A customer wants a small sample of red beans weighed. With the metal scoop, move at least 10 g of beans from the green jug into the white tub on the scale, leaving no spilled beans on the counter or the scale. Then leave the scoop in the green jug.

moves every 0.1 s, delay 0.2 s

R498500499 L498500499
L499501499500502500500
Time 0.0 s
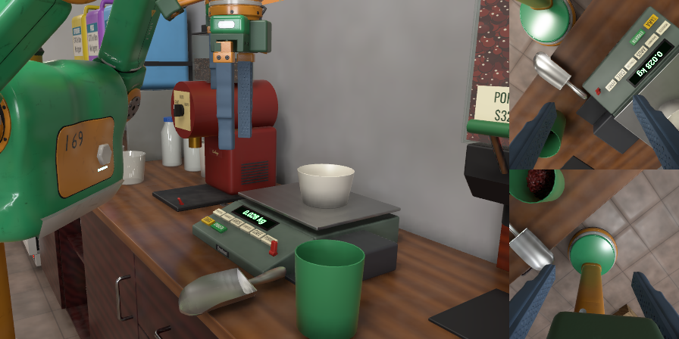C513 R495525397500600500480500402080e460476361 L485512479500600499522501598080e461466437

L500503498500505499500
L502507496501509499500
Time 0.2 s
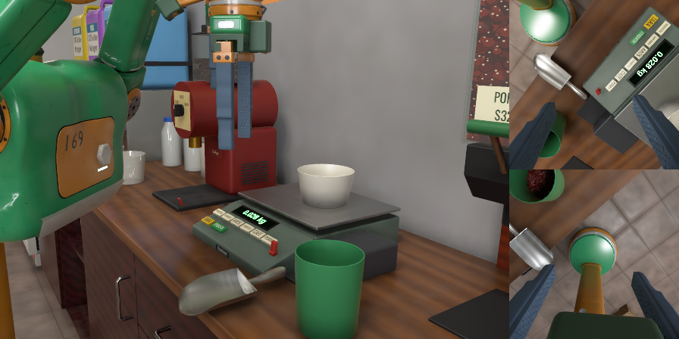C513 R495525397500600500480500402080e460476361 L485512479500600499522501598080e461466437

L504510494501515498500
L506515493500522497500
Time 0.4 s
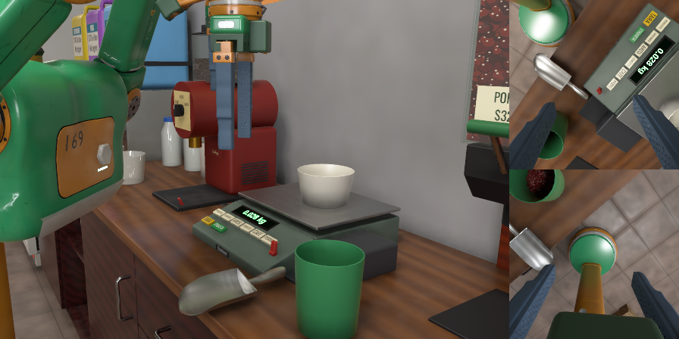C513 R495525397500600500480500402080e460476361 L486514479501600499527501596080e461466437

L507520492500527496500
L508523491501530496500e491498496
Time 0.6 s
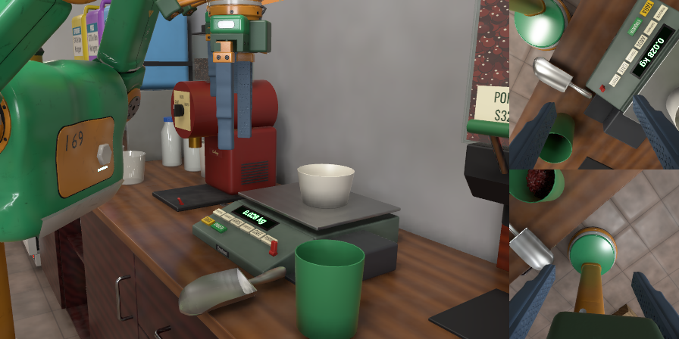C513 R495525397500600500480500402080e460476361 L487516478502600500539500592080e461467435

L508525490500531495500
L508526490499531495500
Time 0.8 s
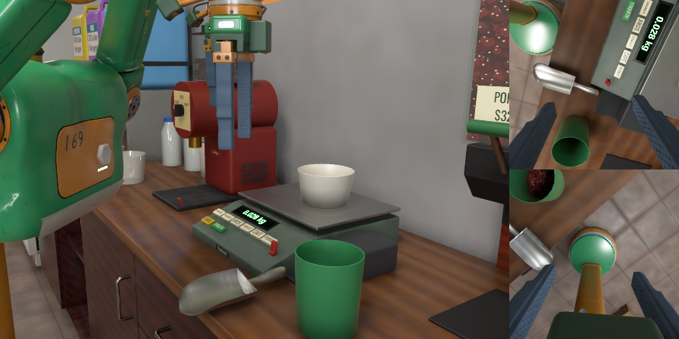C513 R495525397500600500480500402080e460476361 L489521476505600499559498581080e460467434

L508527490499531495500
L508528490499532495500
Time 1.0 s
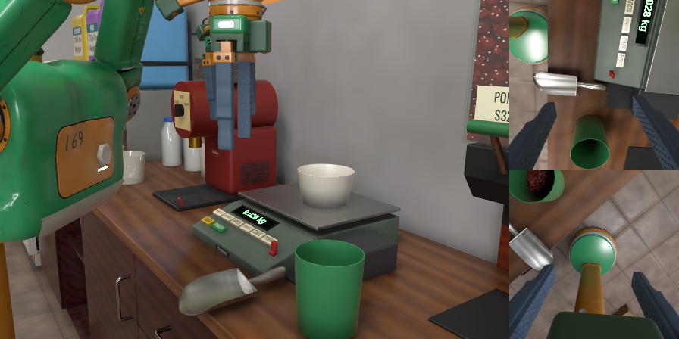C513 R495525397500600500480500402080e460476361 L491527474508600497576496565080e458466434

L507529489498532496500e507500509
R499500499 L507530489497531496500e514503509
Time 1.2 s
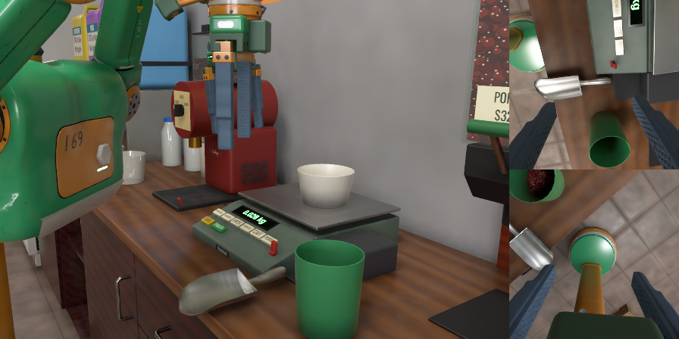C513 R495525397500600500480500402080e460476361 L494534472510599494589494545080e457465435

L507531490497532496500e518505510
L506531490497532496500e523507511
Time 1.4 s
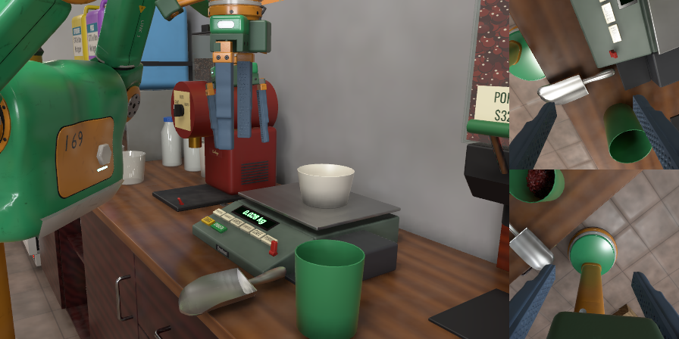C513 R495525397500600500480500402080e460476361 L496540470511599489597492522080e459465437

L505532490496531496500e527511510
L504534491495531497500e527514515
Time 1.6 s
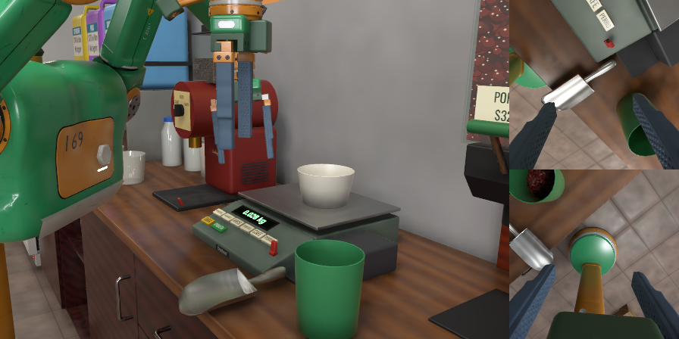C513 R496525397500600500480500402080e460476361 L497547468511598484599489498080e463466440

L504536491495532498500e524514523
L505537491495532498500
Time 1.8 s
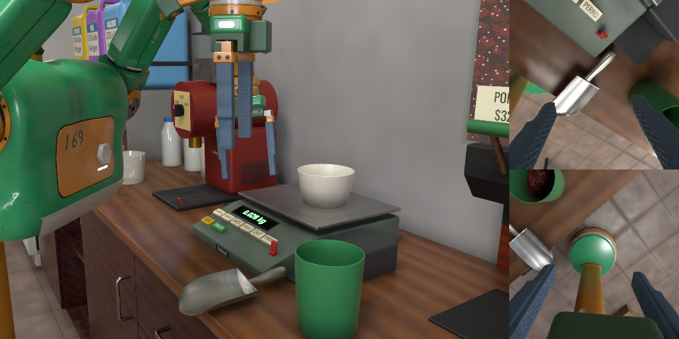C513 R496525397500600500480500402080e460476361 L499555466508597478596486476080e468468442

L504537491495530498500
L503535492495528498500e524524517
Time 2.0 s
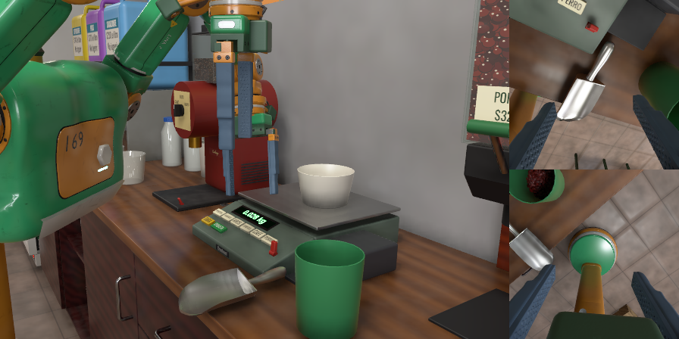C513 R496525397500600500480500402080e460476361 L500563464503596473587484453080e474472447

L503531494496525499500e524528507
L502526495497520499500e521528500
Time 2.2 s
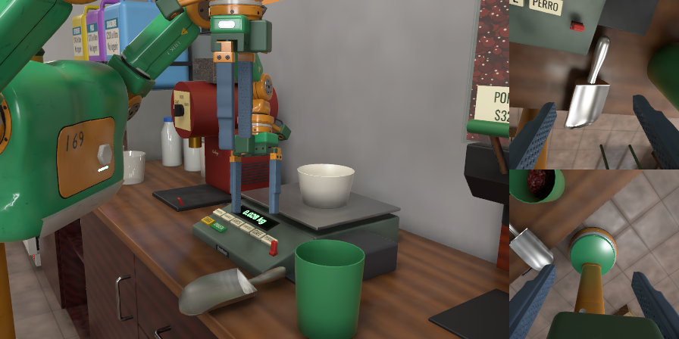C513 R496525397500600500480500402080e460476361 L501571462498595469575481436080e479476453

L501521495497516500500e516524497
L500515497498511500500e511519497
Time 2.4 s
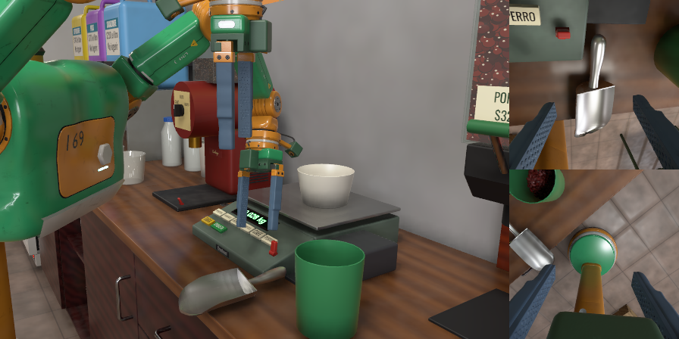C513 R496525397500600500480500402080e460476361 L502578461492594466562478424080e485482455

L499509499499507499500e507513497
L499504499
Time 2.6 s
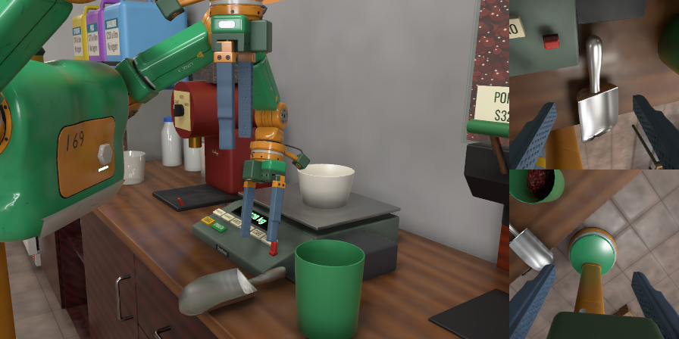C513 R496525397500600500480500402080e460476361 L503583460488593465553477419080e488488454

L499501499500501500500
hold
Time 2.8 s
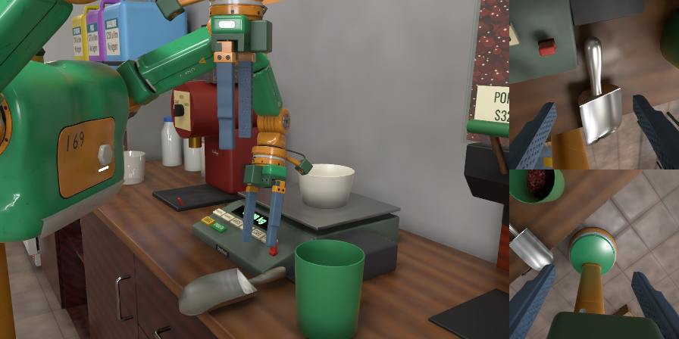C513 R496525397500600500480500402080e460476361 L503584460487593465549476417080e490491454

hold
hold
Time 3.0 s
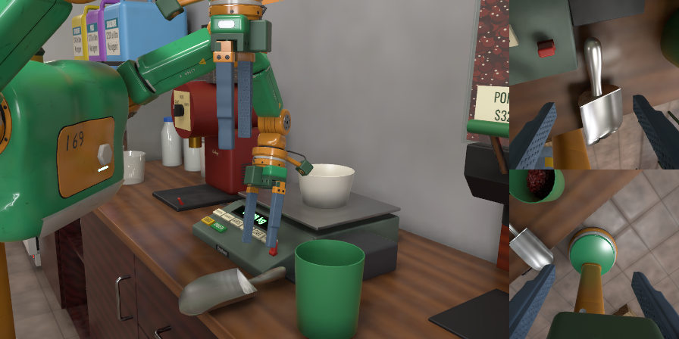C513 R495525397500600500480500402080e460476361 L503584460486593465549476416080e490491453

hold
L497499499
hold
L498499499
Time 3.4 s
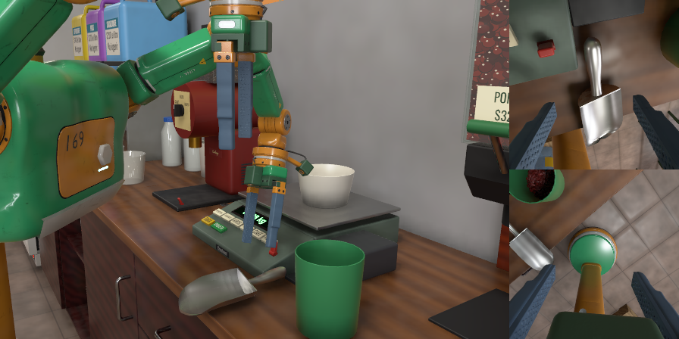C513 R496525397500600500480500402080e460476361 L503584460486593465549476416080e490491453

hold
hold
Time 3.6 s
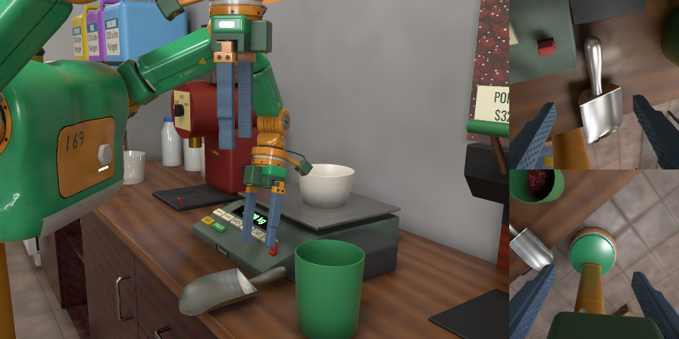C513 R496525397500600500480500402080e460476361 L502584460486593465549476416080e490491453

L499504497500500500460
L499509496500500500460e504509495
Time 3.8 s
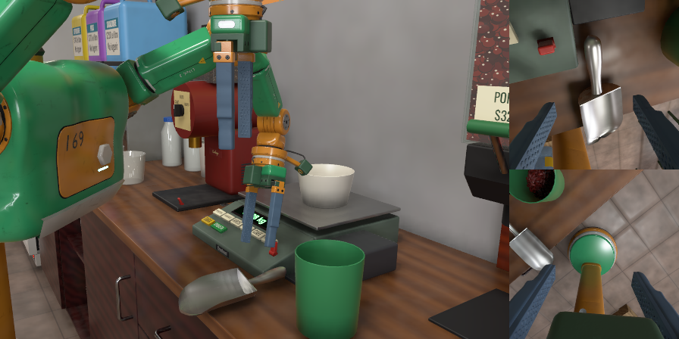C513 R496525397500600500480500402080e460476361 L502584460486593465549476416080e490491453

L500514494500500500460e507515491
L500518492500500499469e507517490
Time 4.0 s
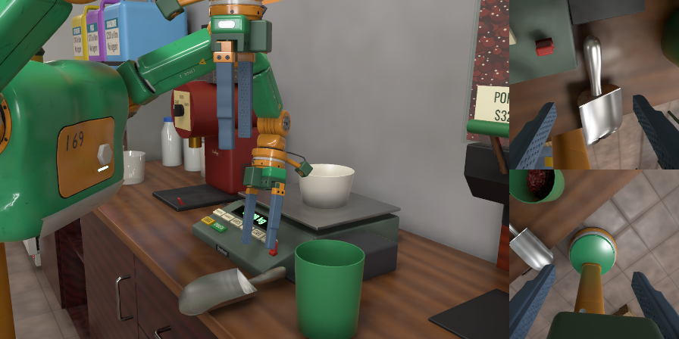C513 R496525397500600500480500402080e460476361 L502585459486593465549476416070e490491453

L499520491500500499500e507520491
L498519492e505518490
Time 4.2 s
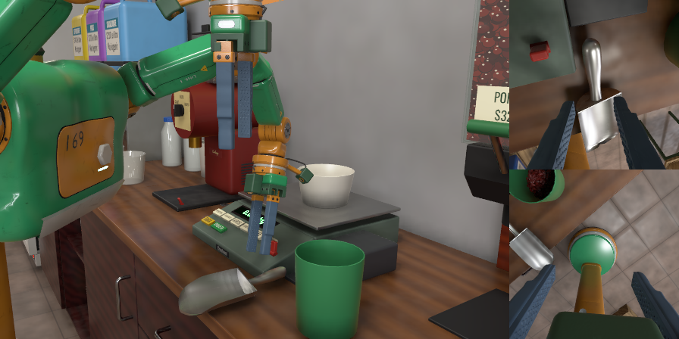C513 R496525397500600500480500402080e460476361 L503589458486593465549476416030e492494451

L497517493e504517490
L496515494e503517490
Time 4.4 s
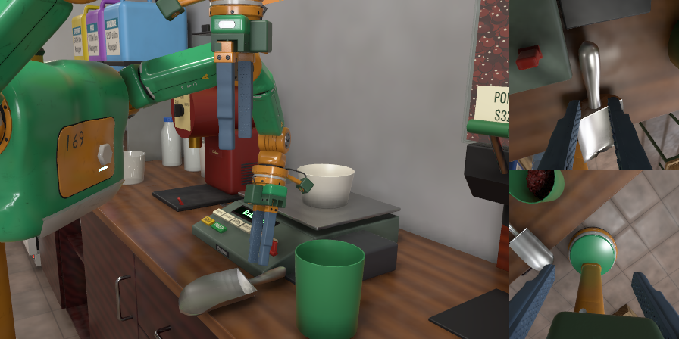C513 R496525397500600500480500402080e460476361 L503594456486593465549476416028e493499449

L496513495e502514492
L497511495e501511493
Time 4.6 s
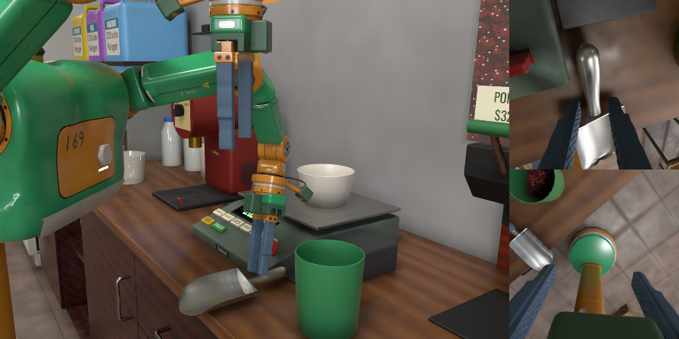C513 R496525397500600500480500402080e460476361 L502597455486593465549476416028e494502447

L498507497501500500500e501509495
L498504498e500505495
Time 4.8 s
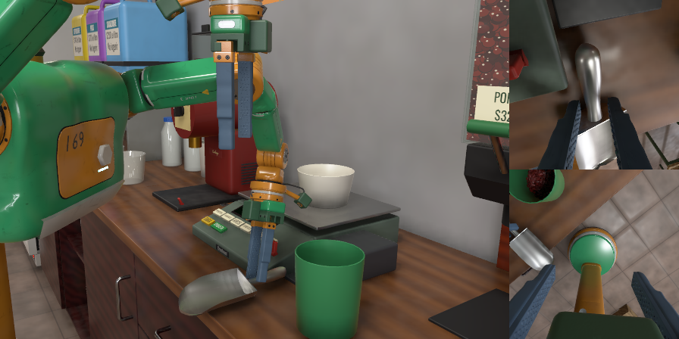C513 R496525397500600500480500402080e460476361 L502600453487593465549475416028e495506445

Le500503497
hold
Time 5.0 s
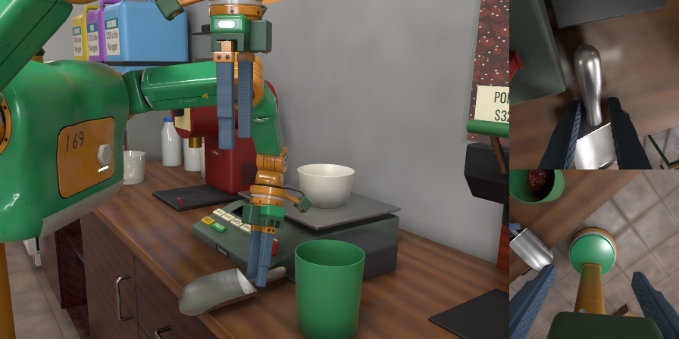C513 R496525397500600500480500402080e460476361 L502602453486593466549476416028e495508444

hold
L499499499500500500472
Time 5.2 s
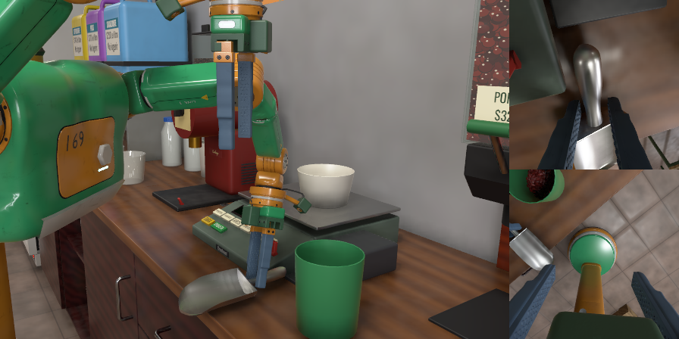C513 R496525397500600500480500402080e460476361 L502602453486593466549476416028e495508443

hold
hold
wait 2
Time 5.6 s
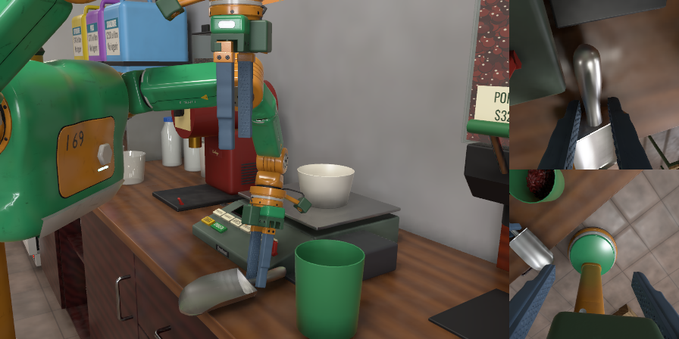C513 R496525397500600500480500402080e460476361 L502602453486593466549476416028e495508443

hold
hold
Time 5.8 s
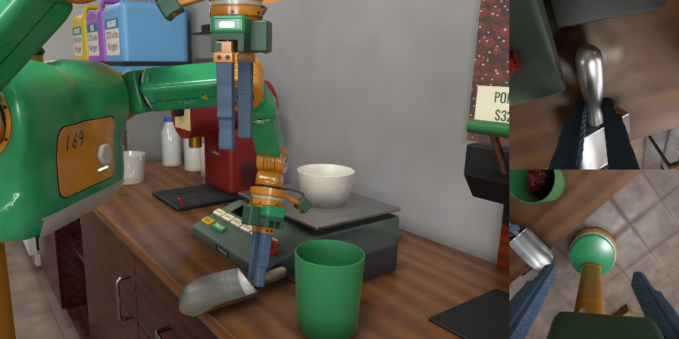C513 R496525397500600500480500402080e460476361 L502602453486593466549476416016e495508443

hold
L498496500
L498490500500500499500e498496493
L498478499501500498500e496492485
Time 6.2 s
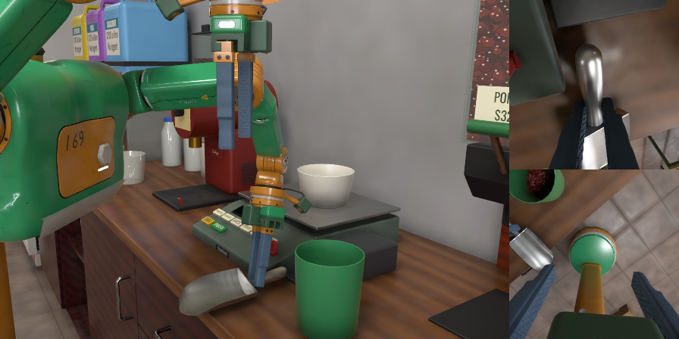C513 R496525397500600500480500402080e460476361 L502602453486593466549476416016e495508443

L499466499501500497500e493485481
L503454500500501497500
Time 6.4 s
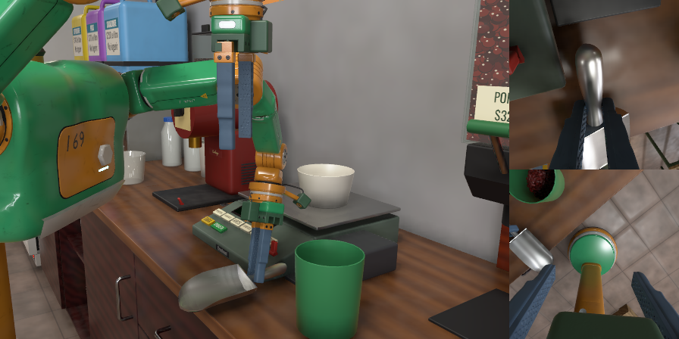C513 R496525397500600500480500402080e460476361 L502599453488593466549476416016e494507442

L508447503498502497500
L514446508495503496500
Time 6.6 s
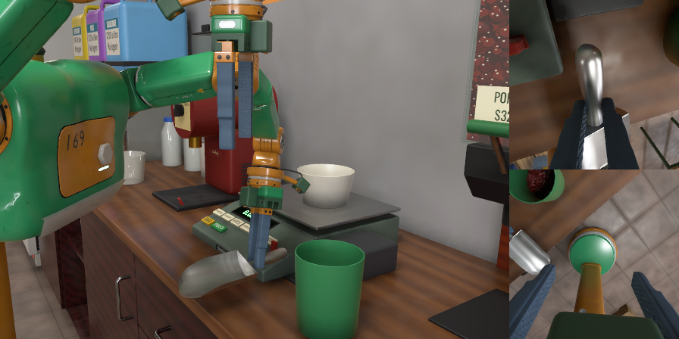C513 R496525397500600500480500402080e460476361 L502590453490594467548475416016e493503437

L519446512494504494500
L521448514496504492500
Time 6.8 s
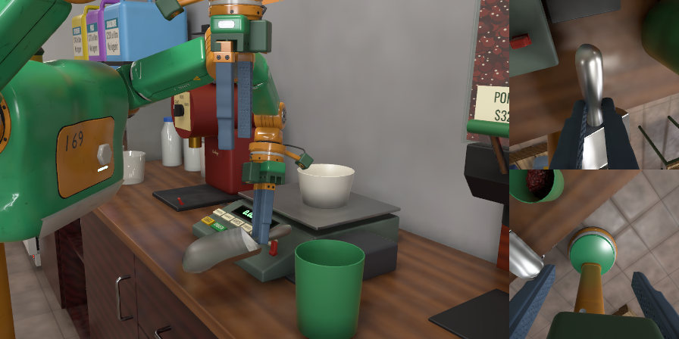C513 R495525397500600500480500402080e460476361 L504578454492594466546473415016e490497436

L523449514498505489500
L525449514500507485500
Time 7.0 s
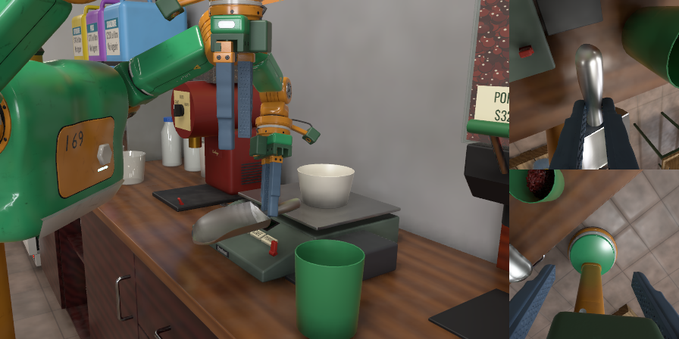C513 R496525397500600500480500402080e460476361 L509566457496592462542467415016e489491440

L526452515501508481500
L526462515502508478500
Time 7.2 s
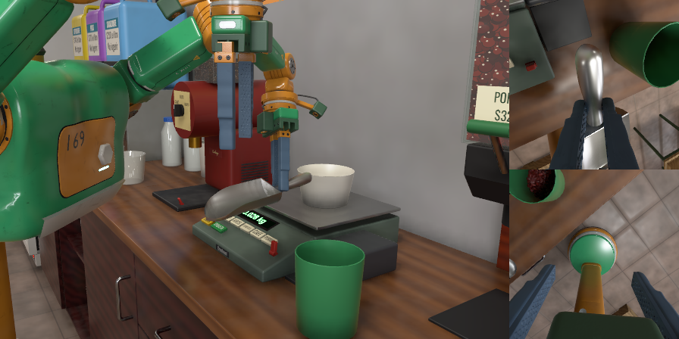C513 R496525397500600500480500402080e460476361 L515555461503592461535463414016e487486442

L527472516503508477500
L526480516504507477500
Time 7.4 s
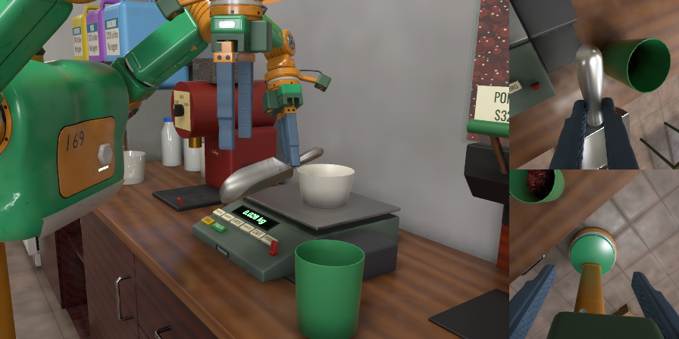C513 R496525397500600500480500402080e460476361 L520546464514591462523460412016e484482445

L524484515504507477500
L522489513504507478500
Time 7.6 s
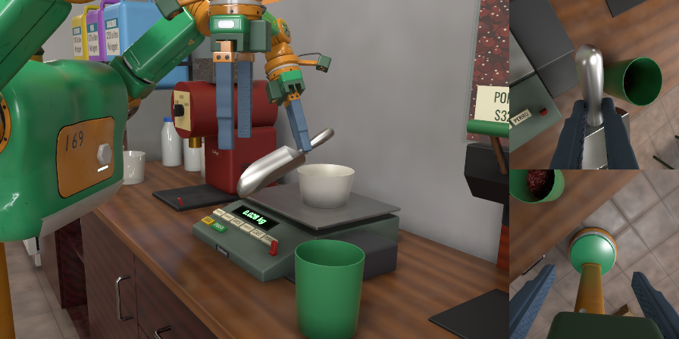C513 R495525397500600500480500402080e460476361 L526540468527589463511459409016e482479448

L519493512504506480500
L516497510504505484500
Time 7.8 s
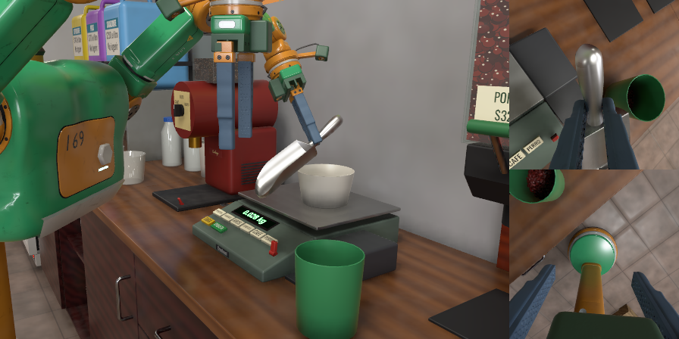C513 R496525397500600500480500402080e460476361 L532537471540584464499461408016e480477450

L512500507503504487500
L507502504502502491500
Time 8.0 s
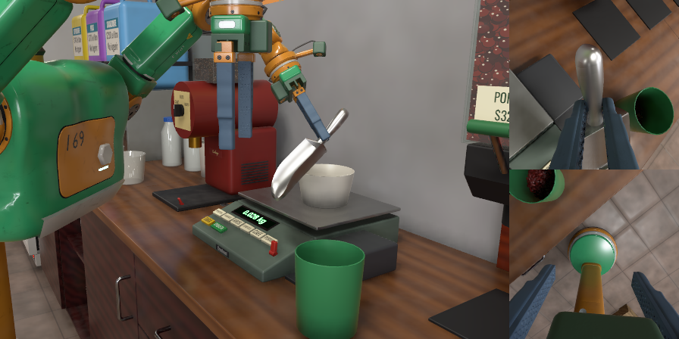C513 R496525397500600500480500402080e460476361 L536536474550579464490464407016e479476453

L503501503501501495500
L501500500
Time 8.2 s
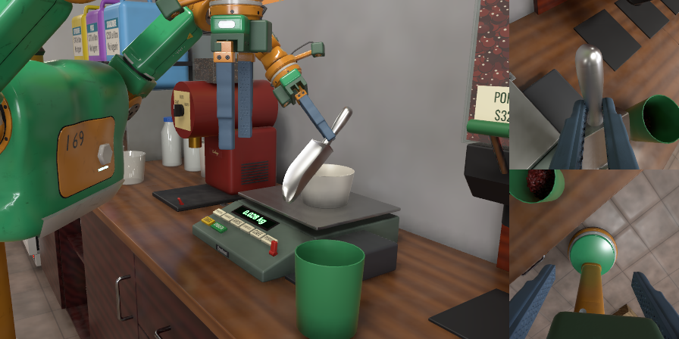C513 R496525397500600500480500402080e460476361 L539537475556574464484467407016e479476455

L499499499
hold
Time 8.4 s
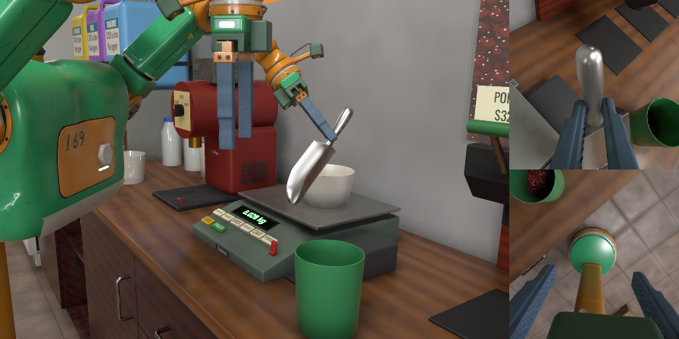C513 R496525397500600500480500402080e460476361 L540537476558573464483468407016e479477456

hold
L498499494501502499500
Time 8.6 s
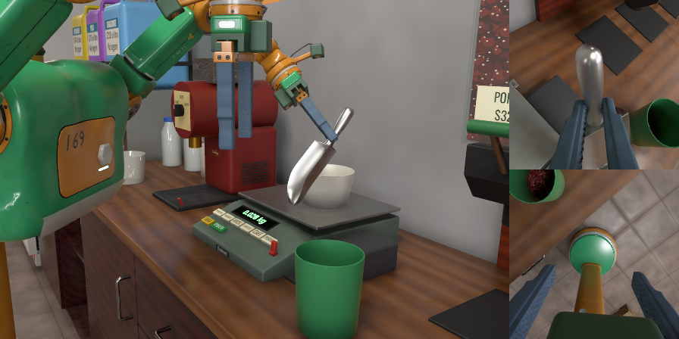C513 R496525397500600500480500402080e460476361 L540537476558573464483468407016e480477456

L499498487501504498500
L499496476501508496500
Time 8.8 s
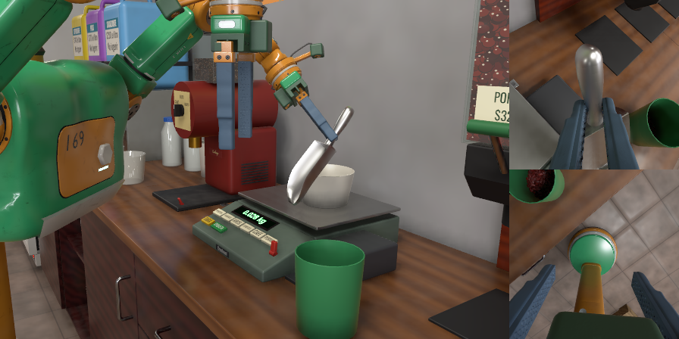C513 R496525397500600500480500402080e460476361 L540537476558573464482468407016e480477456

L499495467501512494500
L498494460502515493500
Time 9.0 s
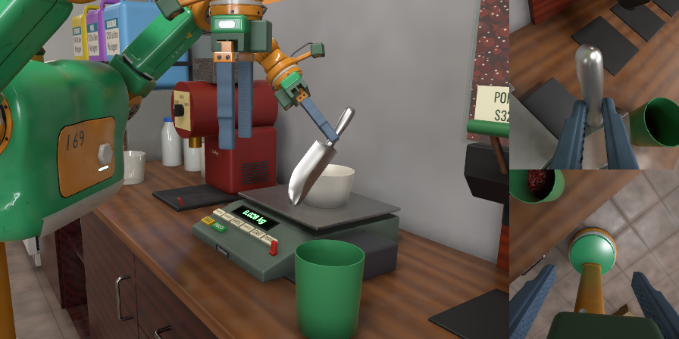C513 R496525397500600500480500402080e460476361 L540536472558572463478470407016e479476455

L497494457501516492500e493494489
L495494457500517491500
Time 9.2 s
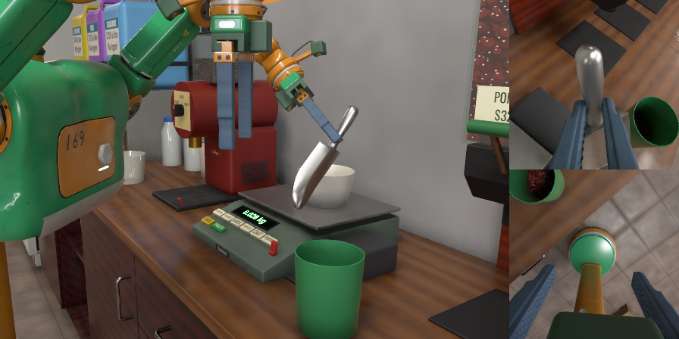C513 R496525397500600500480500402080e460476361 L540535465558570458467473410016e478475452

L494494458500517491500
L494494460499517491500
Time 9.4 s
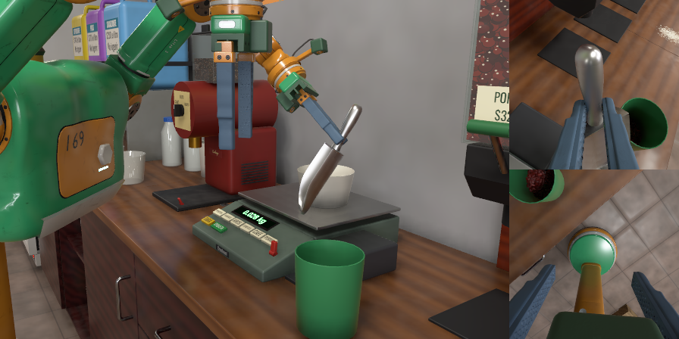C513 R496525397500600500480500402080e460476361 L540534455557567452455476414016e477474449

L494495461498518490500e503505489
L494495463498517490500e505506490
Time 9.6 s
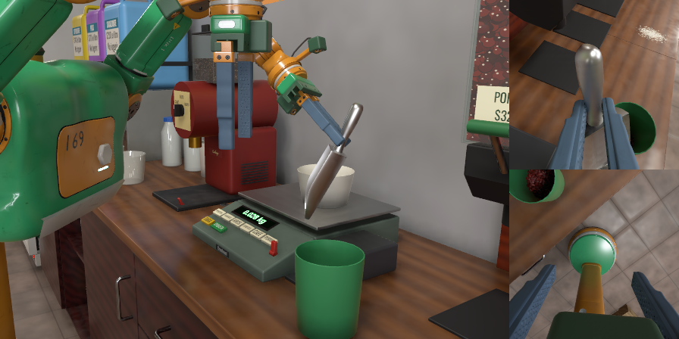C513 R496525397500600500480500402080e460476361 L539533447555563445443480420016e475473446

L493496465497517491500e506507491
L493496467496517491500e508509493
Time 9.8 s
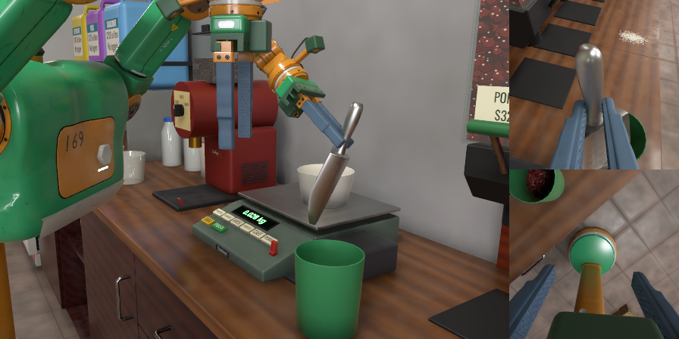C513 R496525397500600500480500402080e460476361 L538532438552558438432484429016e475473444

L493497469495516490500e510511493
L493497472494515489500e512512495
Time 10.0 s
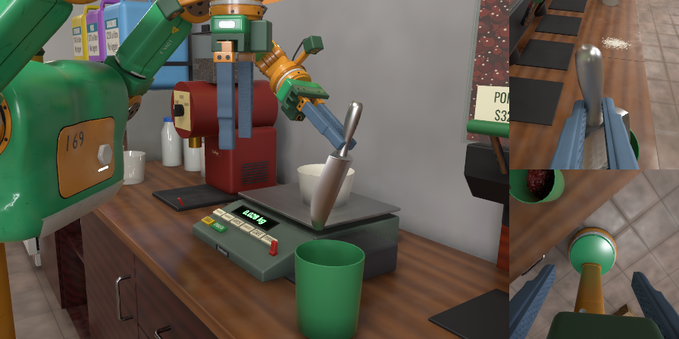C513 R496525397500600500480500402080e460476361 L537532431548554430423488438016e476474442

L494499476494514489500e512512500
L495510484494510491500
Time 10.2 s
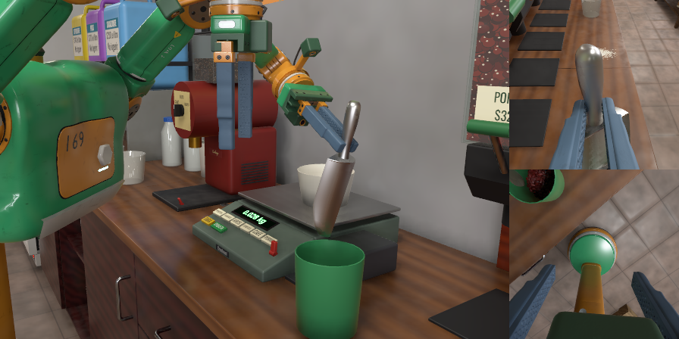C513 R496525397500600500480500402080e460476361 L536531425543547423415492448016e478477440

L495523492494506492500
L496535498496502495500e521529503
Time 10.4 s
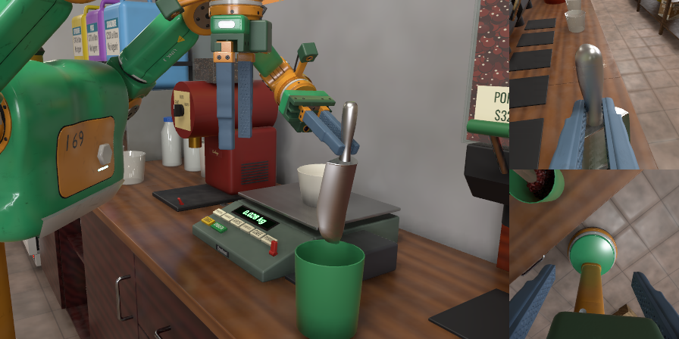C513 R496525397500600500480500402080e460476361 L535532420539540417410497457016e480479440

L497542500499501498500e521534501
L497540500500500499500e517532500
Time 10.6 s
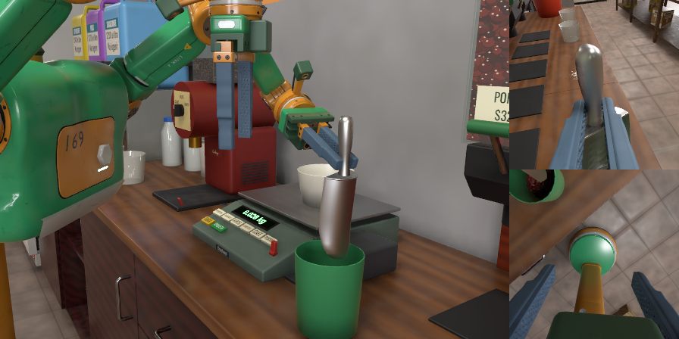C513 R496525397500600500480500402080e460476361 L534538419538534414409500459016e484483442

L498535500e513531498
L497530500501500499500e509527498
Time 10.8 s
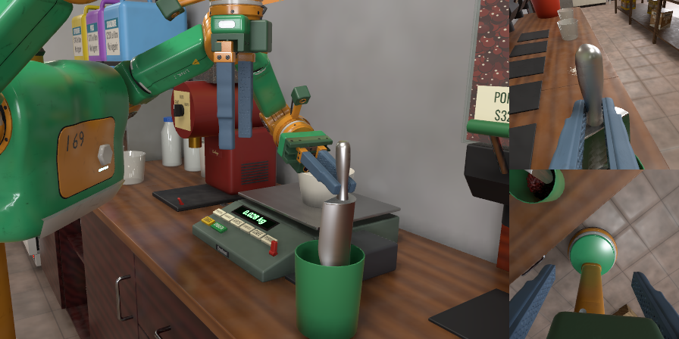C513 R496525397500600500480500402080e460476361 L534547419538532413408501460016e489490442

L497524499e506521500
L498520500e505520500
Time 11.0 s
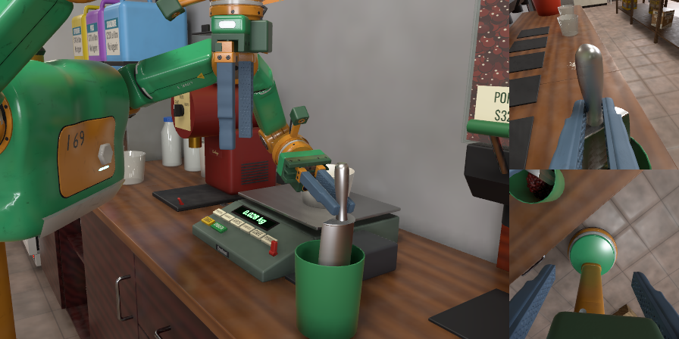C513 R496525397500600500480500402080e460476361 L534555419538532413408501460016e492497442

L498517500e503518496
L498514500e502514498
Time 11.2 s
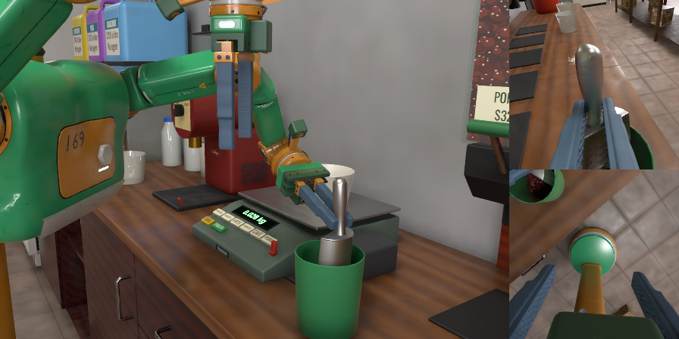C513 R496525397500600500480500402080e460476361 L534560419539532413408502460016e493502442

L497511500e502511502
L495506502501500501500e501506501
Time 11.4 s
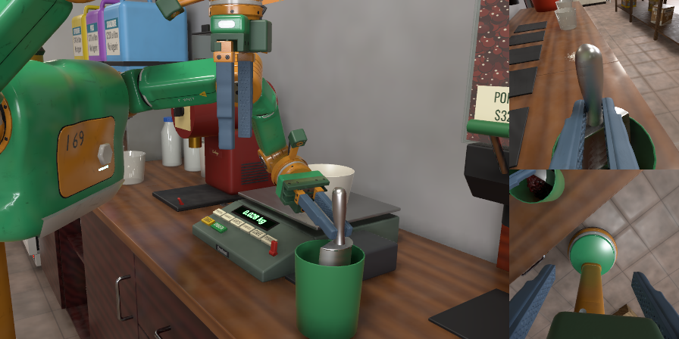C513 R496525397500600500480500402080e460476361 L534563419538532413408502460016e494506441

L494503504501500502500e500501500
L494502504502500503500
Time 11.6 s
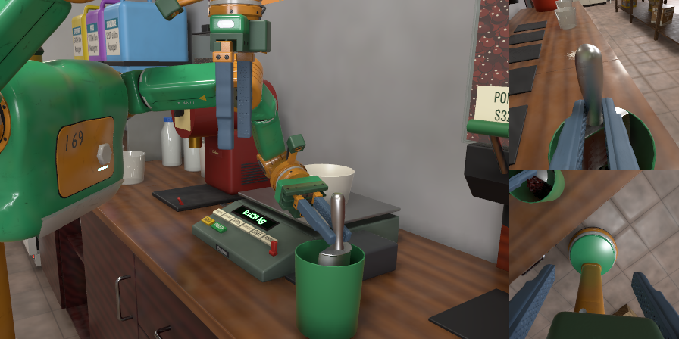C513 R495525397500600500480500402080e460476361 L534565419539531413408502460016e494508442

L494501503503500504500
L495499501504501506500
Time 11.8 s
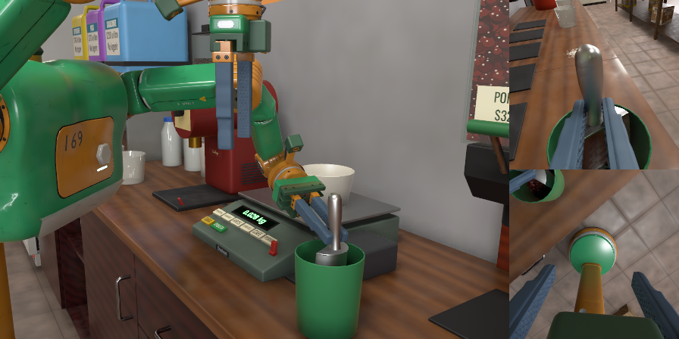C513 R495525397500600500480500402080e460476361 L533565420539532414408501460016e495509442

L498497499506502508500
L502494496507504510500
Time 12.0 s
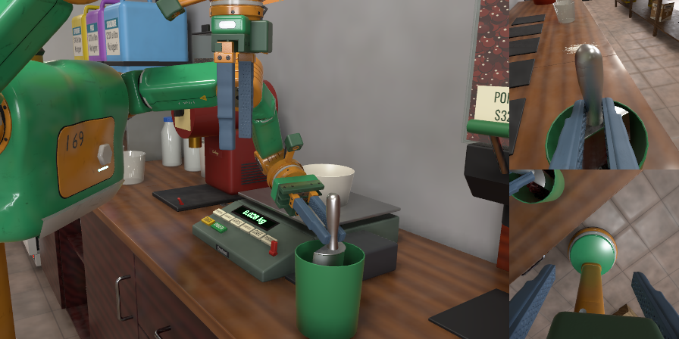C513 R496525397500600500480500402080e460476361 L532566421537535414408499460016e494508441

L507491493507503512500
L510490494506496512500
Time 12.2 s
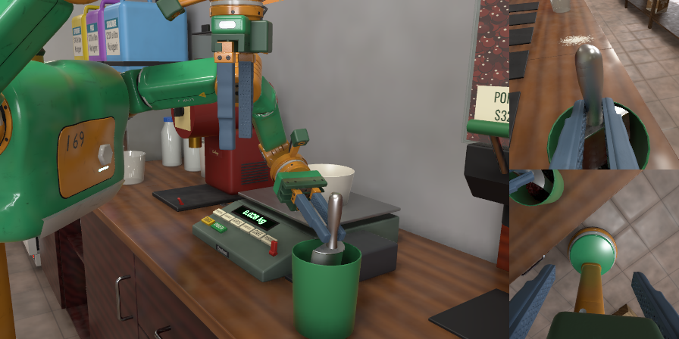C513 R496525397500600500480500402080e460476361 L532565421533542415408495462016e494506440

L512490496505489511500
L511491498505486511500
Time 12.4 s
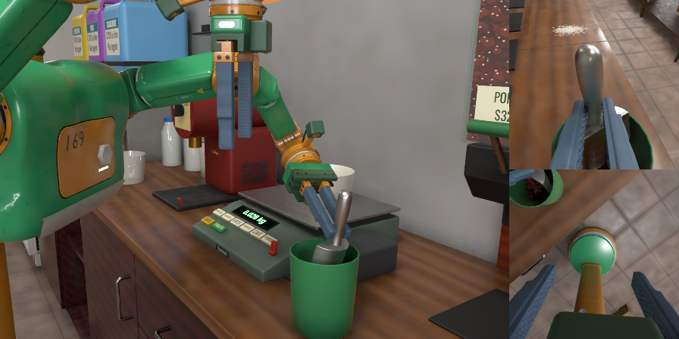C513 R496525397500600500480500402080e460476361 L534563419527550417408487463016e493504438

L511491499504486511500
L512492500504486511500
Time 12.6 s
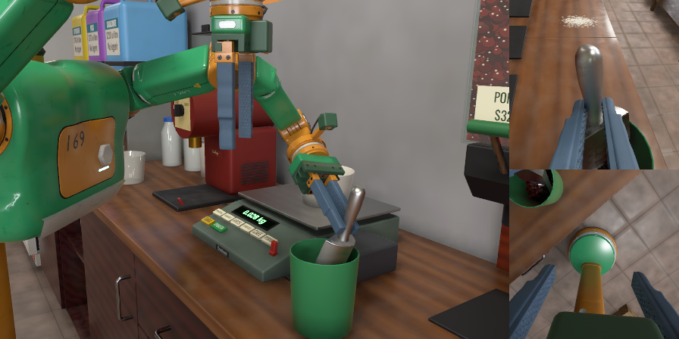C513 R496525397500600500480500402080e460476361 L537561419529555422413481454016e491500435

L512493501504486511500
L512494502503486511500
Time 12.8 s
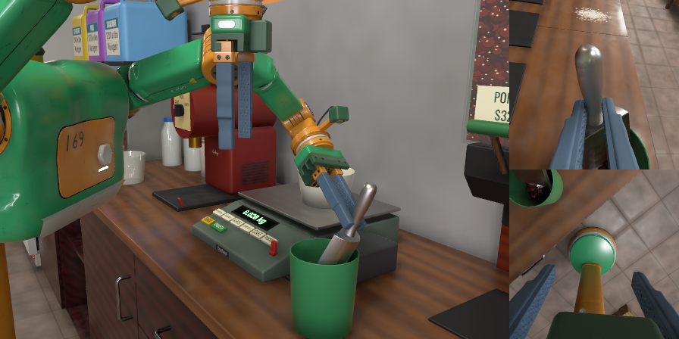C513 R495525397500600500480500402080e460476361 L540560419532561427421475444016e489498432

L513494504502485512500
L512494506501485512500
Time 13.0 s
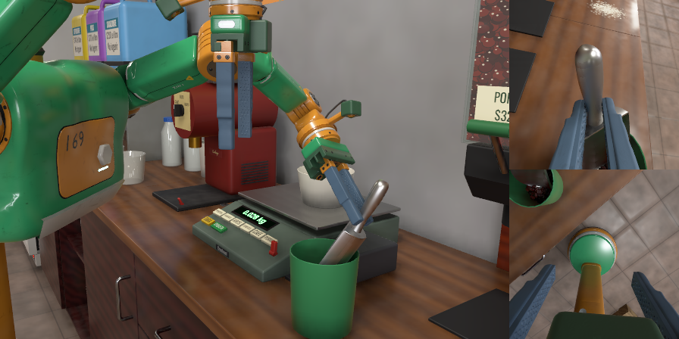C513 R496525397500600500480500402080e460476361 L543559419533566433429470436016e488496430

L511494507501486511500
L510495509500485511500
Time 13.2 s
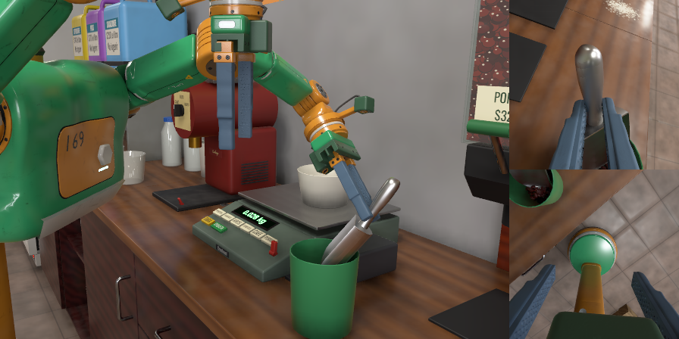C513 R496525397500600500480500402080e460476361 L546557420534571438440465428016e487496430

L509497511500485512500
L508498513499485512500
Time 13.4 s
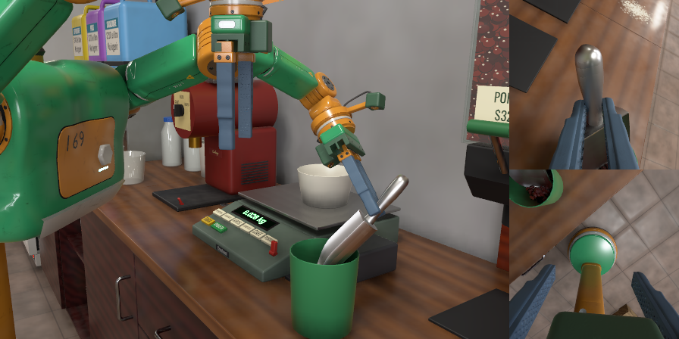C513 R496525397500600500480500402080e460476361 L549556422534574442451461422016e488495430

L507499513499485511500
L505500515498485511500
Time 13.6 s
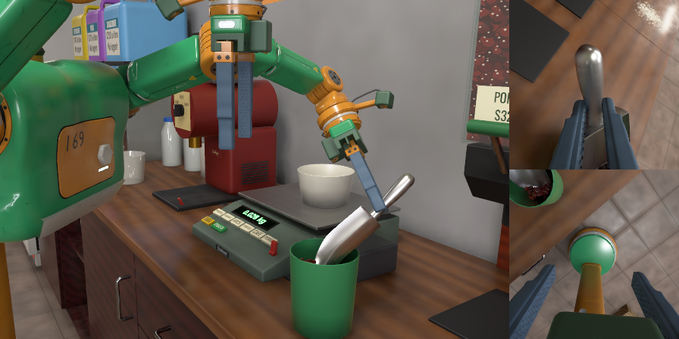C513 R496525397500600500480500402080e460476361 L551556425532577445464456417016e488496432

L504501516498485511500
L503502516497485510500
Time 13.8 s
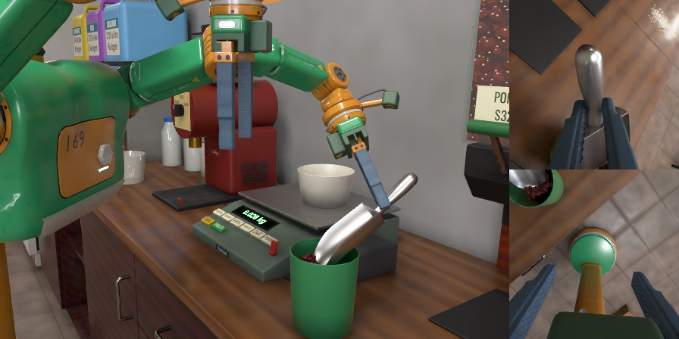C513 R496525397500600500480500402080e460476361 L553556428531580448478453415016e490497434

L501503516497484511500
L499503516497485511500
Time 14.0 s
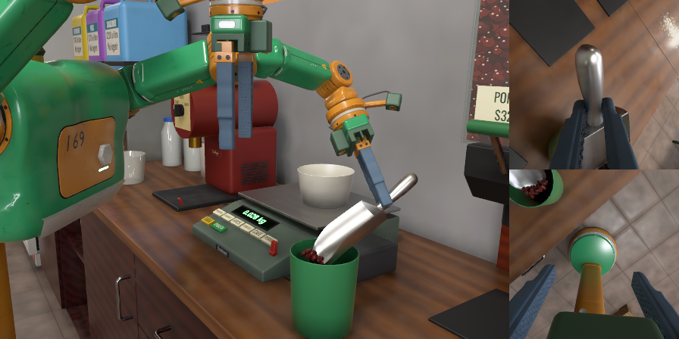C513 R496525397500600500480500402080e460476361 L554557432530581450492450414016e491498437

L498504517496485510500
L496505517496485510500
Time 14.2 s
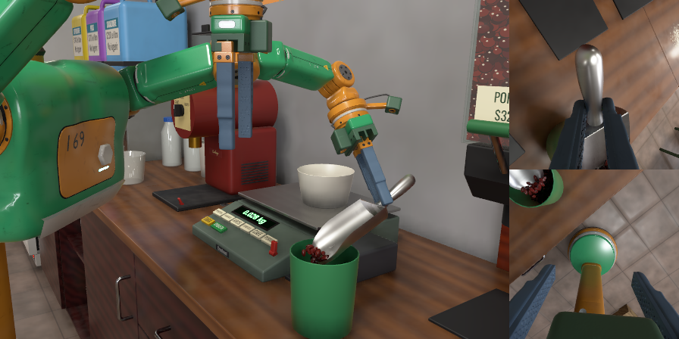C513 R496525397500600500480500402080e460476361 L554557436529583451507448415016e492499440

L495505517497485511500
L493506517496485511500
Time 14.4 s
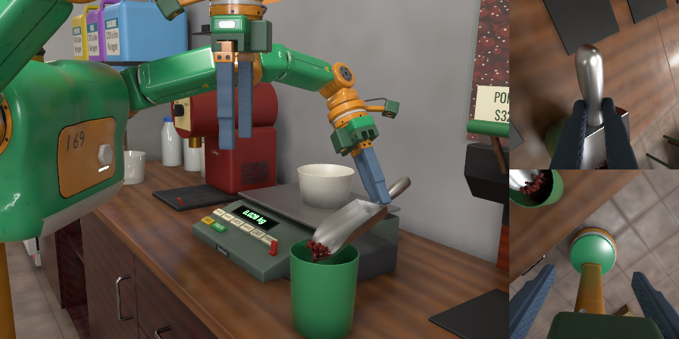C513 R496525397500600500480500402080e460476361 L554559440528583452520446418016e493500443

L492506516495485510500
L490506515495485510500
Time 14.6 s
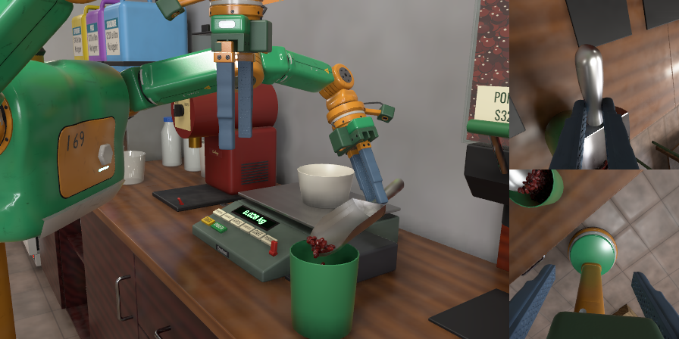C513 R496525397500600500480500402080e460476361 L553560444526584453534446423016e494501446

L489507514494486510500
L487508514493486509500
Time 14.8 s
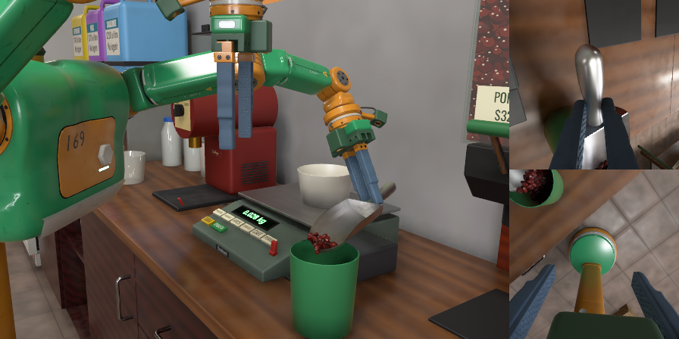C513 R496525397500600500480500402080e460476361 L552561447525584452547446430016e494502448

L486509513493485509500
L485509511492485509500
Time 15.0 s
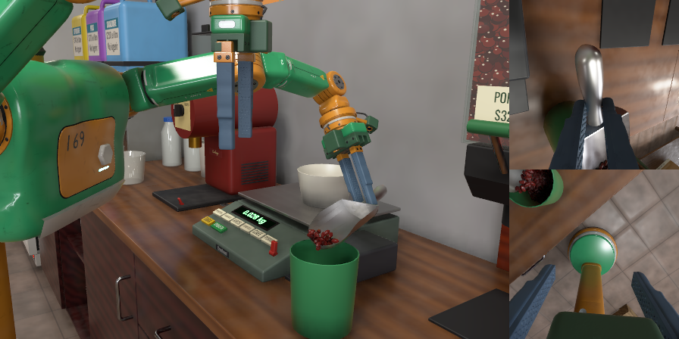C513 R496525397500600500480500402080e460476361 L550563451524584451558447438016e494503451

L484509510491486508500
L483508509491486508500
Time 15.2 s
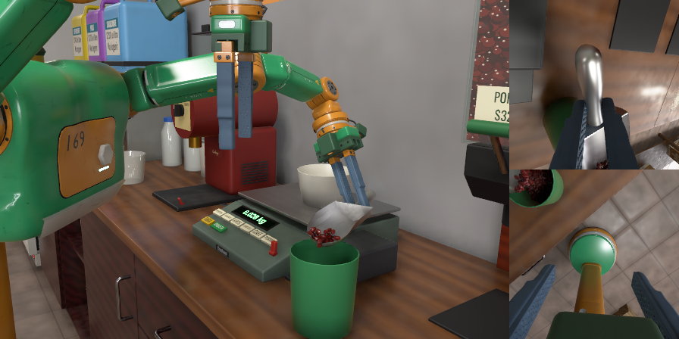C513 R496525397500600500480500402080e460476361 L547565454524582449568448449016e494503452

L482508508491486507500
L481508506490486506500
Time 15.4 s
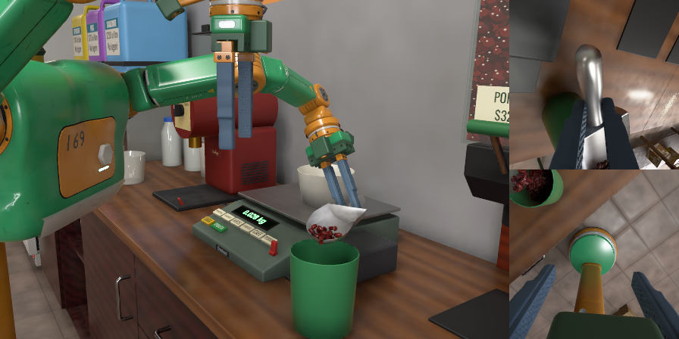C513 R496525397500600500480500402080e460476361 L544568456526580445576448461016e494504454

L480508504489486506500
L480508502489486506500
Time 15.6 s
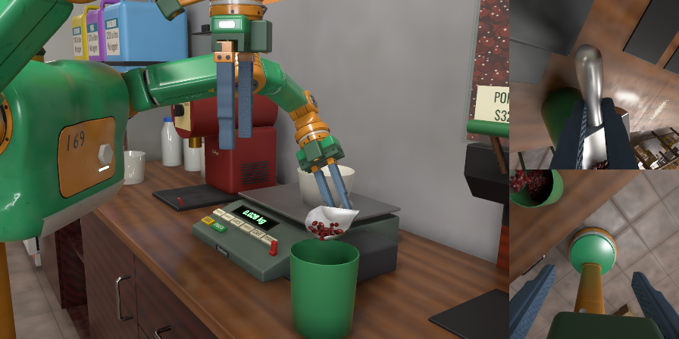C513 R496525397500600500480500402080e460476361 L541569458528577442582450473016e494504455

L481507501490487505500
L483505499491489503500
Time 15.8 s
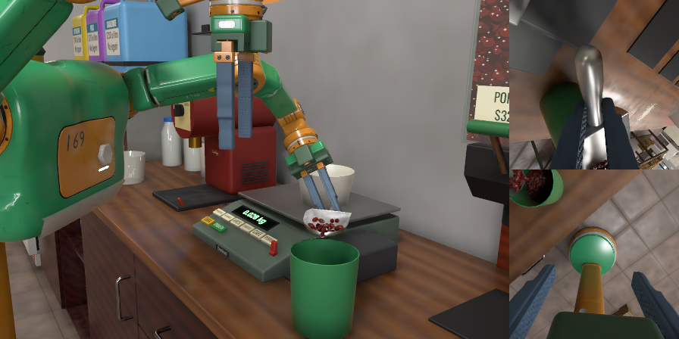C513 R496525397500600500480500402080e460476361 L537571459532573439587452488016e494504457

L485504498492491502500
L490503498494494502500
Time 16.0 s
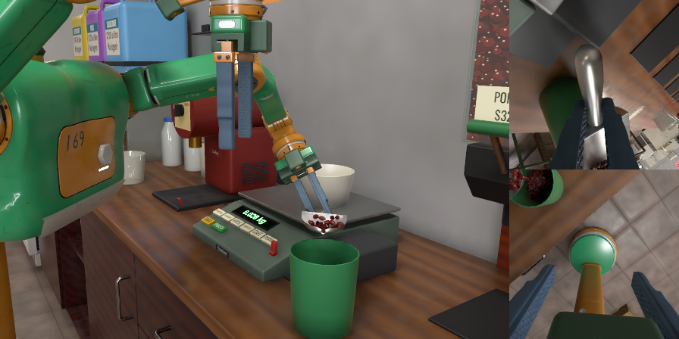C513 R496525397500600500480500402080e460476361 L533573459536569437589454500016e494503458

L493502499497496501500
L496500499
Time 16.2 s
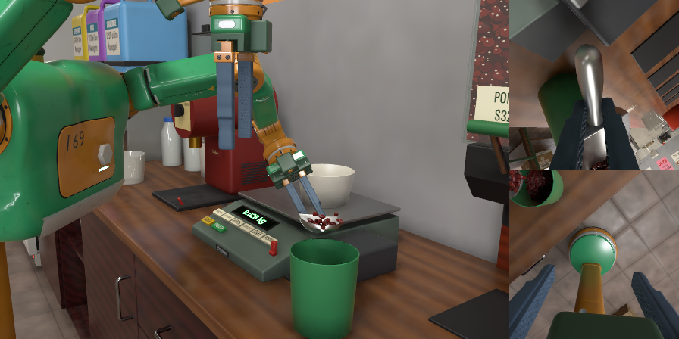C513 R496525397500600500480500402080e460476361 L531574459540566436589455508016e494503459

L498499499499500500500
hold
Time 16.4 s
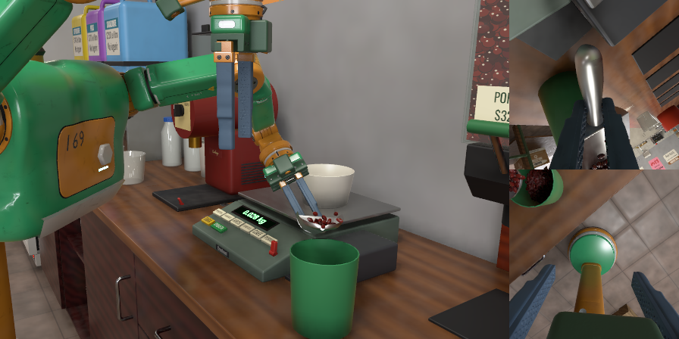C513 R496525397500600500480500402080e460476361 L530574459541565436589455511016e494504459

hold
hold
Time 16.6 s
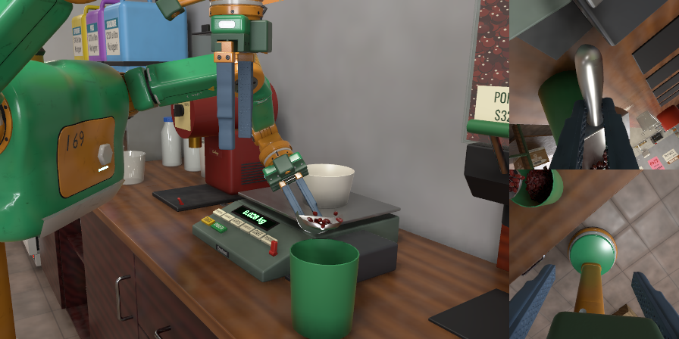C513 R496525397500600500480500402080e460476361 L530574459540565435589456511016e494504460

hold
hold
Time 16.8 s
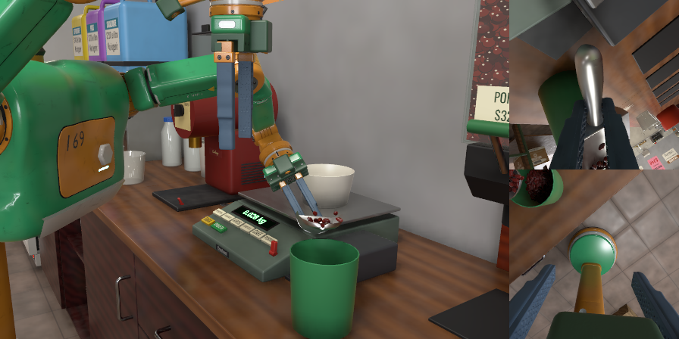C513 R496525397500600500480500402080e460476361 L530574459540565435589456511016e494504460

hold
hold
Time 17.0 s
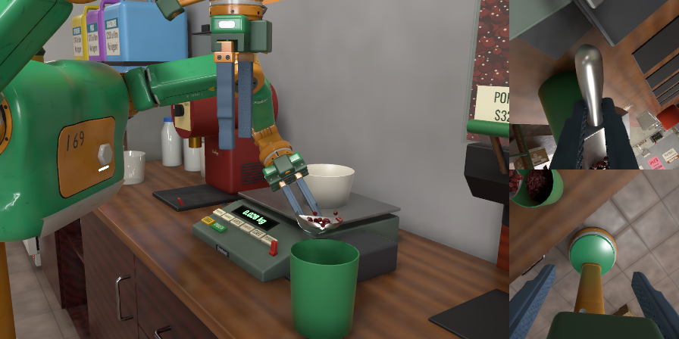C513 R496525397500600500480500402080e460476361 L530574459540565435589456511016e494504460

hold
L497497501
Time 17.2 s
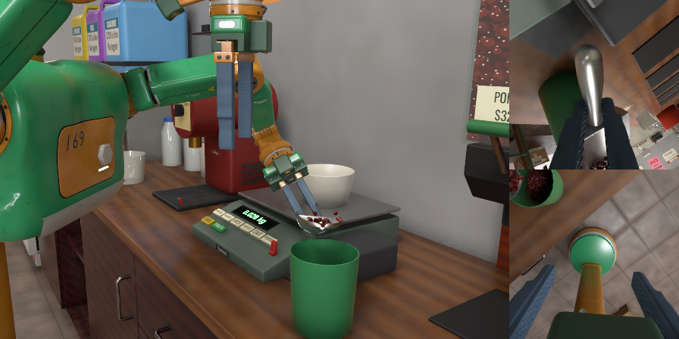C513 R496525397500600500480500402080e460476361 L530574459540565435589456511016e494504460

L496494503500499500500
L495490508500498500500
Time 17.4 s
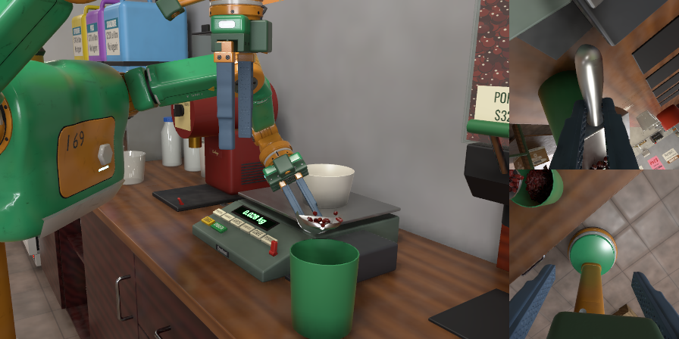C513 R496525397500600500480500402080e460476361 L530574459540565435589456511016e494504460

L493486513501497500500
L493482520502495500500
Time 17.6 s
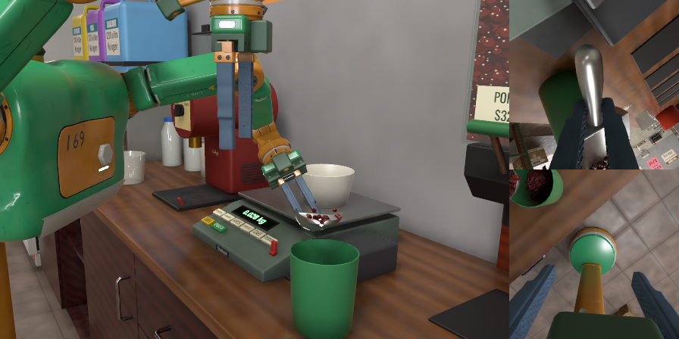C513 R496525397500600500480500402080e460476361 L529573460541565436589456512016e494503460

L494477526502493500500
L494475533503491500500
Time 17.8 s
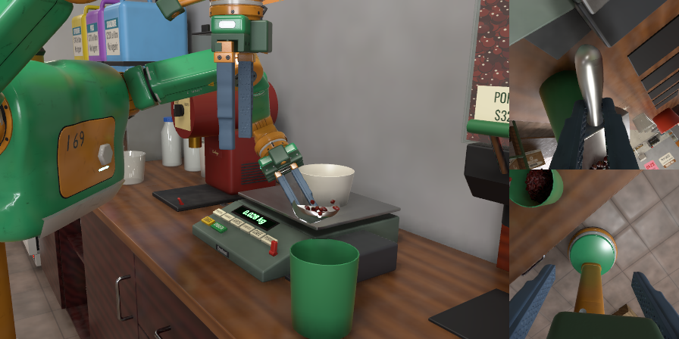C513 R496525397500600500480500402080e460476361 L528569464543566438588456514016e493501461

L494475538504489500500
L493480543504487500500
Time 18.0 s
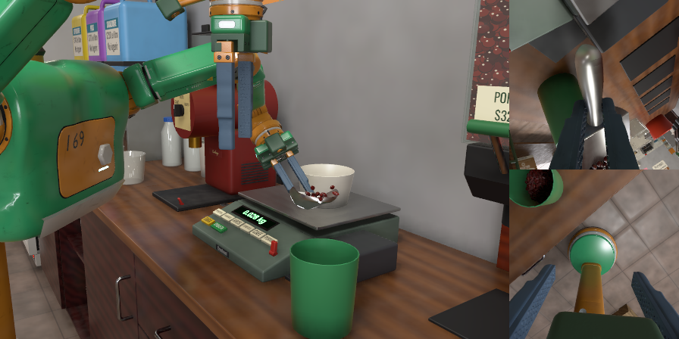C513 R496525397500600500480500402080e460476361 L527564471546567442588456518016e492498463

L493488546503487500500
L493493546502486500500
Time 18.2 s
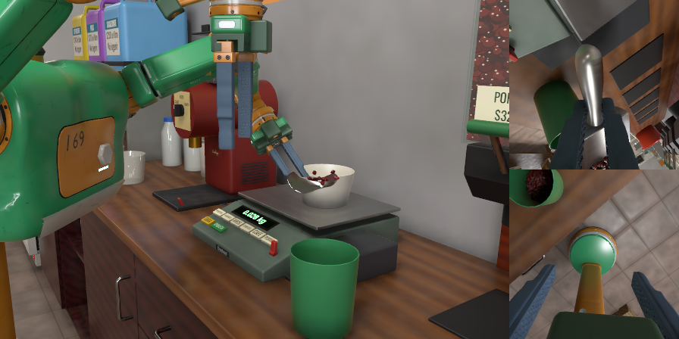C513 R496525397500600500480500402080e460476361 L526559480551569448586455525016e490495465

L493495546501485500500
L494495545501485500500
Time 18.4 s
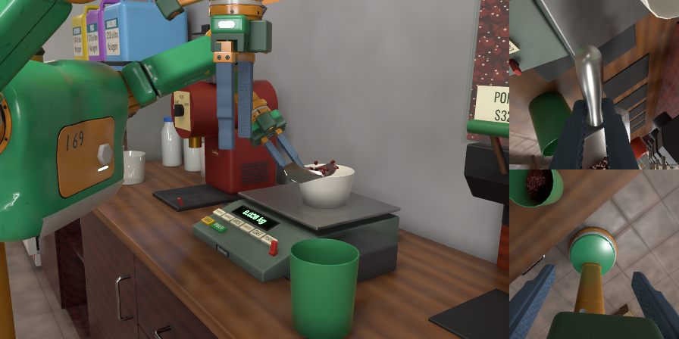C513 R496525397500600500480500402080e460476361 L524557490555570454583455532016e488494470

L494496544502485500500
L494497543502485500500
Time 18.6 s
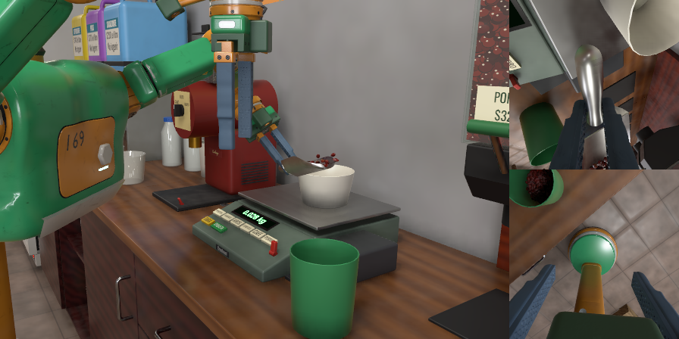C513 R496525397500600500480500402080e460476361 L523556500560570461579455541016e486495475

L494497542501485500500
L495499542501485499500
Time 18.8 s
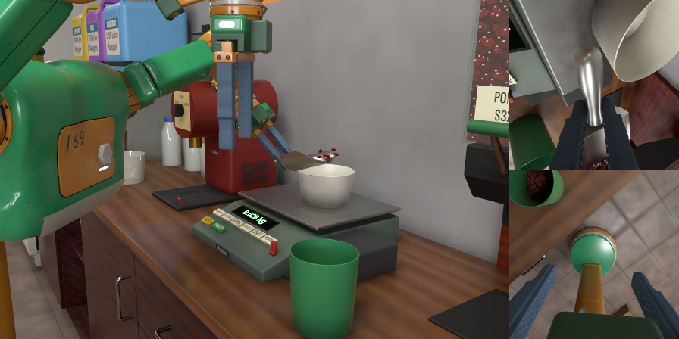C513 R496525397500600500480500402080e460476360 L522555510563571468575455549016e483496480

L496501541501485499500
L496503538501486499500
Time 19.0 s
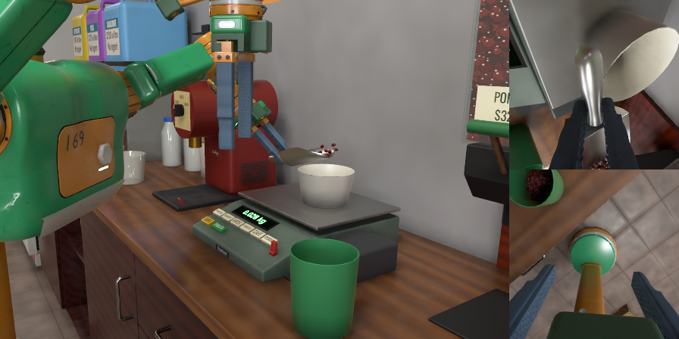C513 R496525397500600500480500402080e460476360 L521555519566571475569456557016e481497484

L497504535501486499500
L498505530501488500500
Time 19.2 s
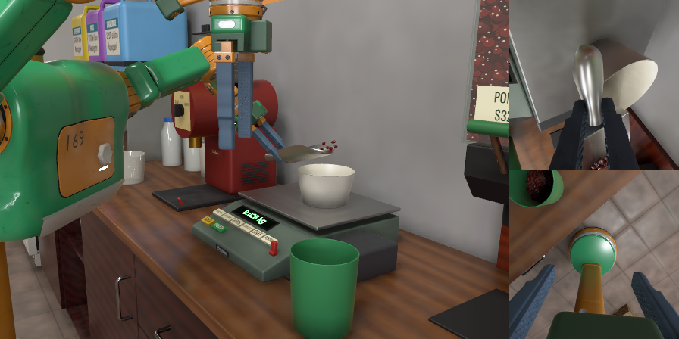C513 R496525397500600500480500402080e460476360 L520556528568571483563455564016e478499488

L498504525501490499500
L498503519501492499500
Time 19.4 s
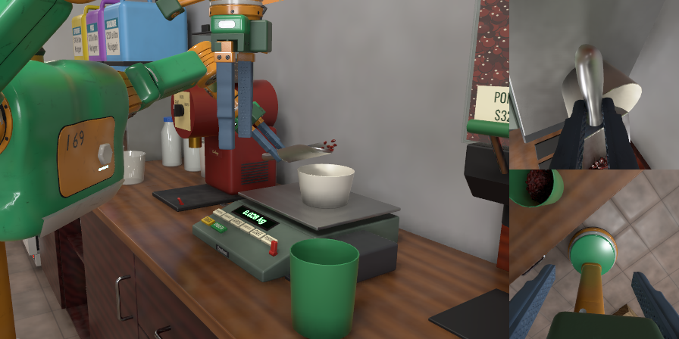C513 R496525397500600500480500402080e460476360 L520557536570571489556455570016e475502492

L498503514501494500500
L499501508500496500500
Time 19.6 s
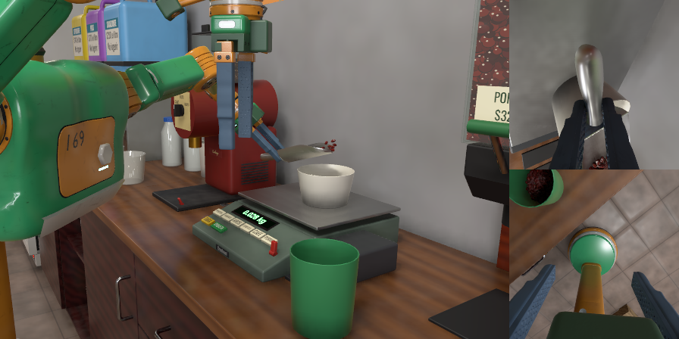C513 R496525397500600500480500402080e460476360 L520558541570571494552455573016e473504494

L499500504500497499500
hold
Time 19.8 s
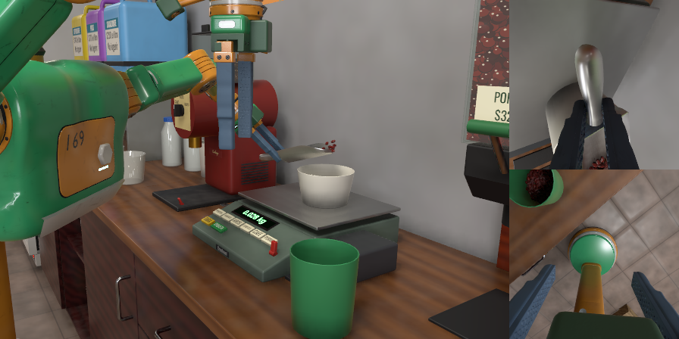C513 R496525397500600500480500402080e460476360 L520559544570571497549455575016e471506495

L498499499
hold
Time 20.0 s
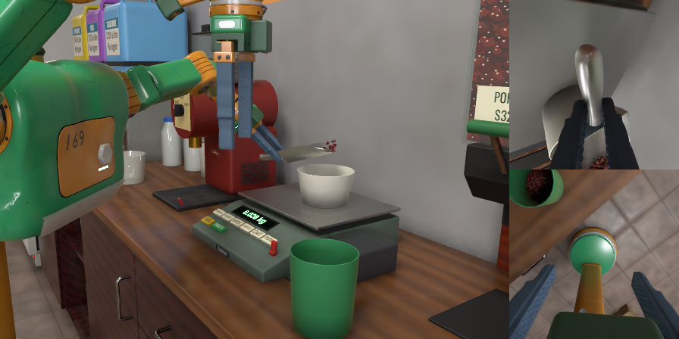C513 R496525397500600500480500402080e460476360 L520559545570571498547455576016e471506496

hold
hold
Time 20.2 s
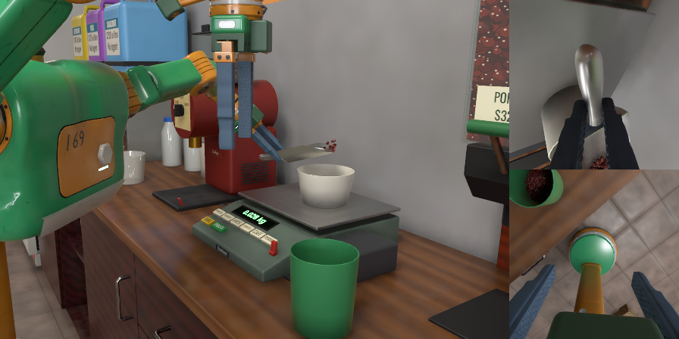C513 R496525397500600500480500402080e460476360 L520559545570571498547455576016e471506496

hold
L498498497
hold
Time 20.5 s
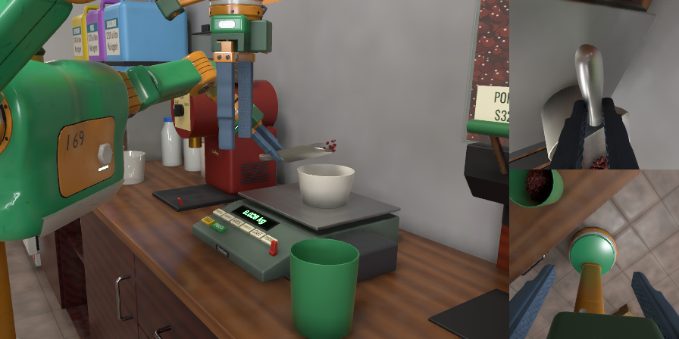C513 R496525397500600500480500402080e460476360 L520559545570571498547455576016e471506496

L498499497
hold
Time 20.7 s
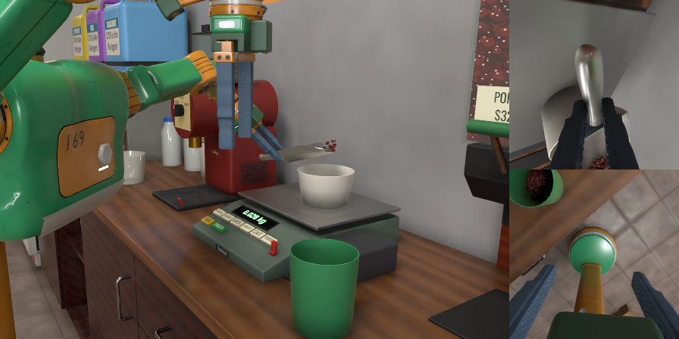C513 R496525397500600500480500402080e460476360 L520559545571571498547455576016e471506496

hold
hold
L499498500502501500500
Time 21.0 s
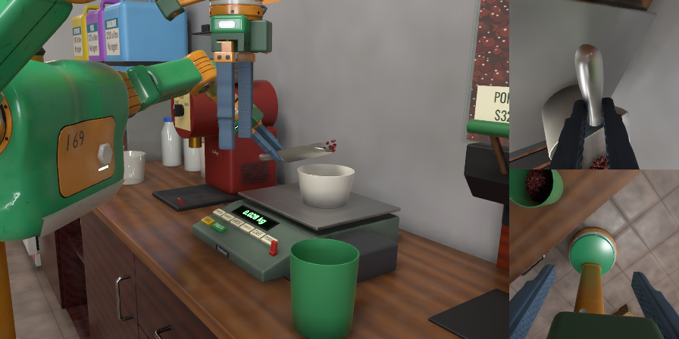C513 R496525397500600500480500402080e460476360 L520559545571571498547455576016e471506496

L500497501505502500500
L501496504510504499500
L503494506513506499500
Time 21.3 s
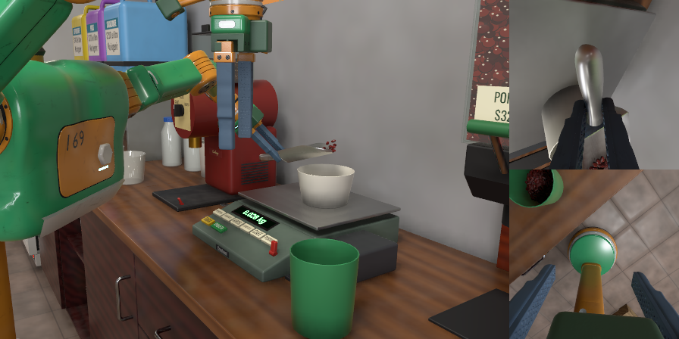C513 R496525397500600500480500402080e460476360 L520559545570571499548454575016e471506496

L505493506515507499500
L505493507517507498500
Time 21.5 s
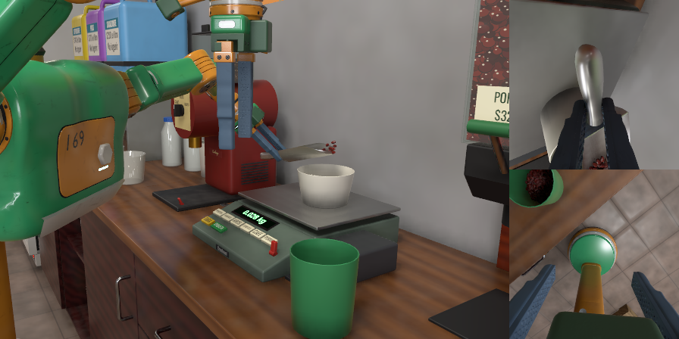C513 R496525397500600500480500402080e460476360 L520559546571571502550449570016e472506495

L506492506517507497500
L505491504517507497500
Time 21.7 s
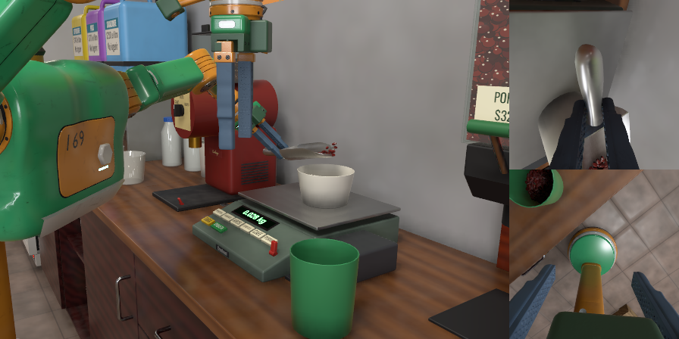C513 R496525397500600500480500402080e460476360 L522557548571570506553441561016e473505494

L505490503517507496500
L505490502516507496500
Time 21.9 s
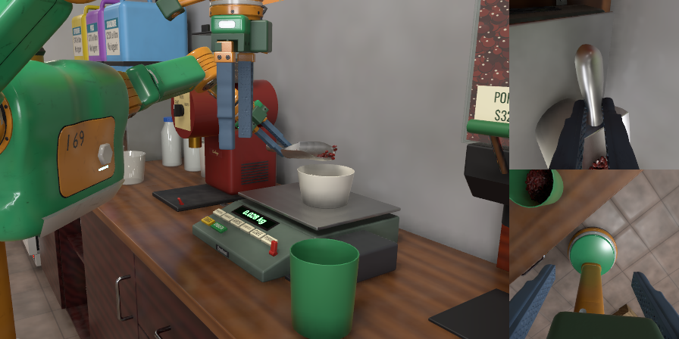C513 R496525397500600500480500402080e460476360 L523556550573568511555433550016e474504493

L505490500516507495500
L505490500517507495500
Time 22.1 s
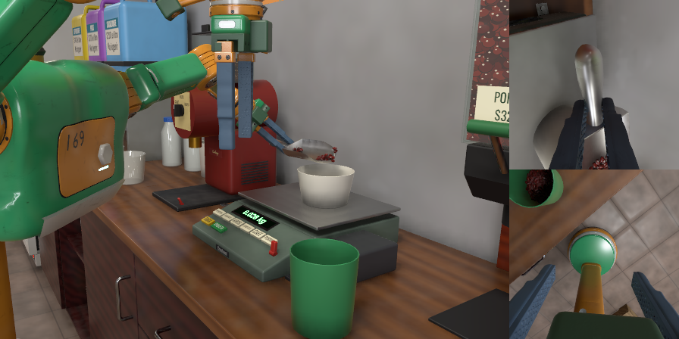C513 R496525397500600500480500402080e460476360 L525554551575564516555426537016e475503492

L505489499516507495500
L505489498516507495500
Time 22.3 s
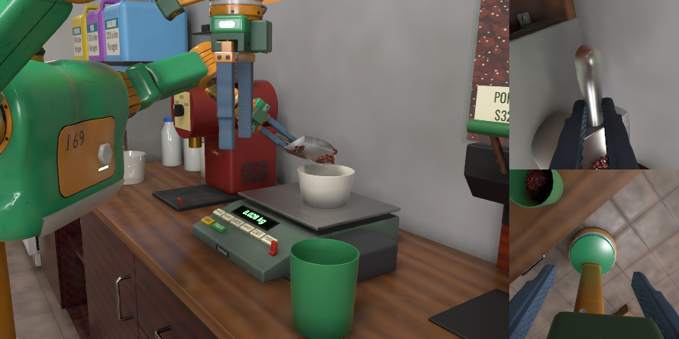C513 R496525397500600500480500402080e460476360 L526552551578559520554420525016e476502491

L505489497516508494500
L504489497516508494500
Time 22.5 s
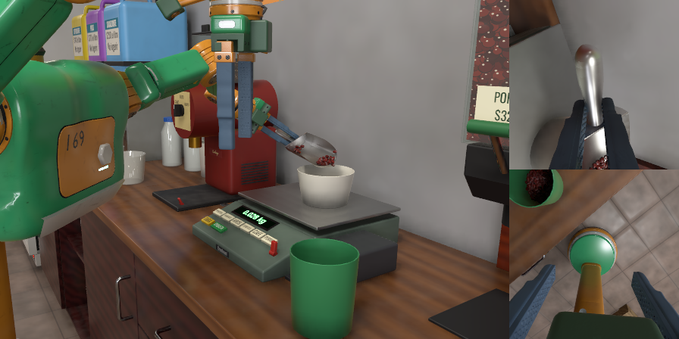C513 R496525397500600500480500402080e460476360 L528550552581554523552416511016e477501490

L503489496516508495500
L504488495516508495500
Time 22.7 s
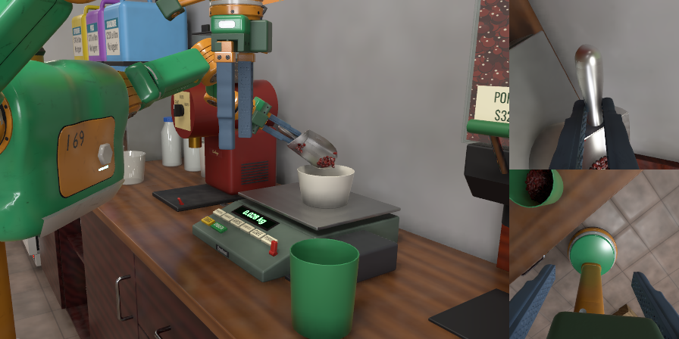C513 R496525397500600500480500402080e460476360 L530548551585547524549413498016e477501489

L503488493516507495500
L503487492517507496500
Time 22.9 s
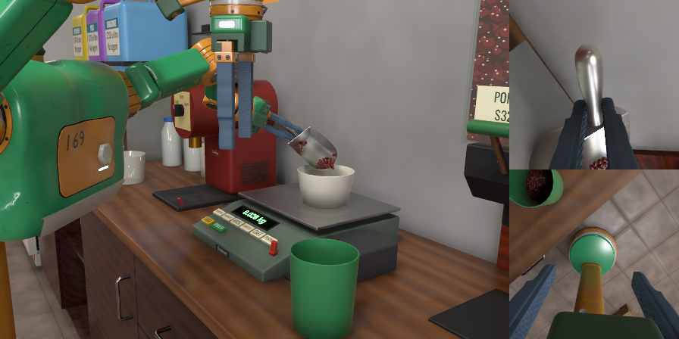C513 R496525397500600500480500402080e460476360 L531545551588541525545412484016e477501489

L503486490517507498500
L503486489517506498500
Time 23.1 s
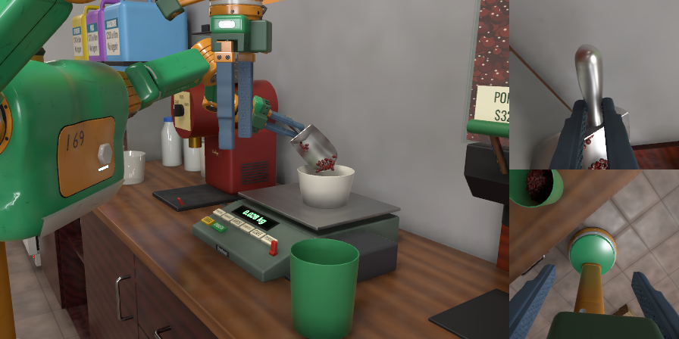C513 R496525397500600500480500402080e460476360 L532543550591534525541413471016e478500489

L503487489516507497500
L502489490516508496500
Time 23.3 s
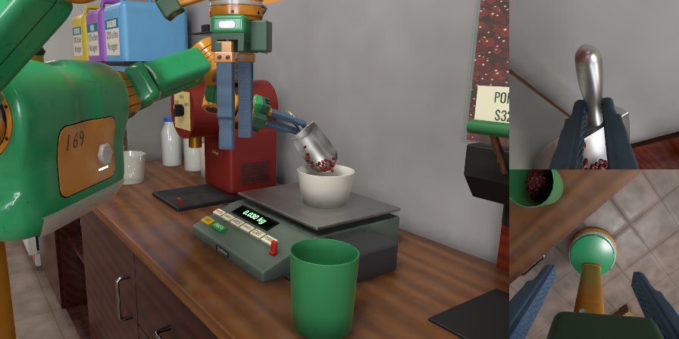C513 R496525397500600500480500402080e460476360 L533540548592530524538418457016e479500487

L499492491516507494500
L495495491514505491500
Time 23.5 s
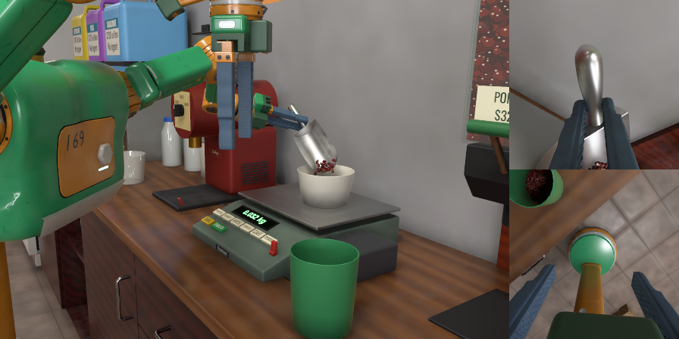C513 R496525397500600500480500402080e460476360 L534537546594525524534423446016e480499486

L491498492511504487500
L488501493509503485500e484511519
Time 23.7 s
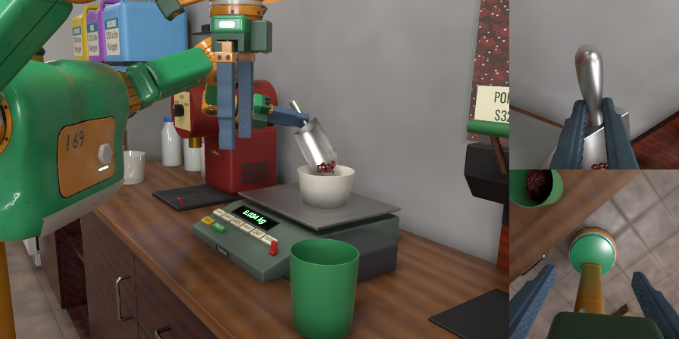C513 R496525397500600500480500402080e460476360 L534536544596518521528430435016e480500487

L486503495507502484500e477512523
L486503496504501483500e474517524
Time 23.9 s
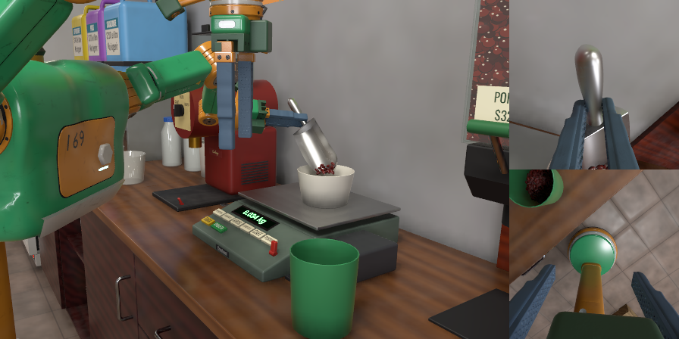C513 R496525397500600500480500402080e460476360 L532535543598506520519434428016e479503489

L486504496502500484500e474521522
L487504496501500485500e473521518
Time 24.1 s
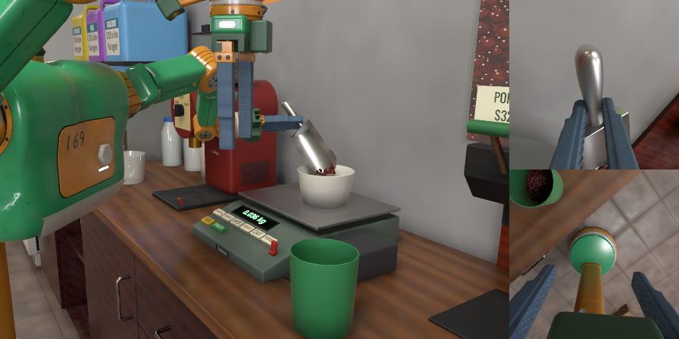C513 R496525397500600500480500402080e460476360 L530536542598493519510436424016e474505494

L491503497501500489500e476517513
L494502498501500494500
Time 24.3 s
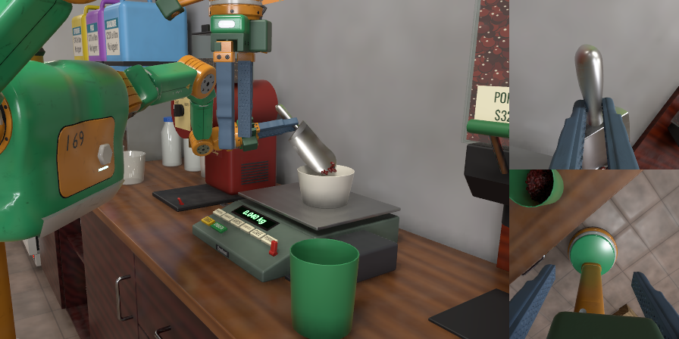C513 R495525397500600500480500402080e460476360 L527537541596480519502437423016e468509498

L496500498500500498500
hold
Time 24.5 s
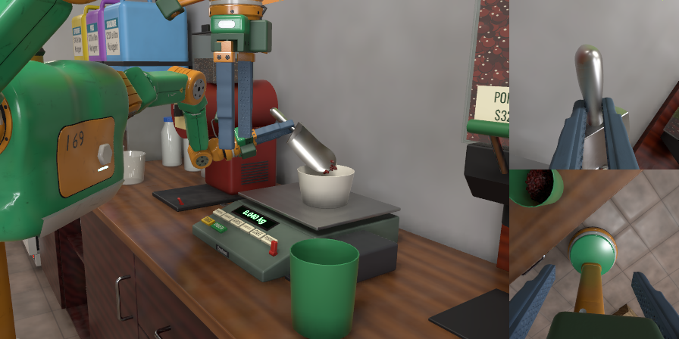C513 R496525397500600500480500402080e460476360 L525538541593470520497437422016e463513501

hold
hold
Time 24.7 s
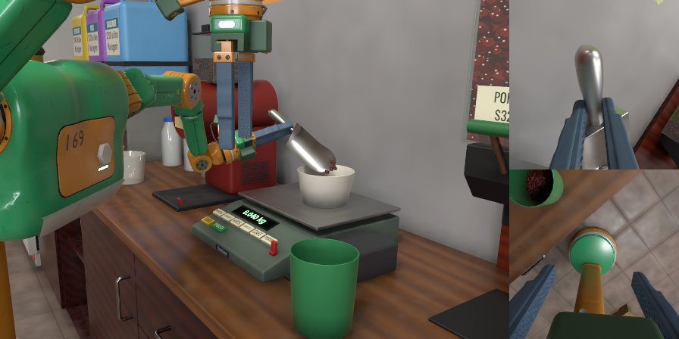C513 R496525397500600500480500402080e460476360 L524538541593469520496437422016e461514502

hold
hold
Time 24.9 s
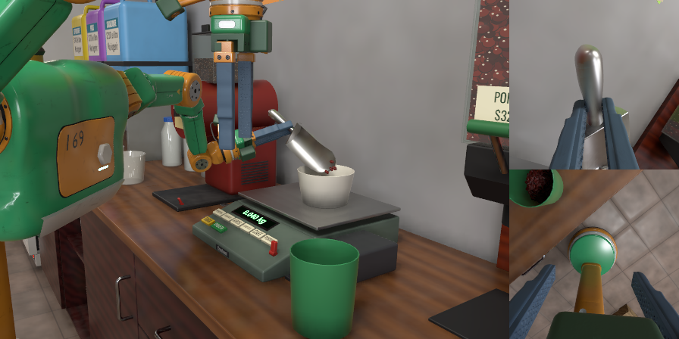C513 R496525397500600500480500402080e460476360 L524538541593469520496437422016e461514502

L498498499
hold
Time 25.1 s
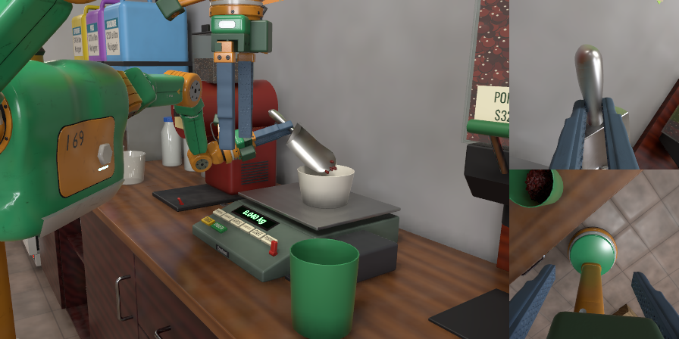C513 R496525397500600500480500402080e460476360 L524538541593469520496437422016e461514502

hold
L499499500498500500500
L499501503494501500500
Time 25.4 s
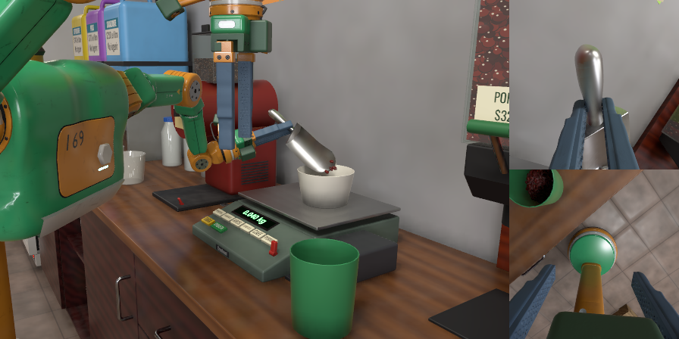C513 R496525397500600500480500402080e460476360 L524538541593469520496437422016e461514502

L500503507489502501500
L501505511484503502500
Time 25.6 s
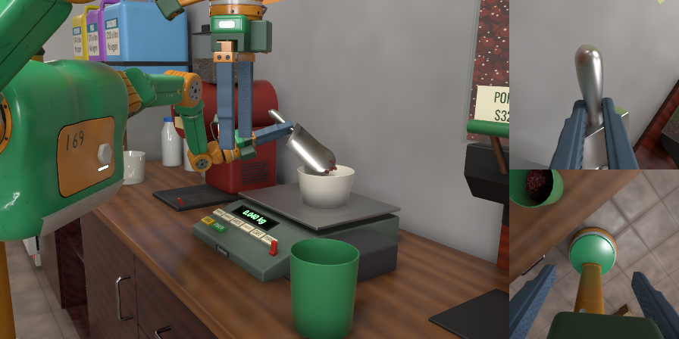C513 R496525397500600500480500402080e460476360 L524538541593470520496436423016e461514502

L502506513480502504500
L502507512478501507500
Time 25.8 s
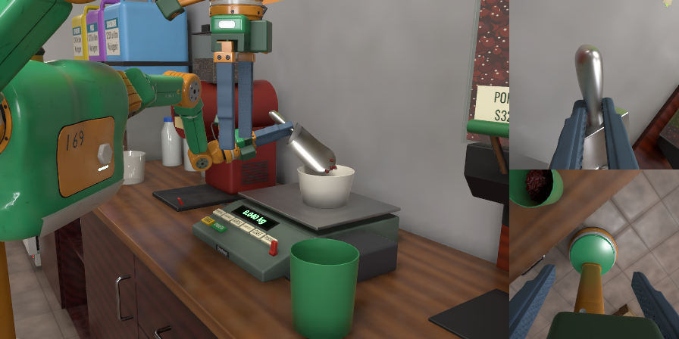C513 R496525397500600500480500402080e460476360 L525539543594472520495430428016e461515502

L503507510477501509500
L502507508477500509500
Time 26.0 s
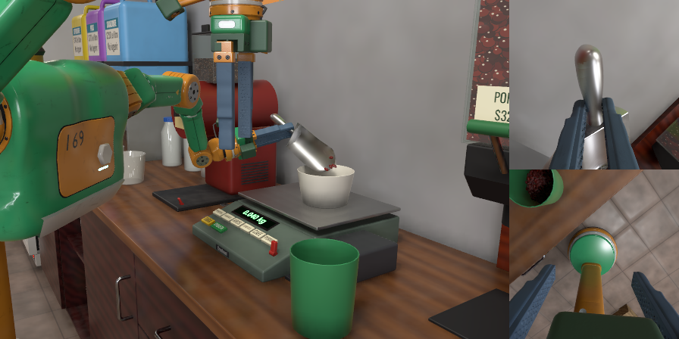C513 R496525397500600500480500402080e460476360 L526541546595478522495420440016e461514502

L501507506478498510500
L499507505479497512500
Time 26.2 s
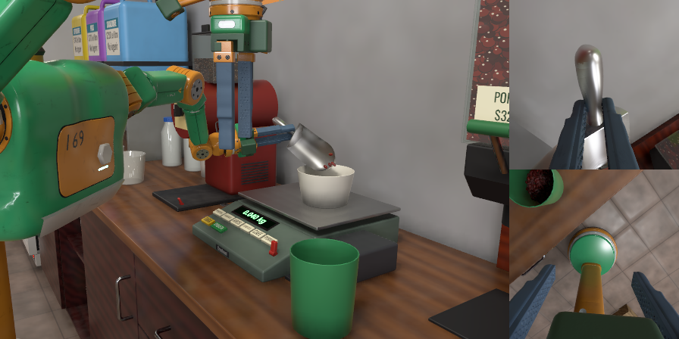C513 R496525397500600500480500402080e460476360 L527543549597489523500411454016e463512501

L497506503480495512500
L495506501480494512500
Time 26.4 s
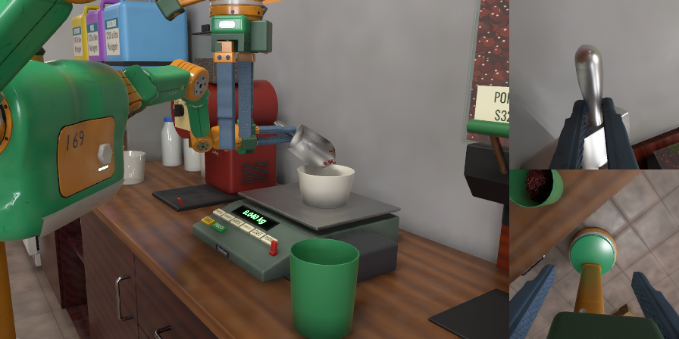C513 R496525397500600500480500402080e460476360 L527545551597501524508405470016e466509499

L493506499480493512500
L492505498481493512500
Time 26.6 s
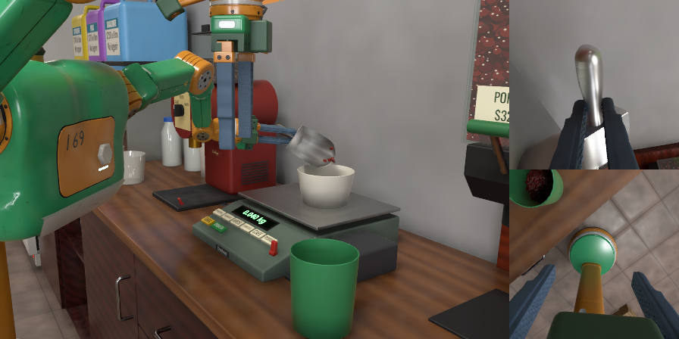C513 R496525397500600500480500402080e460476360 L527546552595514526518403485016e468505497

L492505498481493512500
L492506497480493512500
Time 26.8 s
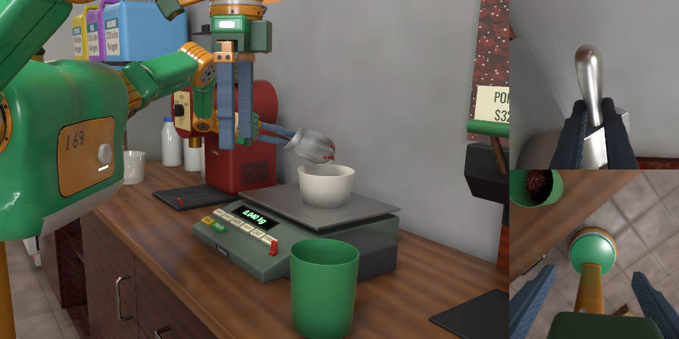C513 R496525397500600500480500402080e460476360 L526548552592527528528404501016e471501495

L492506497480493511500
L492506496480494511500
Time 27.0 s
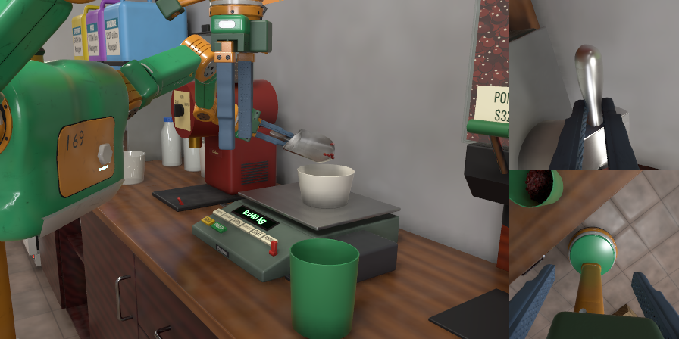C513 R496525397500600500480500402080e460476360 L525550551588540527537408517016e473498492

L492506495479495511500
L492506494479496510500
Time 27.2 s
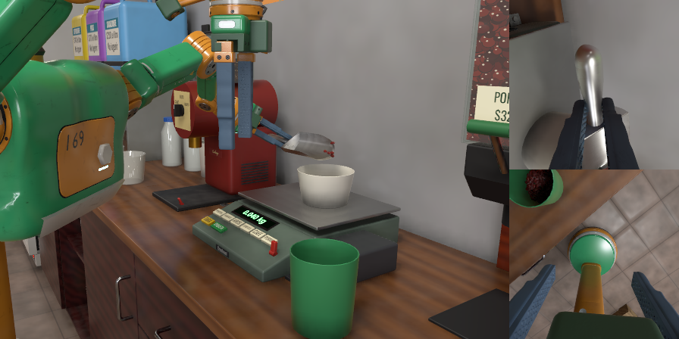C513 R496525397500600500480500402080e460476360 L523551551582552524544416532016e474497491

L495504490482499510500
L498502483485504510500
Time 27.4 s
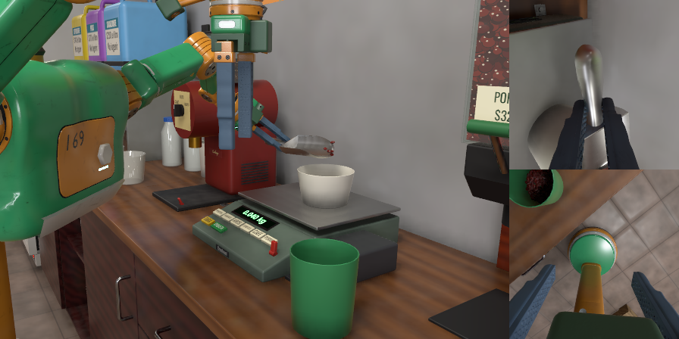C513 R496525397500600500480500402080e460476360 L522553550576563518550427547016e473498491

L502501470490510508500
L505500459495516505500
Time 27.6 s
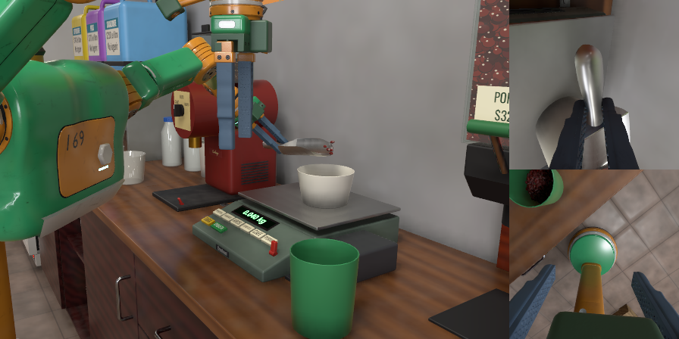C513 R496525397500600500480500402080e460476360 L521554548570571509555439557016e472501494

L508498452498519504500
L509498449499520503500
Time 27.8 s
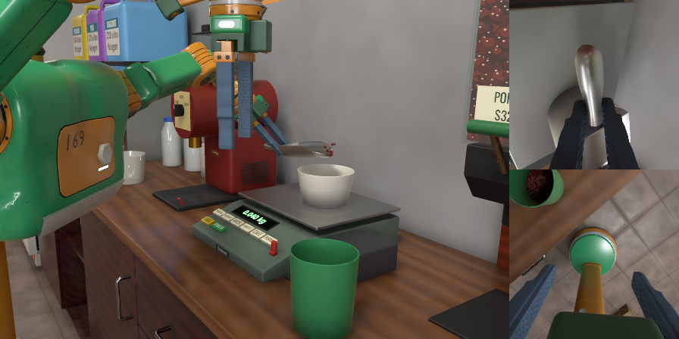C513 R496525397500600500480500402080e460476360 L521555543565576498563447557016e472502494

L510498448499520502500
L511499446499521501500
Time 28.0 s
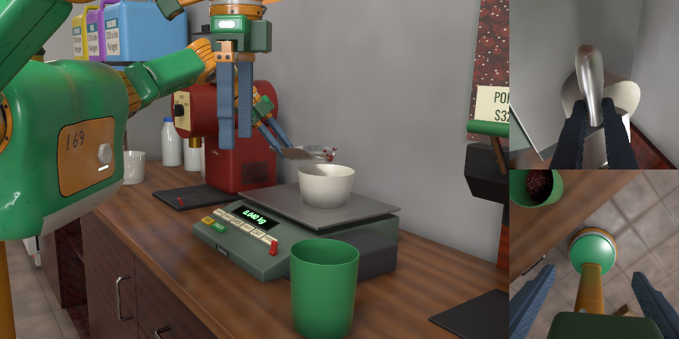C513 R496525397500600500480500402080e460476360 L523555533561578489572450548016e475500491

L512499444500521501500
L512500442500520501500
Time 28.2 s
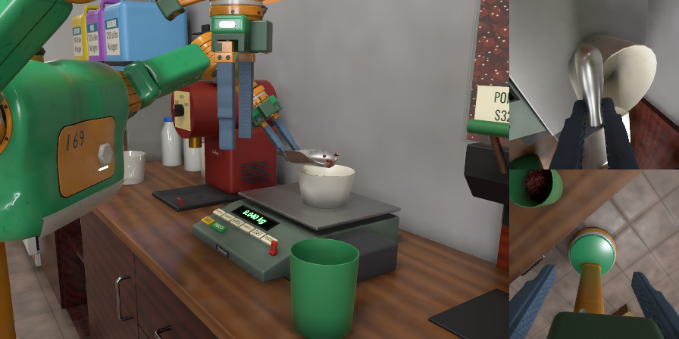C513 R496525397500600500480500402080e460476360 L526555523557579480579452537016e479497486

L512501440501520500500
L512503439501520499500
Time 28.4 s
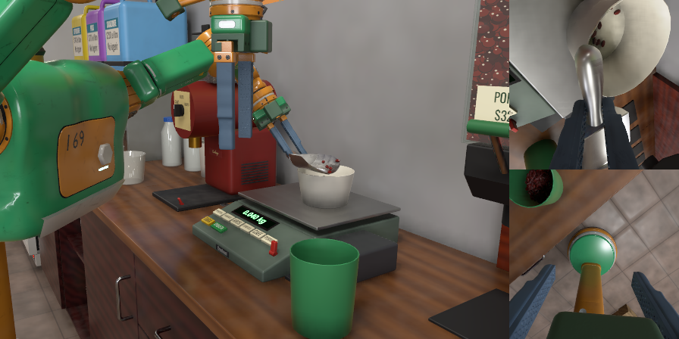C513 R496525397500600500480500402080e460476360 L529555511553580472585453524016e483495480

L511506440501519499500
L511507441501519499500
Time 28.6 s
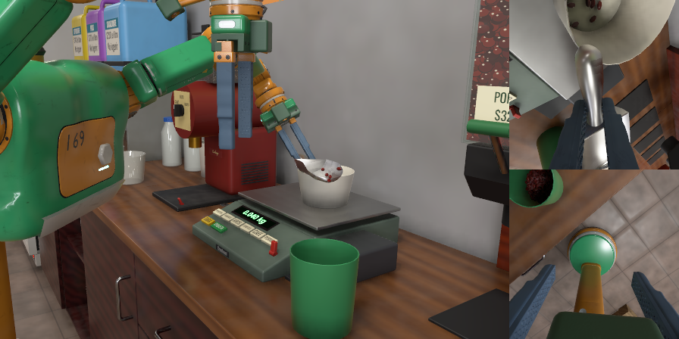C513 R496525397500600500480500402080e460476360 L532555499548581465588453511016e486493473

L510508444501517499500
L508508449501515499500
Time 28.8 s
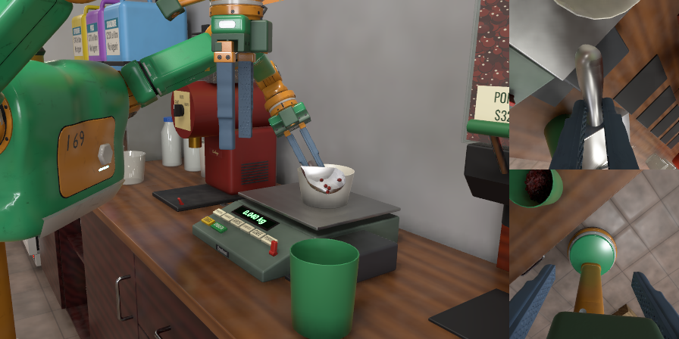C513 R496525397500600500480500402080e460476361 L535557486542581460588453498016e489493465

L507506458501512499500
L504505468501509499500
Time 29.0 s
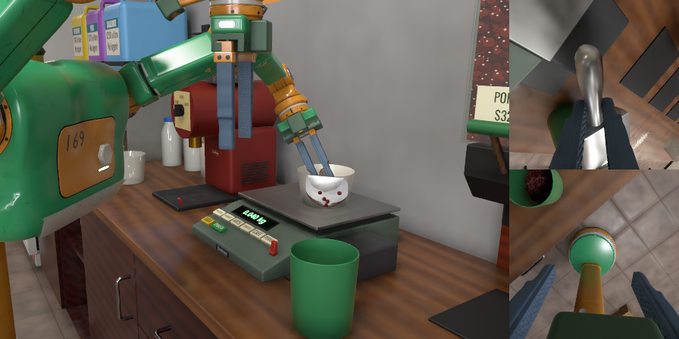C513 R496525397500600500480500402080e460476361 L537559474537582457587453486016e490493458

L502503478500506499500e500500493
L501501486500504499500e500500498
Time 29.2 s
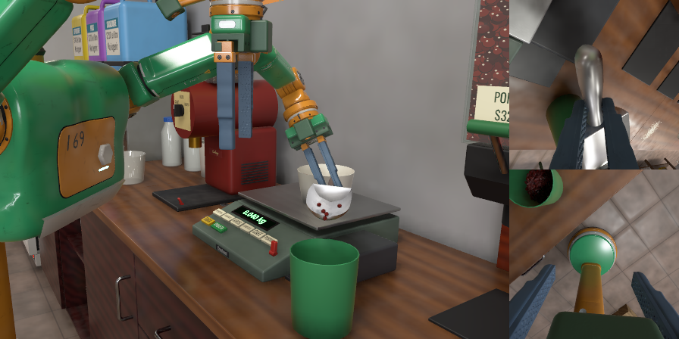C513 R496525397500600500480500402080e460476361 L539561465533583455585453477016e491494453

hold
hold
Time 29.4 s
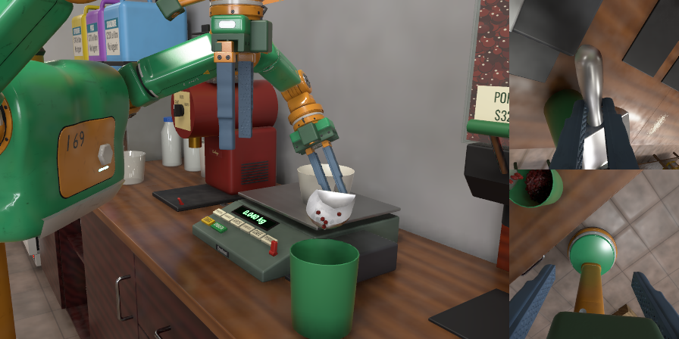C513 R496525397500600500480500402080e460476361 L540562460531583454584453472016e491494451

L498499498499500500500
L498499498
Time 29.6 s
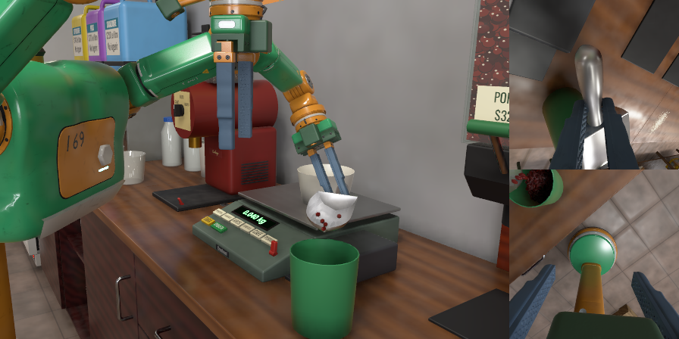C513 R496525397500600500480500402080e460476361 L540562458530583453583453471016e491494450

hold
hold
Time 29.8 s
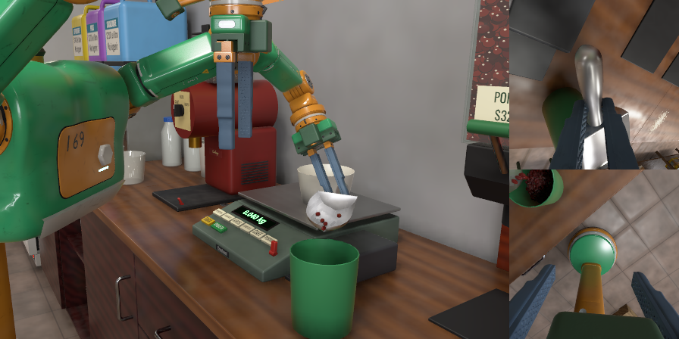C513 R496525397500600500480500402080e460476361 L540562458530583453583453471016e491494450

hold
hold
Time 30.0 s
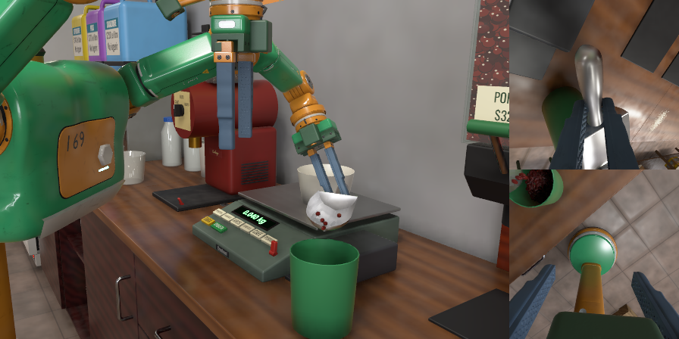C513 R496525397500600500480500402080e460476361 L540562458530583453583453471016e491494450

L500498498501502499500
L503497497502504498500
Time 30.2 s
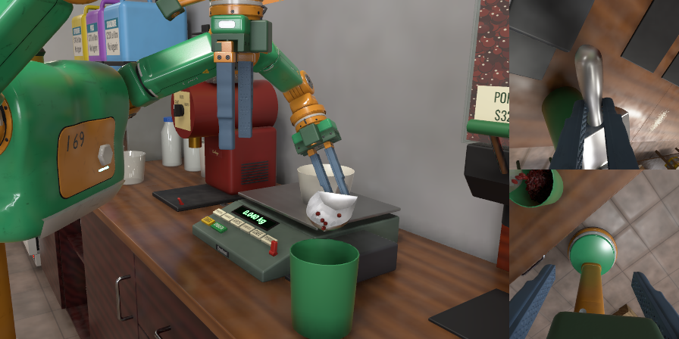C513 R496525397500600500480500402080e460476361 L540562458530583453583453471016e491494450

L507495494504508496500
L510493491506511495500
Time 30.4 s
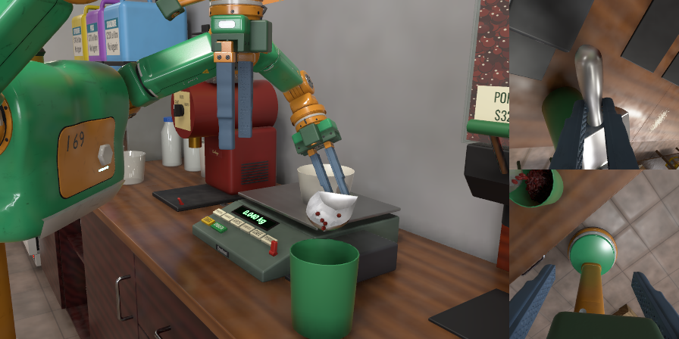C513 R496525397500600500480500402080e460476361 L541562458530583453583453470016e491494450

L511493489507513493500
L511493488507514492500
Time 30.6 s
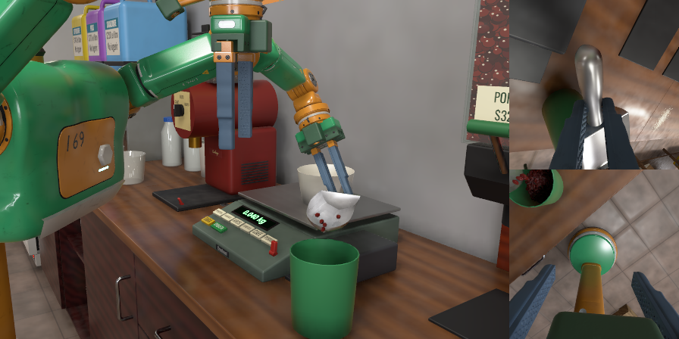C513 R496525397500600500480500402080e460476361 L542561457529583453580452464016e491494450

L511492487507514492500
L510492486507514492500
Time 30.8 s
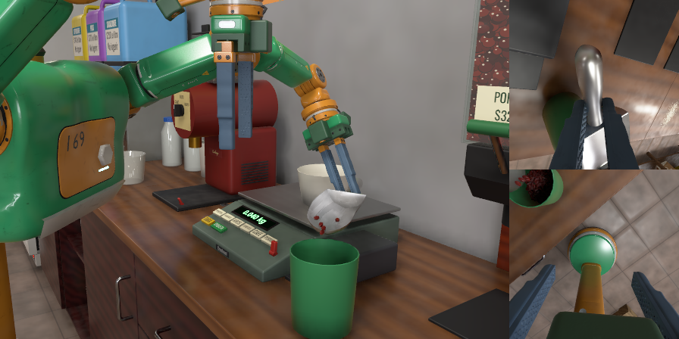C513 R496525397500600500480500402080e460476361 L545560455529585455573451453016e491494448

L508493485506515491500
L507494484506515491500
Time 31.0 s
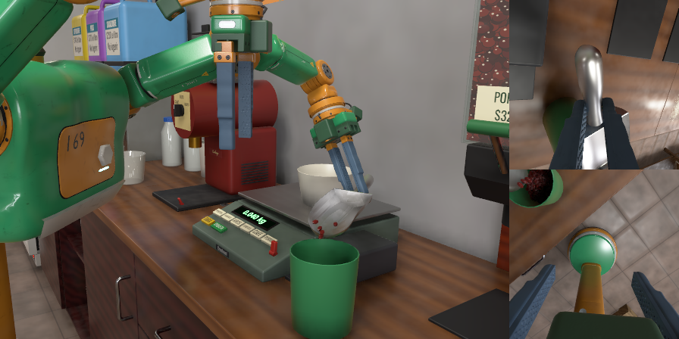C513 R496525397500600500480500402080e460476361 L548558452529586457565450443016e491495447

L505494483505515491500
L504494483505515492500
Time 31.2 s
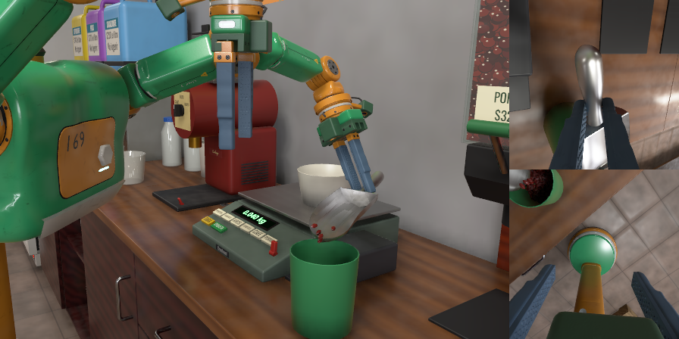C513 R496525397500600500480500402080e460476361 L550557449529586458555449433016e491495445

L502494483505514492500
L501495483504514491500
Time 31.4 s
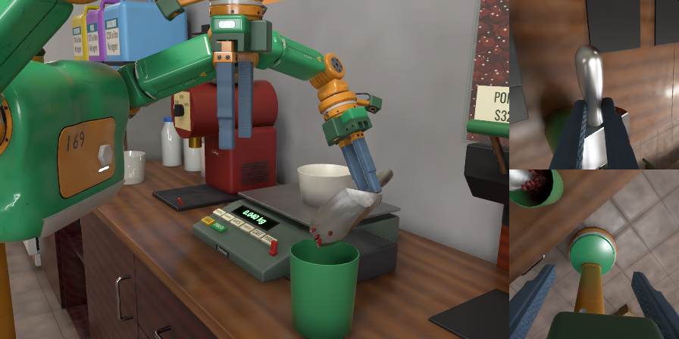C513 R496525397500600500480500402080e460476361 L552556446531586459543449425016e491494443

L499496483503515491500
L498495482503515491500
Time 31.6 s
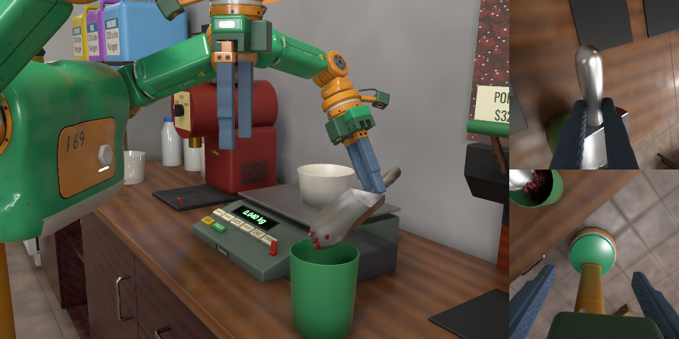C513 R496525397500600500480500402080e460476361 L553555442531586459531450419016e490494441

L496495483503515491500
L495497483503516491500
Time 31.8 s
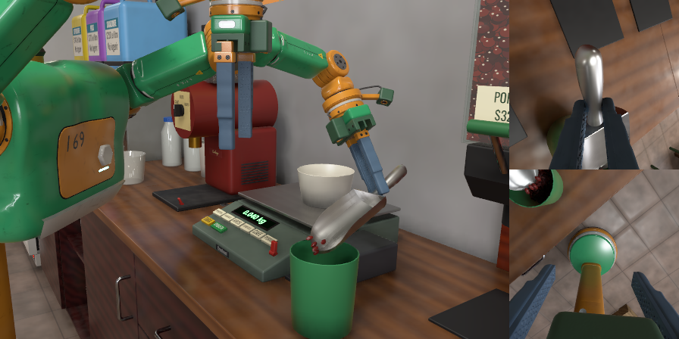C513 R496525397500600500480500402080e460476361 L553554439532585458518451415016e490494439

L494497483502515490500
L492497484501515490500
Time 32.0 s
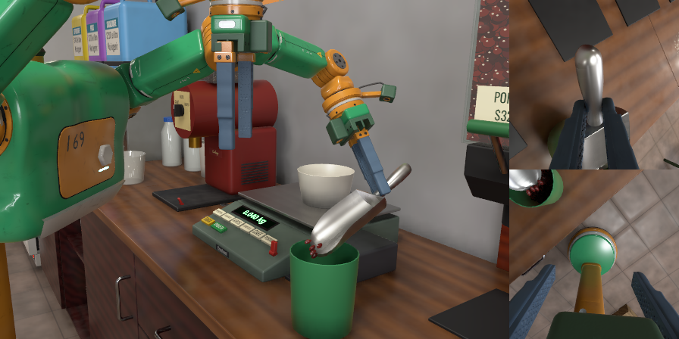C513 R496525397500600500480500402080e460476361 L553553435534583456505452412016e489493437

L490498485501515491500
L489499486501515491500
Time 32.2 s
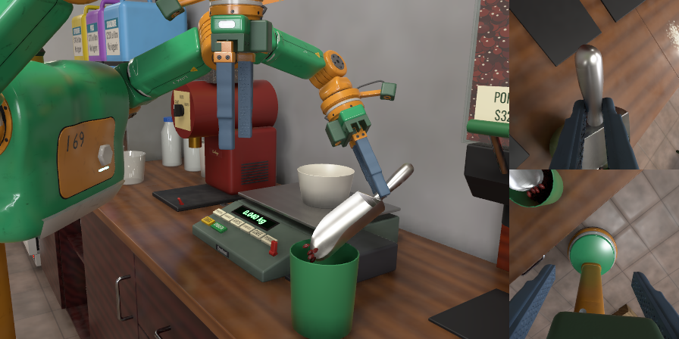C513 R496525397500600500480500402080e460476361 L552553431535582454491454412016e488492435

L488500486501515490500
L487501487501515490500
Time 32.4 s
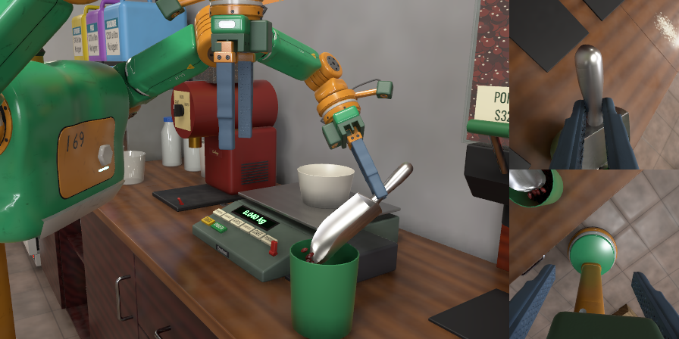C513 R496525397500600500480500402080e460476361 L551552428535579451478456413016e487491433

L487501488500516491500
L486501489499516491500
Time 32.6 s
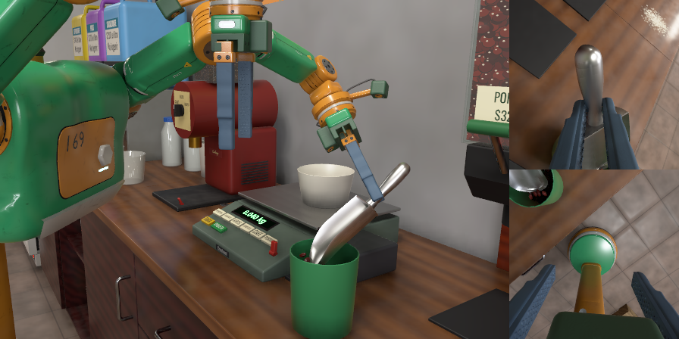C513 R496525397500600500480500402080e460476361 L549552425536577447465459416016e485490432

L486502491499515491500
L485505493499515491500
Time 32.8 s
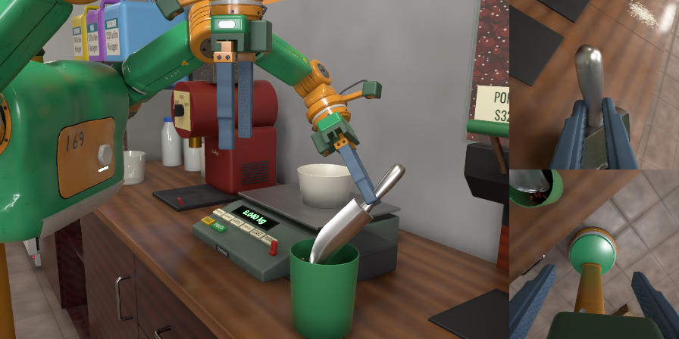C513 R496525397500600500480500402080e460476361 L546553423535574443452462421016e485489431

L485509496498513491500
L485514498498510492500
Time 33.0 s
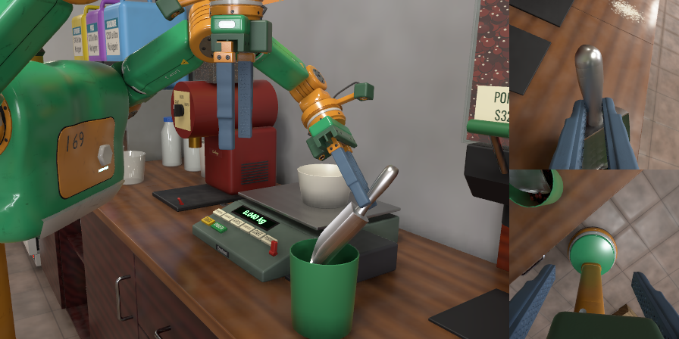C513 R496525397500600500480500402080e460476361 L543553421534571439440466427016e485489431

L488517500499505495500
L492516501499502497500e506507505
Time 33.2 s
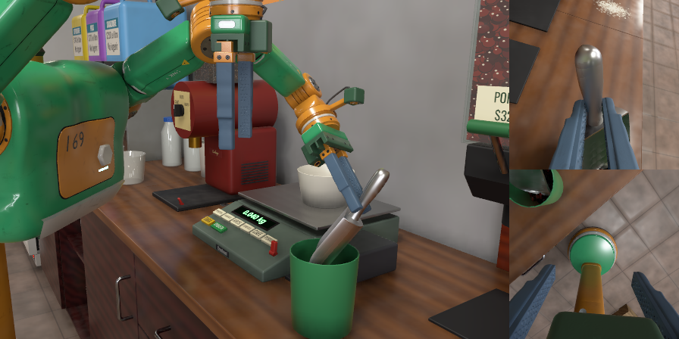C513 R496525397500600500480500402080e460476361 L541555420533568434431469434016e485489432

L494514500e505506505
L495512500
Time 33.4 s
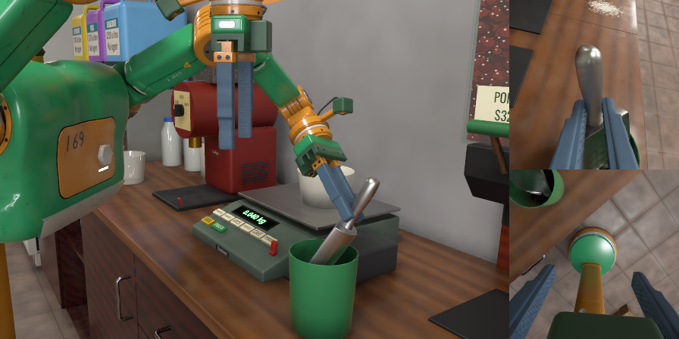C513 R496525397500600500480500402080e460476361 L538559420533565432427472437016e487491433

L497509500500500500500
L497505499
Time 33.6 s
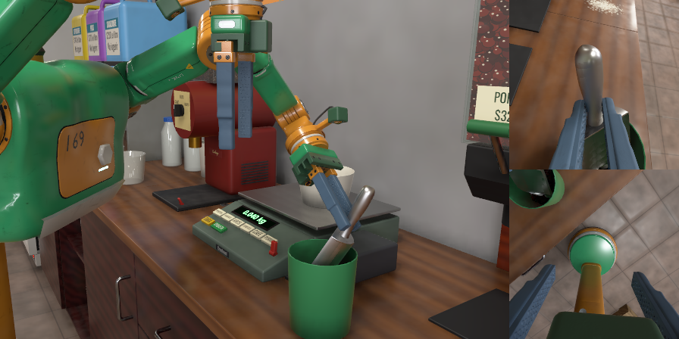C513 R496525397500600500480500402080e460476361 L538562420534564431426473438016e488492434

hold
hold
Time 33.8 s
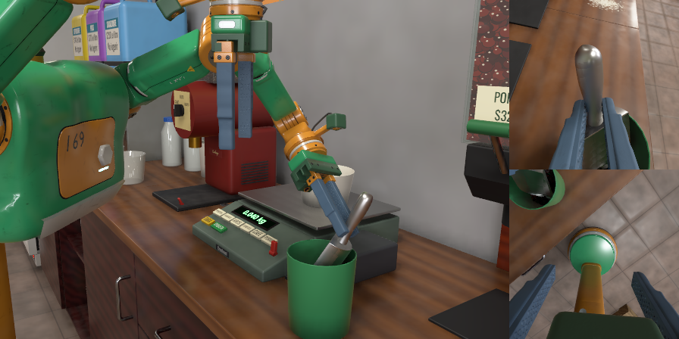C513 R496525397500600500480500402080e460476361 L537564420534564431426473438016e488493434

hold
hold
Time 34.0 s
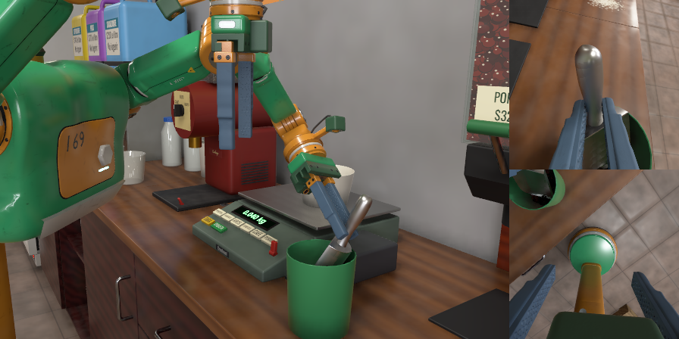C513 R496525397500600500480500402080e460476361 L537565420534564431426473438016e488494434

hold
L499500500
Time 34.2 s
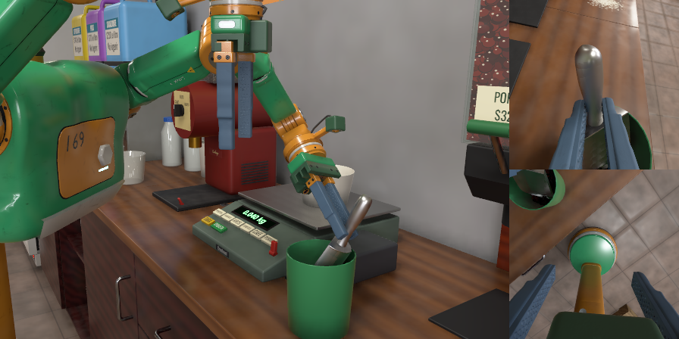C513 R496525397500600500480500402080e460476361 L537565420534564431426473438016e488494434

hold
hold
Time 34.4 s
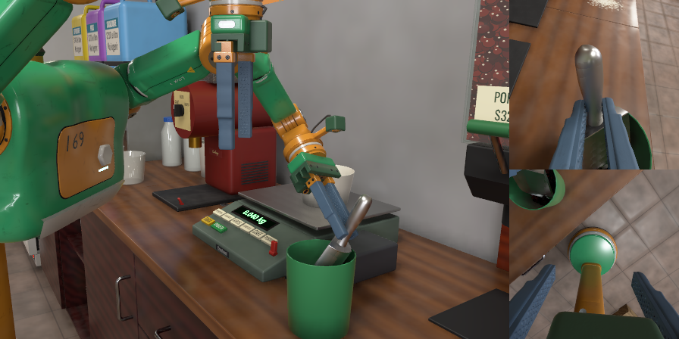C513 R496525397500600500480500402080e460476361 L537565420534564431426473438016e488494434

hold
hold
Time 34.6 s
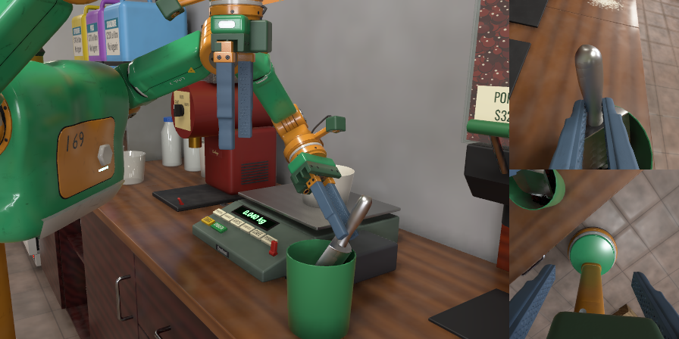C513 R496525397500600500480500402080e460476361 L537565420534564431426473438016e489494435

L498499499501500499514
hold
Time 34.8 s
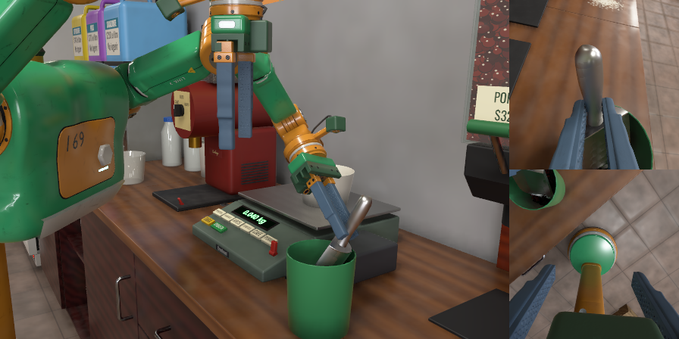C513 R496525397500600500480500402080e460476361 L537565420534564431426473438016e489494435

L498500499500500500500
L498499501
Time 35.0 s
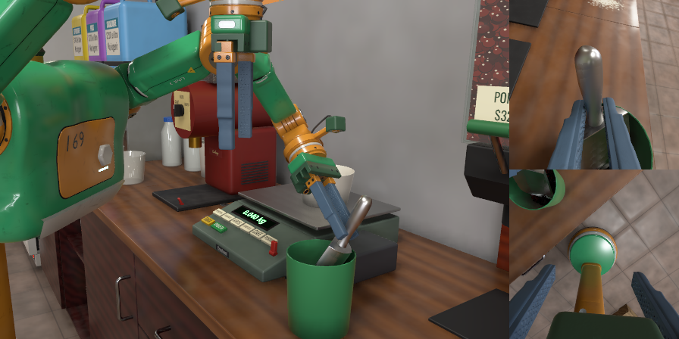C513 R496525397500600500480500402080e460476361 L537565420534564432426474438028e488494434

L498497504
L496493509
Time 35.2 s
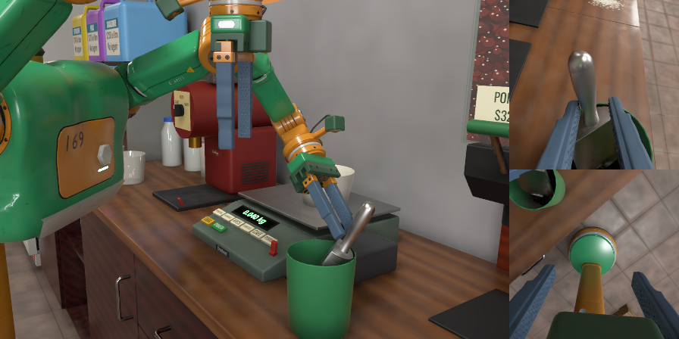C513 R495525397500600500480500402080e460476361 L537565420534564432426474438030e488494434

L493488515500500500525
L487480516
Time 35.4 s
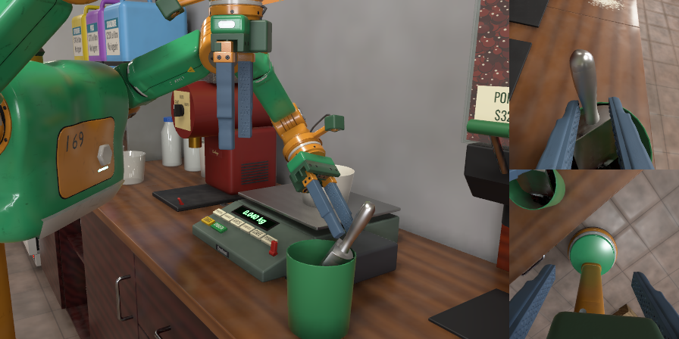C513 R496525397500600500480500402080e460476361 L537564421534564432426473438030e488493435

L479472513501500501500
L476470509502500503500
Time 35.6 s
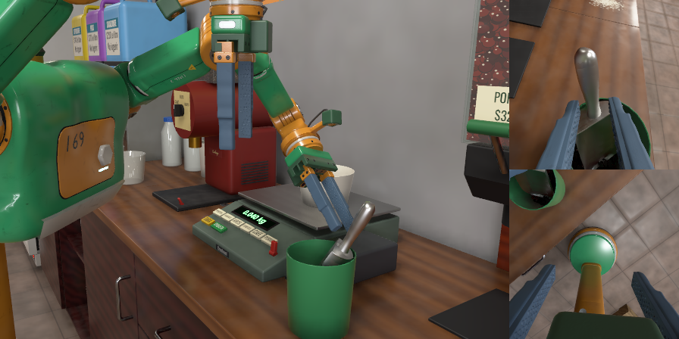C513 R496525397500600500480500402080e460476361 L536562425534564432426473438033e488492436

L476472506503501505500
L481479503503501505500
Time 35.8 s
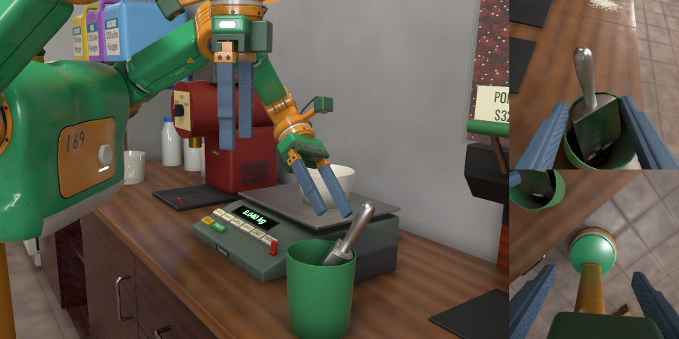C513 R496525397500600500480500402080e460476361 L532556428534565432427474438055e486487436

L488487501
L493494500501501502500
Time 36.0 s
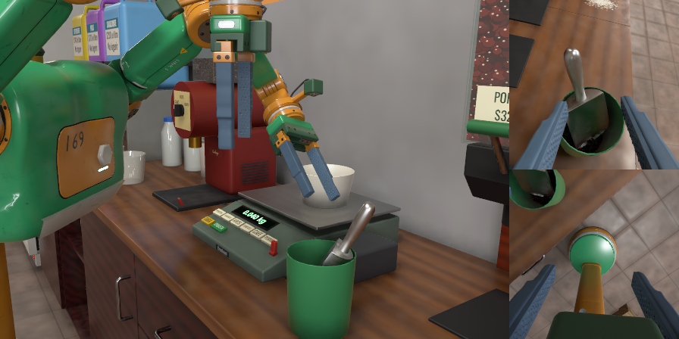C513 R495525397500600500480500402080e460476361 L527550430532567434427473437055e482483435

hold
L498499500
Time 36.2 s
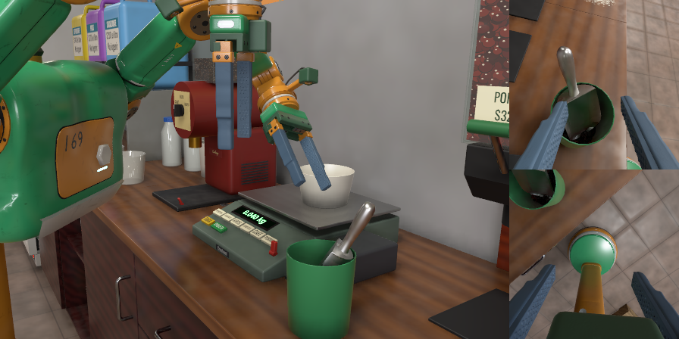C513 R495525397500600500480500402080e460476361 L524547430531569435428472437055e480481434

hold
hold
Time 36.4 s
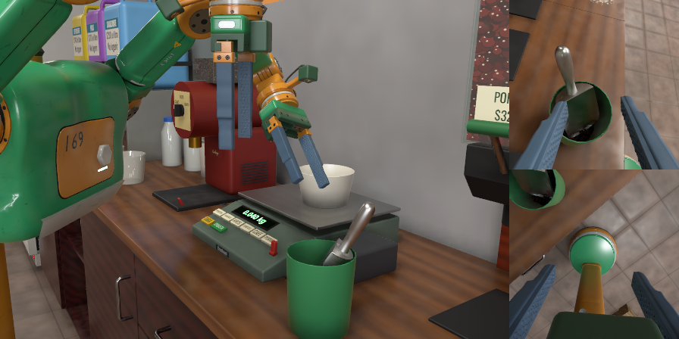C513 R496525397500600500480500402080e460476361 L524546430529570435428472437055e479480433

hold
hold
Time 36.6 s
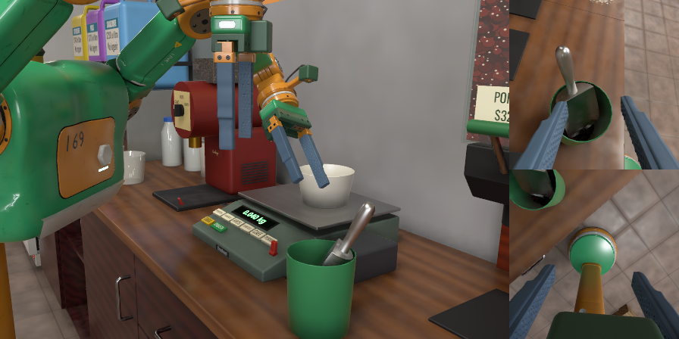C513 R496525397500600500480500402080e460476361 L524546431529570435428471437055e479480434

hold
hold
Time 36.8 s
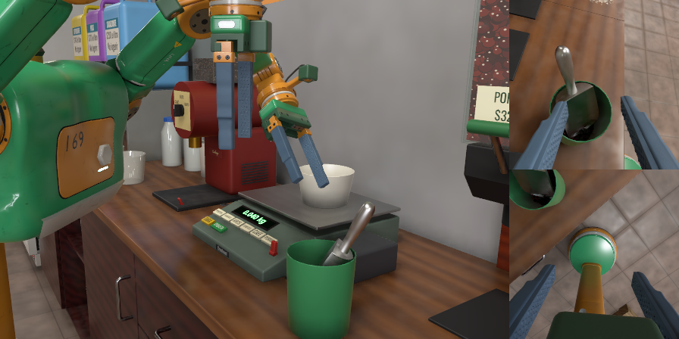C513 R495525397500600500480500402080e460476361 L523546431529570435428471437055e479480434

hold
hold
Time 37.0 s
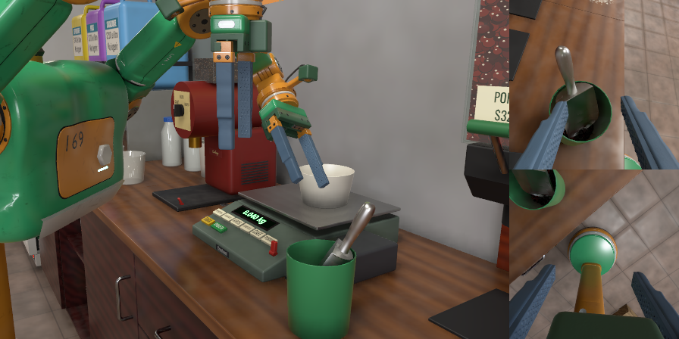C513 R496525397500600500480500402080e460476361 L523546431529570435428471437055e479480434

hold
hold
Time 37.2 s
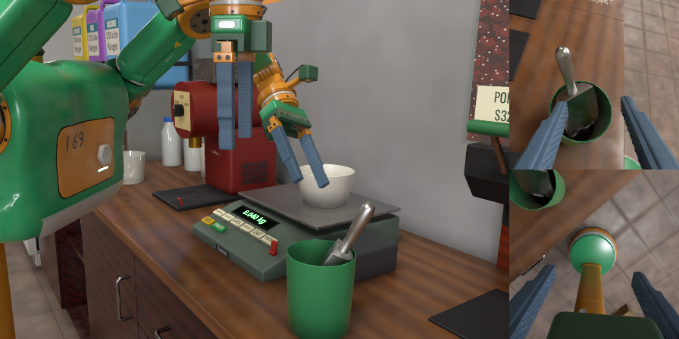C513 R496525397500600500480500402080e460476361 L523546431529570435428471437055e479480434

hold
hold
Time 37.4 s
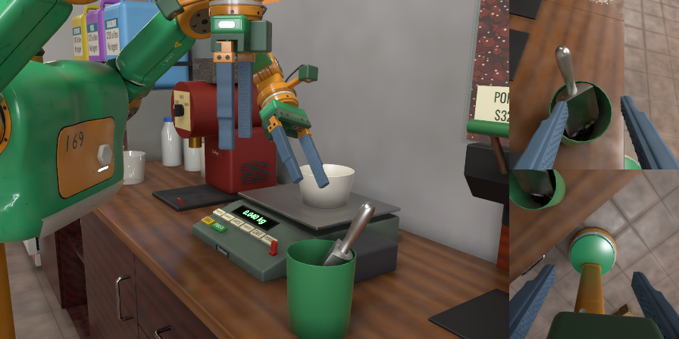C513 R496525397500600500480500402080e460476361 L523546431529570435428471437055e479480434

hold
hold
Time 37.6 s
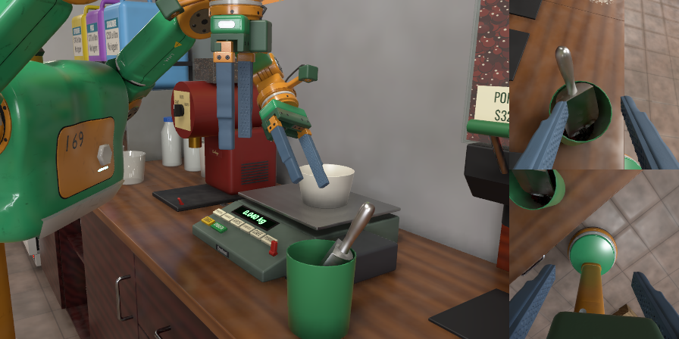C513 R496525397500600500480500402080e460476361 L523546431529570435428471437055e479480434

hold
hold
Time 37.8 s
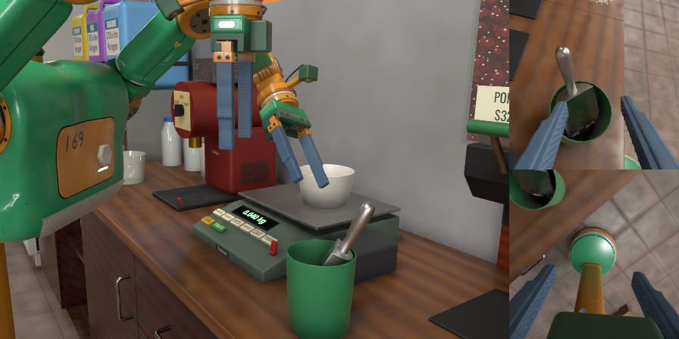C513 R496525397500600500480500402080e460476361 L523546431529570435428471437055e479480434

hold
hold
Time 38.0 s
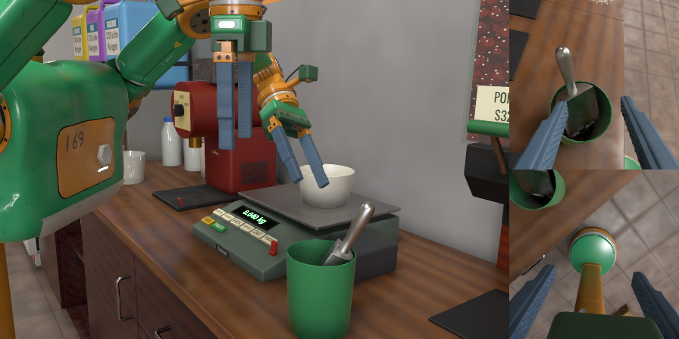C513 R496525397500600500480500402080e460476361 L523546431529570435428471437055e479480434

hold
hold
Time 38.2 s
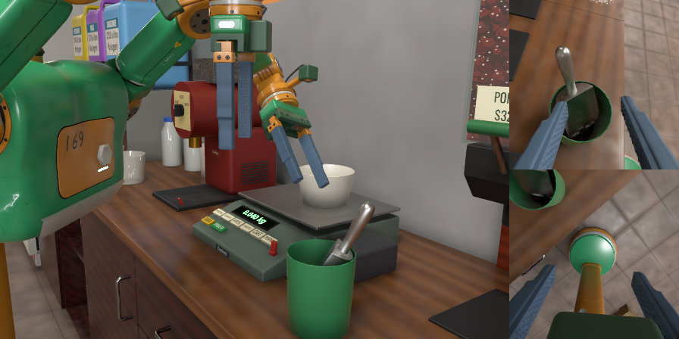C513 R496525397500600500480500402080e460476361 L523546431529570435428471437055e479480434

hold
hold
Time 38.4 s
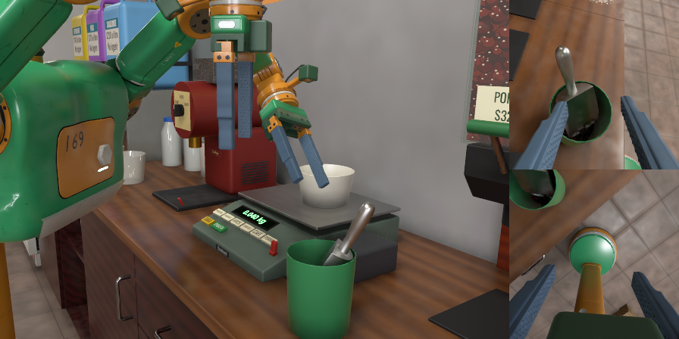C513 R496525397500600500480500402080e460476361 L523546431529570435428471437055e479480434

done
